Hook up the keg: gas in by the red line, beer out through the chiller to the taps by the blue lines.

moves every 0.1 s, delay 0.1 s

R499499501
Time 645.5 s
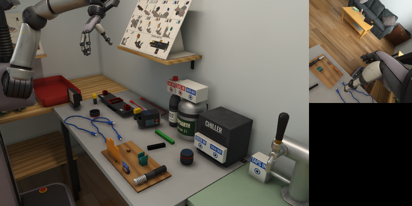C524 R452545480533594497428523435081t513490603i518589604m503590605r489590602e384522510

hold
Ri501500500r500491501
Rm501500500r500464495
Ri502500500m502500500r502446473
Rr502456456
Rr502480460
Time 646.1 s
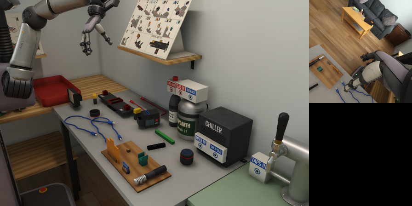C524 R452545481533594497428523435081t513490603i519589604m504590605r489554596e384522510

hold
hold
R499502501500500501500r500500497
R501517503503499506500r500500499
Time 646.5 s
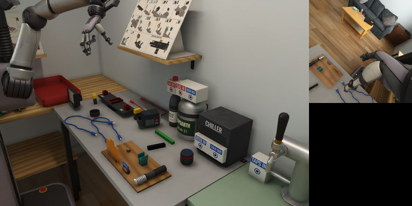C524 R452545481533594497428523435081t513489603i520589604m505590605r491534557e384522510

R502532505506497511500
R503530505505497510500e512506506
R501518503e510509514
R499506502501500502500e509511521
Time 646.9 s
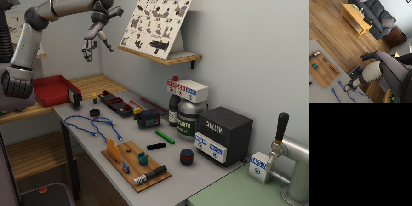C524 R453553482524597502427520434081t513489603i520589604m505590605r491534556e387523510

R498502502501500501500t500502501i500496501m500498500e508512521
R498521506504498508500t500511501i500487501m500489500e511510513
R497547511509495517500t500511501i500486501m500488500
R494568518514492524500t500513500i500489500m500488500
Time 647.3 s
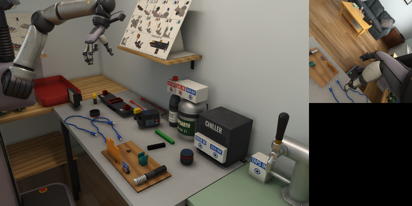C524 R452556482521598504427518434080t513493604i520583606m505586605r491534556e390526516

R492576525518490525500t500511500i500490500m500488500
R499572534523488516500t500513500i500489500m500488500
R509564544529486503500t500514500i500489500m500488500
R522554553534487490500t500506500i500496500m500494500
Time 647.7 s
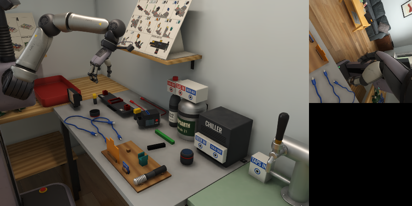C524 R450580490494597524431513429049t513508605i520568606m505570605r491534556e396530517

R531545559537489481500t501519497i499491499m500491498r500500498
R538536563538493475500t500503500i500496500m500495500r501500500e505498487
R542529564538497471500i500498500m500498500
R545521562536502468500t501516495i499490497m500490497r500500499
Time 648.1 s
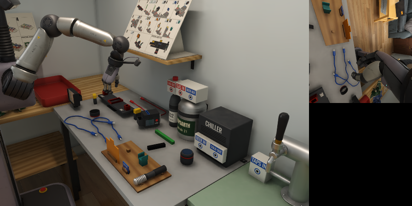C524 R460597510502580560446551433023t513523604i519559605m505560604r492534555e399530513

R548513558534507467500t500498500i501500500m500499500r499500500
R550507549529513467500m500501501
R550503538525519468500r500500501
R547503523519525471500i500502500
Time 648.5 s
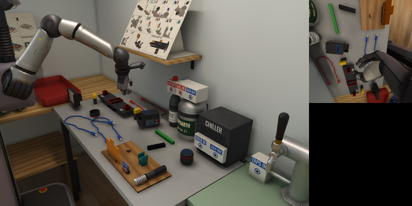C524 R477602530528546584469588463020t513524603i520557605m505557605r491534555e402529507

R543504508513530475500e508501484
R536509492506534480500e507502488
R528515479500536486500
R516524468493537493500
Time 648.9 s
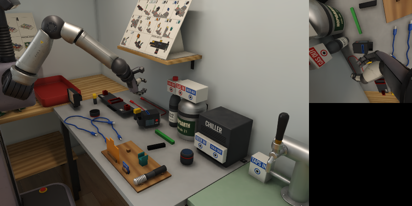C524 R493603535563517576491599486027t513519604i520559605m505559605r492534556e405530502

R504531461489537500500e505503500
R491533461487533506500e508503486
R481532465486527510500e509503478
R475530468486523513500e508503479
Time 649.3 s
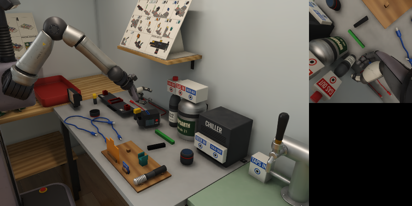C524 R497612523589519542488597481027t513519604i520559605m505559605r492534556e407531500

R467531469485521517500e508505479
R456533468483521522500e509506480
R443533468481519528500
R434530470480517532500
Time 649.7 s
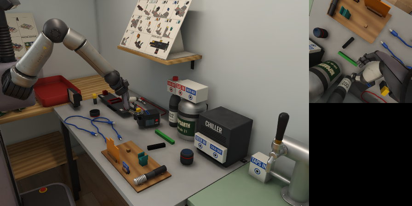C524 R488624511590540514465589471027t513519604i520559605m505559605r492534556e410532493

R427524475481514536500
R423517480482511538500
R420510484484508540500
R419502487486506542500
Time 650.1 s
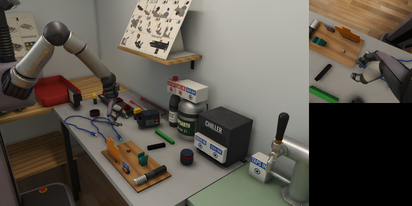C524 R464634501568572487429561463027t513519604i520559605m505559605r492534556e412534487

R425496494488504544500e509510495
R437493504490502544500
R466498518492501537500
R505507531495501524500
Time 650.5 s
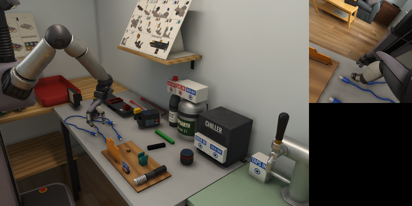C524 R437635498526592473409515462027t513519604i520559605m505559605r492534556e415537485

R536516540498500512500e532545533
R553522544e531553534
R554522541500500501500
R549520536
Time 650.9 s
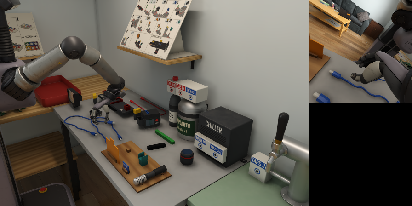C524 R443639509506595469408493462027t513519604i520559605m505559605r492534556e425550495

R537514527
R521508516
R509503507
hold
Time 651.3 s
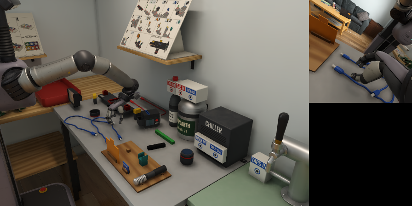C524 R457644519505595468408492462027t513519604i520559605m505559605r492534556e429565504

hold
hold
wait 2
R499498501
R498498501
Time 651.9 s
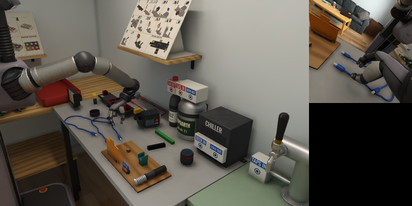C524 R458645519506595469408493462027t513519604i520559605m505559605r492534556e429565505

hold
hold
hold
R500504496
R501509492
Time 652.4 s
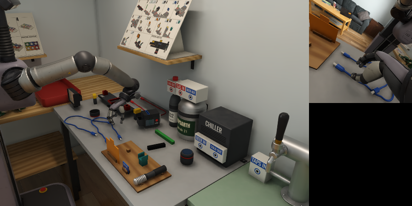C524 R457644519506595469408493462027t513519604i520559605m505559605r492534556e429565505

R502515487
R503519485
R503520485
R503520487500500500500
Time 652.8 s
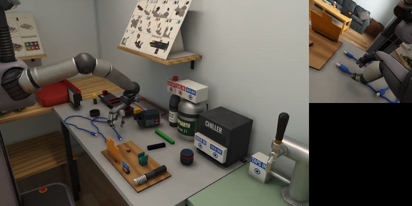C524 R458649516506595469408493462027t513519604i520559605m505559605r492534556e430567504

R502518491
R501516494
R500513497
R500511498
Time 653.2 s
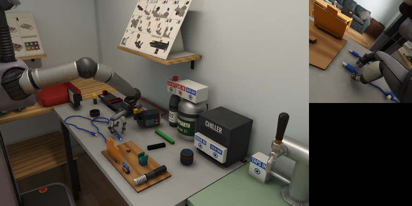C524 R459655512506595469408493462027t513519604i520559605m505559605r492534556e432571503

hold
hold
hold
Rt500504500i500496500m500495500
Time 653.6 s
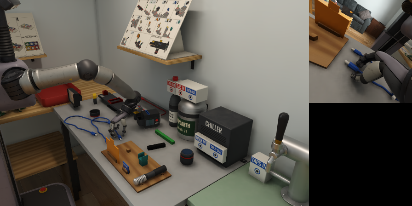C524 R460658512506595469408493462027t513519604i520559605m505559605r492534556e432573503

hold
Ri500496500m500495500
Rt500503500i500496500m500495500
Rt500503500i500496500m500495500
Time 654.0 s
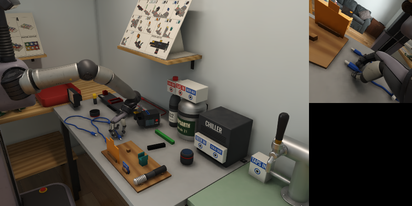C524 R460658512506595469408493462019t513523604i520555605m505555605r492534556e432573503

Ri500496500m500495500
Rt500503500i500496500m500495500
R499501500500500500500t500503500i500495500m500495500
Rt500499500i500501500m500495500
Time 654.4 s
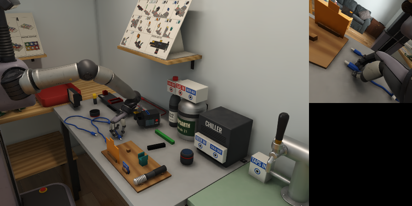C524 R459658512506595469408493462012t513525604i520551605m506550605r492534556e432573503

Ri500501500m500495500
Rm500495500
Rt500504499i499497499m499499499
Rt501512497i499494498m499497498r500500498
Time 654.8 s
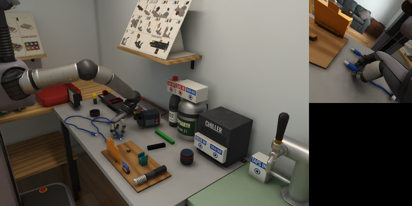C524 R459658512505595469408493462013t513524604i520551606m506546605r492534556e432573503

Rt501518495i499491497m499495497
R500499501t501517495m499493497r500500497
R500497501
R499493501i498491497r500500498
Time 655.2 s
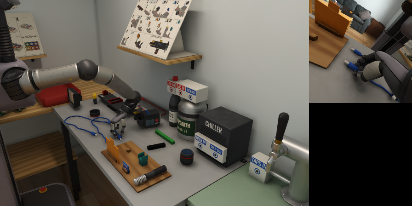C524 R460658512505595469408493462008t512528604i521550605m505546605r492534553e432573503

R499489501t502513496i498492498r500500498
R498484500t502511497i498493498m500495498r500500498
R499480500r500500498
R499482500m500494498r500500498
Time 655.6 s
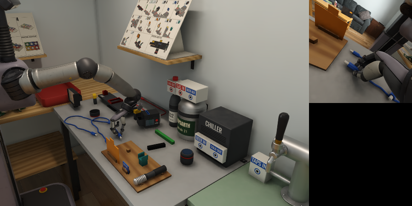C524 R460654512505595469408493462008t512527604i520550605m505546605r492534551e432571502

R499488501r500501498
hold
hold
Rt501512496i499492498r500501499
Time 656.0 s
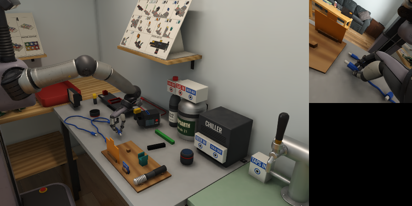C524 R460651512505595469408493462008t513527604i520549605m505546605r492535549e431568501

hold
R499496501500499500500
R499484504502493497500
R499469509503486495500
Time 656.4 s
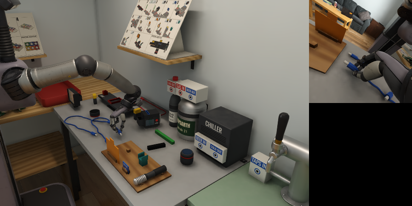C524 R460650512506595469408493461008t512527604i520549606m505546606r492536548e431568501

R498451515505478491500e482451498
R498439518506472489500
R499432519507467489500
R499430517508464490500t502514496i498491497m500493497r500501499
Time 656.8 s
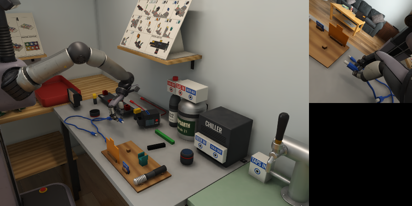C524 R460635517522595478421504439008t512527604i520549606m505546606r492536548e426555500

R499432514509461493500i498492497
R498434511509460495500t502515495i498491497m500492496
R498438509509459498500t502517494i498490496m500492495
R498441507509459499500t502518494m499491495
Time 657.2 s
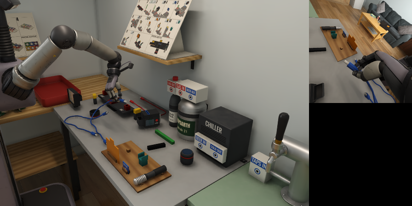C524 R461612522535594501456518412007t512527604i520549606m505545606r492537547e416538492

R499444505509459501500
R499446504509459502500
R500448503509459503500
R500450503509458504500
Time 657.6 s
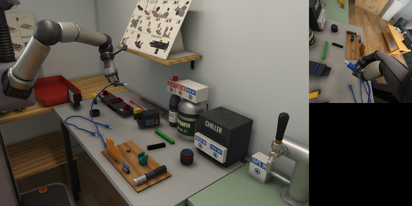C524 R460594525527593527500528404007t512527604i519549606m504545605r492537547e408532478

R500451503508458504500e497512461
R500451503508458504500e505519465
R500451503508458504500e509521472
R501453502508459504500e508518481
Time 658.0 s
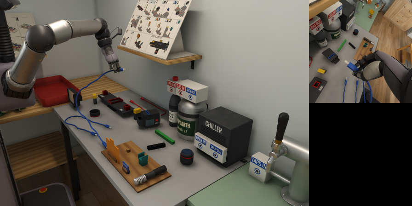C524 R460577526505590544543538418007t512527604i519549606m504545605r492537547e406535464

R501458502508463503500
R500464503507469503500
R499476503504479502500
hold
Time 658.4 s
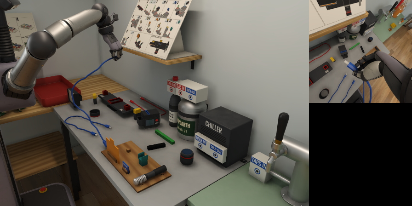C524 R460563527482585549569546445007t512527604i519549606m504545605r492537547e408539460

hold
hold
hold
hold
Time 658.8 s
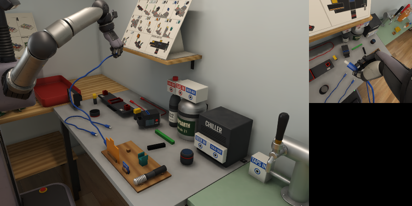C524 R459562527479585549573547450007t512527604i519549606m504545605r492537547e409540460

hold
hold
hold
hold
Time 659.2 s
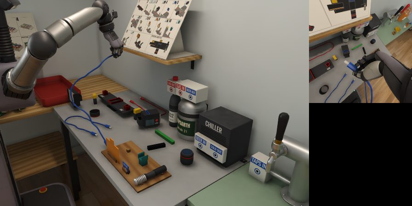C524 R459562527479585549572547450007t512527604i519549606m504545605r492537547e409540460

R499499501
R499495501e500495500
R499488501e500489500
R499480501e500481500
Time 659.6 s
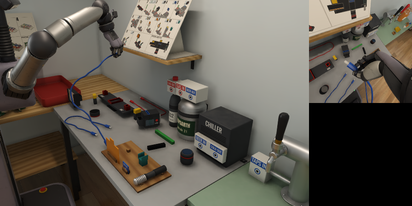C524 R460561527479585549572547450007t512527604i519549606m504545605r492537547e409539460

R499473501e500476501
R499469501e500473502
R499470501t502516495i499491497m501493496e500473501
R499471501t502513496i499492497m501494497e500473500
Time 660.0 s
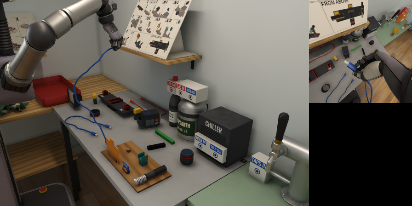C524 R460552527479585549572547450007t512527604i519549606m504545605r492537547e409532461

R499471501e500472500
R499471501e500472500
R499471501e500472500
R499472501e500472499
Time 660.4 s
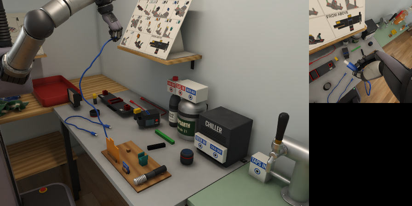C524 R460543527479585549572547450007t512527604i520549606m505545606r492537547e409523461

R499471501e500472499
R499471500e500472499
R499471500e500472500
R499472501e499472500
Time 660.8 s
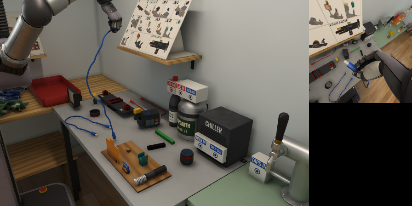C524 R460533527479585549572547450007t512527604i520549606m505545606r492537547e409513461

R499473501e500473500
R499475501e500474499
R499479501e501476497
R499486501e501483497
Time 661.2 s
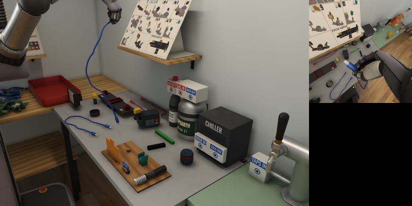C524 R460525527479585549572547450007t512527604i520549606m505545606r492537547e409504461

hold
hold
hold
hold
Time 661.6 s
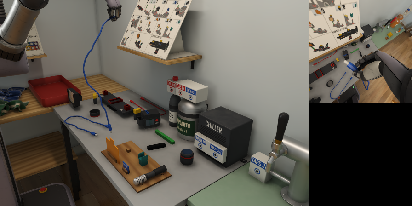C524 R460523527479585549572547450007t512527604i520549606m505545606r492537547e409500460

hold
hold
hold
hold
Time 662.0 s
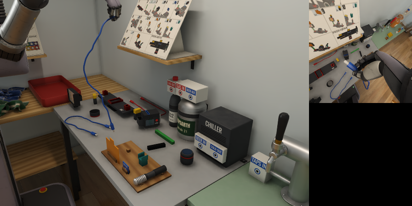C524 R460522527479585549572547450007t512527604i520549606m505545606r492537547e409500460

hold
hold
hold
hold
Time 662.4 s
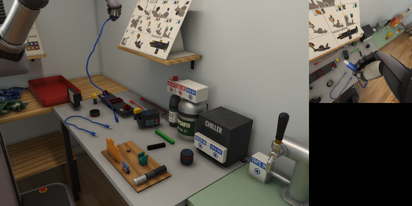C524 R460522527479585549572547450007t512527604i520549606m505545606r492537547e409500460

hold
hold
hold
hold
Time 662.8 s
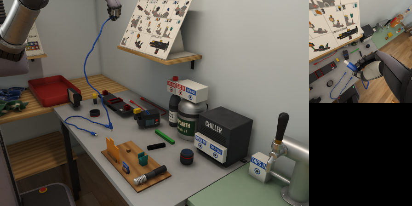C524 R460522527479585549572547450007t512527604i520549606m505545606r492537547e409500460

hold
hold
hold
hold
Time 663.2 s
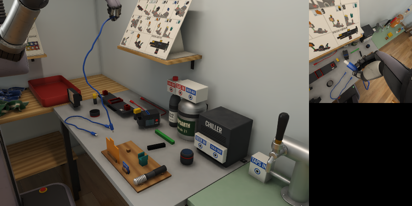C524 R460522527479585549572547450007t512527604i520549606m505545606r492537547e409500460

hold
hold
hold
hold
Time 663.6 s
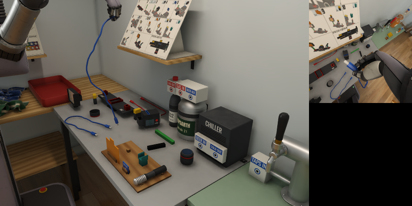C524 R460522527479585549572547450007t512527604i520549606m505545606r492537547e409500460

hold
hold
hold
hold
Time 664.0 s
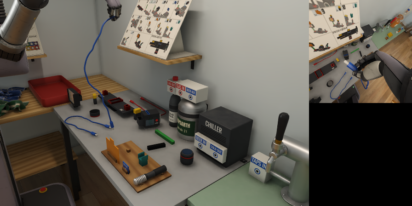C524 R460522527479585549572547450007t512527604i520549606m505545606r492537547e409500460

hold
hold
hold
hold
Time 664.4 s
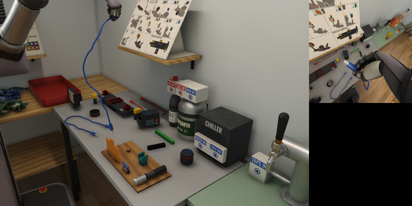C524 R460522527479585549572547450007t512527604i520549606m505545606r492537547e409500460

hold
hold
hold
hold
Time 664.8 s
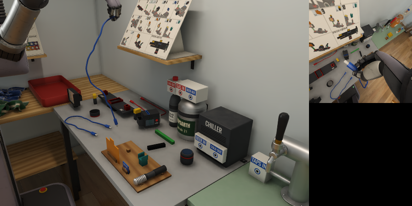C524 R460522527479585549572547450007t512527604i520549606m505545606r492537547e409500460

hold
hold
hold
hold
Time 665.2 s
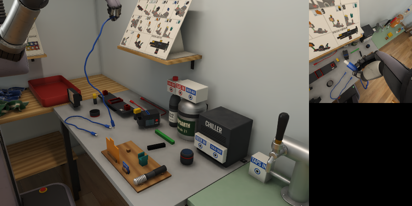C524 R460522527479585549572547450007t512527604i520549606m505545606r492537547e409500460

hold
hold
hold
hold
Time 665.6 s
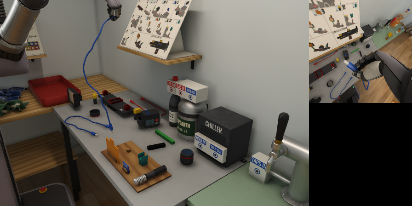C524 R460522527479585549572547450007t512527604i520549606m505545606r492537547e409500460

hold
hold
hold
hold
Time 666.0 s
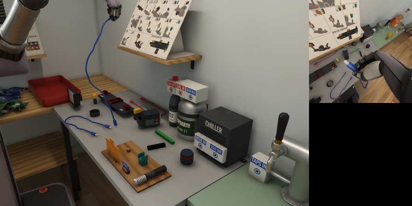C524 R460522527479585549572547450007t512527604i520549606m505545606r492537547e409500460

hold
hold
hold
hold
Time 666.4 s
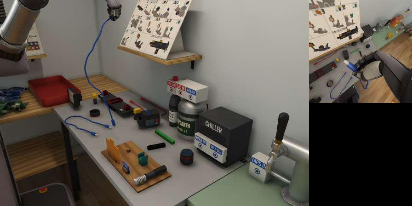C524 R460522527479585549572547450007t512527604i520549606m505545606r492537547e409500460

hold
hold
hold
hold
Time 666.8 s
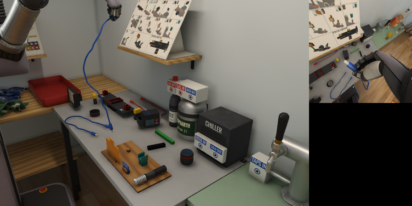C524 R460522527479585549572547450007t512527604i520549606m505545606r492537547e409500460

hold
hold
hold
hold
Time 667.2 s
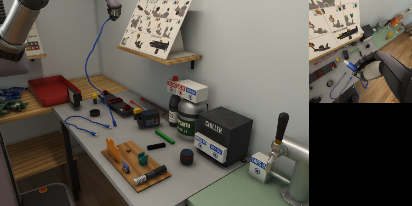C524 R460522527479585549572547450007t512527604i520549606m505545606r492537547e409500460

hold
hold
hold
hold
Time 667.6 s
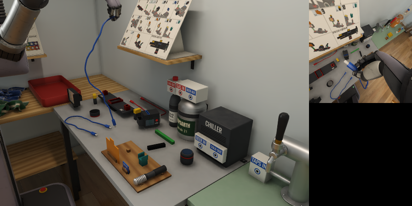C524 R460522527479585549572547450007t512527604i520549606m505545606r492537547e409500460

hold
hold
hold
hold
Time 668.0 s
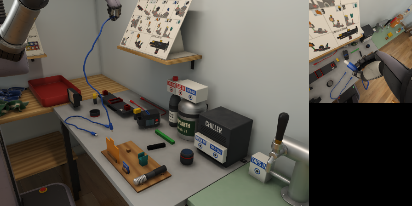C524 R460522527479585549572547450007t512527604i520549606m505545606r492537547e409500460

hold
hold
hold
hold
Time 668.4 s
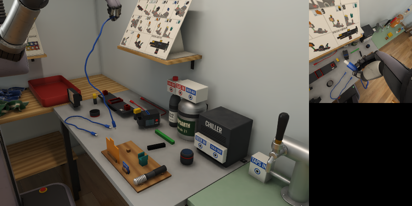C524 R460522527479585549572547450007t512527604i520549606m505545606r492537547e409500460

hold
hold
hold
hold
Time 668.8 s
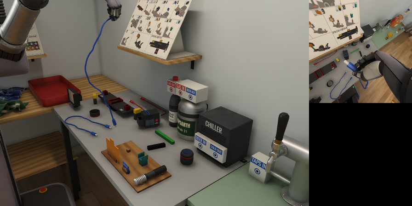C524 R460522527479585549572547450007t512527604i520549606m505545606r492537547e409500460

hold
hold
hold
hold
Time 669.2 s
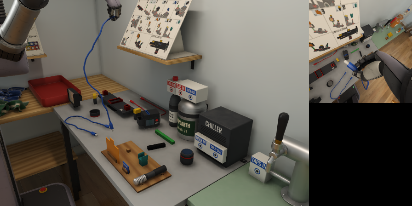C524 R460522527479585549572547450007t512527604i520549606m505545606r492537547e409500460

hold
hold
hold
hold
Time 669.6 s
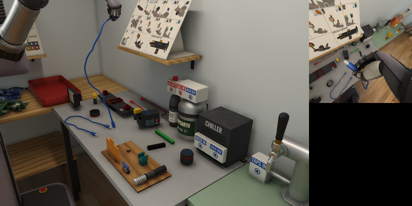C524 R460522527479585549572547450007t512527604i520549606m505545606r492537547e409500460

hold
hold
hold
hold
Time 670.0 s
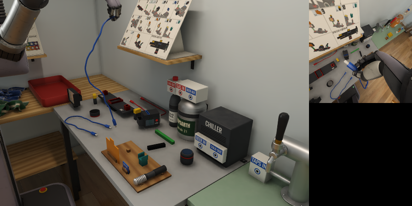C524 R460522527479585549572547450007t512527604i520549606m505545606r492537547e409500460

hold
hold
hold
hold
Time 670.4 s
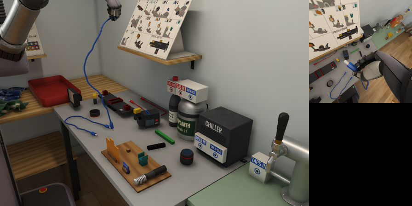C524 R460522527479585549572547450007t512527604i520549606m505545606r492537547e409500460

hold
hold
hold
hold
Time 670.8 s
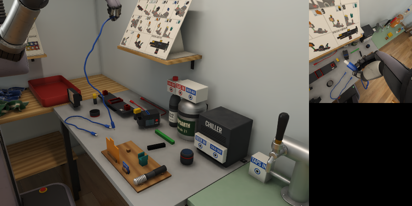C524 R460522527479585549572547450007t512527604i520549606m505545606r492537547e409500460

hold
hold
hold
hold
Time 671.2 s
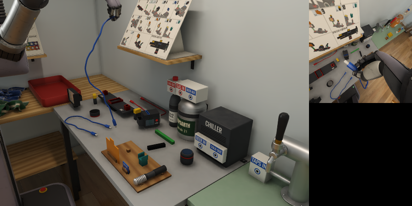C524 R460522527479585549572547450007t512527604i520549606m505545606r492537547e409500460

hold
hold
hold
hold
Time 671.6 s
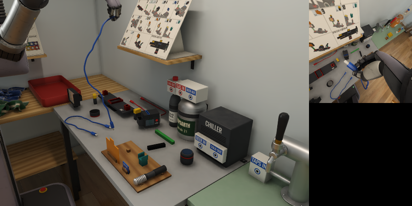C524 R460522527479585549572547450007t512527604i520549606m505545606r492537547e409500460

hold
hold
hold
hold
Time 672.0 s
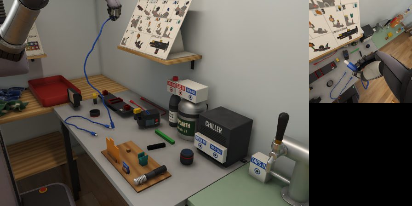C524 R460522527479585549572547450007t512527604i520549606m505545606r492537547e409500460

hold
hold
hold
hold
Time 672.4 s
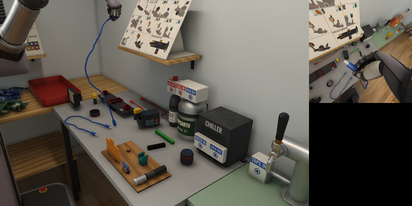C524 R460522527479585549572547450007t512527604i520549606m505545606r492537547e409500460

hold
hold
hold
hold
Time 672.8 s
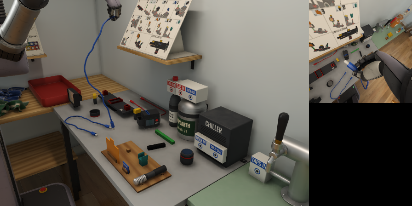C524 R460522527479585549572547450007t512527604i520549606m505545606r492537547e409500460

hold
hold
hold
hold
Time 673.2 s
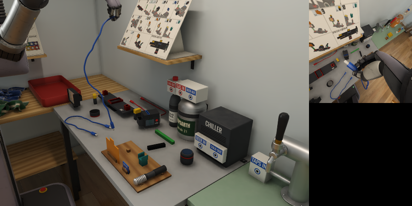C524 R460522527479585549572547450007t512527604i520549606m505545606r492537547e409500460

hold
hold
hold
hold
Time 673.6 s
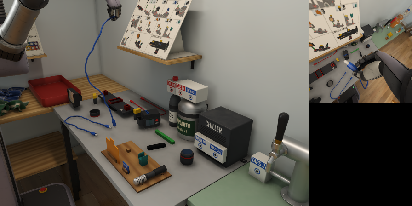C524 R460522527479585549572547450007t512527604i520549606m505545606r492537547e409500460

hold
hold
hold
hold
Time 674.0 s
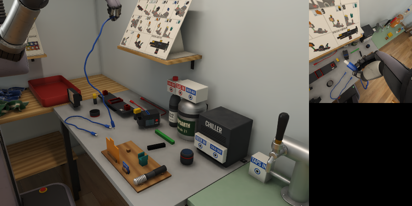C524 R460522527479585549572547450007t512527604i520549606m505545606r492537547e409500460

hold
hold
hold
hold
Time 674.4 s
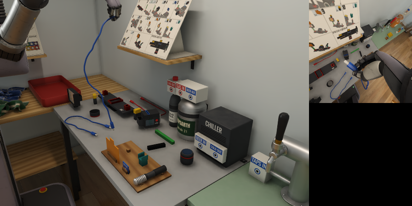C524 R460522527479585549572547450007t512527604i520549606m505545606r492537547e409500460

hold
hold
hold
hold
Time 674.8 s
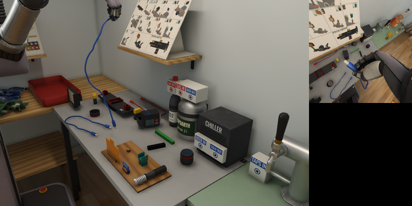C524 R460522527479585549572547450007t512527604i520549606m505545606r492537547e409500460

hold
hold
hold
hold
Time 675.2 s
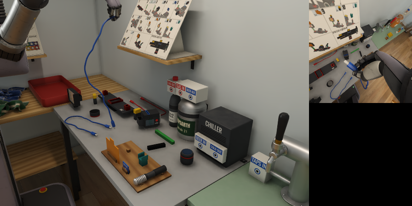C524 R460522527479585549572547450007t512527604i520549606m505545606r492537547e409500460

hold
hold
hold
hold
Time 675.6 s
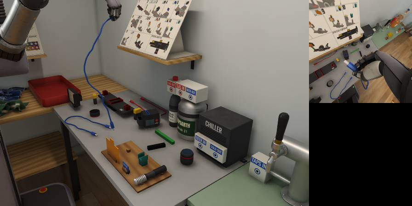C524 R460522527479585549572547450007t512527604i520549606m505545606r492537547e409500460

R500488498502497502500
R501478496504494503500
R503469494506492505500
R503469495506492505500
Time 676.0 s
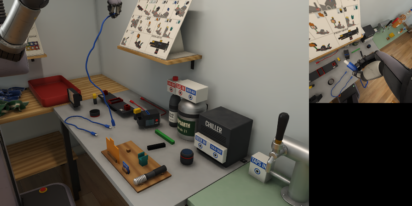C524 R460518526475583550573550454007t512527604i520549606m505545606r492537547e409500461

R502477496505494503500
R500487499
Rt502515495i499491497m500493496
Rt502517495i499490497m499492496
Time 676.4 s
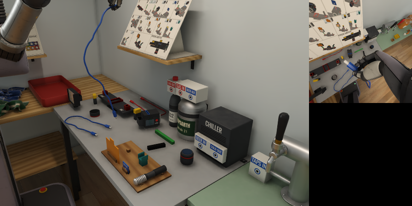C524 R461511525469579553574555461007t512527604i520549606m505545606r492537547e410499463

Rt502518494m499491495
Ri497489496
Rt502519493m500490495 B500499500
B501494501
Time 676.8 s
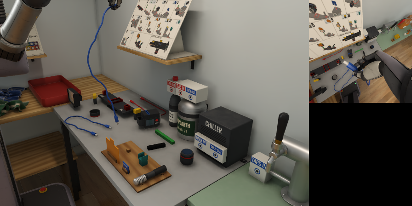C524 R461511525469579553574555462007t512527605i520548606m505546606r492537547e410499463

B503486503
B504477506
R502501498500500501500 B506468508
B507460509
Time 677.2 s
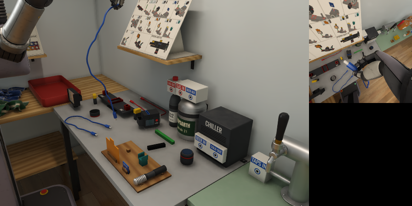C524 R465511522468579552575555462007t512528604i520549606m506545606r492537547e414499459

Rt502515495i499490497m499492496 B509453510
Rt502514496i499491497m499493496 B510448512
B511443513
Rm498492496 B512438514
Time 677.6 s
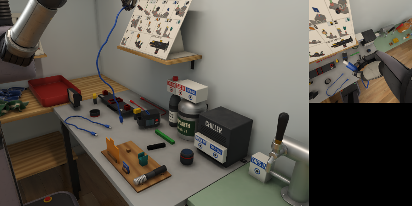C524 R478511509466579551576555465007t512527605i521548606m506546606r492537547e429499446

B513435515
B513433516
Rt502514496m500492496 B513432516
Rt502510497i498494498m500494497 B513432516
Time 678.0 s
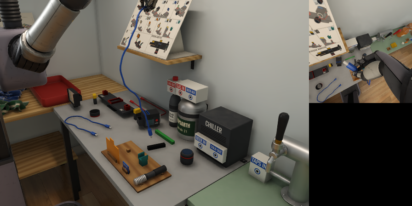C524 R498511494464579549577555468007t511527605i521548606m504546606r492537547e450499429

B512434515
Rt502512497i498493498m500493497 B512437514
B511441514
Rt502511497 B510446513
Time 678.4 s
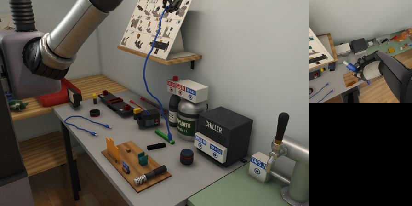C524 R518511479461579548578555472008t511527605i521548606m505546606r492537547e473499412

Rt502513496i498492497m499492496 B509452511
Rt502515496i498491497m499491496 B508458509
B507465508
B505474506
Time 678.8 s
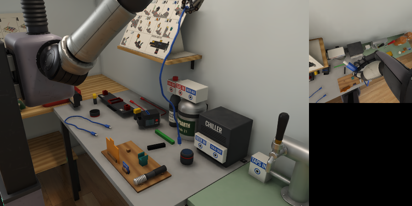C524 R532511469460579547579555475007t512527605i521548606m506545607r492537547e491499401

Rt502516495i498490497 B503483504
B501491502
hold
hold
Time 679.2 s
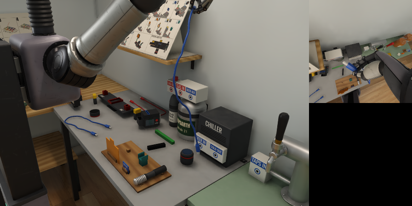C524 R537511467459579546580555475007t512527605i521547607m506545607r492537547e498499396

R499499500
hold
hold
hold
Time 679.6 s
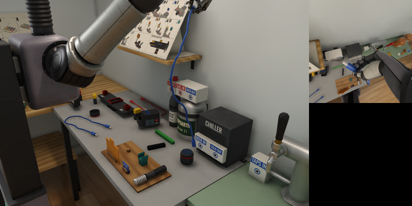C524 R537511467460579546580555475007t511527605i521547607m506545607r492537547e498499396

hold
hold
R499500499
R503502492500499498500
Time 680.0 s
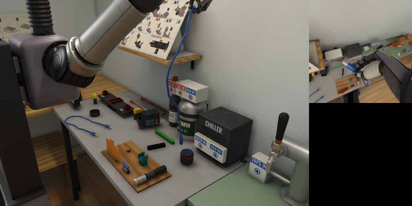C524 R537511467459579546580555475007t511527605i521547607m506545607r492537547e498499396

R507504484500498496500
R511507475501497494500
R514510469501497493500
R516511465501496492500
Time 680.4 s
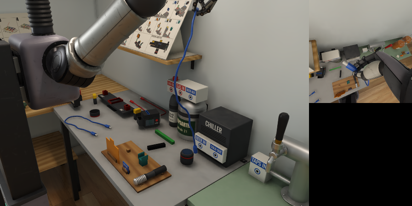C524 R540513461462580546583552477007t511527605i521547607m506545607r492537547e498501392

R517512463500496492500t503517494i497490496m498490494
R517513463500496491500
R517515463500496491500t503519494i497489496m499489494e504531472
R517520464500496491500t503521493i497489496m500489494e507539473
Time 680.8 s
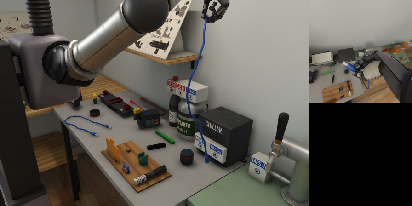C524 R546517448468583545588544482006t511527605i521547606m505545607r492537547e498508382

R516526464500497492500t503519494m499489495e508545474
R515535467500499493500t502516495i497491497m498491496e504548473
R511543470500501494500
R507552478499502496500m499490495
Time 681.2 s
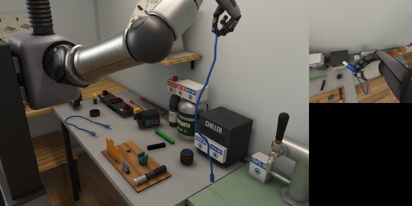C524 R552527436474586544592536485006t511527605i521547607m506545607r492537547e501521373

R503558485499503498500i497490496
R499563492499505500500
R497567497499506501500
R495568500498506501500
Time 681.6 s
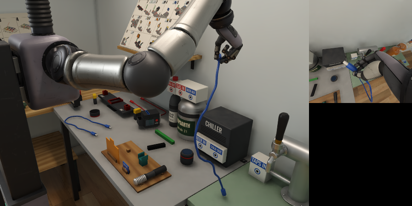C524 R553547431478587545592533480006t511527605i520547606m505545607r492537547e499537365

R494569502498507502500
R493569502499507502500
R493569502499507502500
R494569502499507502500
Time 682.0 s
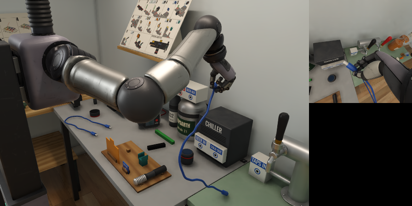C524 R552570431480587545590535473006t511527605i520547606m504545607r492537547e496548361

R494568503499507502500
R495567504499508502500
R495566505499509503500t503518495
R496565507500511504500
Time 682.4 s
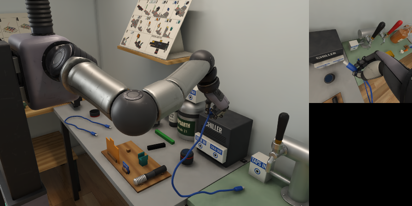C524 R550593432482587546586537465006t511527605i520547606m504545607r492537547e493554359

R496563508500513504500t503519494i498489496m500490494
R497562510500515504500t503521493i498488496m500488494
R498560511500516505500t503522492i497487495m500488493
R499558513500517505500e535468539
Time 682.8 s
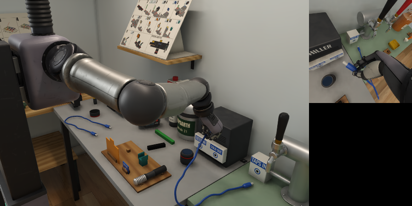C524 R549615435484586548578541452005t512527605i521547606m507544607r492537547e496550362

R499557514500519506500t502519494i497490497m496489495
R499556515501520506500t502513496i498493497m497492496r500499501
R499555516502520506500t502512497i498493498r500499502
R499549515502518506500r500499503
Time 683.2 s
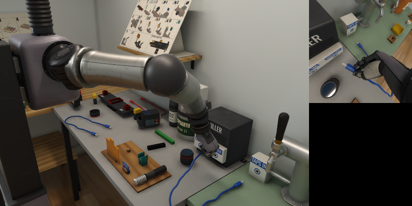C524 R550634439489585551563546437005t510527605i520545606m505544607r492536547e508541377

R499541513501515505500
R499526509501510503500m499492496r500499502
Ri499492497
R499503502500502500500
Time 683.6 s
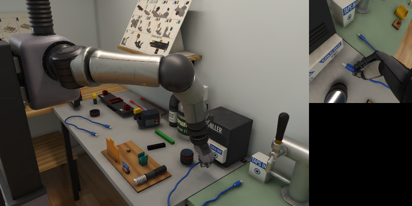C524 R550647443493584554550550429005t511527606i520546607m506544607r492535550e515544391

hold
hold
hold
hold
R499499500
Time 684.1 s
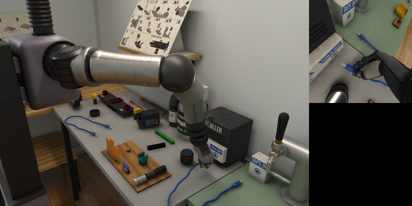C524 R550647443494584554549550429005t511527606i521544606m506544607r492535551e515544392

hold
R499499499
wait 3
R501499502501502499500
R503499503502504497500
R505499504503506495500
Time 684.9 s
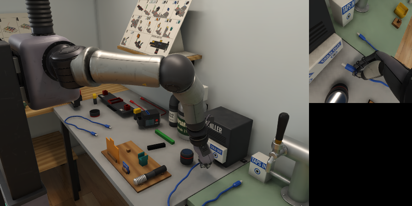C524 R550647443495584555549550428005t511527606i521544606m506544607r492535551e515544392

R507499505504508494500
R508499506504509494500
R508499506504509494500
R508499507503507495500
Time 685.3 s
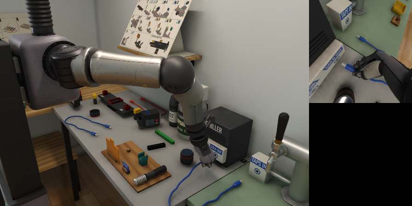C524 R553647445505581558545550426005t511527606i521544606m506544607r492535551e516545393

R507499507
R507499506
R506499506
R506499505
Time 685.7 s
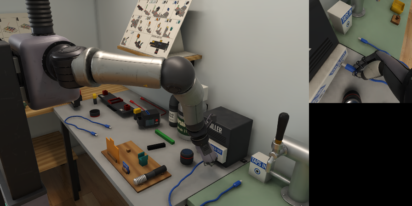C524 R556647447511580560544550425004t511527606i521544606m506544607r492535551e516546394

R504499504
R503499503
Rt503513496i498495498
hold
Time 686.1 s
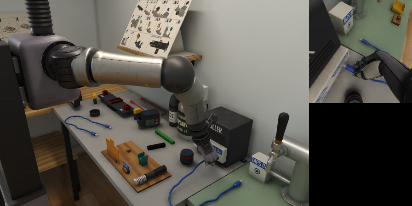C524 R557647448511580559544550425004t510527606i521543606m506544607r492535551e516546396

hold
R503499504
R505499506
R506499508r500500501
R507499509
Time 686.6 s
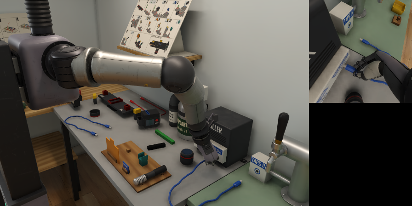C524 R557647448511580559543550425004t509527605i521543606m506544607r492535551e517546396

hold
R505500507501500500500
R504499505
hold
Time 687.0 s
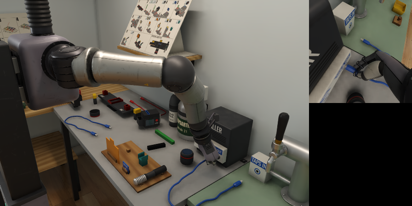C524 R558647449510580559543550425004t508527605i520543605m506544607r492535551e517546398

hold
hold
R501499503
R498499500t505513497
R498499500t505508498i499500500m499498498r500500501
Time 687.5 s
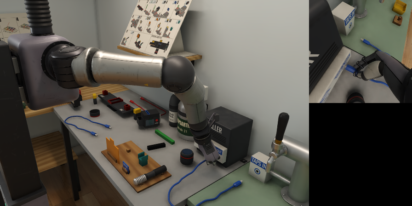C524 R558647449510580560543550425004t509527605i520543605m506544607r492535551e517546397

Rt504500499i500509501m500508499r500499503
R499499500t503493499i500514500m500514499r500499504
Rt503492499i500515499m500514498
Rt502492500i500510499m499509499
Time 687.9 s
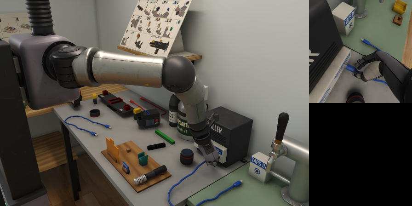C524 R558647449511579560544551426016t512525604i520552606m506553606r492534555e517546397

Rt501497500i500504500
hold
R499499501500499500500
R499500503499495501500
R499501506498490502500
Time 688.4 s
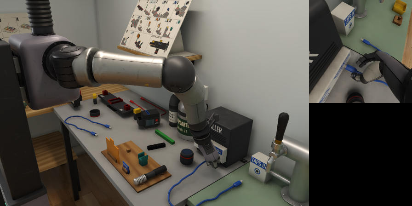C524 R558647448510579560544551426027t513520604i520559606m505559605r492534556e517546396

R499501506498491502500
R499501504499494501500
R499500502
hold
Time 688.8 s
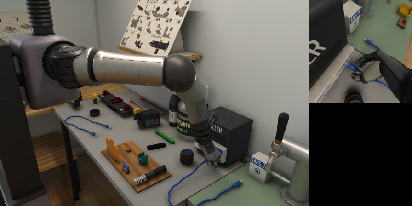C524 R558648450503580559549550429027t513520604i520559606m505559605r492534556e517546398

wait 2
R499500500
R499501500t500504500i500495500m500496500
Ri500494500
Rt500504500i500494500m500496500
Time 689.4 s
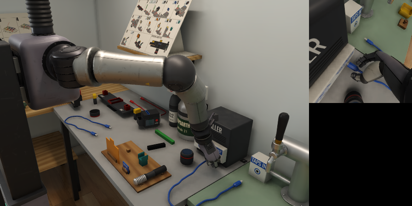C524 R558648450503580559550550429025t513520604i520558606m505559605r492534556e517546398

Rt499504500i500494500m500495500
Ri500494500
Rt500503500i500494499m500495500
Rt500504500i499499499m500495500
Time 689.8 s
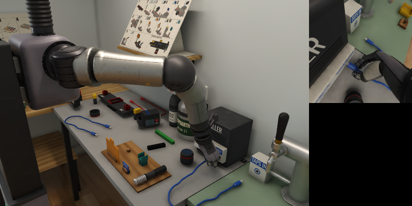C524 R558648450503580559550550429014t513525604i521551606m505553605r492534556e517546398

Rt500499500m500495500
Rm500495500
Rm500495500
Rt501507498i500497499m500498498
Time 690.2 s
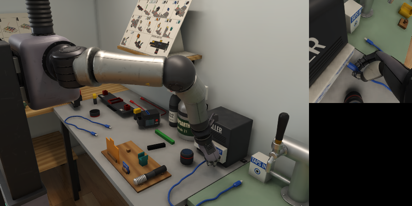C524 R558648450503580559550550429012t512525605i520551605m505547605r492534556e517546398

Rt501515496i499494498m500496497r500500498
Rt501515496i499494498
Rt502516495i499493498m500494497r500500497
Rt503518494i499491497m499493496
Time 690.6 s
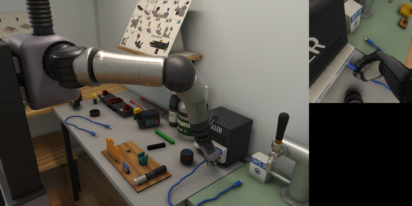C524 R558648450503580559550550429008t512527604i520550605m505547605r492534554e517546398

Rt503519493m499492496r500500498
Ri498490497r500500498
Rt503519493r500500498
Rm500491496r500500498
hold
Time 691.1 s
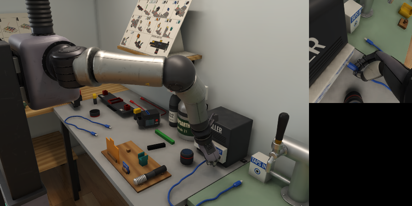C524 R558648450503580559550550429007t511529604i520550605m504547605r492534551e517546398

R499500501t503519493r500501498
hold
R499500502
Ri498489496r500501499
hold
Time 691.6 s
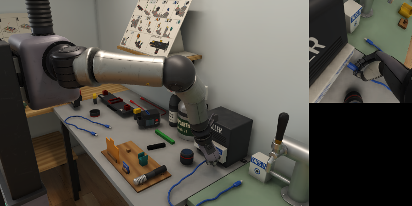C524 R558648450503580559550550429007t511529604i520550606m505547605r492535548e517546399

Rt504522491i498488495m500489494r500501499
Rt504525490i498487495m499488494
Rt504527488i497485494m499487493r500501499
R501499503
R502498504t504520492i498489496m502491495
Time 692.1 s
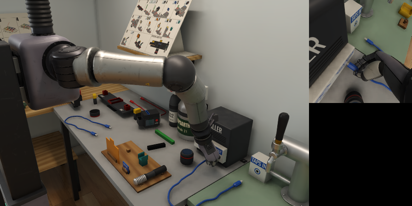C524 R558648450503580559550550429006t510529604i520550605m502546605r492536547e517546399

R504497506t505522491i499488496m503490495
R506497508t505525489i498486495m502489494
R507497509t505528487i497485494m500487493
R507498510i497485494
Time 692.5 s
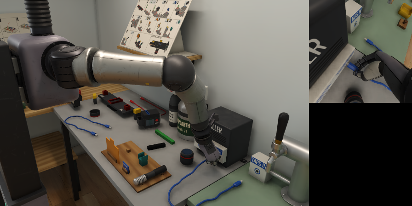C524 R558648450503581559549550429006t511529604i519549606m505546605r492536547e517546399

hold
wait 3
R506498509
R508497510
hold
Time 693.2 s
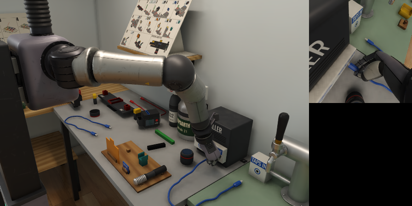C524 R558648451503581559549550429006t508529604i518550606m500546605r492536547e517546400

hold
hold
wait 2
R508497510
R509497511
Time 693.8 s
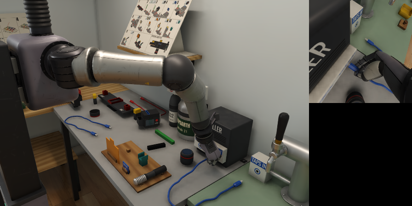C524 R559648451502581559549550429006t508529604i518550606m500546605r492536547e518546401

hold
hold
R508497511
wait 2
R509497512
hold
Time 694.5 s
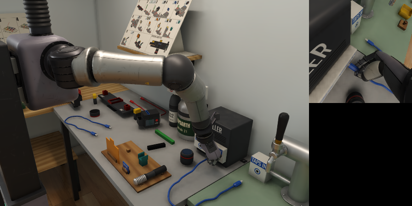C524 R559648451502581558549550429006t507529604i518550606m500546605r492536547e518546401

R510497513
hold
hold
R509496512
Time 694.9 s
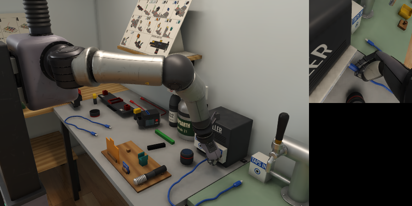C524 R559648451502581558549550428006t507529604i518550606m500546605r492536547e518546402

hold
hold
R509497512
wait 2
R503498506
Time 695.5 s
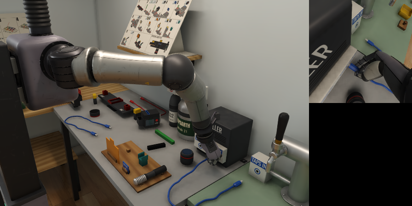C524 R559648451502581558549550428006t507529604i518550606m500547605r492536547e518546402

R497499500t509527488
R497499499t507519492i499490495m504491495r500499502
Rt505504499i501499499m505502499r500498505
R498499501t504493500i501506499m504510500
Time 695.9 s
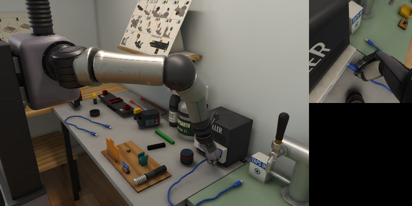C524 R558648451503581559549550429007t509529604i519550605m502546605r492536548e517546400

Rt503492501i501507500m502511500r500499505
Rt503491501i500506500m501510501r500499505
Rt501496500m500504500
Rt500499500i500501500
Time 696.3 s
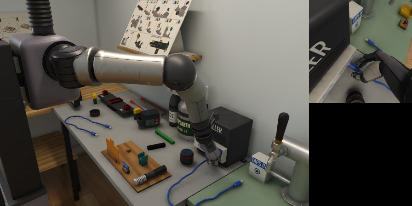C524 R558648451503580559550550429024t513521605i520557605m505558605r492534554e517546399

Rm500499500
R499500500i500499500m500499500
R498501499
hold
hold
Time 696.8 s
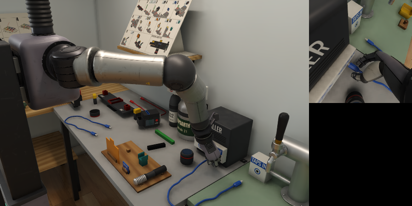C524 R558648451503580559550550429024t513521605i520557605m505558605r492534556e517546399

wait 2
R498500500
R497501500t500504500i500496500m500496500
R497502500t500505500i500495500m500495500
Rt500505500i500495500m500495500
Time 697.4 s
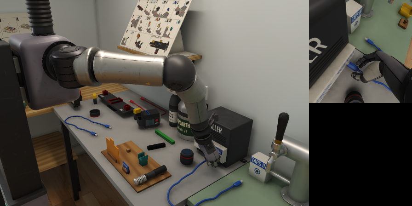C524 R558648450503580559550550429020t513523605i520555605m505556605r492534556e517546399

Rt500505500i500495500m500495500
Rt500504500i500495500m500495500
Rt500500499i500499500m500495500
Rt500499500m500495500
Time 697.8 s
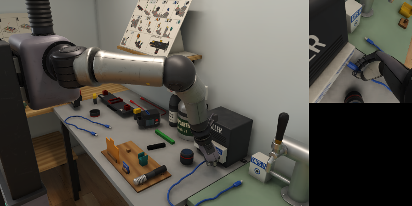C524 R557649450503580559550550429011t513526605i520551606m505549605r492534556e517546399

Rm500495500
Rm500495500
Rt500502500i500498500m500498500
Rt501511497i499494498m500496497r500500499
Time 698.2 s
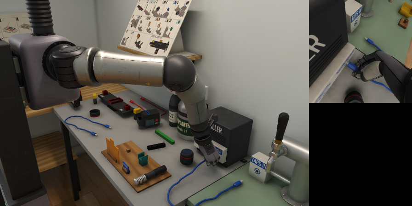C524 R557649450503580559550550429011t512525605i520551606m505545606r492534556e517546399

Rt501516495i499492497m499494496r500500497
Rt502517495i499492497m499493496
Rt502518494i498491497m499492496
Rt503521492i498489496m500491495r500500498
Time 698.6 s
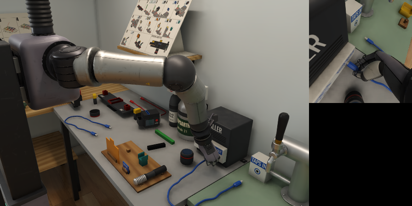C524 R557649450503580559550550429007t512528604i520550605m505544605r492534553e517546399

Rr500500498
Rr500500498
Rr500500498
hold
R501498502t503522491i498488496m498490495r500500498
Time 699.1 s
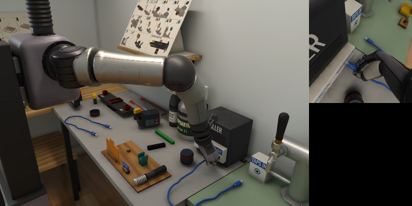C524 R557649450503580559550550429006t512528604i520549605m507544605r492534550e517546399

R502498503t503523491r500501498
R504497505t503524490i497487495m498489494
R506497507t504527488i496486494m497487493
R507497509t504529487i496485494r500501499
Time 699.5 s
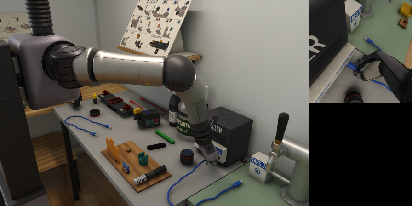C524 R558649450503581559549550429006t511528604i520549605m507544605r492534548e517546399

R508497510
R509498511
hold
hold
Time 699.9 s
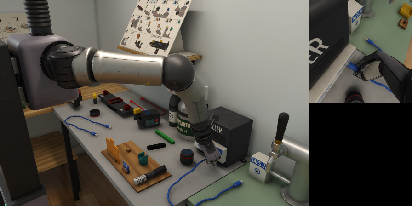C524 R558648451502581559549550429005t509528604i518548605m505543605r492535547e517546401

hold
hold
hold
R508498510
hold
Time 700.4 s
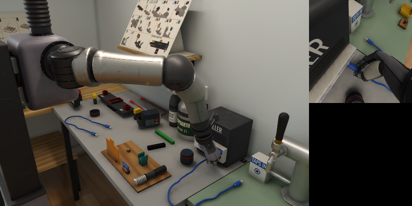C524 R558649451502581559549550429005t509528604i518548605m505544605r492535547e518546401

R509498511
hold
hold
hold
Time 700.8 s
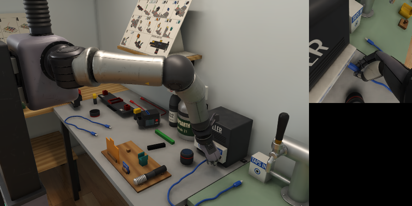C524 R559649451502581558549550429005t508528604i518548605m505544605r492535547e518547402

hold
R508496512
R509496513
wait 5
R503498506
R497499500r500501499e498502489
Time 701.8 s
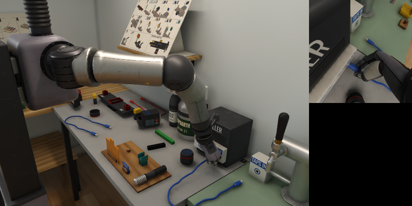C524 R559649451502581558549550428005t507528604i518548605m505544605r492535547e518547402

R496499499t507521492i500490496m499492495r500500501e498502488
Rt505505498i501501499m500504499r500499504e499501493
Rt503494500i502508500m500512500r500498506
Rt503492500i501508500m501513500r500498506
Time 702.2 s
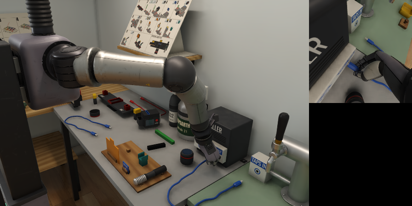C524 R558649451503581559550550429006t510529604i519550605m505545605r492535548e517547399

Rt503491501i501507500m500511500r500499505
Rt501496500i500503500m500504500r500500503
Rt500499500i501500500
Ri500499500
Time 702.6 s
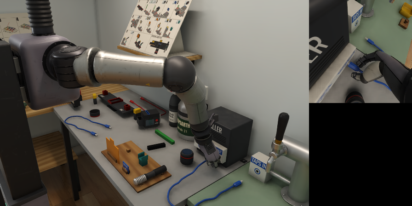C524 R558649451503580559550550429025t513521604i520558605m505558605r492533555e517547399

R499498500
R500496500
hold
hold
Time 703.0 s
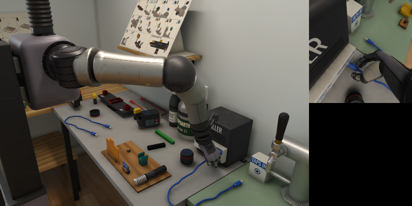C524 R558648450503580559550550429024t513521604i520558605m505558605r492534556e517546399

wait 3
R498499500t500503500i500496500m500496500
Rt500504500i500495500
Ri500495500m500496500
Rt500504500i500495500m500496500
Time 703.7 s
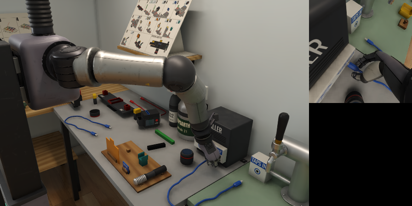C524 R558648450503580559550550429019t513523604i520555605m505555605r492534556e517546398

Ri500495500m500496500
Rt500503500i500499500m500496500
Rt500499500m500495500
Rm500495500
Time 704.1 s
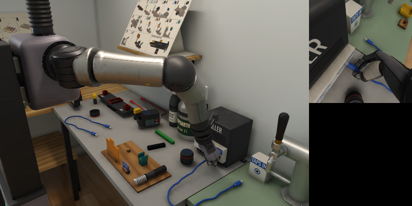C524 R558648450503580559550550429012t513526604i520551606m505550605r492534556e517546398

Rm500495500
Rt501510498i499494498m500497498r500500499
Rt501517495i499491497m500495496r500500497
Rt501514496i499493498m500496497
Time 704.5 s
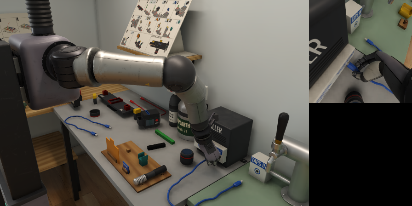C524 R558648450503580559550550429011t513525604i520551605m505547606r492534555e517546398

Rt502515495i499492498m499494497
Rt502517494i498490497m499492497r500500498
Rt502519493m499492496r500500498
Ri498489496m500492496r500500498
Rm500492496r500500498
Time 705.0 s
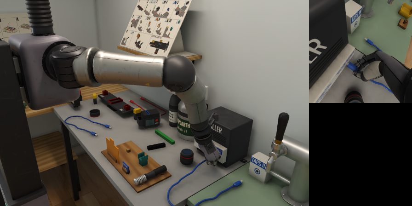C524 R558648450503580559550550429007t512528604i520549605m505547605r492534552e517546398

Rt503519493m500491496r500500498
Rt503522491i497488495m499490495r500500498
R501499502t504526489i497486495m499488494r500501498
R503498503t504527488i497485494m499487493
R504498504t504525490i497486495m499489494
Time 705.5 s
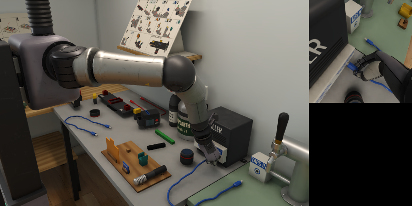C524 R558648450503580559550550429006t512529604i521549606m506546605r492534548e517546398

R506498507t504528487i496485494m498487493r500501499
R507498509i496485494
R508498510m498486493
R509497511r500501499
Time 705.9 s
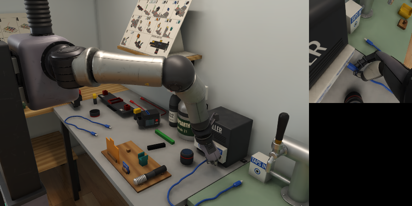C524 R558648450503581559549550429006t511529604i520548606m507547605r492535547e517546399

hold
Rt506529487i497484494
hold
hold
hold
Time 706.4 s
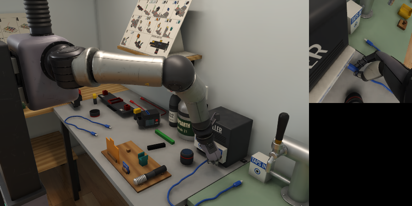C524 R559648450502581558549550428007t508528604i519548606m508548606r492536546e517546400

R506496512
R507496513
hold
R507496513
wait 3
R507495514
R507495515
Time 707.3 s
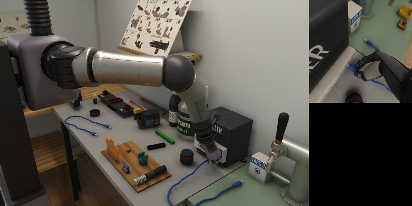C524 R559648450502581558549550428007t508529604i519548606m508548606r492536546e517546400

R507495515
R507495515
hold
hold
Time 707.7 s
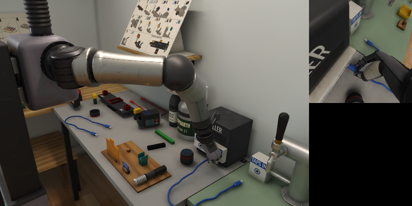C524 R559647450502582558548550428007t508529604i519548606m507548606r492536546e517546401

hold
R502498507
R497499500t506522491i499488495m497488494
R496500499t502508498i500496498m499496498
Rt499499500i499501500m500501500
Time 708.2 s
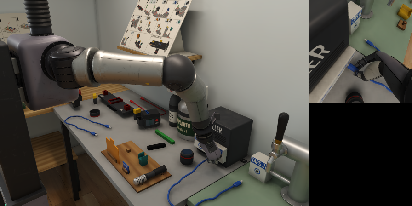C524 R559647450503581558549550428007t509528604i519548606m507548606r492536546e517546400

Rt498498500i499502500m501503500
Rt499497500i499503500m501504500
Rt499496500i499503500m501504500
Rt502493500i500509499m500509499r500499504
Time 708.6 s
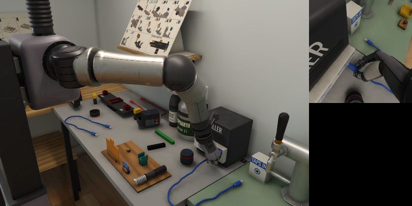C524 R558647450503580559550550429012t508526604i519551606m507550606r492536546e517546398

Rt503496500m500507499r500497505
Rt503498500i501504499m499504499r500498506
Rt502500500i501500500r500499505
Rt502500500m498499500r500500504
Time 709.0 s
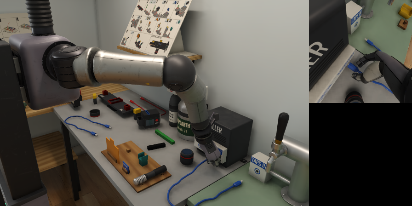C524 R558647450503580559550550429025t511521604i519559605m507558605r492534551e517546398

R499500501
R498501501
hold
R499501501
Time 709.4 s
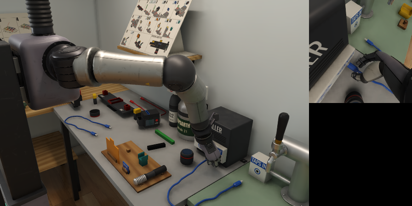C524 R558648450503580559550550429024t513521604i520558605m505557605r492534555e517546398

R499500501
hold
hold
R498500501
R498501501t500504500i500495500m500496500
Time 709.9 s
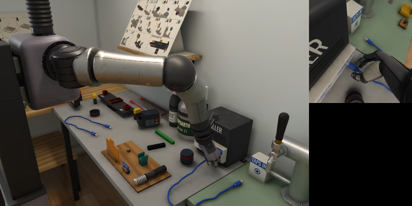C524 R558648450503580559550550429024t513521604i520557605m505557605r492534555e517546399

R498501501t500505500m500495500
R498501501i500494500
Rt500504500i500494500m500495500
Rt500504500i500494500m500495500
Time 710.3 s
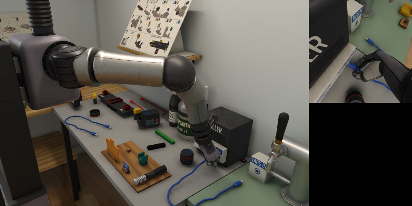C524 R558649451503580559550550429014t513525604i520552606m505553605r492534555e517546399

Rt500499500i500499499m500495500
Rt500499500m500495500
R499499501m500495500
Rm500495500
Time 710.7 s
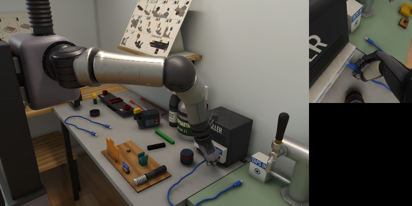C524 R558649451503580559550550429012t513525605i520552605m505547605r492534555e517546399

Rt501509498i499496499m500497498
Rt501517495i499492498m499495496r500500498
Rt502522492i498489497m499492495
Rr500500497
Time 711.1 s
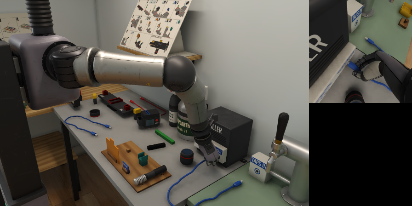C524 R557649451503580559550550429008t512528604i520551605m505545605r492534554e517546399

hold
Rr500500498
Rt503520493i498489496m500491496r500500498
hold
Rt503522491i498487495m499490495r500500498
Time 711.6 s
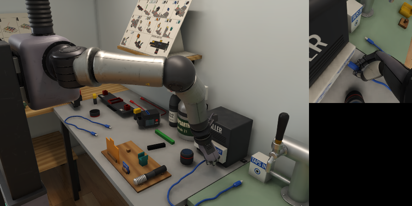C524 R557649451503580559550550429006t512529604i520551606m506545605r492534551e517546399

Rt504525489i498486495m498488494r500500498
R501499502t504527487i497484494m498487493
R502498503r500501498
R503498505t505526488m501491494
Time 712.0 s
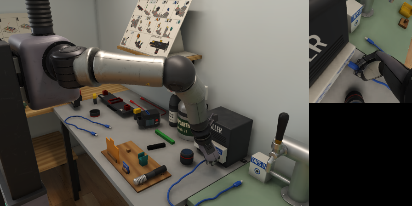C524 R558649451503580559550550429003t510530604i520550606m503541604r492534549e517546399

R505498506
R506498508
R507498510m501491495r500501499
R508497511
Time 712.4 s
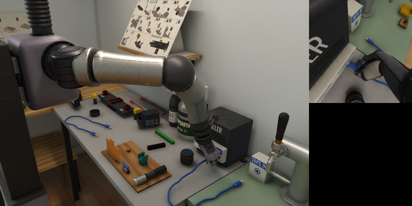C524 R558649451503581559549550429002t509531603i519550606m503541603r492535547e517546400

hold
hold
hold
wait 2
R502498504
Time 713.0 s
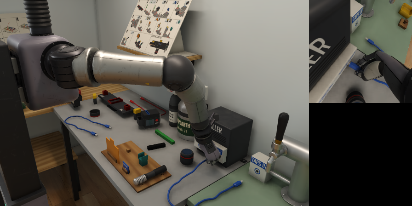C524 R558648451503581559549550429002t508532603i519551606m502541604r492536547e518547401

R498499500
R497499499
hold
hold
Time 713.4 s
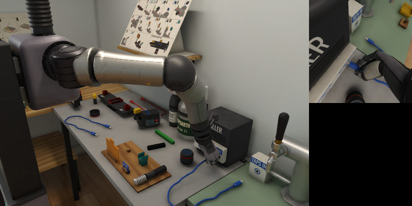C524 R558648451503580559549550429002t509532603i519551606m502541604r492536547e517546400

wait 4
R498499500
hold
hold
hold
Rt506522490i498485494m502493495r500500501
Rt504510496i499493497m502501499r500499504
Rt503495500i500503499m502512501r500499506
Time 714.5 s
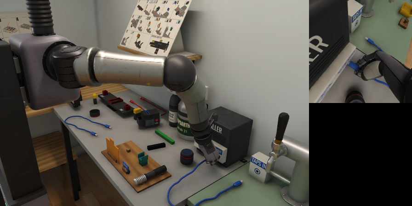C524 R558649451503580559550550429001t510532603i519551606m502540603r492536547e517546399

Rt503490501i500506499m503517502r500500506
Rt503488501m502516501r500499505
Rt502491501i500504500m502509501
Rt500497500i500501500m501503500r500499502
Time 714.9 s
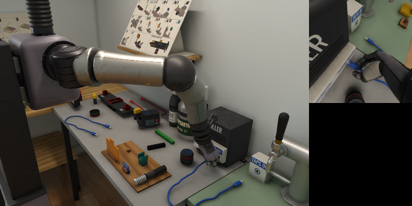C524 R557648451503580559550550429019t512524604i519556605m505555605r492535554e517546399

Rm500499500
R499498499
R499498498
R499497497
R499498498
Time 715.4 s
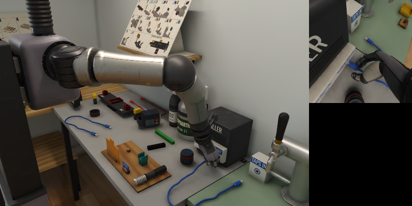C524 R557648450503580559550550429024t513521604i519558605m505557605r492534555e517546399

hold
hold
Rt500504500i500496500m500496500
hold
Ri500496500m500496500
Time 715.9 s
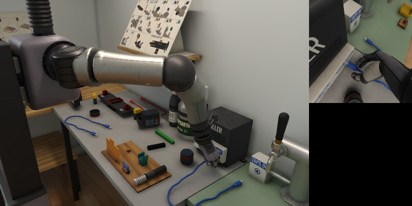C524 R557648450503580559550550429023t513521604i519557605m505556605r492534555e517546398

Rt500503500i500496500m500496500
Rt500503500i500496500m500496500
Ri500496500m500496500
Rt500503500i500501500m500496500
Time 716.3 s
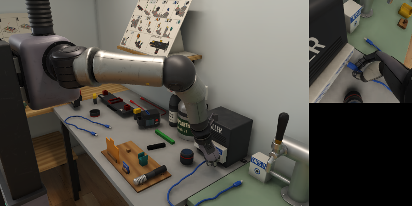C524 R557648450503580559550550429013t513526604i520552605m505551605r492534555e517546398

Rt500503501m500496501
Rt500499500m500496500
Rm500495500
Rt500507498i500497499m500497498
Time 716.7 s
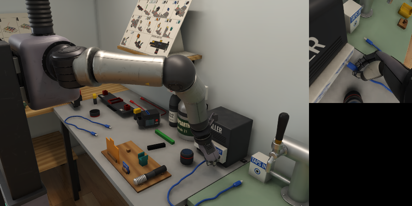C524 R557648450503580559550550429011t513527605i520553605m505547606r492534555e517546398

Rt501514496i499493498m499495497r500500498
Rt501516496m499495497
Rr500500497
Rt502515495i499494498m500492496
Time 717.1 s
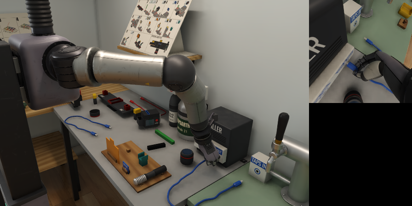C524 R557648450503580559550550429007t512529604i519550605m505547605r492534554e517546398

Rt503518493i499492497m500491495r500500498
Rt503519492m499490495r500500498
Rt503521491i499491497r500500498
Rt503519493i499492498m499490495r500500498
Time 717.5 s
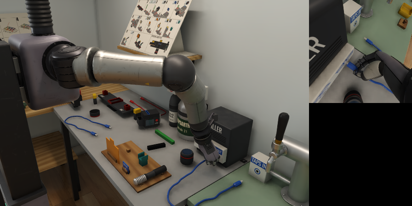C524 R557648450503580559550550429006t512530604i519550604m505547605r492534551e517546398

Rt503514495i499494498m500492496r500500498
Rt502511497i499496499m500493497
Rt502507498i500498499m500497498r500500501
Rt501498499i500503500m500505499r500500504
Rt501493500i501507500m501510499r500499505
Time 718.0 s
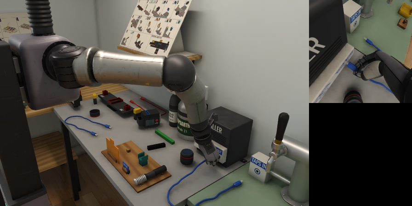C524 R557648450503580559550550429007t512529604i520551605m505547606r492534550e517546398

Rt501492500m500510499r500500505
Rt501492501i500505501m500507501
Rt500497500i500502500
Rt500499500m500500501
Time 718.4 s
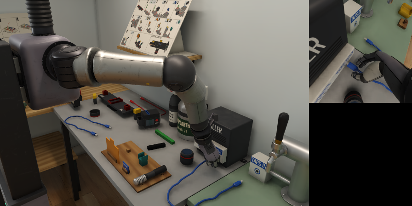C524 R557648450503580559550550429024t513521604i520557605m505558605r492534555e517546398

Rm500499500
R499500501
R499501501
hold
R499500501
hold
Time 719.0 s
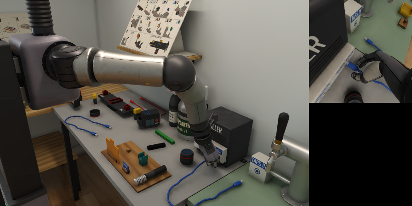C524 R557648450503580559550550429024t513521604i520558605m505557606r492534556e517546399

Rt500505500i500496500m500494499
hold
Rm500495500
Rt500504500i500496500m500496500
Rt500504500i500496500m500496500
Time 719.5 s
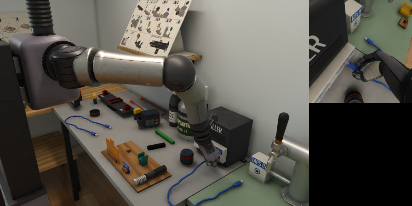C524 R557648450503580559550550429015t513525604i520554605m505552605r492534556e517546399

Rt500504500i500496500m500495500
Rt500499500i500501500m500496500
Rm500495500
Rt501507498i499496499m500498499
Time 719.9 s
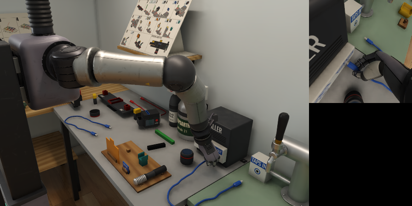C524 R557648450503580559550550429011t513526605i520552605m505548606r492534556e517546399

Rt502518494i498491497m500494496r500500498
Rt502519494m500494496
Rt502515495i499493498m500494497r500500497
Rt502517494i499492498m499493497
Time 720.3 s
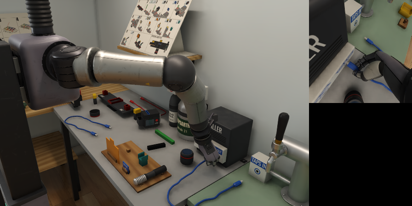C524 R557648450503580559550550429008t512528604i519551605m506547605r492534554e517546399

Rt502520493i499491497m499492496r500500498
Rt503520492i499490496r500500498
Rt503521492m499491495r500500498
Ri498489496m499490495r500500498
Rt503522491r500500498
Rr500500498
Rt503523490i498488496r500501498
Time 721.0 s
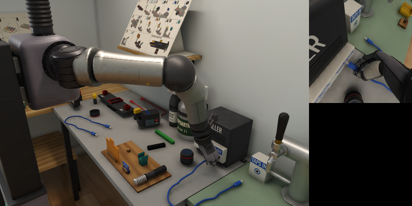C524 R557648450503580559550550429007t512529604i520551605m505547605r492534549e517546399

R500500501m500489494
Rt504524490
Rt504525489i498487495m499488494r500501499
Rt504528487i497486494m497487493
hold
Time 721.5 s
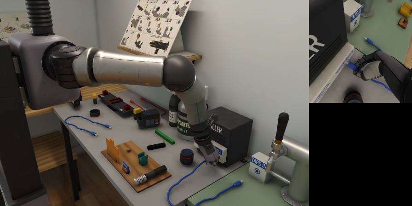C524 R557648450503580559550550429006t512529604i521550605m507547605r492535548e517546399

Rr499501499
hold
R499499501
R501498503
R503497506
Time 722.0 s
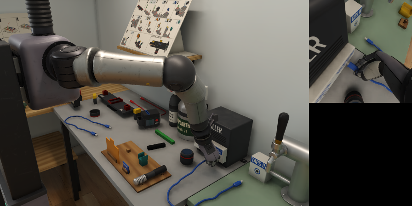C524 R558648450503580559550550429006t510530604i519550605m501546605r491536546e517546399

R505497508t505525489i499487495m503489494
R507497510t506526488i499486495
R509497512t506528487m503488493
R510497513
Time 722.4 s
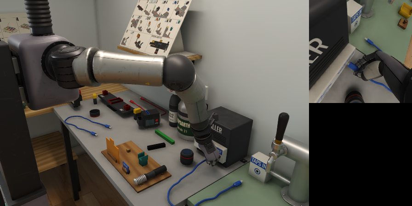C524 R558648451503581559549550429006t510530604i520550605m502546605r491536546e517546400

R510496513m501487493
hold
hold
hold
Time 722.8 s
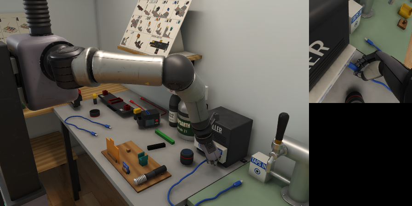C524 R558648451503581558549550428006t509530604i521550605m506547605r491536546e518546401

hold
R509496515
R510496516
hold
hold
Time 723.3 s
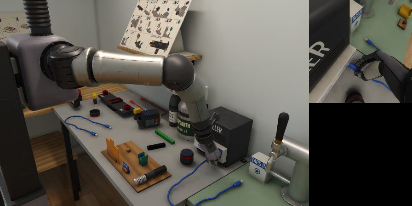C524 R559648451502582558548550428006t509530604i521550605m506547605r491536546e518546402

hold
hold
R507496513
hold
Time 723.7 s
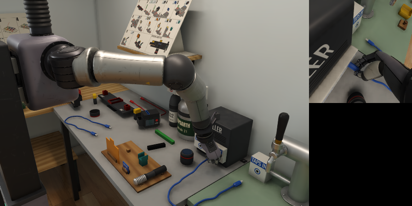C524 R559648451502581558548550428006t508530604i521550605m506548605r491536546e518546402

hold
R502498506
R497499500
R496499498
R495499498
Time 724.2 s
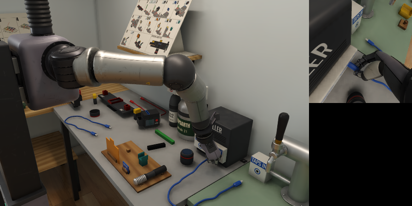C524 R559648451503581559549550429006t510530604i521550605m507548605r491536546e518546401

hold
hold
Ri496485494m497485492
hold
hold
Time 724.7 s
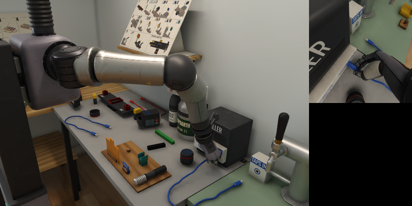C524 R559648451503580559550550429006t511530604i522550605m506547605r491536546e517546399

Rt505525489i496487495m498488494r500500501
R496499499t503513495i497494498m499496497r501499504
Rt502498499i499502499m500506499r501498505
Rt502493500i499505500m501509500r501497506
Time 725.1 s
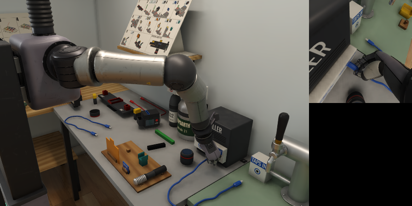C524 R559648451503580559550550429007t510530604i520551606m504547605r491536549e517546399

Rt502492500m501509500r500498506
Rt501493501i499503500m501505501
Rt500498501i500501500
hold
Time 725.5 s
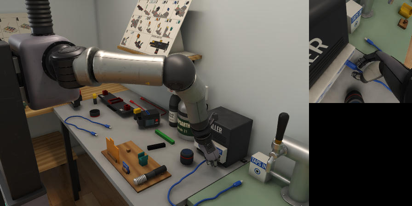C524 R558648450503580559550550429021t513522604i520556605m505556605r492533555e517546399

R497497497t500496500i500504500m500504500
R492493491
R486488482i500504500
R481485475
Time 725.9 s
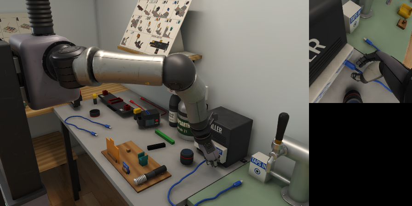C524 R557647449503580559550550429027t513519605i520559605m505559605r492533556e517545397

R488486469495498497500
R506492463485495491500e493497480
R525498459476492485500
R539504457470491480500
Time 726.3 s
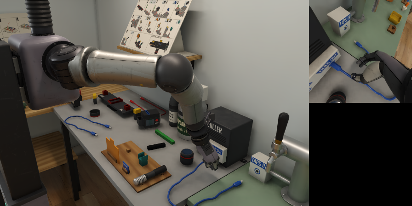C524 R555643438506585552555541427029t512518604i520560605m505560605r492533556e514543388

R542506459469491479500
R540506464472492480500
R530504474479494485500
R517502485
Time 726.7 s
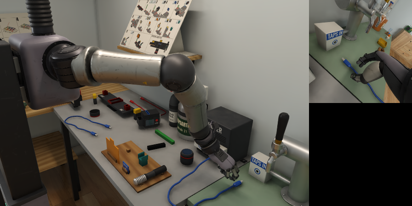C524 R569646423522595523567502426029t513518604i520561605m505560605r492533556e516544393

R506501494495499496500
hold
R499499500
hold
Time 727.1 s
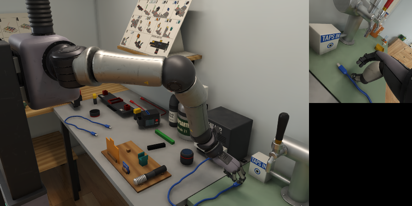C524 R572646420527595516568493427029t513518604i520561605m505560605r492533556e517546397

hold
R502506503
R505512506
R508519509
R508522510
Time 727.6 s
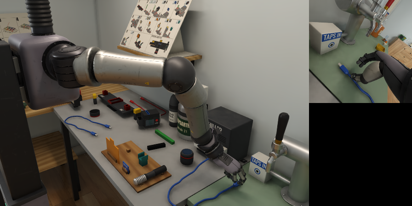C524 R573649421527595516568493427029t513518604i520561605m505560605r492533556e517547399

R507522508
R504519506
R502515504
R501512503
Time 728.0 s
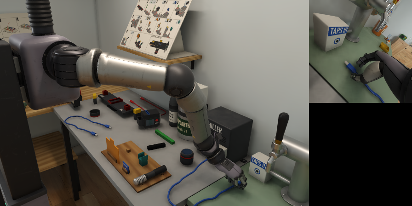C524 R576656424527595516568493427029t513518604i520561605m505560605r492533556e518553405

R500507501
hold
hold
hold
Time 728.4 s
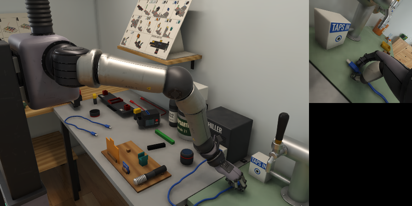C524 R576658424527595516568493427029t513519604i520561605m505560605r492533556e518556408

Rt499504500i500496500m500496500
Ri500495500m500495500
Rt500505500i500495500m500495500
Rt500504500i500495500m500495500
Rt500504500i500495500m500495500
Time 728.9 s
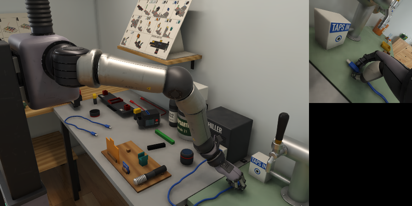C524 R576658424527595516568493427021t513522604i520556605m506556605r492533556e518556408

R499502501t499504500i500495500m500495500
Rt499504500i500494500m500495500
Rt499499500i500499500m500495500
Rm499495500
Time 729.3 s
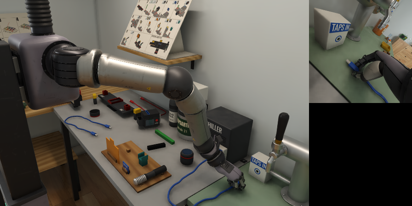C524 R576658424527595516568493427014t513525605i520551606m506551605r492533556e518556408

Rm499495500
Rm500495500
Rm500495500
Rm500495500
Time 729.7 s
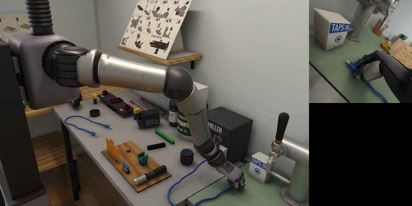C524 R576658424528595516568493427013t513523605i520552606m506547605r492533556e518556408

Rt500505499i500497499m499499499
Rt501512497i499494498m499497498r500501498
Rt502518495i499491497m499495497r500500497
Rt502517494m500494497
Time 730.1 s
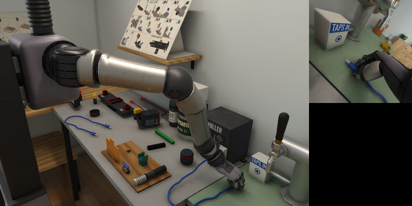C524 R576658424527595516568493427010t513525604i520550605m505545604r492534555e518556408

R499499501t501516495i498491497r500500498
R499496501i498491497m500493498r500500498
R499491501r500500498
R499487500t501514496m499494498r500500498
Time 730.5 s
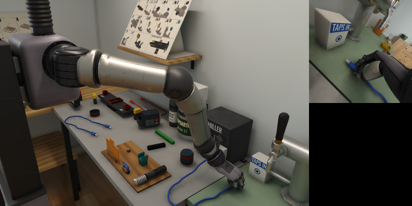C524 R576658424527595516568493427008t513527604i520550605m506545605r492534552e518556408

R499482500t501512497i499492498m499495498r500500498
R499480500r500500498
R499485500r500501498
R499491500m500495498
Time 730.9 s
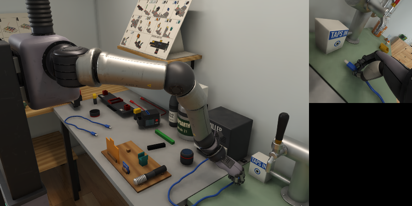C524 R576652424527595516568493427006t513528604i520549605m505544605r492534549e518552405

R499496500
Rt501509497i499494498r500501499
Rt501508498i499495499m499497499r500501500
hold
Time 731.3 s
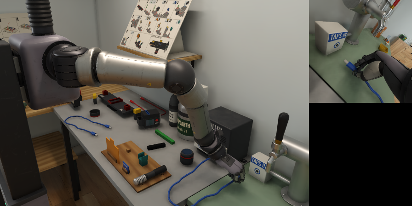C524 R576651424527595516568493427006t513527604i520548605m506544605r492535548e518550404

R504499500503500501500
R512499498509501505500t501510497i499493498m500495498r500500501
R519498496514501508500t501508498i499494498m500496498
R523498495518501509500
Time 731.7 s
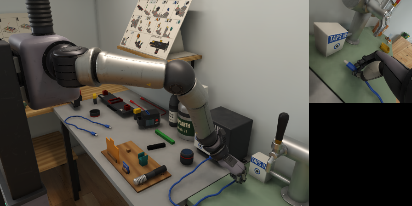C524 R578651424524595521568499426006t513527605i521548606m505544606r492535549e518550403

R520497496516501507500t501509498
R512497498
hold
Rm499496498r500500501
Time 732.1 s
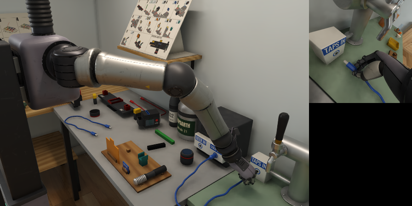C524 R584651423517592536566516427006t513527605i521548606m505544605r492535549e517551400

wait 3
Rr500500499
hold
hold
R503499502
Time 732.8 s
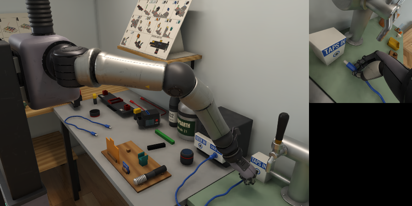C524 R584651423517592536566516427006t512527605i521548606m505544605r492535549e517551400

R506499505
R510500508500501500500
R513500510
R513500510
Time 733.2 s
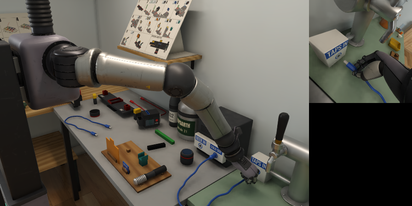C524 R587651425517592536566517427006t512527605i521548606m505544605r492535549e518552402

R511499509500501500500
R509499507
R508499507
R506499505
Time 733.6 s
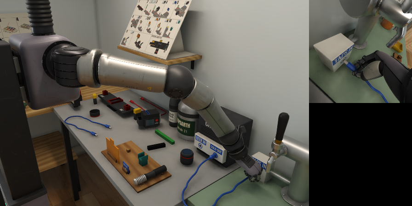C524 R591651428517592536565517426006t512527605i521548606m505544605r492535549e518555407

R505499505
hold
hold
hold
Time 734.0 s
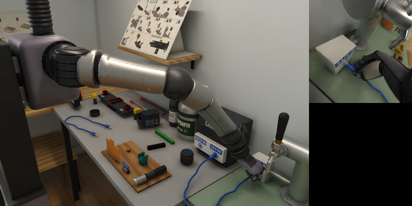C524 R592651428517592536565517426006t511527605i520547606m505544605r492535549e518557409

Rr500500501
hold
Rr500499501
R502498504r500499501
R503497506r500499502
R504497508
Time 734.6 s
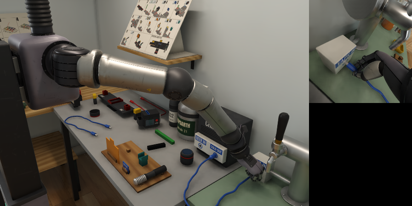C524 R592651428517592536565517426006t511527605i520547606m505544605r492535550e518557409

R505498508
R506498509
R507498510
R507498510
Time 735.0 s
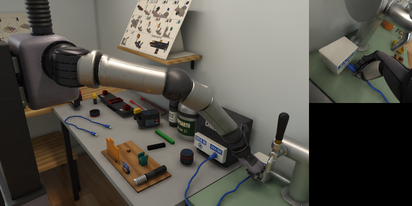C524 R593651429517592535565516426006t510526605i520547605m504544605r492534552e517558410

Rt504512497i499495499m500494498
Rt506514496i499495498m500493497
Rt506511498i499497499m501494498
hold
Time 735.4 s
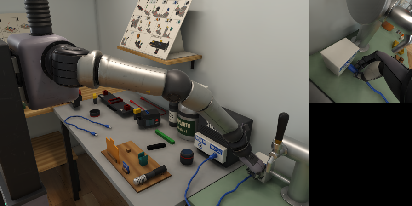C524 R594651430517592535565516426007t507525605i520545605m504545606r492534552e517559411

hold
R500499503
R498499500t505509498i500498499m499496498
R498499499t502503500i500499500m500498500
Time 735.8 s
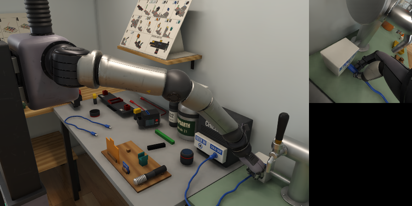C524 R594651430517592536565517426007t507525605i520545605m506545607r492534552e517559411

Rt499499500i500501500m500501500
Rt499497500i500502500m500502500
Rt500497500i500504500m500504500
Rt500496500i500505500m500505500
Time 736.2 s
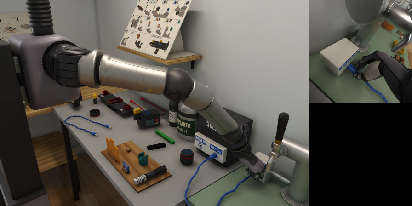C524 R594651430518592536565517426011t506523605i520547605m506546607r492534552e518558410

Rt503494499i500509500m500513498r500500502
R498499500t504498499i500508500m500510498r500500503
Rt505501499m500506499
hold
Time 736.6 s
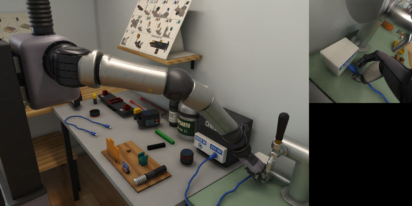C524 R594651430518592536565517426025t510519604i520556605m506557605r492534554e518558410

Rt502502500r500500501
R496502501
R494505502
R494505502
hold
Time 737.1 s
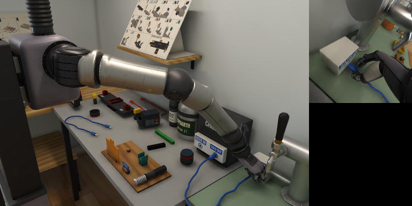C524 R593652430518592536565517426024t512521604i520557605m506558605r492534555e518558410

hold
hold
Rt501504500i500496500m499496500
Rm499495500
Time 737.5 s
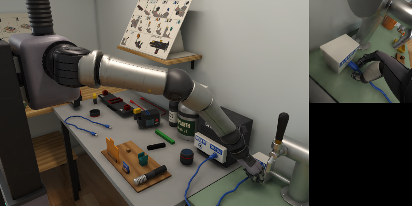C524 R592652430518592536565517426023t512521604i520557605m506558605r492534555e517558410

Rt500504500i500495500m500495500
R499499500t500504500i500495500m500495500
Ri500495500m500495500
Rt500504500i500501500m500495500
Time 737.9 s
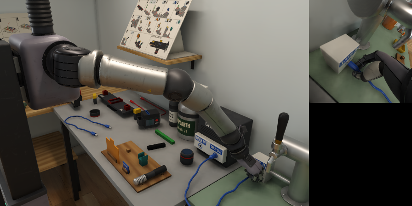C524 R593652430518592536565517426013t513526604i520552606m505551605r492534555e517558410

Rt500499500i500501500m500495500
Rm500495500
Rm500495500
Rt501506499i499496499m500498499
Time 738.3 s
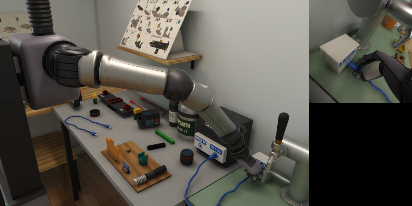C524 R592652430518592536565517426011t512526604i520553606m505546606r492534555e517558410

Rt501513497i499493498m500496497r500500498
Rt501515496i499492498m499496497
Rt502516494i499491497m499494496r500500498
Rt502518493i498490496m499493496r500500498
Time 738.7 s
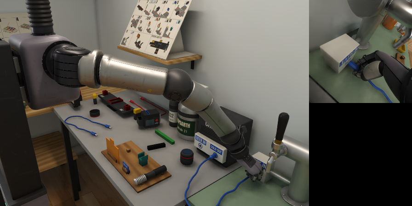C524 R592653430518592536565517426006t512529604i520551606m505544605r492534554e517558410

Rt503519493i498489496m500492496r500500498
Rr500500498
Rr500500498
Rt503519492r500500498
hold
Rt503520492i498488496m499492496r500500498
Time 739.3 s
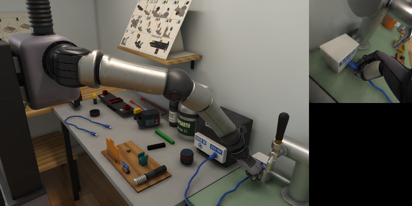C524 R592653430518592536565517426005t512530604i520551605m506544604r492534550e517558410

Rt503521492m499491496r500501498
R501498503t503522491m498491495
R503498505t503525489i498486495m498490494r500501499
R505498508t504527487i498485494m498488493r500501499
R506498509
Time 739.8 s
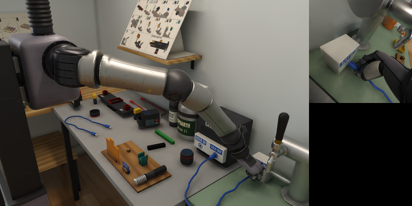C524 R593653430518592536565517426004t511530604i520551605m504543604r492535548e517558411

R507498511m500489494
R508498513
R508498513
R507497513
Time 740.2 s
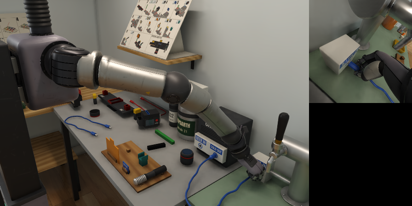C524 R593653430517592535564516425003t509530604i521550605m505542603r492536547e517561412

hold
hold
hold
R501498504
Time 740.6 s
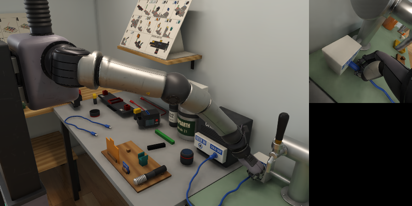C524 R594653431517592535564516425002t509531603i521550605m505541603r492536547e517561413

R497499499
R496499498
R495499498
R495499498
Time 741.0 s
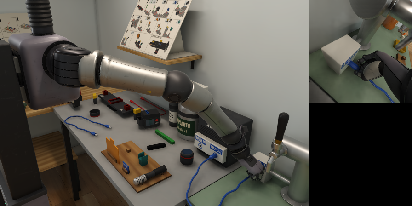C524 R594653431518592536565517426002t510531603i521550605m505540603r492536547e517560412

R496499499
hold
hold
Rt505524489m499493496
Rt503516493i497489496m500498498r500499502
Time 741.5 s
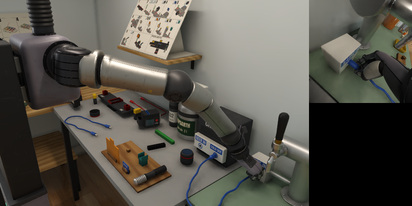C524 R593653431517592536565517426000t511533603i521551605m505539602r492536547e517559411

Rt502502499i498498499m500509502r500498505
Rt501491502i499504500m500515503r500498507
Rt501489502i499505500m500516503
Rt500490501m500510501r500500504
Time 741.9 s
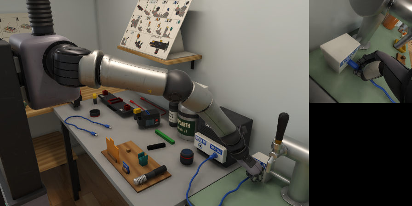C524 R593653430518592536565517426009t512529604i520553605m506549605r492534553e517559411

Rt500495500
Rt500499500
R498499499t500498500i500503500m500503500
R492498494t500489500i500511500m500511500
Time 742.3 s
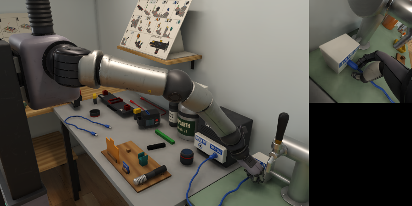C524 R593653430518592536565517426021t513522605i520556606m505556605r492534555e517559411

R484496488t500481500i500519500m500519500
R475494482t500478500i500521500m500521500
R467491478
R460480480499502500500e495468456
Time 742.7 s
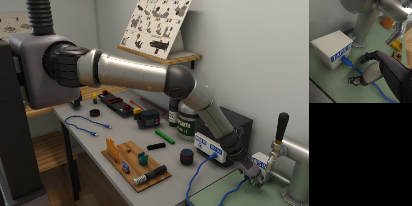C524 R588652426518592536565516426061t512503605i520577606m506576605r492534556e518554407

R454469487498503499500
R449462505497504498500
R445463522497505497500
R444467536496506496500
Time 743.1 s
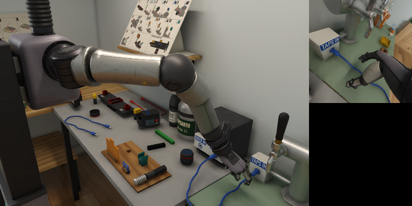C524 R573643423520592533562514423070t512498605i520580606m506580605r492534556e515544392

R445472544496507496500
R445478548495507497500
R445483550495507497500
R445493551495507497500e509501552
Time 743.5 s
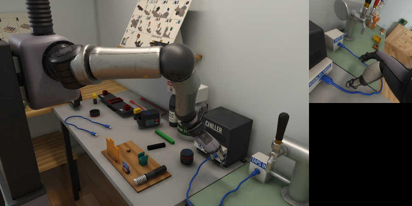C524 R555634437527592527557508418070t512498605i520580606m506580605r492534556e515538394

R447502552495507497500e508509559
R452509547496506498500
R460511540497505498500
R473510526498503499500
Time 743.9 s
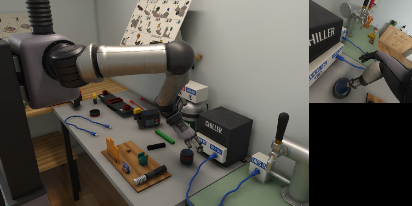C524 R539634453532593520550501414070t512498605i520580606m506580605r492534556e518539413

hold
hold
hold
R499499501
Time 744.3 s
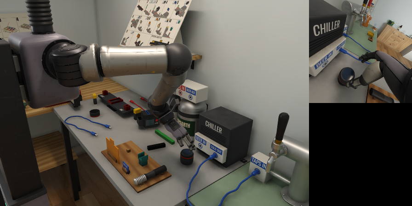C524 R534636458533593518548500413070t512498605i520580606m506580605r492534556e518543422

hold
hold
hold
R501505502
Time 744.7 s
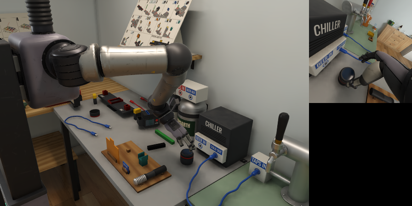C524 R534636458533593518549500413070t512498605i520580606m506580605r492534556e518543422

R503512504
R505519506
R506523507
R505524506
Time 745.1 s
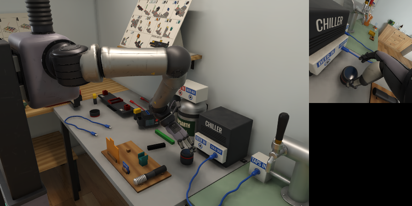C524 R535641459533593518549500413070t512498605i520580606m506580605r492534556e518545424

R503522505
R501519503
R500516502
R500513501
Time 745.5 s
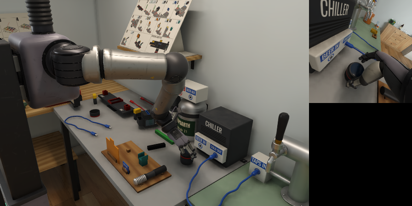C524 R537648461533593518549500413070t512498605i520580606m506580605r492534556e517550428

R499511501
hold
R499503500
hold
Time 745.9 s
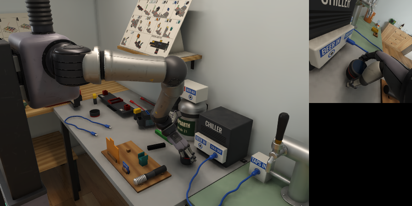C524 R537652461533593518549500413070t512498605i520580606m506580605r492534556e516553429

Rt500504500i500497500m500495500
R499499500t500505500
Ri500496500m500495500
Rt500504500i500497500m500495500
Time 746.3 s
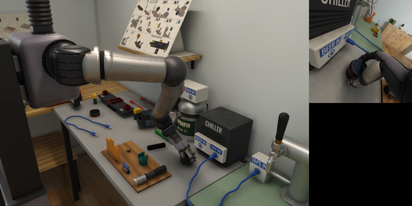C524 R537652461533593518549500413063t513501605i520578606m506576605r492534556e516553429

Rt500504500i500496500m500495500
Rt500504500m500495500
Rt500504500i500496500m500495500
Rt500504500i500496500m500495500
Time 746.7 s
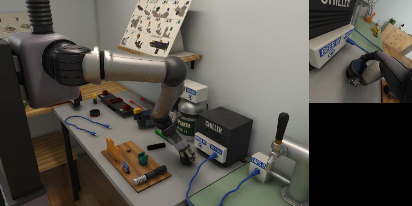C524 R537652461533593518549500413054t513506605i520574606m505571605r492534556e516553429

Rt500501500m500501500
Rt500499500i500496500m500501500
Ri500496500
Ri500496500
Rt500504500i500499500m500498500
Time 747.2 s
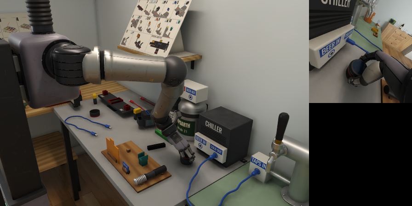C524 R537652461533593518549500413052t513505605i520569606m506571605r492534556e516553429

Rt500510500i500497500m500496500r500500498
Rt501516499i499495499m500493499
Ri499494499r500500497
Rt501515499i499492499m500492499
Ri499491499r500500498
Rm500492498r500500498
Rr500500498
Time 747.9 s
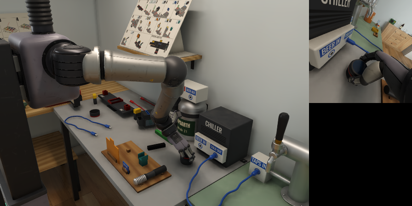C524 R537652461533593518549500413048t513508605i520568605m505569605r492534552e516553429

hold
Rt500515498i499492499r500500498
hold
R495498501
R489496502m500493499r500501498
R482495502
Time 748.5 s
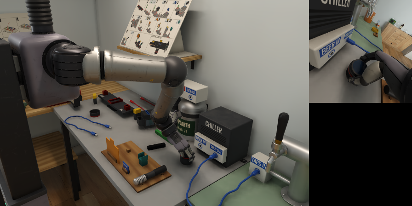C524 R536652461533593518549500413048t512507604i520568605m505568605r492534549e516553429

R477495503
R477498503
R480501503t502515499r500501499
R486502502
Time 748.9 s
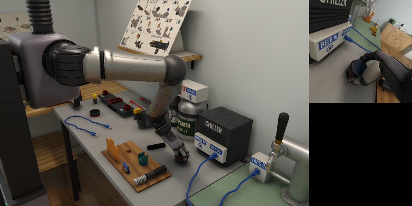C524 R530651461533593518549500413048t512508604i520567605m505569605r492535547e516553431

hold
R496500500
hold
hold
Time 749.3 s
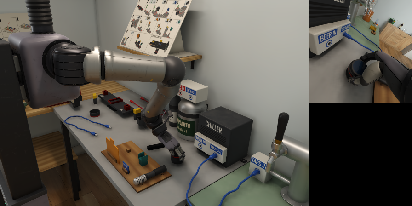C524 R527652462533593518549500413048t513507604i520567605m505569605r492536547e515554432

hold
R499500500t500508500i500496500m500496500
Rt499500500i500499500m500499500
Rt500499500i500502500m500502500
Rt500498500i500503500m500503500
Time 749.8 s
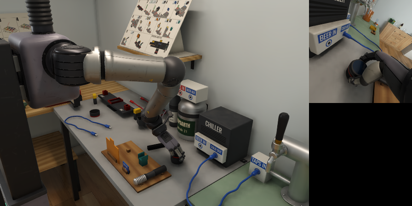C524 R527652462533593518549500413049t513506605i520568605m505569605r492536547e515554432

Rt500497500i500504500m500504500
Rt500492500i500509500m500508500r500499502
Rt500494500i500509500m500508500r500499504
Rr500499504
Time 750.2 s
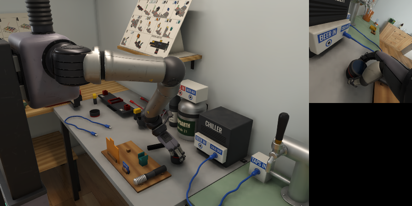C524 R527652462533593518549500413058t512502605i520573605m506574605r492536547e515554432

Rr500499505
Rr500499505
R499494500
R499484500
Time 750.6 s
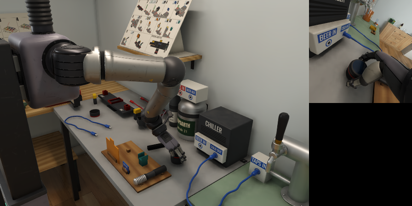C524 R527652462533593518549500413068t512499604i520579605m506579605r492534553e515554432

R497473502500502500500r500500501
R492464505499506500500
R482462513499516500500t500508500i500492500m500492500
R469465523498527500500t500512500i500488500m500488500
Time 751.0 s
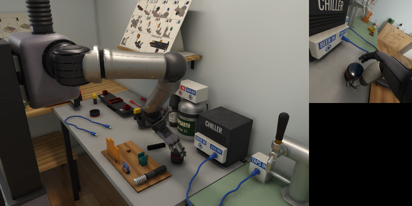C524 R526645462533593517547500412068t512499604i520579605m506579605r492534555e516550430

R458470531498537501500t500512500i500488500m500488500
R451473535497542502500t500511500i500488500m500488500
R452476534497541502500t500510500i500495500m500495500
R457478530498537502500t500508500i500495500m500495500e485503531
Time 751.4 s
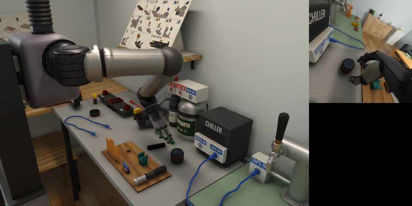C524 R515634470536593503512498401042t513511605i520566605m506566605r492534555e513549439

R468484522499527502500t500503500i500496500m500496500e488501524
R481490513499516501500t500499500i500499500m500499500e493499513
Rt500504499i500497499m500497499e497500505
R497498501t500502500i500499500m500499500
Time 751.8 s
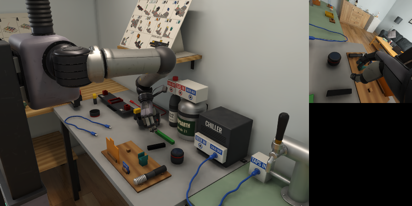C524 R503628478533594489477496403031t513517605i520560605m505561605r492534555e509550448

Rt500505499i500497499m500497499
Rt501509498i499495499m500495499r500500498
Rt500499500i500500501m500500501r500500501 B500501501
Ri500502501m500502501r500500501 B497505509
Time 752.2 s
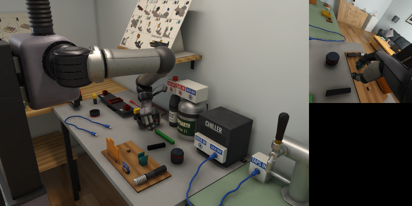C524 R503628479533594488475496403022t513522604i520557604m505558604r492534555e509550448

B493513524
R497499501500500500500 B488521540
B484528553
B480533562
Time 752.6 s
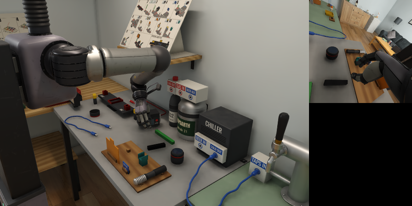C524 R495628486533594490482496402027t513520604i520559606m506559606r492534556e502550457

B479535566
B479534565
B481531560
B484526550
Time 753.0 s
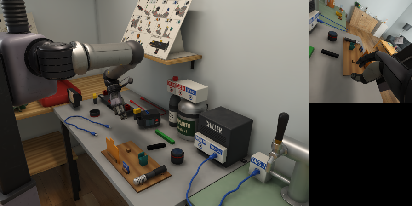C524 R465628507534594496501496400028t512519604i520559606m506560606r492534556e480550480

B489519536
B495510520
hold
hold
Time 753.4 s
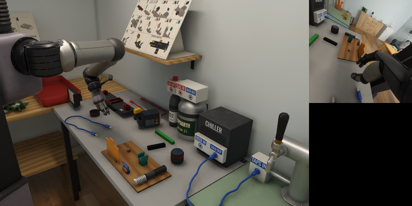C524 R446628517535594500513496401028t512519604i520559606m506560606r492534556e464550491

hold
hold
hold
hold
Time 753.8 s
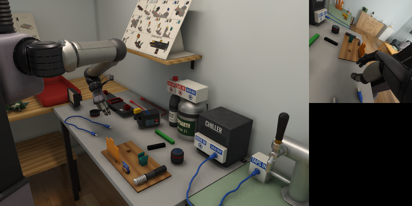C524 R448628517534594501513496401028t512519604i520559606m506560606r492534556e465550491

hold
hold
R492506501500508500500
R483513503500518501500
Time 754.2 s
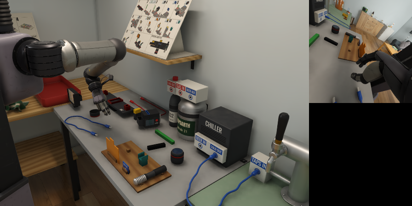C524 R447628517534594501513496401028t512519604i520559606m506560606r492534556e464550491

R469522507499528501500
R459528511499534502500
R451531513499538502500
R449531513499539502500
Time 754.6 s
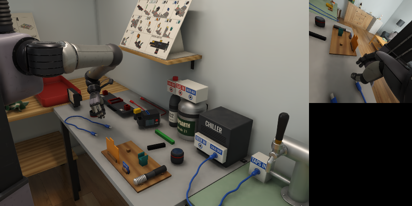C524 R439634518532594491486495401028t512519604i520559606m506560606r492534556e459557494

R453528511499536502500
R461524510499530502500
R475515506500520502500
R487508503
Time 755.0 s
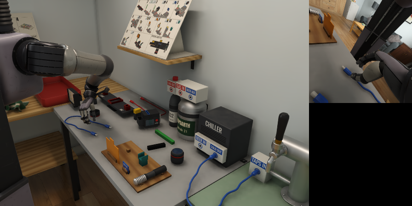C524 R424644522524595478447493415028t512519604i520559606m506560606r492534556e449568496

hold
hold
hold
hold
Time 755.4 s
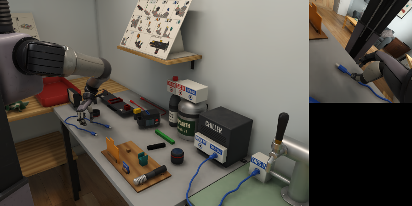C524 R420646523520595476440493420028t512519604i520559606m506560606r492534556e448570496

hold
R500499499
R501499499
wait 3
R502506497
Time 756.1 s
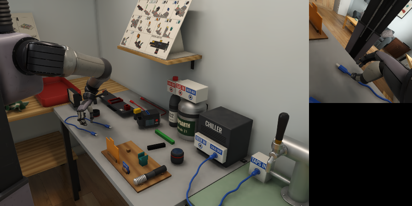C524 R421646523520595476440493420028t512519604i520559606m506560606r492534556e448570496

R505512494500501499500
R509519491500502499500
R510522491500502499500
R508522493
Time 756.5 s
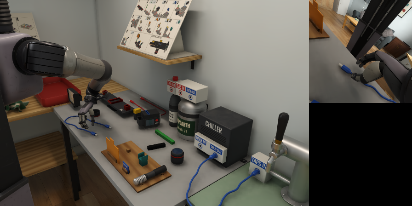C524 R423650521521595476439493421028t512519604i520559606m506560606r492534556e448572495

R506520495
R503516497
R501513497
hold
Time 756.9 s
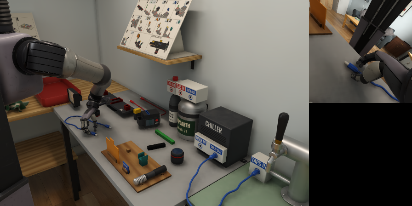C524 R425657519521595475439493421028t512519604i520559606m506560606r492534556e447576494

R500504499
Rt500504500i500495500m500495500
Rt500505500i500494500
Ri500494500m500494500
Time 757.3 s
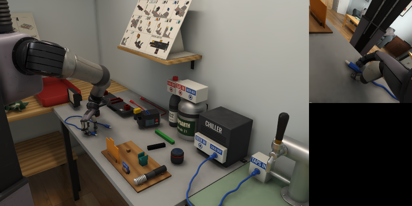C524 R425658519521595476439493421025t513520604i520557606m506558605r492534556e446577494

Rt500504500i500494500m500494500
Rt499503500i500494500
Rt499503500i500494500m499495500
Rt500499500i500498499m499494500
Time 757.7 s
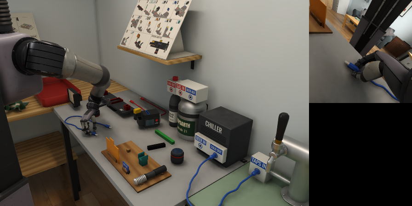C524 R425658519520595475439493421015t513525604i520550606m506554605r492534556e446577493

hold
Rt500499500m500495500
Rm500495500
Rm500495500
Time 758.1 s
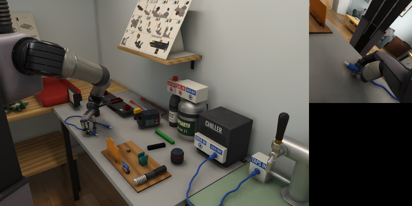C524 R425658519520595475439493421014t513523604i520550605m506550605r492534556e446577493

Ri500501500m500495500
Rm500495500
Rt500502500m499500500
Rt500509498i499497499m499498498r500500499
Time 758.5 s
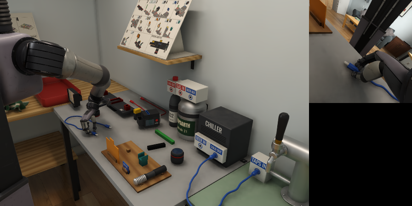C524 R424658519520595475439493421013t513523605i520550605m506546605r492534556e446577494

Rt501515496i499494498m499495497r500500497
Rt501517494i498492497m499491496
R500499500m499492497
R500496500r500500498
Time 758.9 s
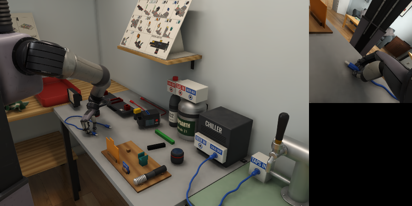C524 R425658519521595475439493421009t513527604i520550605m505547604r492534553e446577493

R500492500r500500498
R500487500t501513496i499494498m500493497r500500498
R499483500t501510497i500495499m500495498r500500498
R499480500r500500498
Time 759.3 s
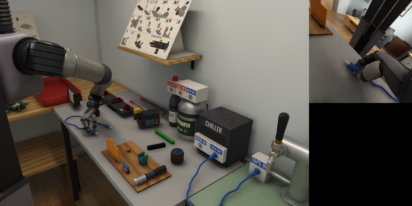C524 R425656519521595476439493421009t513526604i519550605m505547605r492534551e448575493

R499485499t501511497m500494498r500500498
R500491499500501500500i499494498r500501498
hold
hold
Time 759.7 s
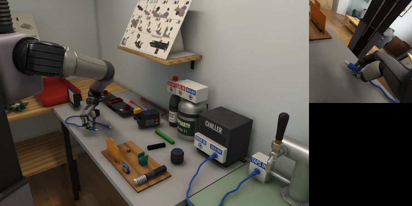C524 R425651519521595476438493422009t513526604i520549605m505547605r492534548e451572493

hold
R498484500502500498500t501512497i499494498m500493497r500501499
R497468500504500497500
R495449500507501495500
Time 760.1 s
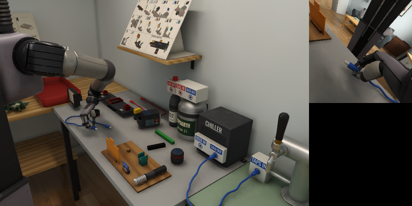C524 R425649519522595476438495422009t513526604i520549605m506546605r492535548e452571493

R495438499509501494500
R494430499509501493500
R494428498509501493500t501515495i499493498m499492496
R494427498509501493500t501517495i499492498e518454492
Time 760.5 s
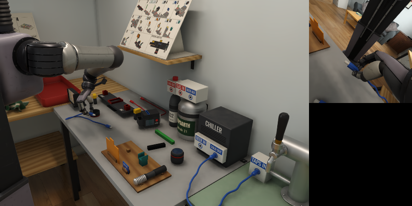C524 R424628520528595486437507422009t513526605i520549605m506546606r492536547e461557492

R494427498510501493500t501518494i498491497m498491495e514455490
R496428497510501493500e511456489
R501429496511500493500t502519494m498490496e510455486
R509430493511499493500e513457480
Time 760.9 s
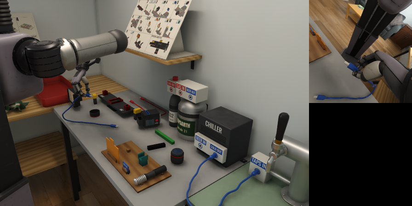C524 R423604519536593497438521425008t512526604i520548605m505546605r492536547e467542489

R517433490512497493500
R528438485513495493500
R538444481514493494500
R547452478514492495500
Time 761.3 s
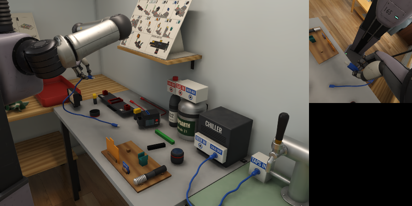C524 R429582517543590512443537427008t512526605i520548605m504546606r492536547e472527481

R552459476513490495500
R556465475513490495500
R558467474513489496500e526504433
R559468474513489496500e521506429
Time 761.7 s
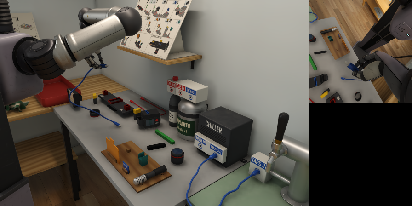C524 R447568509545584531453551428008t512526605i520548605m504546606r492536547e481521461

R560470474513489496500e515509429
R560473475512488496500
R560478476511487496500
R561488478508484495500
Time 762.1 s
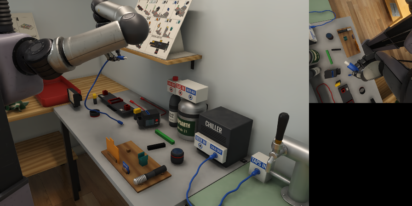C524 R468558501542576549465563431008t512526605i520548605m504546606r492536547e488524437

R561498480505482495500
R559510483502480495500
R555520487499479496500
R550530491495479496500
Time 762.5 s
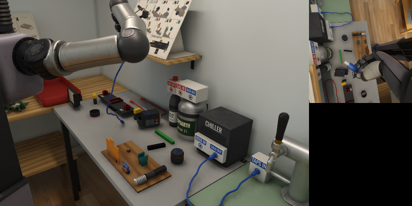C524 R488558495534571561483569430008t512526605i520548605m504546606r492536547e488533420

R545536495493479495500
R541541497492479495500
R538543498491479495500
R537544498491479496500
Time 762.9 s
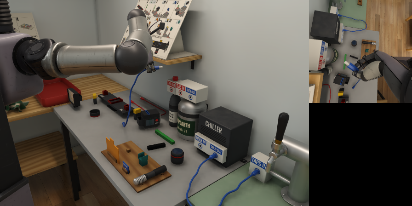C524 R503570493522575563504564423008t512526605i520548605m504546606r492536547e487540414

R536544499491479496500
R536544499491480496500
R536543499490480496500
R536543499490480496500
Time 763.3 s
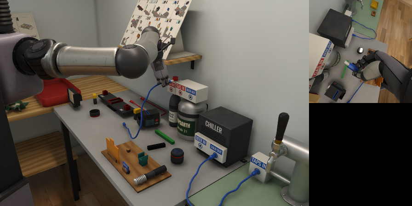C524 R515586492511580559525555420008t512526605i520548605m504546606r492536547e487542413

R535543500491480496500
R531539499492482496500
R526532500494484496500
R516520499496490497500
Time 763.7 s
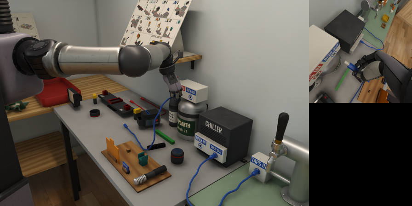C524 R527600492502586551545545423008t512526605i520548605m504546606r492536547e489543417

R508509500
R502502500t502516494i499492497m501491495
Rt502514496i499493498m501492496
hold
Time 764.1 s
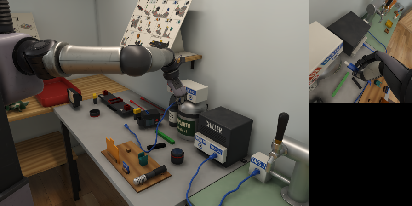C524 R530604492501587549551542425008t512526605i520548605m505546606r492536547e489543419

hold
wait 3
R498499501
hold
hold
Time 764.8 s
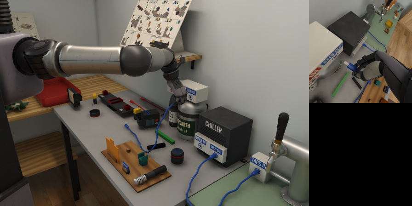C524 R530604492501587549550542425009t512526605i520548606m505546606r492536547e489543419

hold
hold
R498499501496501505500
R498499502493502510500
R499499503493502509500
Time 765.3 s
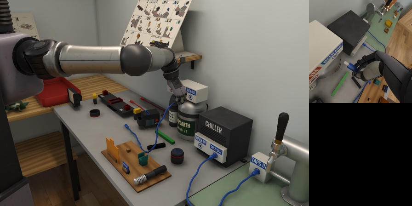C524 R530604492499588547549542423009t512526605i520548606m505546606r492536547e489543420

R499499502
R499499501498501502500
hold
hold
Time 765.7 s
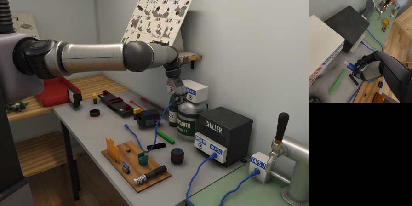C524 R529604492493590543545541421009t512526605i520548606m505546606r492536547e490541424

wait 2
R502499502
R505498504
R509498506
R512498508
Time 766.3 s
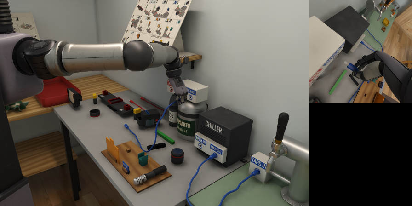C524 R530604493493590543544541420009t512526605i520548606m505546606r492536547e490541426

R512498508
R510499508
R508499507
R507499506e501502510
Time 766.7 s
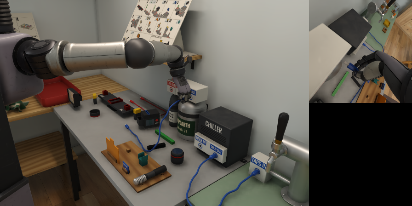C524 R534604495493590543544541420009t512526605i520548606m505546606r492536547e491540430

R506499505e501503509
R505499503
R503499502500500500500
R502498502t502517495i499492497m499491495
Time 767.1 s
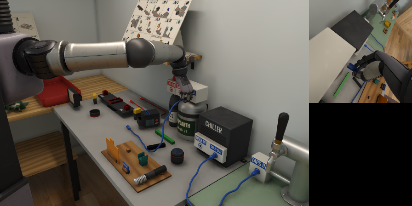C524 R537604497493590543544541420009t512526605i520548606m505546606r492536547e491541433

R501499502500500500500t502518494i498491497m499490495
Rt503520493m499489494
hold
Ri498491496
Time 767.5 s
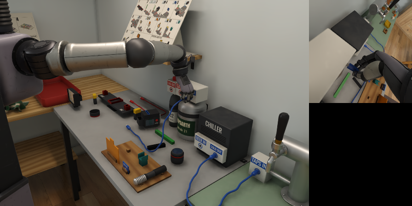C524 R537604497493590543544541420008t511526605i520548606m504546606r492536547e491541433

R501499503t504527489i498487494m501486492
R503499506t505529487i498485493m501485491
R505499508t505530487m501484491
R507498510i496486494
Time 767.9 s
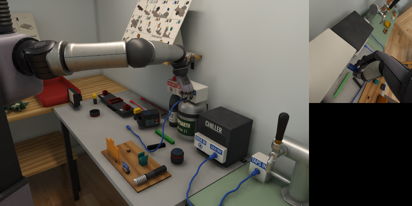C524 R537604497493590542544541420007t511527605i521547605m503546606r492536547e491541434

R506499510
Ri495486494
hold
hold
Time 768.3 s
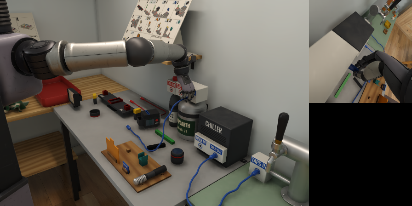C524 R538603498493590542544541420008t510527605i519548605m504546607r492536547e491541436

hold
hold
R500499503
R497499499
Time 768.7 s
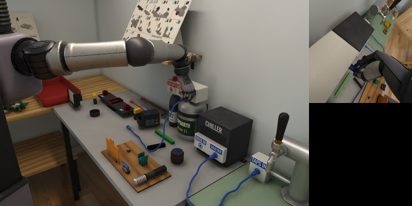C524 R538604498493590542544541420007t510527605i520547605m504547607r492536547e491541437

R497499499t505522491i498491496m500489493r500500501
R497499499t503506497i500502499m501502497r500499504
Rt502495500i500510500m501511499r500500506
Rt502493500i500510500m501511499r500498507
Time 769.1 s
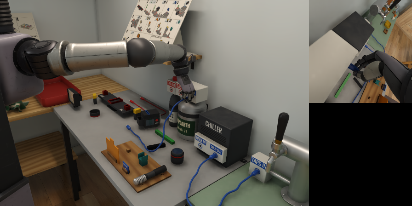C524 R538604498493590543544541420010t512527604i520550605m505549606r492535550e491541434

Rt501491501i500509500m500510500r500499504
Rt500495500i500503500m500504500r500499503
Rt500499500
R499499500500500499500m500499500
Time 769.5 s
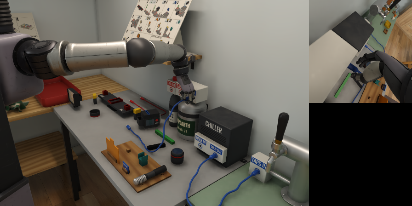C524 R538603497493590543544541420027t513520604i520559605m505559605r492534555e491541434

R498500500503500495500
R496502500506499491500
R494503499509499487500
R494503500510499487500
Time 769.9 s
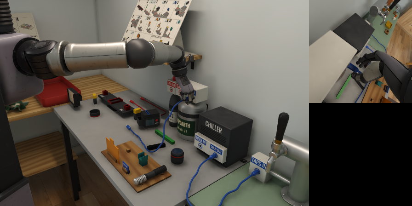C524 R537604498499589546547541422026t513520604i520558605m505558605r492534556e491541432

R495502500508499490500
hold
hold
hold
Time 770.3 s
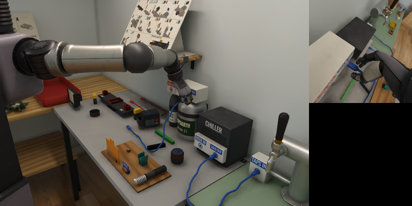C524 R537605498507584553552542426025t513520604i520558605m505558605r492534556e490542425

hold
Rt500504500i500496500m500496500
Ri500495500m500495500
Rt500504500i500495500m500495500
Rt500504500i500495500m500495500
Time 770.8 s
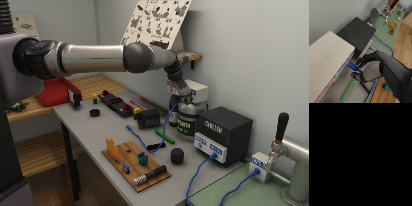C524 R537605498507584553553542426020t513523604i520556605m505556605r492534556e490542425

Rt500504500i500495500m500495500
Rt500504500i500495500m500495500
Rt500499500i500499500m500495500
Rm500495500
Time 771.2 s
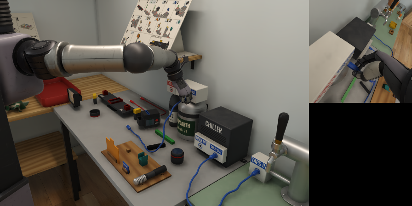C524 R537605498507584553553542426012t513526605i520551606m505550605r492534556e490542425

Rm500495500
Rt500505499i499496499m500498499
Rt501514497i499492498m499495497r500500498
Rt501515495i499492497m499495496
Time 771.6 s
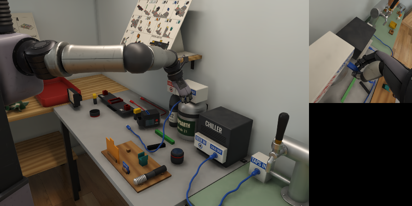C524 R537605498507584553552542426011t513525605i520551606m506546606r492534556e490542425

Rt502517494i498491497m499493496r500500497
Rt502519493i498489496m500491496
Rt502520493i498488496m500491496r500500498
Rr500500498
Rt503522491i497487495m499490494r500500498
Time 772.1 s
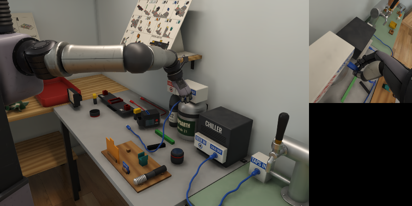C524 R536605498507584553553542426007t512528604i521550606m506546605r492534552e490542425

Rt502520493i497488496m498490495r500500498
R499499501t503523491i497486495m498489494r500500498
R500499502t503522491r500500498
R502498503t503520492i497487495m500490495r500500498
R504497505t503522491r500501498
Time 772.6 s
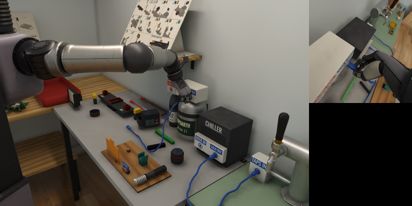C524 R536605498507584553552542426006t512528604i521550606m505545605r492534549e490542425

R506497508t503525490i496485495m499488494
R508497510t504527488i497484494m498487493
R509498511t504529487i497483493m497486493r499501499
R509499512
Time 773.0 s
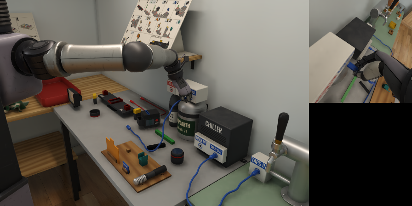C524 R537604498507585553552542426007t511527605i520548606m507545605r492535548e490542426

Rm498486492
hold
hold
hold
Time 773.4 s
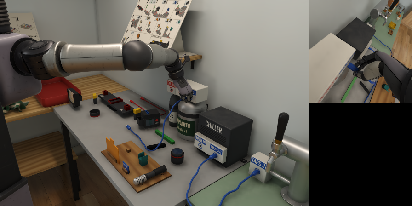C524 R538604498507585553552542425006t510528605i520548606m505545605r491536547e491542428

hold
hold
R500499504
R497499499
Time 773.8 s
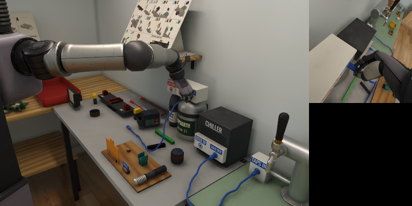C524 R538604498507585552552542425006t509528604i520548606m505545605r491536547e491542428

R495499498
R494499497
hold
hold
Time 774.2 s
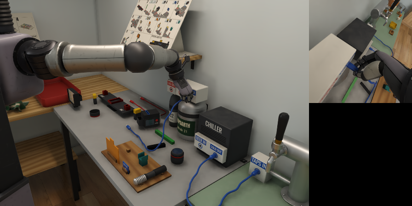C524 R538604498507584553552542426006t511528605i521548606m505544605r491536547e490542425

hold
hold
Rt505527488i496485494m499488493r500500501
Rt503515495i498494497m500497497r501499504
Rt502500499i499503499m500507500
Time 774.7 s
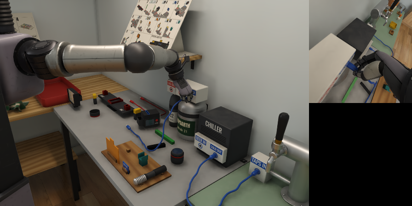C524 R538604498508584553552542426006t512528605i520549606m507545605r491536547e490542425

Rt501495500i500506499m500510500r501498506
Rt500494500i499506499m499510500r500499505
Rt500494500r500499504
Rt500498500i500502500m499502500
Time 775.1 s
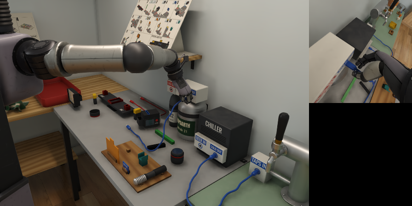C524 R537604497507584553553542426018t513524604i520555605m506555605r492534554e490542425

Rr500500501
R496497496t500498500i500501500m500502500
R490492490m500502500
R483486482
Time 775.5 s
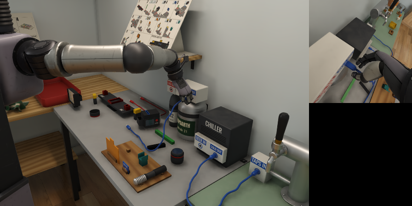C524 R536604497507584553553542426022t513522604i520557605m505557605r492534555e490542424

R475481475499499500500
R465482476496491498500
R453488485492478495500
R445501499489467491500
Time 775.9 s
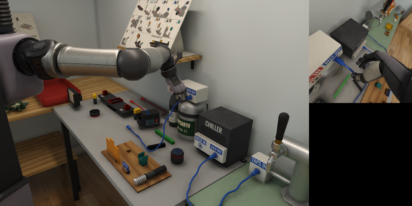C524 R528599490506585552557540428024t512521604i520557605m505558605r492534555e488544414

R441518514488462489500
R441533526489462488500
R444543534491464488500
R448549538493467488500
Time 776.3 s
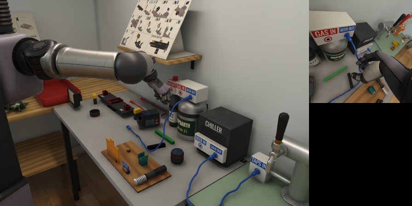C524 R509605494498591540586522454024t512521604i520557605m505558605r492534555e487546412

R451551539494469489500
R453553540496470489500
R453554539497471489500
R453554539498471488500
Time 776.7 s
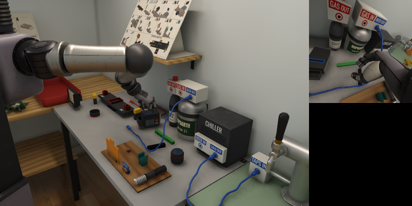C524 R493622507497595533599507487024t512521604i520557605m505558605r492534555e491544429

R452553539499471488500e492529563
R454549536500472488500e488534554
R457542531501474490500e485533545
R467531522501480492500e487523533
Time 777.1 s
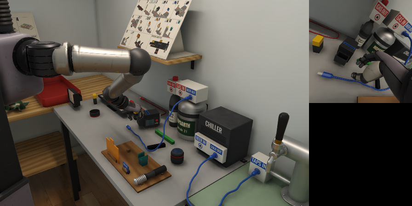C524 R478640519500595530598493520024t512521604i520557605m505558605r492534555e489552451

R480517513e492515517
R491507505501495498500e496506508
Re499503501
R499499500
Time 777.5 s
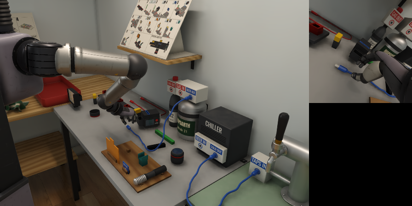C524 R471646524501595531594488533024t512521604i520557605m505558605r492534555e486558460

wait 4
R500499500
hold
hold
R499506503500499500500
R498512507500498500500
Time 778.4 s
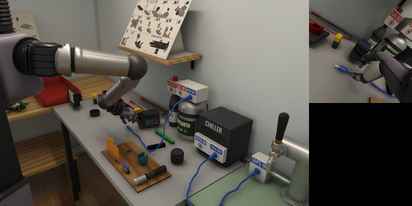C524 R472646524501595532594488533024t512521604i520557605m505558605r492534555e486558459

R497519510500497500500
R496522511500497499500
R497522510
R497520507
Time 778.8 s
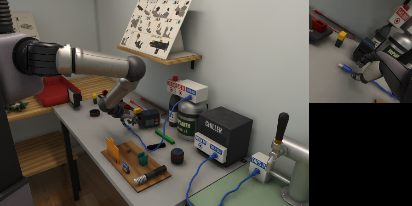C524 R471651527500595532593488536024t512521604i520557605m505558605r492534555e484561463

R499516505500499500500
R499512503
R499507502
hold
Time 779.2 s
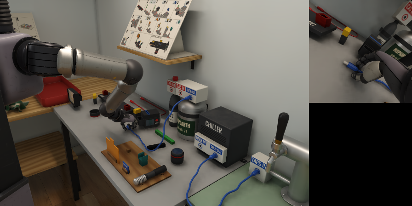C524 R471658529500595532592488537024t512521604i520557605m505558605r492534555e481565466

hold
hold
Rt500504500i500496500m500495500
hold
Rm500495500
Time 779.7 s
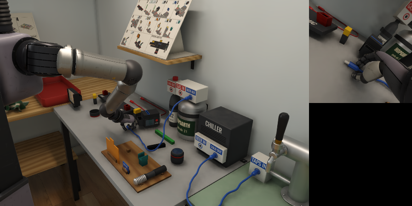C524 R471658529500595532592488537022t512522604i520556605m505557605r492534555e481565466

Rt500503500i500496500m500495500
Ri500496500m500495500
Rt500503500i500496500m500495500
Ri500501500m500495500
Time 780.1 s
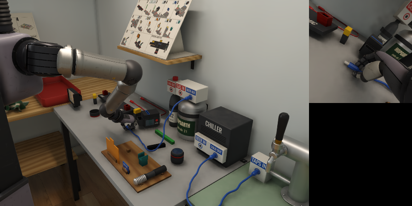C524 R470658529500595532592488537013t513526604i520552605m505550605r492534555e481565466

Rt500498500m500497500
Rt500505499i500496499m500497498
Rt501512496i499492498m500494496r500500498
Rt501518495i499491498m499492496
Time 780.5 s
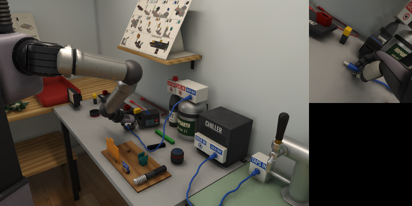C524 R471658529500595532592488537012t513525604i520551605m505548606r492534555e481565466

R500501500r500500497
R500500500t501516495
R500497500i498491497m500492496r500500498
R499494499t501516494m500491496r500500498
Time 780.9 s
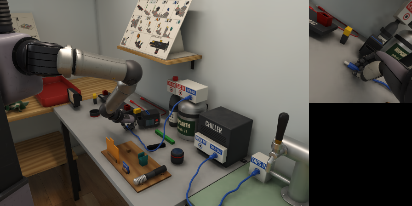C524 R471658529500595532592488537008t513528604i520550605m504547605r492534552e481565466

R498489498t501514495i499492497m500493497r500500498
R497485498t501511497i499493498m500494498r500500498
R496481498r500500498
R496482498r500501498
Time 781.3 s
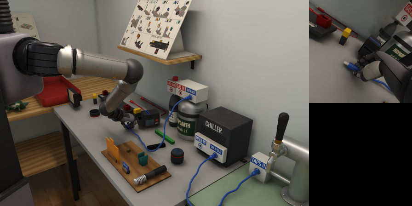C524 R470655528500595532592488537009t513527604i520550605m505547605r492534550e482564465

Rt501513496m499493497
hold
Rr500501499
hold
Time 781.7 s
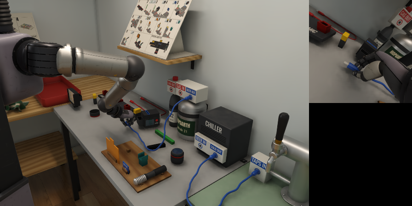C524 R470651528500595532592488537009t513527604i520549606m505547605r492535548e483561464

hold
R499499500
hold
R499492500500503502500
R498479499502509506500
R498463499503516510500e510483485
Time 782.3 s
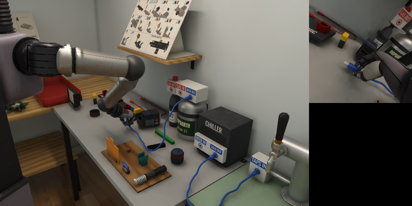C524 R470650528499595532593489536009t513527604i520549606m504547605r492535547e483561464

R498448498505523514500e512478480
R497438497505526517500e512477476
R497433497506528518500t501514496i499493498m500493497r499501499e510474478
R497432496506529519500t501516495i499492497m500492496e509475477
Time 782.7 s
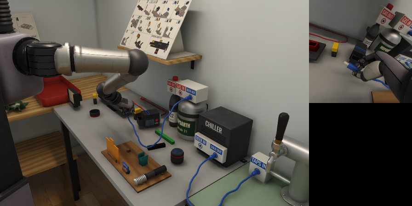C524 R469633527493592538599504510009t513527604i520549606m504547606r492535547e487554459

R497432495506530519500t502517494i498491497m500491496
R500434492506532519500t502518494
R506436488506535519500i498491497
R513442481506538518500
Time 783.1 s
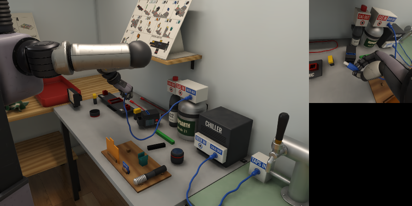C524 R469610526489587548594526476008t512527604i520549606m505547606r491536547e489546451

R522452474505540516500
R530464467504541514500
R538476462503540511500
R544486459502539508500
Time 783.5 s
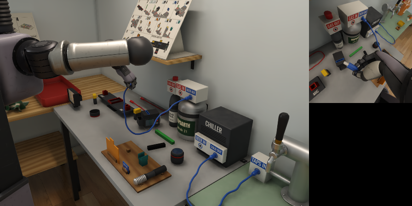C524 R477595517497582557568544441008t512527604i520549606m505547606r491536547e491541441

R547494458501538506500t501513496i499492497m500492496
R548499457500537505500
R549502457499536505500
R548503457499535505500
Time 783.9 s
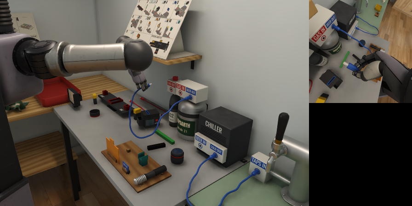C524 R494593503516582555533549419008t512527605i521549606m506547606r491536547e490541427

R548503457499534504500
R548506458500531504500
R547511459499527503500
R544518461499520503500
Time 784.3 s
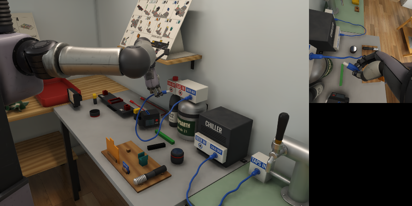C524 R511595488531583546497549413008t512527605i521549605m506547606r491536547e489543418

R541525463498512502500
R537532467498503502500
R532538470498494501500
R528543474498486500500t502515495
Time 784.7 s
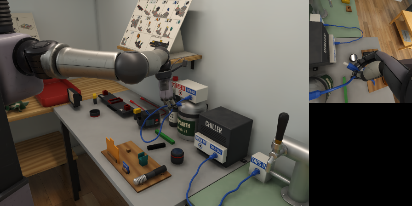C524 R525604476534585540484547413008t512527605i521549606m506547606r491536547e487546412

R523547477498480499500t502517494i498491497m499491495
R519549481498476499500t502519493m499490495
R516551483498473499500
R516551484498471499500i497490496
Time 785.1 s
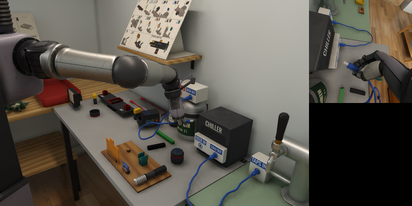C524 R532620469524586545505545411008t513527604i521549606m505547606r491536547e486548409

R515552485498470499500
R514549486498471499500
R512543488498475499500
R509532490498481499500t502513496i499492497m499494497
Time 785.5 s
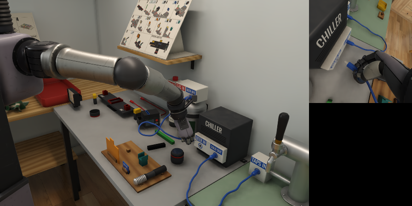C524 R537637464509587549534543417005t512529604i520549606m505545605r491536547e486550410

R505518494499488499500t501507498i499495498m500497498r501499501
Rr501499503
Ri499495499m500497499
hold
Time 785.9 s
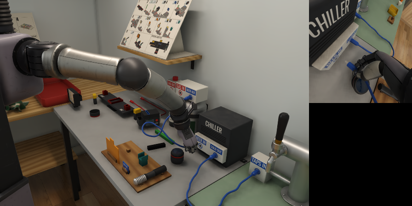C524 R539643462503587549545542422006t513528604i520549605m505544605r492535548e487551413

hold
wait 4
R499500501
hold
hold
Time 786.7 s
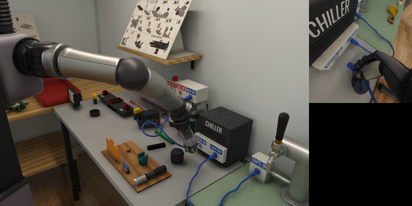C524 R539644462503587549546542422006t514528604i520549606m505544605r492535549e487551413

hold
R498501500502498496500
R497502499505496493500
R496504497507494489500
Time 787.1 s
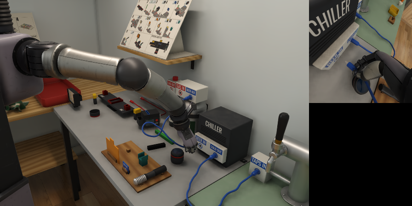C524 R539644462504587550547542422006t514528604i520549606m505544605r492535549e487551413

R496505497509492487500
R495506497510491486500r500500501
R495506497511491486500
R495506498510492487500i500497499
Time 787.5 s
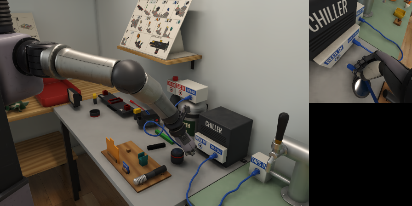C524 R538646461512580559560541431002t515530604i519546605m505544605r492535550e485551408

R495505498508493489500
R496503500505495493500
hold
hold
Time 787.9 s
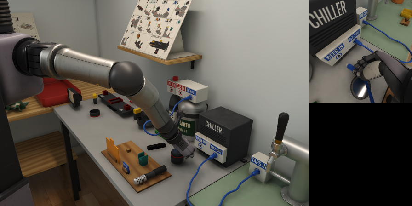C524 R537647461516573566569540439001t515530604i520545605m505544605r492535550e484551406

hold
hold
R500499500
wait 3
R500499500502501497500
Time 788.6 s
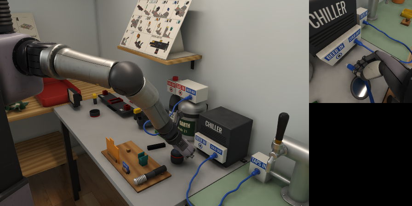C524 R537647461516573567569539440001t515530604i520545605m505544605r492535550e484551405

R500499501504501495500
R501499501507502493500
R501499501508503491500
R501499501509503490500
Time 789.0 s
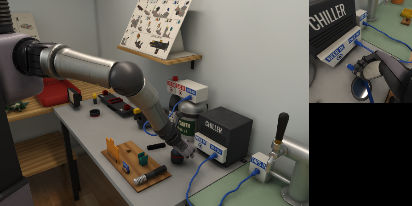C524 R538647461520570569571538440001t515530604i520545605m505544605r492535550e484552406

R501498502510503489500
R502498502510503489500
R502498502510503489500
R502499502509503491500
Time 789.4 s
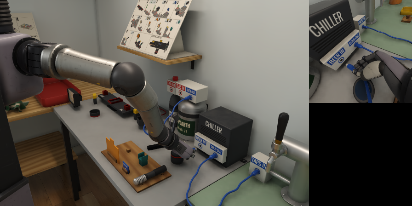C524 R539647461531559575573536442001t515530604i520545605m505544605r492535550e485552408

R501499502508503492500
hold
hold
R499499501501500499500
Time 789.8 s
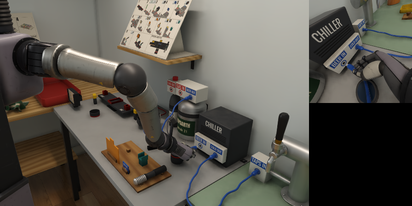C524 R540646462538549579574534443001t515530604i520545605m505544605r492535550e486554411

hold
hold
hold
R501500501501500499500
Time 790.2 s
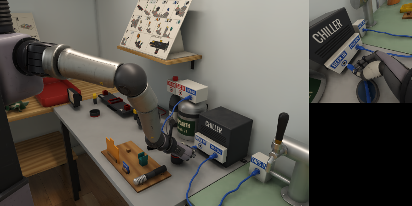C524 R540646462539548579575534443001t515530604i520545605m505544605r492535550e486554411

R502501503502500498500
R504503504502500496500
R505503505502500496500
R505503505502500496500
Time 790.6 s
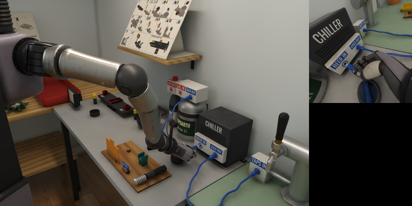C524 R541647463540545580575533443001t515530604i520545605m505544605r492535550e487555413

R505502505503500496500
R505501505
R505500504
R505500504501500498500
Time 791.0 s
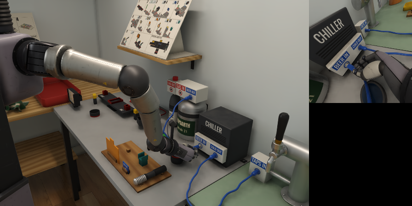C524 R543648465541541581577532444001t515530604i520545605m505544605r492535550e488557417

R504500504
hold
hold
R502499503r500499500
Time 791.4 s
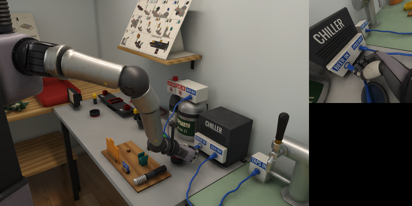C524 R544648465542540581577531445001t515530604i520544605m505543605r492535550e488558418

R502499503r500499501
hold
hold
hold
R503499503
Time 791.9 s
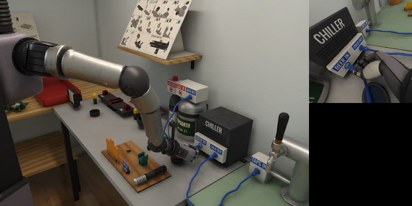C524 R544648465542540581577531445001t515530604i520544605m505544605r492534551e488558419

R504499505
R506499506r500500501
R507499507
hold
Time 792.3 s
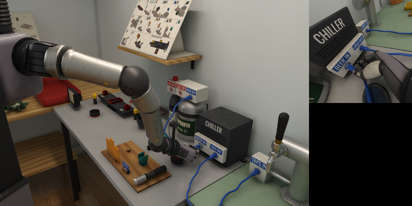C524 R545648465542541581577531445001t514530604i520544604m505543605r492534552e488558419

hold
hold
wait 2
R506498507
R508498509
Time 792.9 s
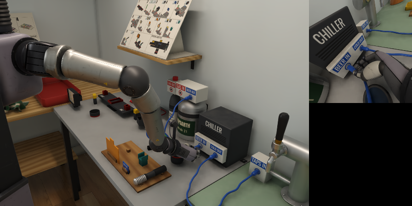C524 R545648465542541581577531445003t513528604i519543604m505544605r492534552e488558420

R510498511
R510498512
R507500510
hold
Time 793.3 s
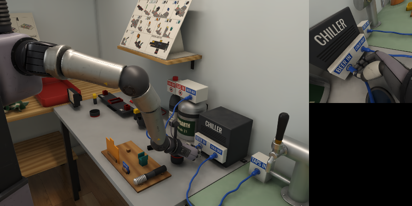C524 R547648466542541581577531445005t512527604i519543604m505545606r492534552e488558420

hold
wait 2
R501500504
R498499500t501507499m500497499
R498499499t500502500m500499500
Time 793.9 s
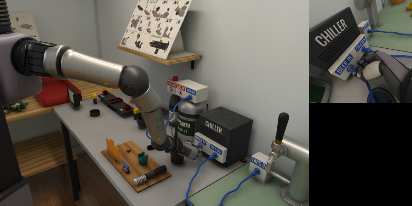C524 R547647467542540581577531445005t512527604i519543604m505545606r492534552e488558420

Rt500499500i500501500m500501500
Rt500497500i500503500m500502500
Rt500496499i500504500m500503499
Rt499495499i500505500m500504499
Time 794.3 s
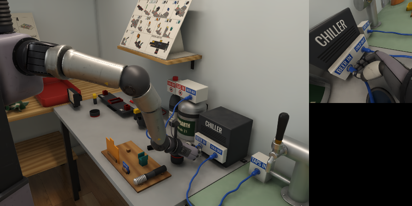C524 R547647466542540581577531445007t512526604i519544604m505547606r492534552e488558419

Rt500490500i500512501m500512500r500500502
Ri500512501m500511500
Rt501497501r500499502
Rt500502500r500499502
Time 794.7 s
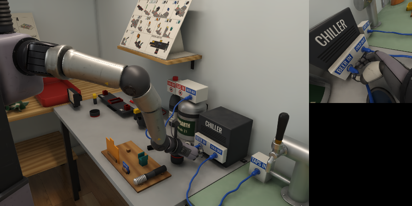C524 R547647466542540581577531445026t512517604i520555605m505557605r492534554e488558419

Rt500503500
R499499501496500505500i500501500r500500501
R499499501492501510500t500501500
R499498502488501516500
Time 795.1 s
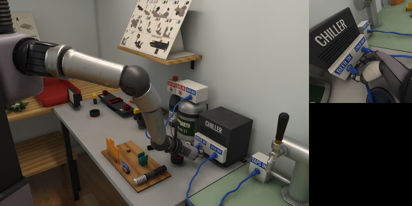C524 R547647466542542581577532444028t512519604i519559605m505560605r492533555e488558419

R498498503486501519500t500501500m500499500
R498498504485501522500i500499500
R497498505484501523500i501500500
R497498505484501524500t500505499i500498499m500498499r500500499e505488513
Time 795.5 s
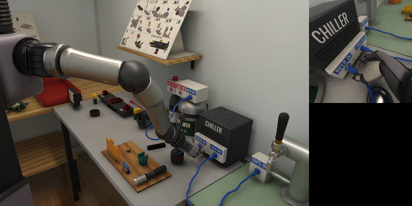C524 R547648466533561572569537437027t513520604i519559605m505559605r492534556e488553417

R497498505484501523500t500501500i500499500m500499500r500501500
R497499505485501521500
R498499504488501518500t500498501m500501501
R498499503492500512500
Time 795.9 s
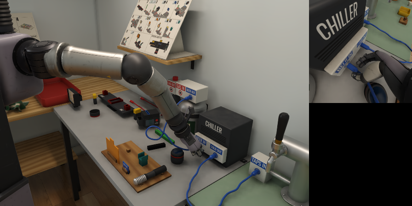C524 R546648467516579559557541429024t512521604i520558605m505558605r492534555e490549422

Rt500499500r500499500
hold
R498499500499500501500
hold
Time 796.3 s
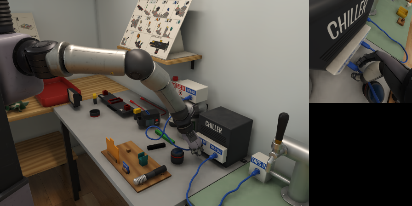C524 R545648468507584554553542426026t512520605i520558605m505559606r492534556e490548426

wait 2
Rt500501500m500499499
Rm500499500
R499500501t500504500i500496500m500495500
Rt500505500
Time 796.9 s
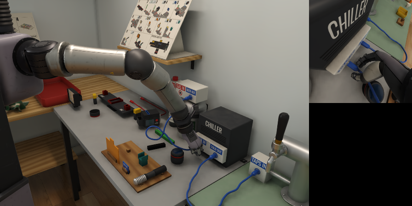C524 R545648468507584553552542426025t512521604i520558605m505558605r492533556e491548427

Ri500496500m500495500
R499499500t500504500i500495500m500494500
Rt500504500m500494500
Rt500504500i500495500m500494500
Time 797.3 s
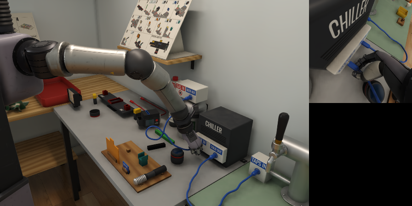C524 R545648468507584553552542426013t513526604i520553605m505551606r492533556e491548427

Rt500499500i500500499m500494500
Rt500499500m500494500
Rt501507498i499496499m500498498
Rt502517495i499491498m499494496r500500498
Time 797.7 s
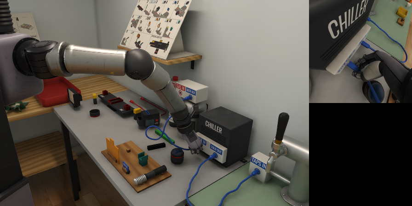C524 R545648468507584553552542426010t512525605i520552605m505545606r492533556e491548427

Rt502518494i499491498
Rt502519493i499490497m499493496r500500497
Rt502519492i498489496m500493496
Rr500500498
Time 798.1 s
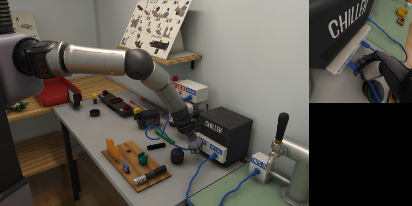C524 R545648468507584553552542426006t512529604i520551605m504544604r492533553e491548427

Rr500500498
Rt503519493r500500498
hold
R500499501r500500498
R502499503
R504499505
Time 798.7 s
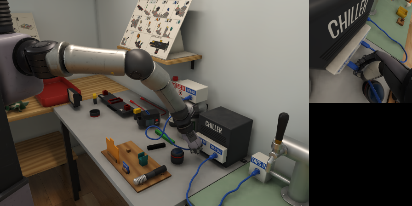C524 R545648468507585553552542426005t512529604i520550605m505544604r492533550e491548427

R506499507t504522491i498488496m499492496r500501498
R508498509t504525489i498486495m499491495
R509498512t505527487i497485494m499489494
R509498513r500501499
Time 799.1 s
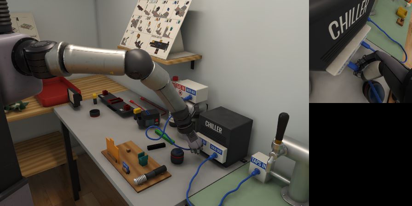C524 R546648468507585552552542425005t510529604i520550605m505543604r492534548e491548429

Rt506527488
Rr499501500
hold
hold
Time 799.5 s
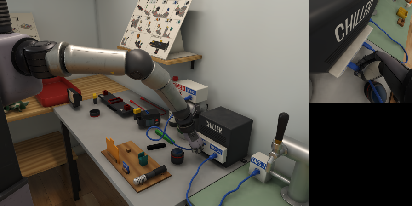C524 R547649469507585552552542425004t509530604i518550605m504543604r492535547e491549430

R505497509
hold
hold
R501498504
R497499500
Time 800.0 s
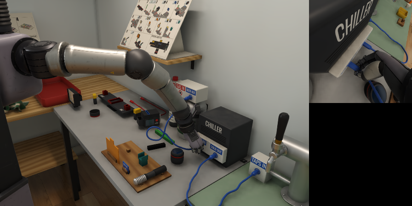C524 R547649469507585552552542425004t509530604i518550605m504543604r491536547e491549431

R495499498
R495499497
R495499498
Rt505519492i499488496m500493496r500501499
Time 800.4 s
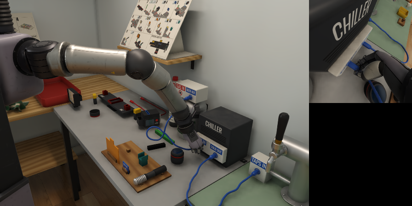C524 R546649469507584553552542426003t510531604i519550605m505542604r491536547e491548428

Rt505521491i499487495m500493496
R497499498t505523489i499485494m499491495
Rt504526488i498483494m498490495
hold
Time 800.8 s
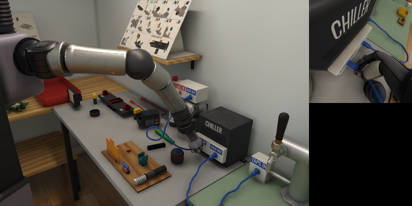C524 R546649468507584553552542426003t512531604i520551606m506542604r491537546e491548428

hold
Rt504527487i496483493m497489494
Rt504524489i496485494m497491495r500499501
Rt502512495i497493497m498499498r501499504
Rt501497500i499502499m500511501r501499505
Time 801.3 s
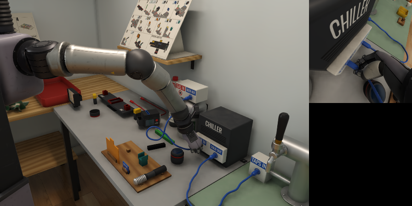C524 R546649468507584553552542426002t512531604i521550606m506541604r491536547e491548428

Rt501492501i500505499m500514501r501497506
Rt501491501i499505499m499514501r500498506
Rm499507501
Rt500497500i499501500m500502500
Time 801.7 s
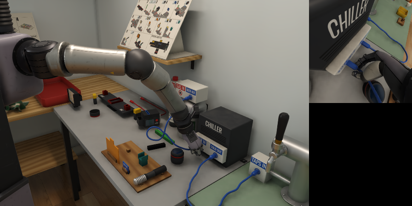C524 R545649468507584553552542426019t513524605i520555605m505556605r492533554e491548428

Rt499500500m500499500
R497495497t500497500i500503500m500503500
R494488491t500497500m500503500
R490478485
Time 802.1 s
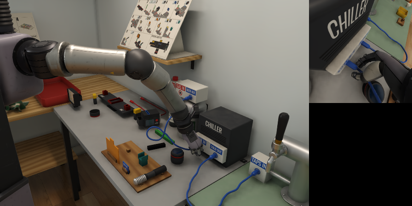C524 R545648467507584553552542426023t513521605i520557605m505558605r492533556e491548427

R485468480500499500500
R481456483499497499500
R479444489498493498500e464538427
R479433497497489497500e465539445
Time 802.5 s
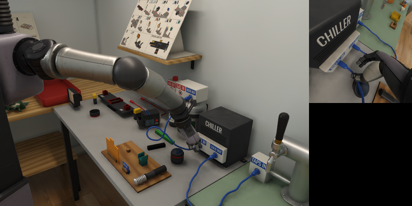C524 R541637461506585552554541427027t513520605i520559605m505559605r492533556e486549409

R479426500495486495500
R476426507494483494500
R470431516493479493500
R465437526493476493500
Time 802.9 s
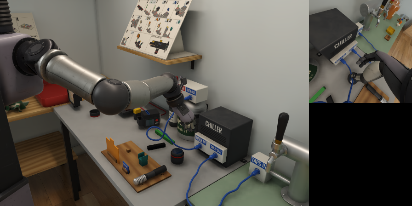C524 R533614462502587549567535435027t513519605i520559605m505559605r492533556e475560393

R460444536493472492500
R457451543494470492500
R455457548494469492500
R454462551495468492500
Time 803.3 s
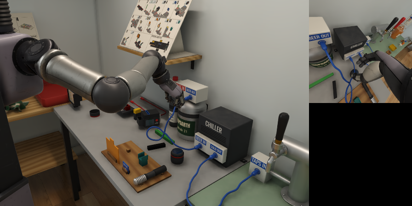C524 R520596474496591542587523457027t513519605i520559605m505559605r492533556e476558393

R453466553495468492500
R452470555496468492500
R452475556497468492500
R451479557498468493500
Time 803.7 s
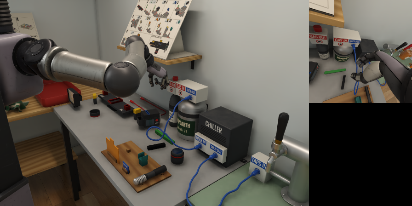C524 R505585491491594534599513491027t513519605i520559605m505559605r492533556e482551401

R451483558499468493500
R451485559499468494500
R451486560499469494500
R453487556499471495500
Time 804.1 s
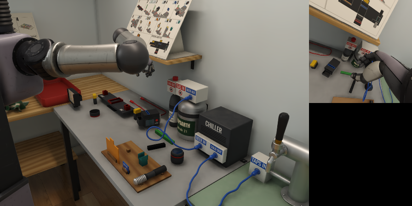C524 R489579510487595528596505527027t513519605i520559605m505559605r492533556e488540415

R458489550500474495500
R468491537500480497500
R481495521
hold
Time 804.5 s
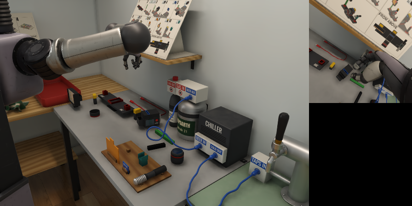C524 R476576526485596523585501553027t513519605i520559605m505559605r492533556e489529431

hold
R499499500
hold
hold
B502506497
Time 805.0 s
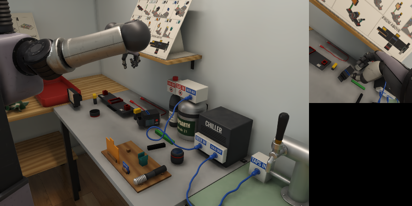C524 R475576527484596523584501555027t513519605i520559605m505559605r492533556e489528433

B506516493
R497499502500500499500 B511527488
B514538484
B518547480
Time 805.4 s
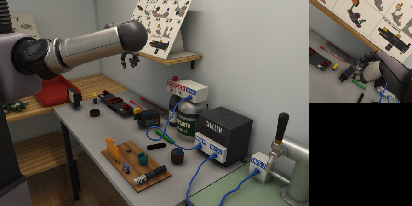C524 R473575529485596524585500553027t513519605i520559605m505559605r492533556e484528436

B520553476
B522557474
B523559474
R500500500 B524559474
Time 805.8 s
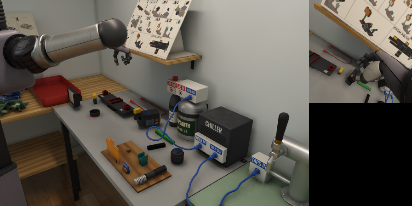C524 R463575542487596524588500547027t513519605i520559605m505559605r492533556e468528447

B522557475
B520553476
B518546479
B515537483
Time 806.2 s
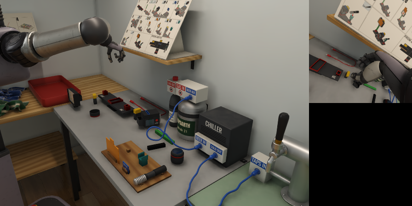C524 R454576556489596525592500540027t513519605i520559605m505559605r492533556e452528461

B511528488
B506517493
hold
hold
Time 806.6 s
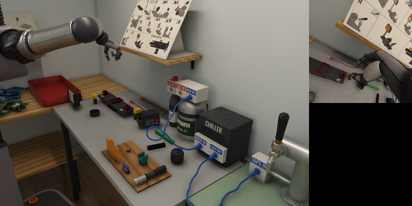C524 R450576564490596525593500536027t513519605i520559605m505559605r492533556e444528469

hold
hold
hold
hold
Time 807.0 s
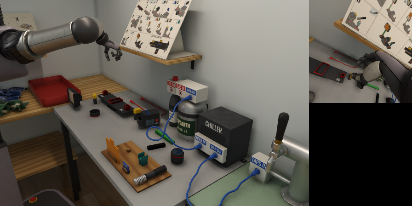C524 R450576563490596526593500536027t513519605i520559605m505559605r492533556e444528468

hold
hold
hold
R499502501e500503500
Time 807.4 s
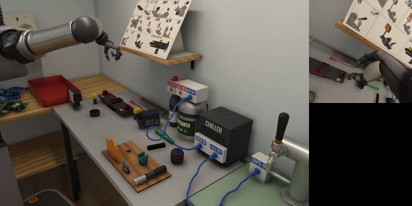C524 R450576564490596526593500536027t513519605i520559605m505559605r492533556e444528469

R498507501e500508500
R499514501e500515500
R499520500e500521499
R499526500e500525500
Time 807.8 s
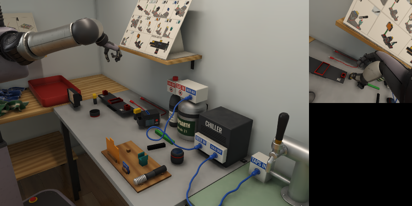C524 R450578564490596526593500536027t513519605i520559605m505559605r492533556e444530469

R499531500e500528500
R499532500e500529500
R499531500e500529500
R499528501e500529500
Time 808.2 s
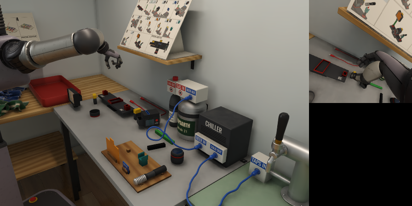C524 R450588564490596526593500536027t513519605i520559605m505559605r492533556e444539469

R499527501e500529500
R499529501e500530500
R499529500e500530499
R499529500e500529499
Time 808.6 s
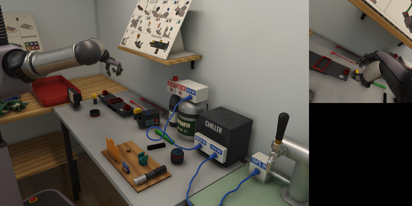C524 R450597564490596526593500536027t513519605i520559605m505559605r492533556e444549469

R499526500e500528499
R499526500e500527500
R499525500e500526500
R499524500e500525500
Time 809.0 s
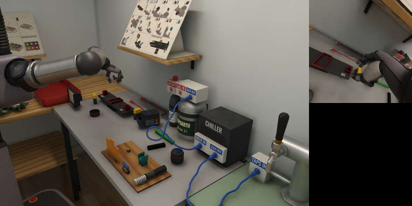C524 R450607564490596526593500536027t513519605i520559605m505559605r492533556e444558469

R499523500e500524500
R499521501e500523500
R499522501e500524500
R499523501e500525500
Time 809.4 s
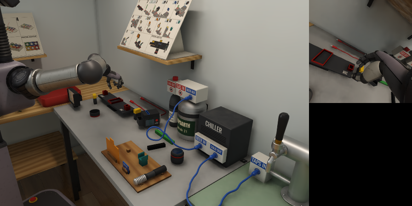C524 R450615564490596526593500536027t513519605i520559605m505559605r492533556e444566469

R499525500e500526499
R499525500e500525499
R499524500e500525499
R499522500e500524499
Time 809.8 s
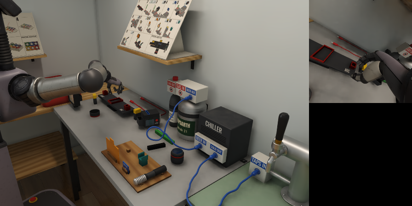C524 R450623564490596526593500536027t513519605i520559605m505559605r492533556e444575469

R499518500e499522499
R499512500e499518499
R499506501
R499502501
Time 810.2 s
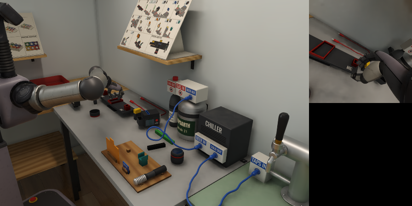C524 R450630564490596526593500536027t513519605i520559605m505559605r492533556e444582469

hold
hold
R505501513500498499500
R512502527500496499500
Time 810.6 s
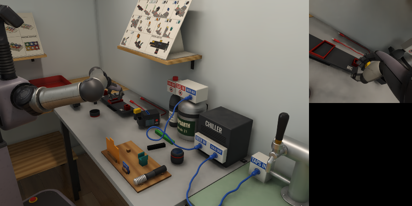C524 R450630564490596526593500536027t513519605i520559605m505559605r492533556e444583469

R519504543500493498500
R523505553501492498500
R526505559501491497500
R527505561501491497500
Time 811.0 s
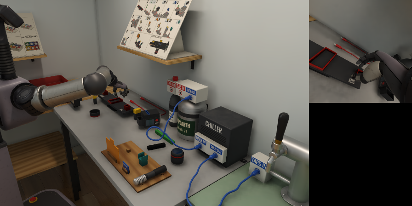C524 R456632578490596525590498543027t513519605i520559605m505559605r492533556e445581479

R527508561501491497500
R526513561501490497500
R524521558501490497500
R522528555501490497500
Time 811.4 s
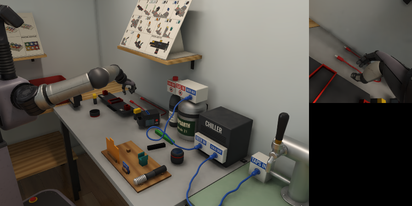C524 R466635598490597524585496553027t513519605i520559605m505559605r492533556e444581497

R518531547501492497500
R514529538501493497500
R508519524
R504510512
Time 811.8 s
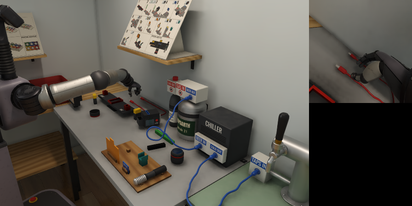C524 R472645613490597523579494561027t513519605i520559605m505559605r492533556e441589515

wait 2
R499499500500500500500
hold
R499499500
hold
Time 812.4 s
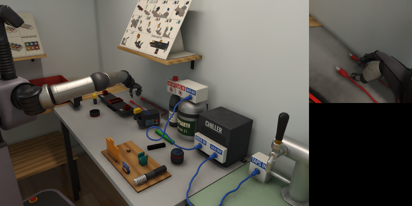C524 R473647615490597523578493562027t513519605i520559605m505559605r492533556e439592518

hold
hold
hold
R499499499
hold
R499498499
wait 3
R496506500
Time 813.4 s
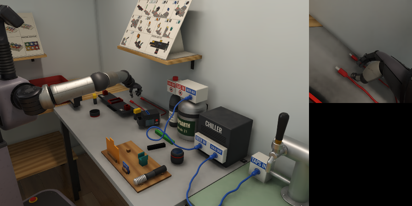C524 R473646615490597523578493562027t513519605i520559605m505559605r492533556e440592518

R493512500
R490519500
R490522500
R492522501e500511503
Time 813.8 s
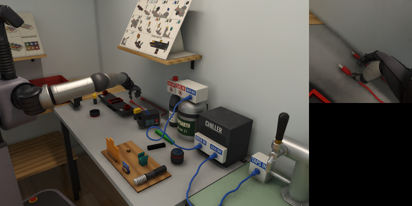C524 R471651615490597523578493562027t513519605i520559605m505559605r492533556e440592518

R494519501e500511504
R496516502e499510504
R497511502e499508503
R498507501
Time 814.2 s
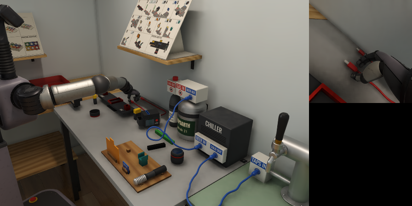C524 R469657615490597523578493562027t513519605i520559605m505559605r492533556e439596519

hold
hold
Rt500504500i500497500m500496500
Rt500505500i500496500m500495500
Rm500495500
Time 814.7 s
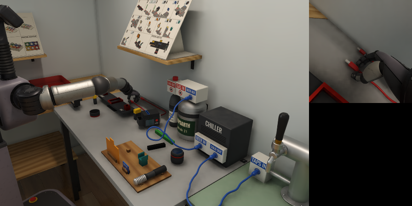C524 R469658615490597523578493562026t513520604i520559605m505559605r492533556e439597519

Rt500505500i500496500m500495500
Ri500496500m500495500
Rt500504500m500495500
Rt499505500i500496500m500495500
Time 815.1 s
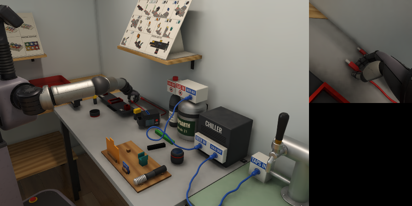C524 R469658615490597523578493562016t513524605i520554605m505552605r492533556e439597519

Rt499505500i500496500m500495500
Rt499500500i500501500m500495500
Rt500505498i500499499m500499499
Rt500512496i499496498m499497497r500501498
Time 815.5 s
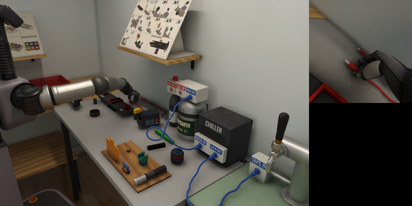C524 R469658615490597524578493562011t513526605i520552605m506548606r492533556e439597519

Rt501518494i499492498m499494497r500500497
Rt501518494i499492498m499492497
R499499500r500500498
R499497500r500500498
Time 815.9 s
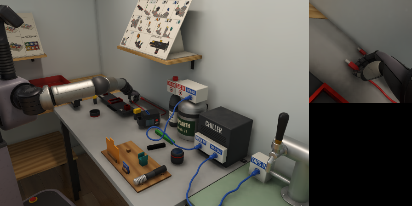C524 R469658615490597524578493562008t512529604i520552605m505548605r492534553e439597519

R499492500r500500498
R499487499t502514495m500493497r500500498
R499482500t501512496i499494498m500495497r500500498
R499480499r500500498
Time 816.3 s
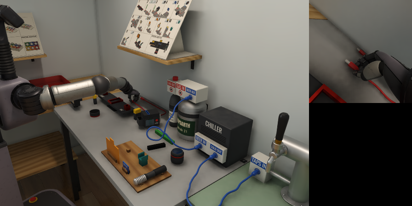C524 R469657615490597523578493562008t512529604i520552605m505548605r492534551e439596519

R499484500r500501498
hold
hold
Rm500494498r500501499
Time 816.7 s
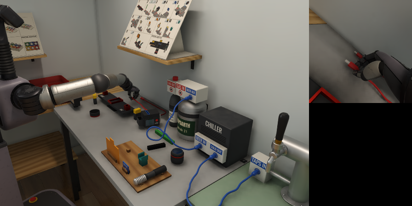C524 R469652615490597523578493562008t512529604i520552605m505548605r492535548e440593518

hold
hold
R498497501
R493489508500501501500
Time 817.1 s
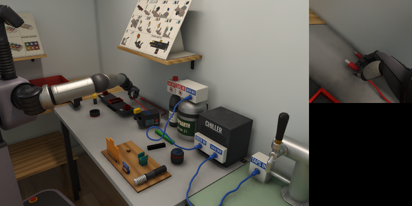C524 R469651615490597523578493562008t512529604i520552605m505548605r492535548e440593518

R487479517501502501500
R481467527501504502500
R477458534502505503500
R474453537502506503500
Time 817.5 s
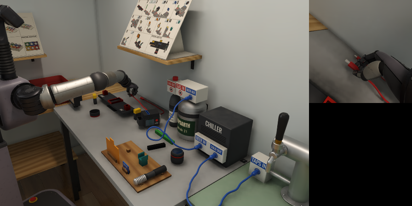C524 R466646620489596524580494560008t512529604i520552605m505548605r492535547e437592522

R472451536502507503500
R469448530502509501500
R467445521502512500500
R466443506502516497500
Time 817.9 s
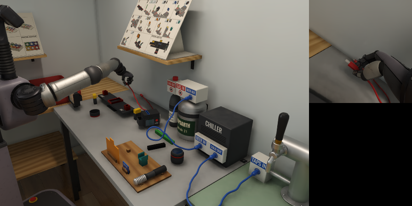C524 R458630632488596527584495553008t512529604i520552605m505548605r492535547e428587533

R466444491502519495500
R467447476502522493500t502513496i499493498r500501499
R469450466502524492500t502514495m500493496
R471454458502525491500t502516494i498491497m500492496
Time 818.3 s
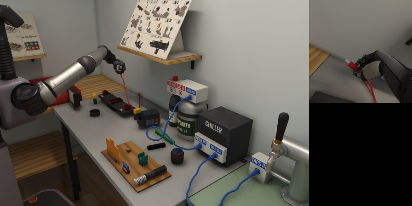C524 R447612632498595531593490535008t512529604i520552605m505548606r492536547e422575533

R472457454501525490500t502517494
R475460451501525489500
R479463449500526489500
R487468446500526490500
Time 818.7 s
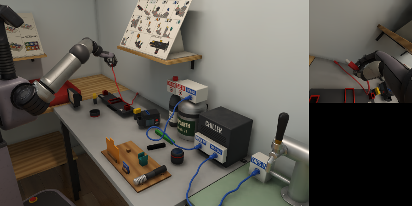C524 R438597617518594531598479507008t512529604i520552605m506548605r492536547e418560526

R496473444499525490500
R508481444498523491500
R518489446497521492500e498483477
R528499450496519494500e502487478
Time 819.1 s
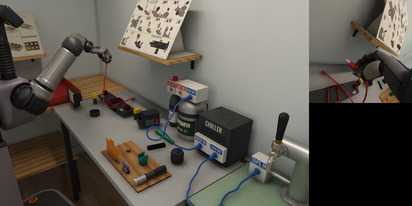C524 R437587599537590523592468480008t512529604i520552605m506548605r492536547e414552519

R534505455496516495500
R538510459496514495500e507495481
R540512462496512496500t501512496i499493498m499494497e506496482
R541513463496511496500e507498484
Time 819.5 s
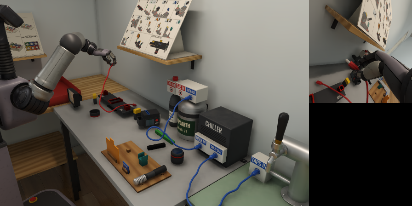C524 R447588583546588512584461464008t512529604i520552605m506548605r492536547e416548512

R541513463496511496500
R542513463496511496500
R542513464496511496500
R541513464496511496500
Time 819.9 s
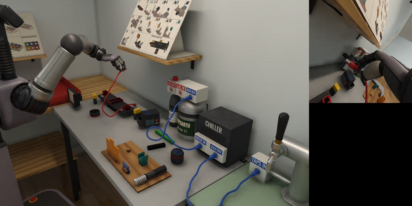C524 R462593570551586502577455455008t512529604i520552605m505548605r492536547e419548506

R541513464496510496500
R541513464496510496500
R541513464496511496500
R541513464496511496500
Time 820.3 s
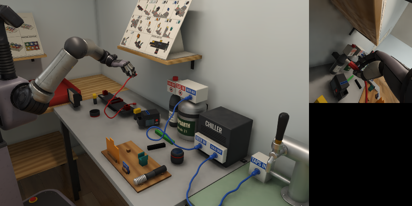C524 R476597558554584492569450448008t512529604i520552605m505548605r492536547e424551502

R541513464496511496500
R542513464497510496500
R542513464497510496500
R542513464497511496500
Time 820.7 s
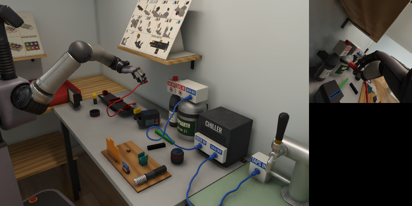C524 R490602545556581481560445442008t512529604i520552606m505548605r492536547e428554500

R540513464496511496500
R536511468496510496500
R530509473497507497500
R519506482498505498500m500494497
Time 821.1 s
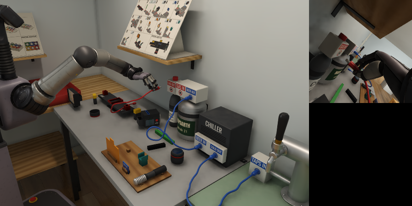C524 R504606533556578471550440437008t513529604i520552606m505548605r492536547e433559499

R509502491t501514495i499492497m500493496
Rt501512496i499493498m500494497
hold
hold
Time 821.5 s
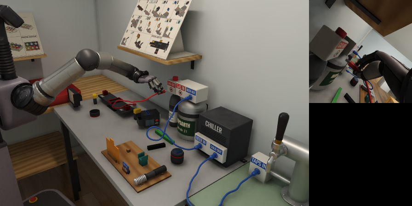C524 R509608528556576468547439436008t513529604i520552605m505547605r492536547e434562499

hold
hold
R502499503499499501500
R505498505499498502500
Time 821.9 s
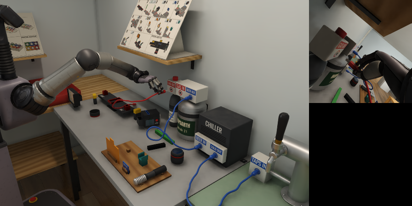C524 R509608528556576467547438436008t514529604i520552606m505547605r492536547e434562499

R509498508498497503500
R510498510498496503500
R510499510498497502500t500514495i499492497
R509499509t501515495i499491497m500493497
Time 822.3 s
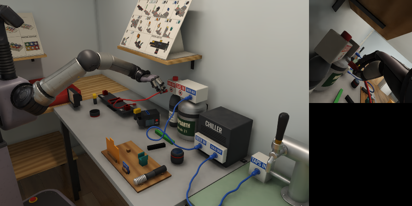C524 R513608531555577468551439439008t514529604i520552606m505547605r492536547e435563501

R508499507499499501500t501517494i499490497
R507499506m499492496
R506498505
R504499504
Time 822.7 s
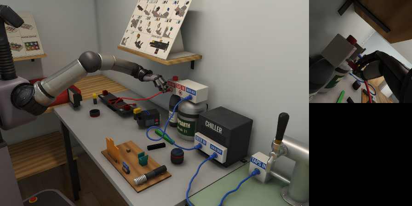C524 R516608533554578467552439440008t514529604i520552606m505547605r492536547e435565504

Rt501515495i498491497m500493497
R502500502t502517494i498490497
Rm500492497
Rm500492496
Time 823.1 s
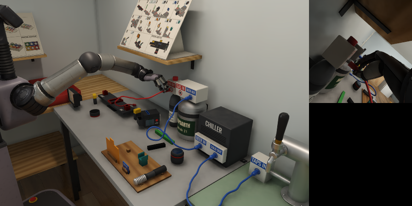C524 R516608534554578467552439440008t513529604i520551606m505547605r492536547e436566505

hold
hold
R504500504t503526489i498487495m499489494
R506501506t503528487i498485494m498487493
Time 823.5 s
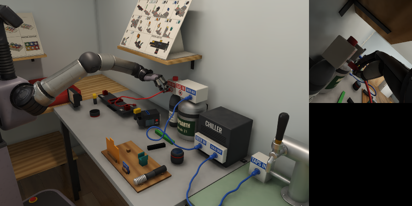C524 R516608534554578467552439440008t513528605i520551606m506546605r492536547e436566505

R508501507t503529487
R508502508
R507501508t503530486
hold
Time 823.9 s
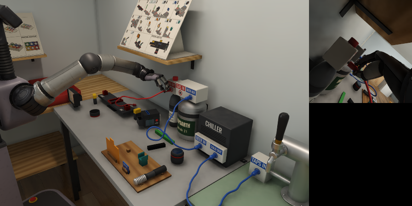C524 R517607534554578467551439440007t512528605i521549605m507546605r492536547e436567507

hold
hold
hold
R507503509
R508503510
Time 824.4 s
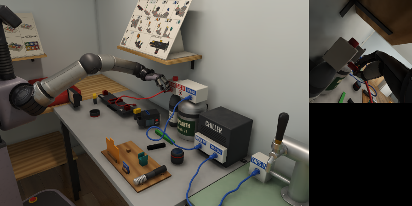C524 R518607534554578467551439440007t511528605i521549605m507546605r492536547e436568507

R508503511
hold
hold
R505503508
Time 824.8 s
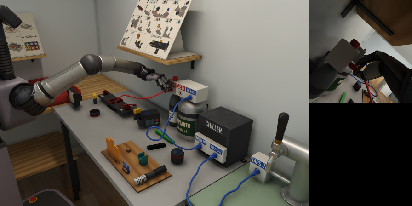C524 R519607535554577466551439440007t511528605i521549605m507546605r492536547e436569509

hold
hold
R501501503
R497499499
R495499497
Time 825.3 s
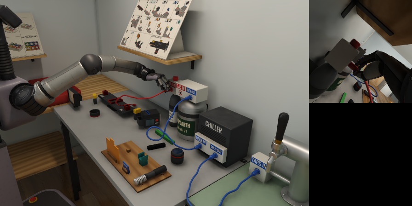C524 R518607535554578467551439440007t511528605i521549605m507546605r492536547e436569508

R494499497
hold
hold
hold
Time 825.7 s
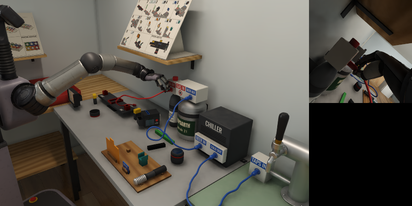C524 R518608535554577468552439441006t513529605i521550605m508546605r492536547e436566506

hold
Rt503527488i496487495m497488494r500500501
Rt501514495i498494498m497496497r500499504
Rt500500499i499502500m498505500r500497506
Rt499494500i500505500m498509500r500498506
Rt499493500i499505500m499510501r500499505
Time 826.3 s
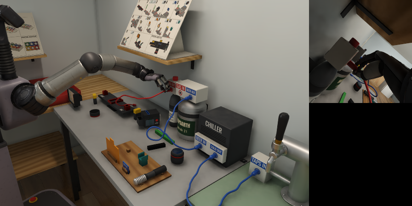C524 R517608535554578468552439441009t513528604i521552606m506548605r492534551e436566505

Rt499494500m499506501
Rt500498500i500501500m499502500r500500502
hold
R494496500500499498500t500497500i500503500m500503500
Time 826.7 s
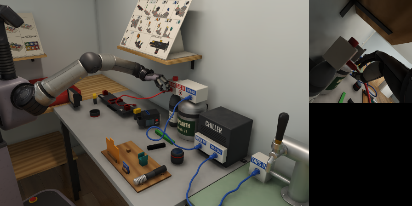C524 R517607534554578468552439441021t512523604i520556606m505556605r492534555e436566505

R487491499500498497500
R476486503500497495500m500503500
R464484509500496495500
R455488521501496498500
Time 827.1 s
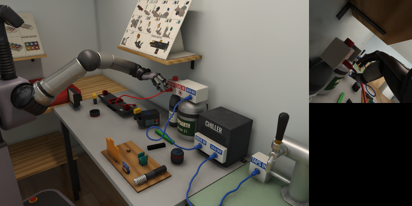C524 R513605535558576469551437442026t512520604i520559606m505559605r492534555e434563503

R449496533502496502500
R447504543503496505500
R446509548504496508500
R448513550504495510500
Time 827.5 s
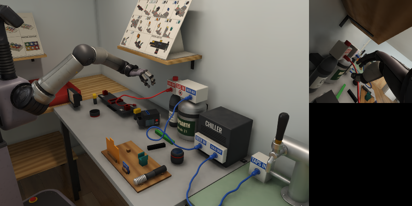C524 R497604546558577474555439443027t512520604i520559606m505559605r492534555e430558505

R450518551505494512500
R456523553504493515500
R461529554504492518500
R468534554504491520500
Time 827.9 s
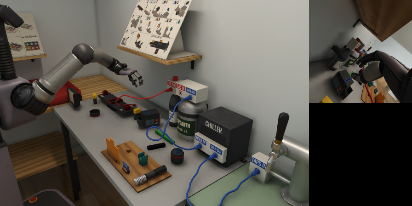C524 R481611563548586481567451444027t512520604i520559606m505559605r492534555e426559514

R473539554504490522500
R478545551504489524500
R483551546503489524500
R489554537502490523500
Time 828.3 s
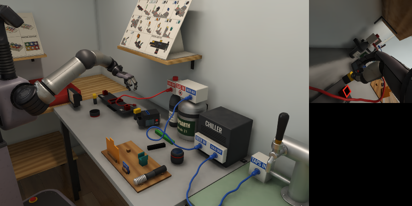C524 R471625581525596489583473451027t512520604i520559606m505559605r492534555e425567525

R496552526501492519500
R499541515501494513500
R500524507501497507500
hold
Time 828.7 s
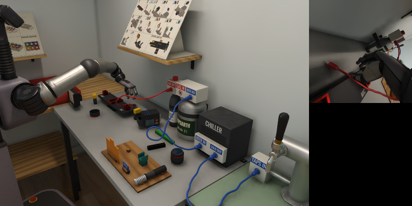C524 R469641590506600492591491459027t512520604i520559606m505559605r492534555e426580532

hold
hold
hold
R500503504
R500508508500499500500
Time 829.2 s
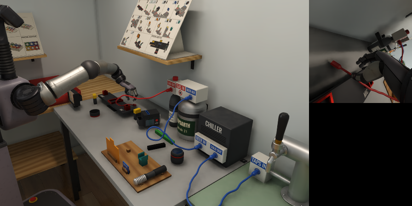C524 R469643591504600492591493459027t512520604i520559606m505559605r492534555e427581532

R501514514
R501517516
R501518516500499500500
R501518513
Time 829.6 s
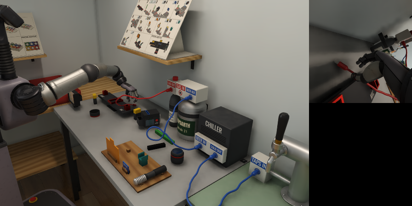C524 R470648595504600492591493460027t512520604i520559606m505559605r492534555e424587536

R500517509
R500515505
R500512503
R500509502
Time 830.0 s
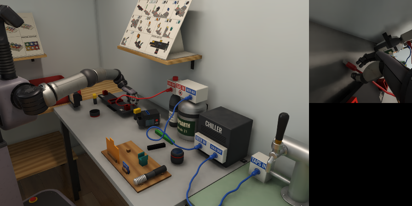C524 R470653598504600492592493460027t512520604i520559606m505559605r492534555e421594540

R500506501
hold
hold
hold
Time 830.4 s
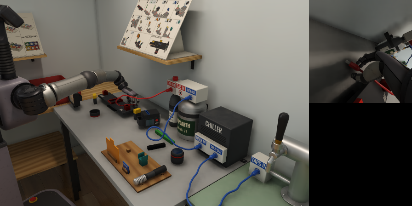C524 R471656599504600492592493460027t512520604i520559606m505559605r492534555e420597541

Rt500505500i500495500m500496500
Rt500506500i500494500m500495500
Ri500494500m500495500
Rt500504500i500494500m500495500
Rt500504500i500494500m500495500
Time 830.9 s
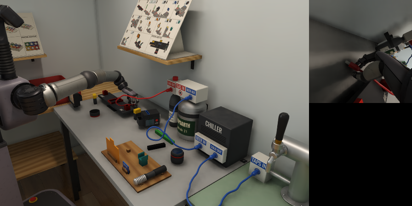C524 R471656599504600492592493461017t512525604i520554606m505555605r492534555e420597541

Rt500504500i500493500m500495500
Rt500499500i500499499m500495500
Rm500495500
Rm500494500
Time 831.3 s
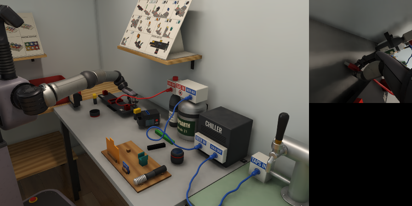C524 R471656599504600492592493460012t512525605i521550607m505549606r492534555e420597541

Rm500496500
Rt501508498i499496499m500498498
Rt501513497i499494499m500497497r500500498
Rt501516495i499493498m500495496
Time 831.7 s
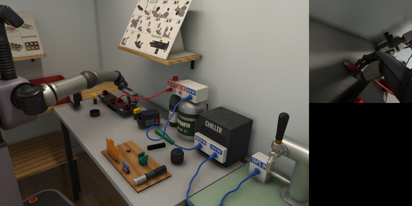C524 R471656599504600492592493461011t512524605i520550605m505546606r492534555e420597541

R499497500t501514496i499494498r500500497
R499494500
R499490500r500500498
R499486500r500500498
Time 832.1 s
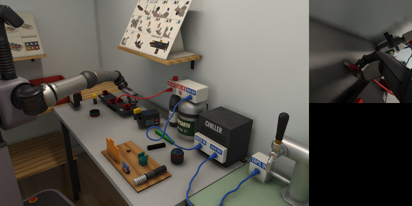C524 R471655599504600492592493460009t512526604i520549605m506547605r492534553e420597541

R499482499
R499480499r500500498
R499484499
Rr500500498
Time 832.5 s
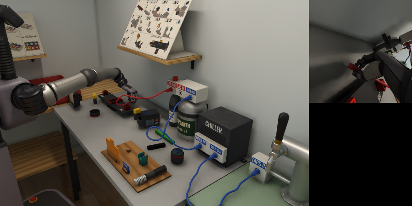C524 R471650599504600492592493461009t512527604i520549605m506547605r492534550e421593541

R499496500
hold
Rr500501499
hold
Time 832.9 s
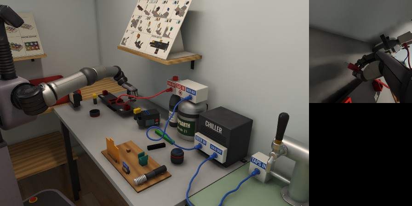C524 R471648599504600492592493460009t512527604i520549605m506547605r492534549e421592541

R497495499501501498500
R494483497503503494500
R490469495506506489500r500501499
R486455493509508485500
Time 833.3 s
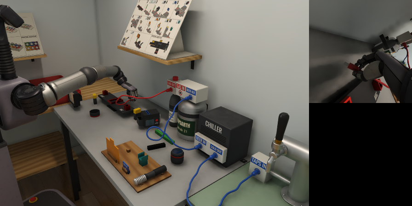C524 R470647598506600493591492459009t512527604i520549605m506547605r492535548e421590540

R484448491511510482500
R484444488511511480500
R488445483510512480500
R494448475507511481500
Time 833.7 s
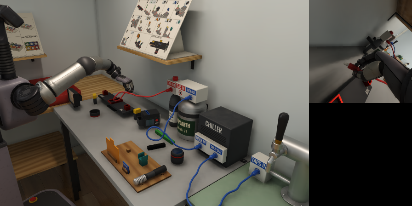C524 R466631596525597503584480449009t512527604i520549605m506547605r492536547e422576534

R501453467504510482500
R507460459502509485500
R513466455500508487500
R517472452498507490500
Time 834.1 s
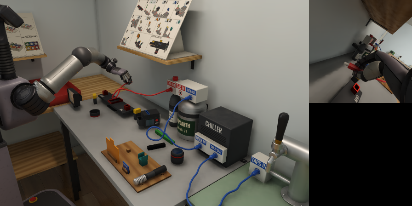C524 R467615587545589505571467438009t512527604i520549605m506547605r492536547e421564527

R520476450496507491500
R521479450495506492500
R522481449494506493500
R522482450494505493500
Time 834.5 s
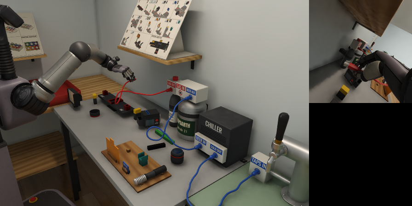C524 R474606570555583499562458434009t512527604i520549605m506547605r492536547e423556515

R523482450494505493500e500484469
R522482450495505493500e497484471
R523482449495506493500e497486471
R523483449495506493500
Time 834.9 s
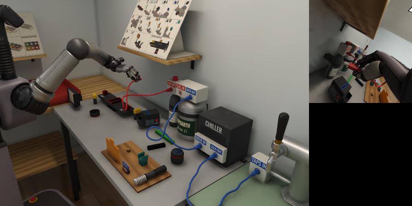C524 R482600553562578490554449434009t512527604i520549605m506547605r492536547e424551505

R525485450495506494500
R526488451495505494500
R528491452495505494500
R531496454495506494500
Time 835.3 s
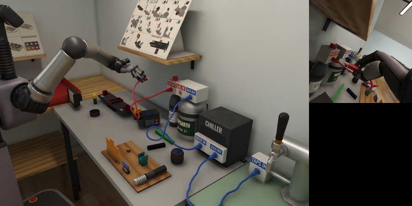C524 R490595536566573482546441433009t512527604i520549605m506547605r492536547e424549495

R533502456496506495500
R536509460497506496500
R538514464498505497500
R539519467499505498500
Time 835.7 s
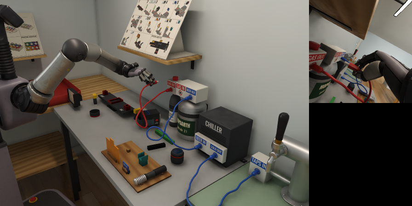C524 R502595520569568474538436433009t512527604i520549605m506547605r492536547e426550488

R538521470499505498500
R534520475499504498500
R527516480500503498500t501515495i498493497m499494497
R516509488t502516495i498492498m499493497
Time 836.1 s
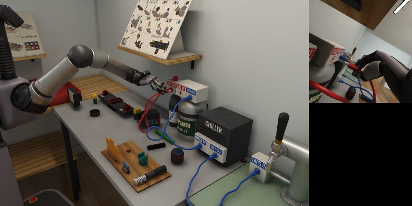C524 R515602510569566469533434432009t513527604i520549605m506546605r492536547e432556488

R506504494t502518494i498491497m499492496
Rt501514496i499493498m500494498
Rt501513496m500495498
hold
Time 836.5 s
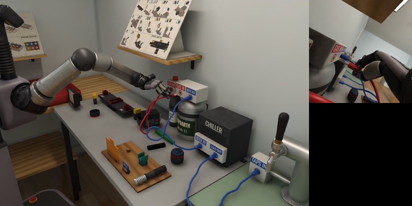C524 R519604506569565469531434432008t513527604i520550606m505546605r492536547e434559488

Rm499494497
hold
hold
R499499500499493501500
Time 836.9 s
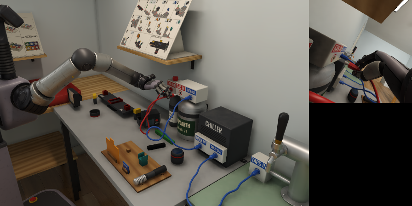C524 R519605506569565469531434432008t513527605i520550606m505546605r492536547e434559487

R499499500499487501500
R498499500499487501500
hold
hold
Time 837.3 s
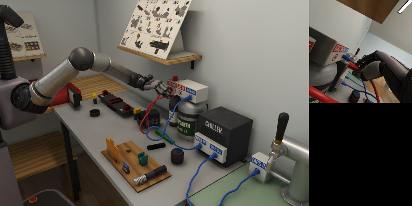C524 R519605507571566475539434436008t513527605i520550606m505545605r492536547e433557483

hold
hold
hold
hold
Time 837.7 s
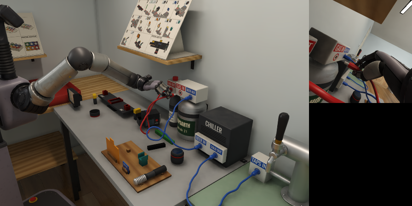C524 R519605507572566477541434437008t513527605i520550606m505545605r492536547e432557482

R502499502
R506499505
R509499508500499499500
R511499509500498499500
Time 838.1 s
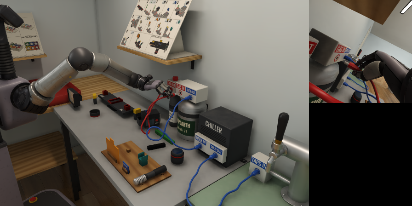C524 R520605508572566477541434437008t513527605i520550606m505545605r492536547e433557483

R511499509t501515495i499491497m500494497
R510499508t501517495m500493497
R508499507t501518493i498490496m500492496
R507499506t501513496i498492498m500495498
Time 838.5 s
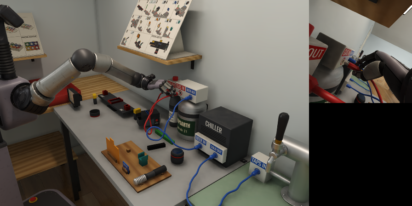C524 R524605511573565478541434437008t513527605i521550606m505545605r492536547e434559486

R506499505
R505499504
R503499504t501515496i499491497m500494497
Rt501516495i499490497m500493497
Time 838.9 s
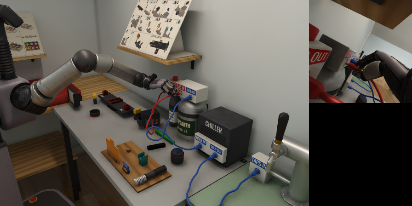C524 R526604511573565478541434437008t513527605i520550606m505546605r492536547e435560488

Rt502518494i498490496m499492496
Rt502519493i498489496m499491496
hold
hold
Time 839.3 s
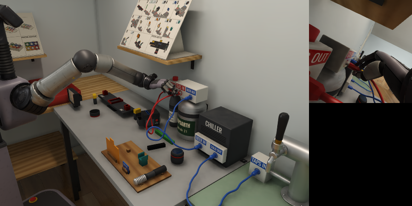C524 R526604512573565478541434437008t512527605i520549606m505545605r492536547e435560489

hold
hold
R503500505t503527489i497486494m499488493
R506501508t504529487i496484493m499487492
R508501510
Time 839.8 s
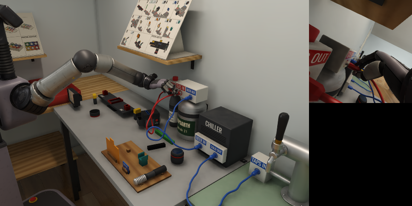C524 R526604512573565478541434437007t512527605i521549606m507545605r492536547e435560489

R508502510t503530486
R507501509
hold
hold
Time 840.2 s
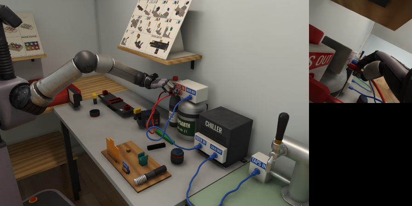C524 R527604513572565478540434437007t511527605i518548605m506544604r492536547e436562491

hold
hold
R508502509
R510502510
hold
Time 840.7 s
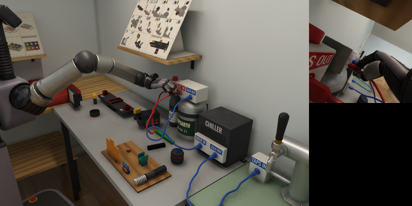C524 R528604513572565478540434437007t511527605i518548605m506544605r492536547e436562491

hold
hold
hold
hold
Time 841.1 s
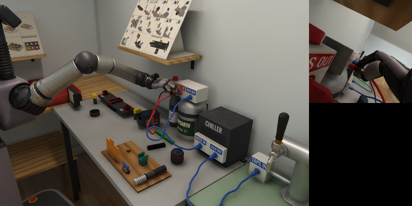C524 R528604513572565477540434437007t509527604i518548605m506546605r492536547e437563492

R507503512
R508503513
hold
hold
hold
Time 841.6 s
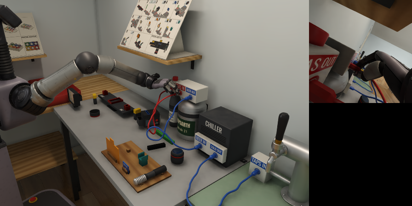C524 R529605514572565477540434437007t509528604i518549605m506546605r492536547e437563493

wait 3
R501501504
R497499499
R496499497
R495499497
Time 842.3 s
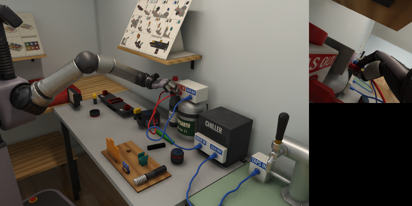C524 R528605513573565478541434437007t511528604i518549605m506546605r492536547e436562491

hold
hold
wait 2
Rt501516495i500491497m498493497
Rt499500500i500499500m500500501
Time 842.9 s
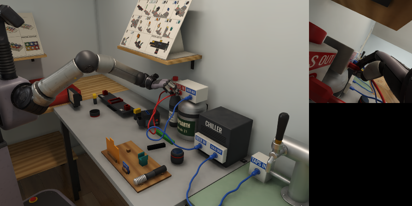C524 R528605513573565479541434438007t512527604i518549606m507545605r492536547e436561490

Rt500499500i499501500m500502500
Rt500498500i499502500m501503500
Rt500497499i499504499m501504499
Rt500495500i500506500m500509500r500499502
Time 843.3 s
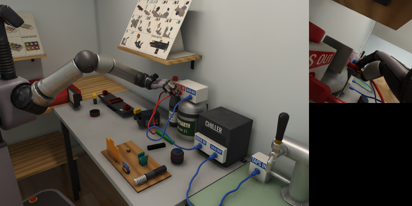C524 R528605513573565479541434438011t512525605i519551606m506547605r492536547e436561489

Rt500496500i501504500r500499504
Rt500499500i501502500r500498505
Rt500501500m499502500r500499505
Rr500499504
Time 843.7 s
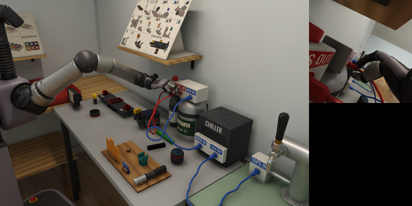C524 R528605512573565479541434438022t512521605i519556606m507555605r492535551e436561489

R495496500r500500503
R490491501t500501500
R482485502
R474480504
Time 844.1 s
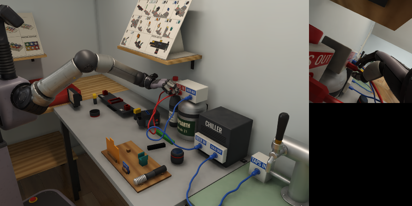C524 R527604513573565479541434438021t512522605i519556606m506556605r492534555e435560489

R467479509500501501500t500492500i500508500m500508500
R460481516499501502500t500484500i501516500m500517500e486484498
R455484523498502503500t500478500i500521500m500522500e486485505
R452486528497502503500e486486510
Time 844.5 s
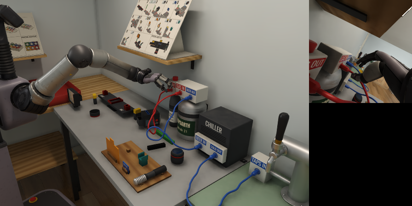C524 R517598515572566478541434437034t512516605i520563606m506563605r492534555e431554487

R451487530497503503500
R451488531497503503500
R454489528497502503500
R459490525497502503500
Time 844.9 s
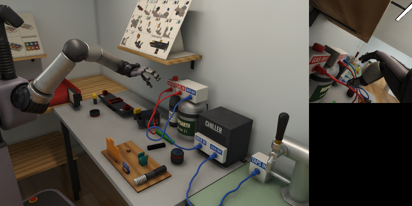C524 R501594525569567474542433438066t512500605i520578606m506579605r492534555e426550491

R469493518
R481496511499501502500
hold
hold
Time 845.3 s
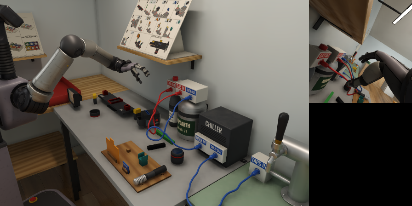C524 R490591531567569471543433439066t512500605i519578606m506579605r492534555e422547495

hold
hold
hold
hold
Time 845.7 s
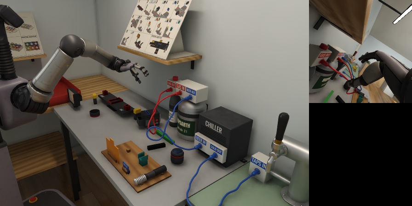C524 R489591532566569471543433439066t512500605i519578606m506579605r492534555e422547495

hold
hold
hold
hold
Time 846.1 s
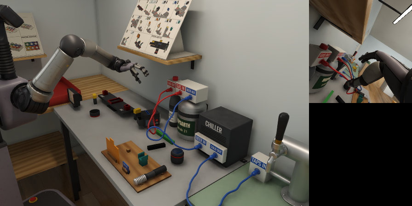C524 R489591532566569471543433439066t512500605i519578606m506579605r492534555e422547495

done
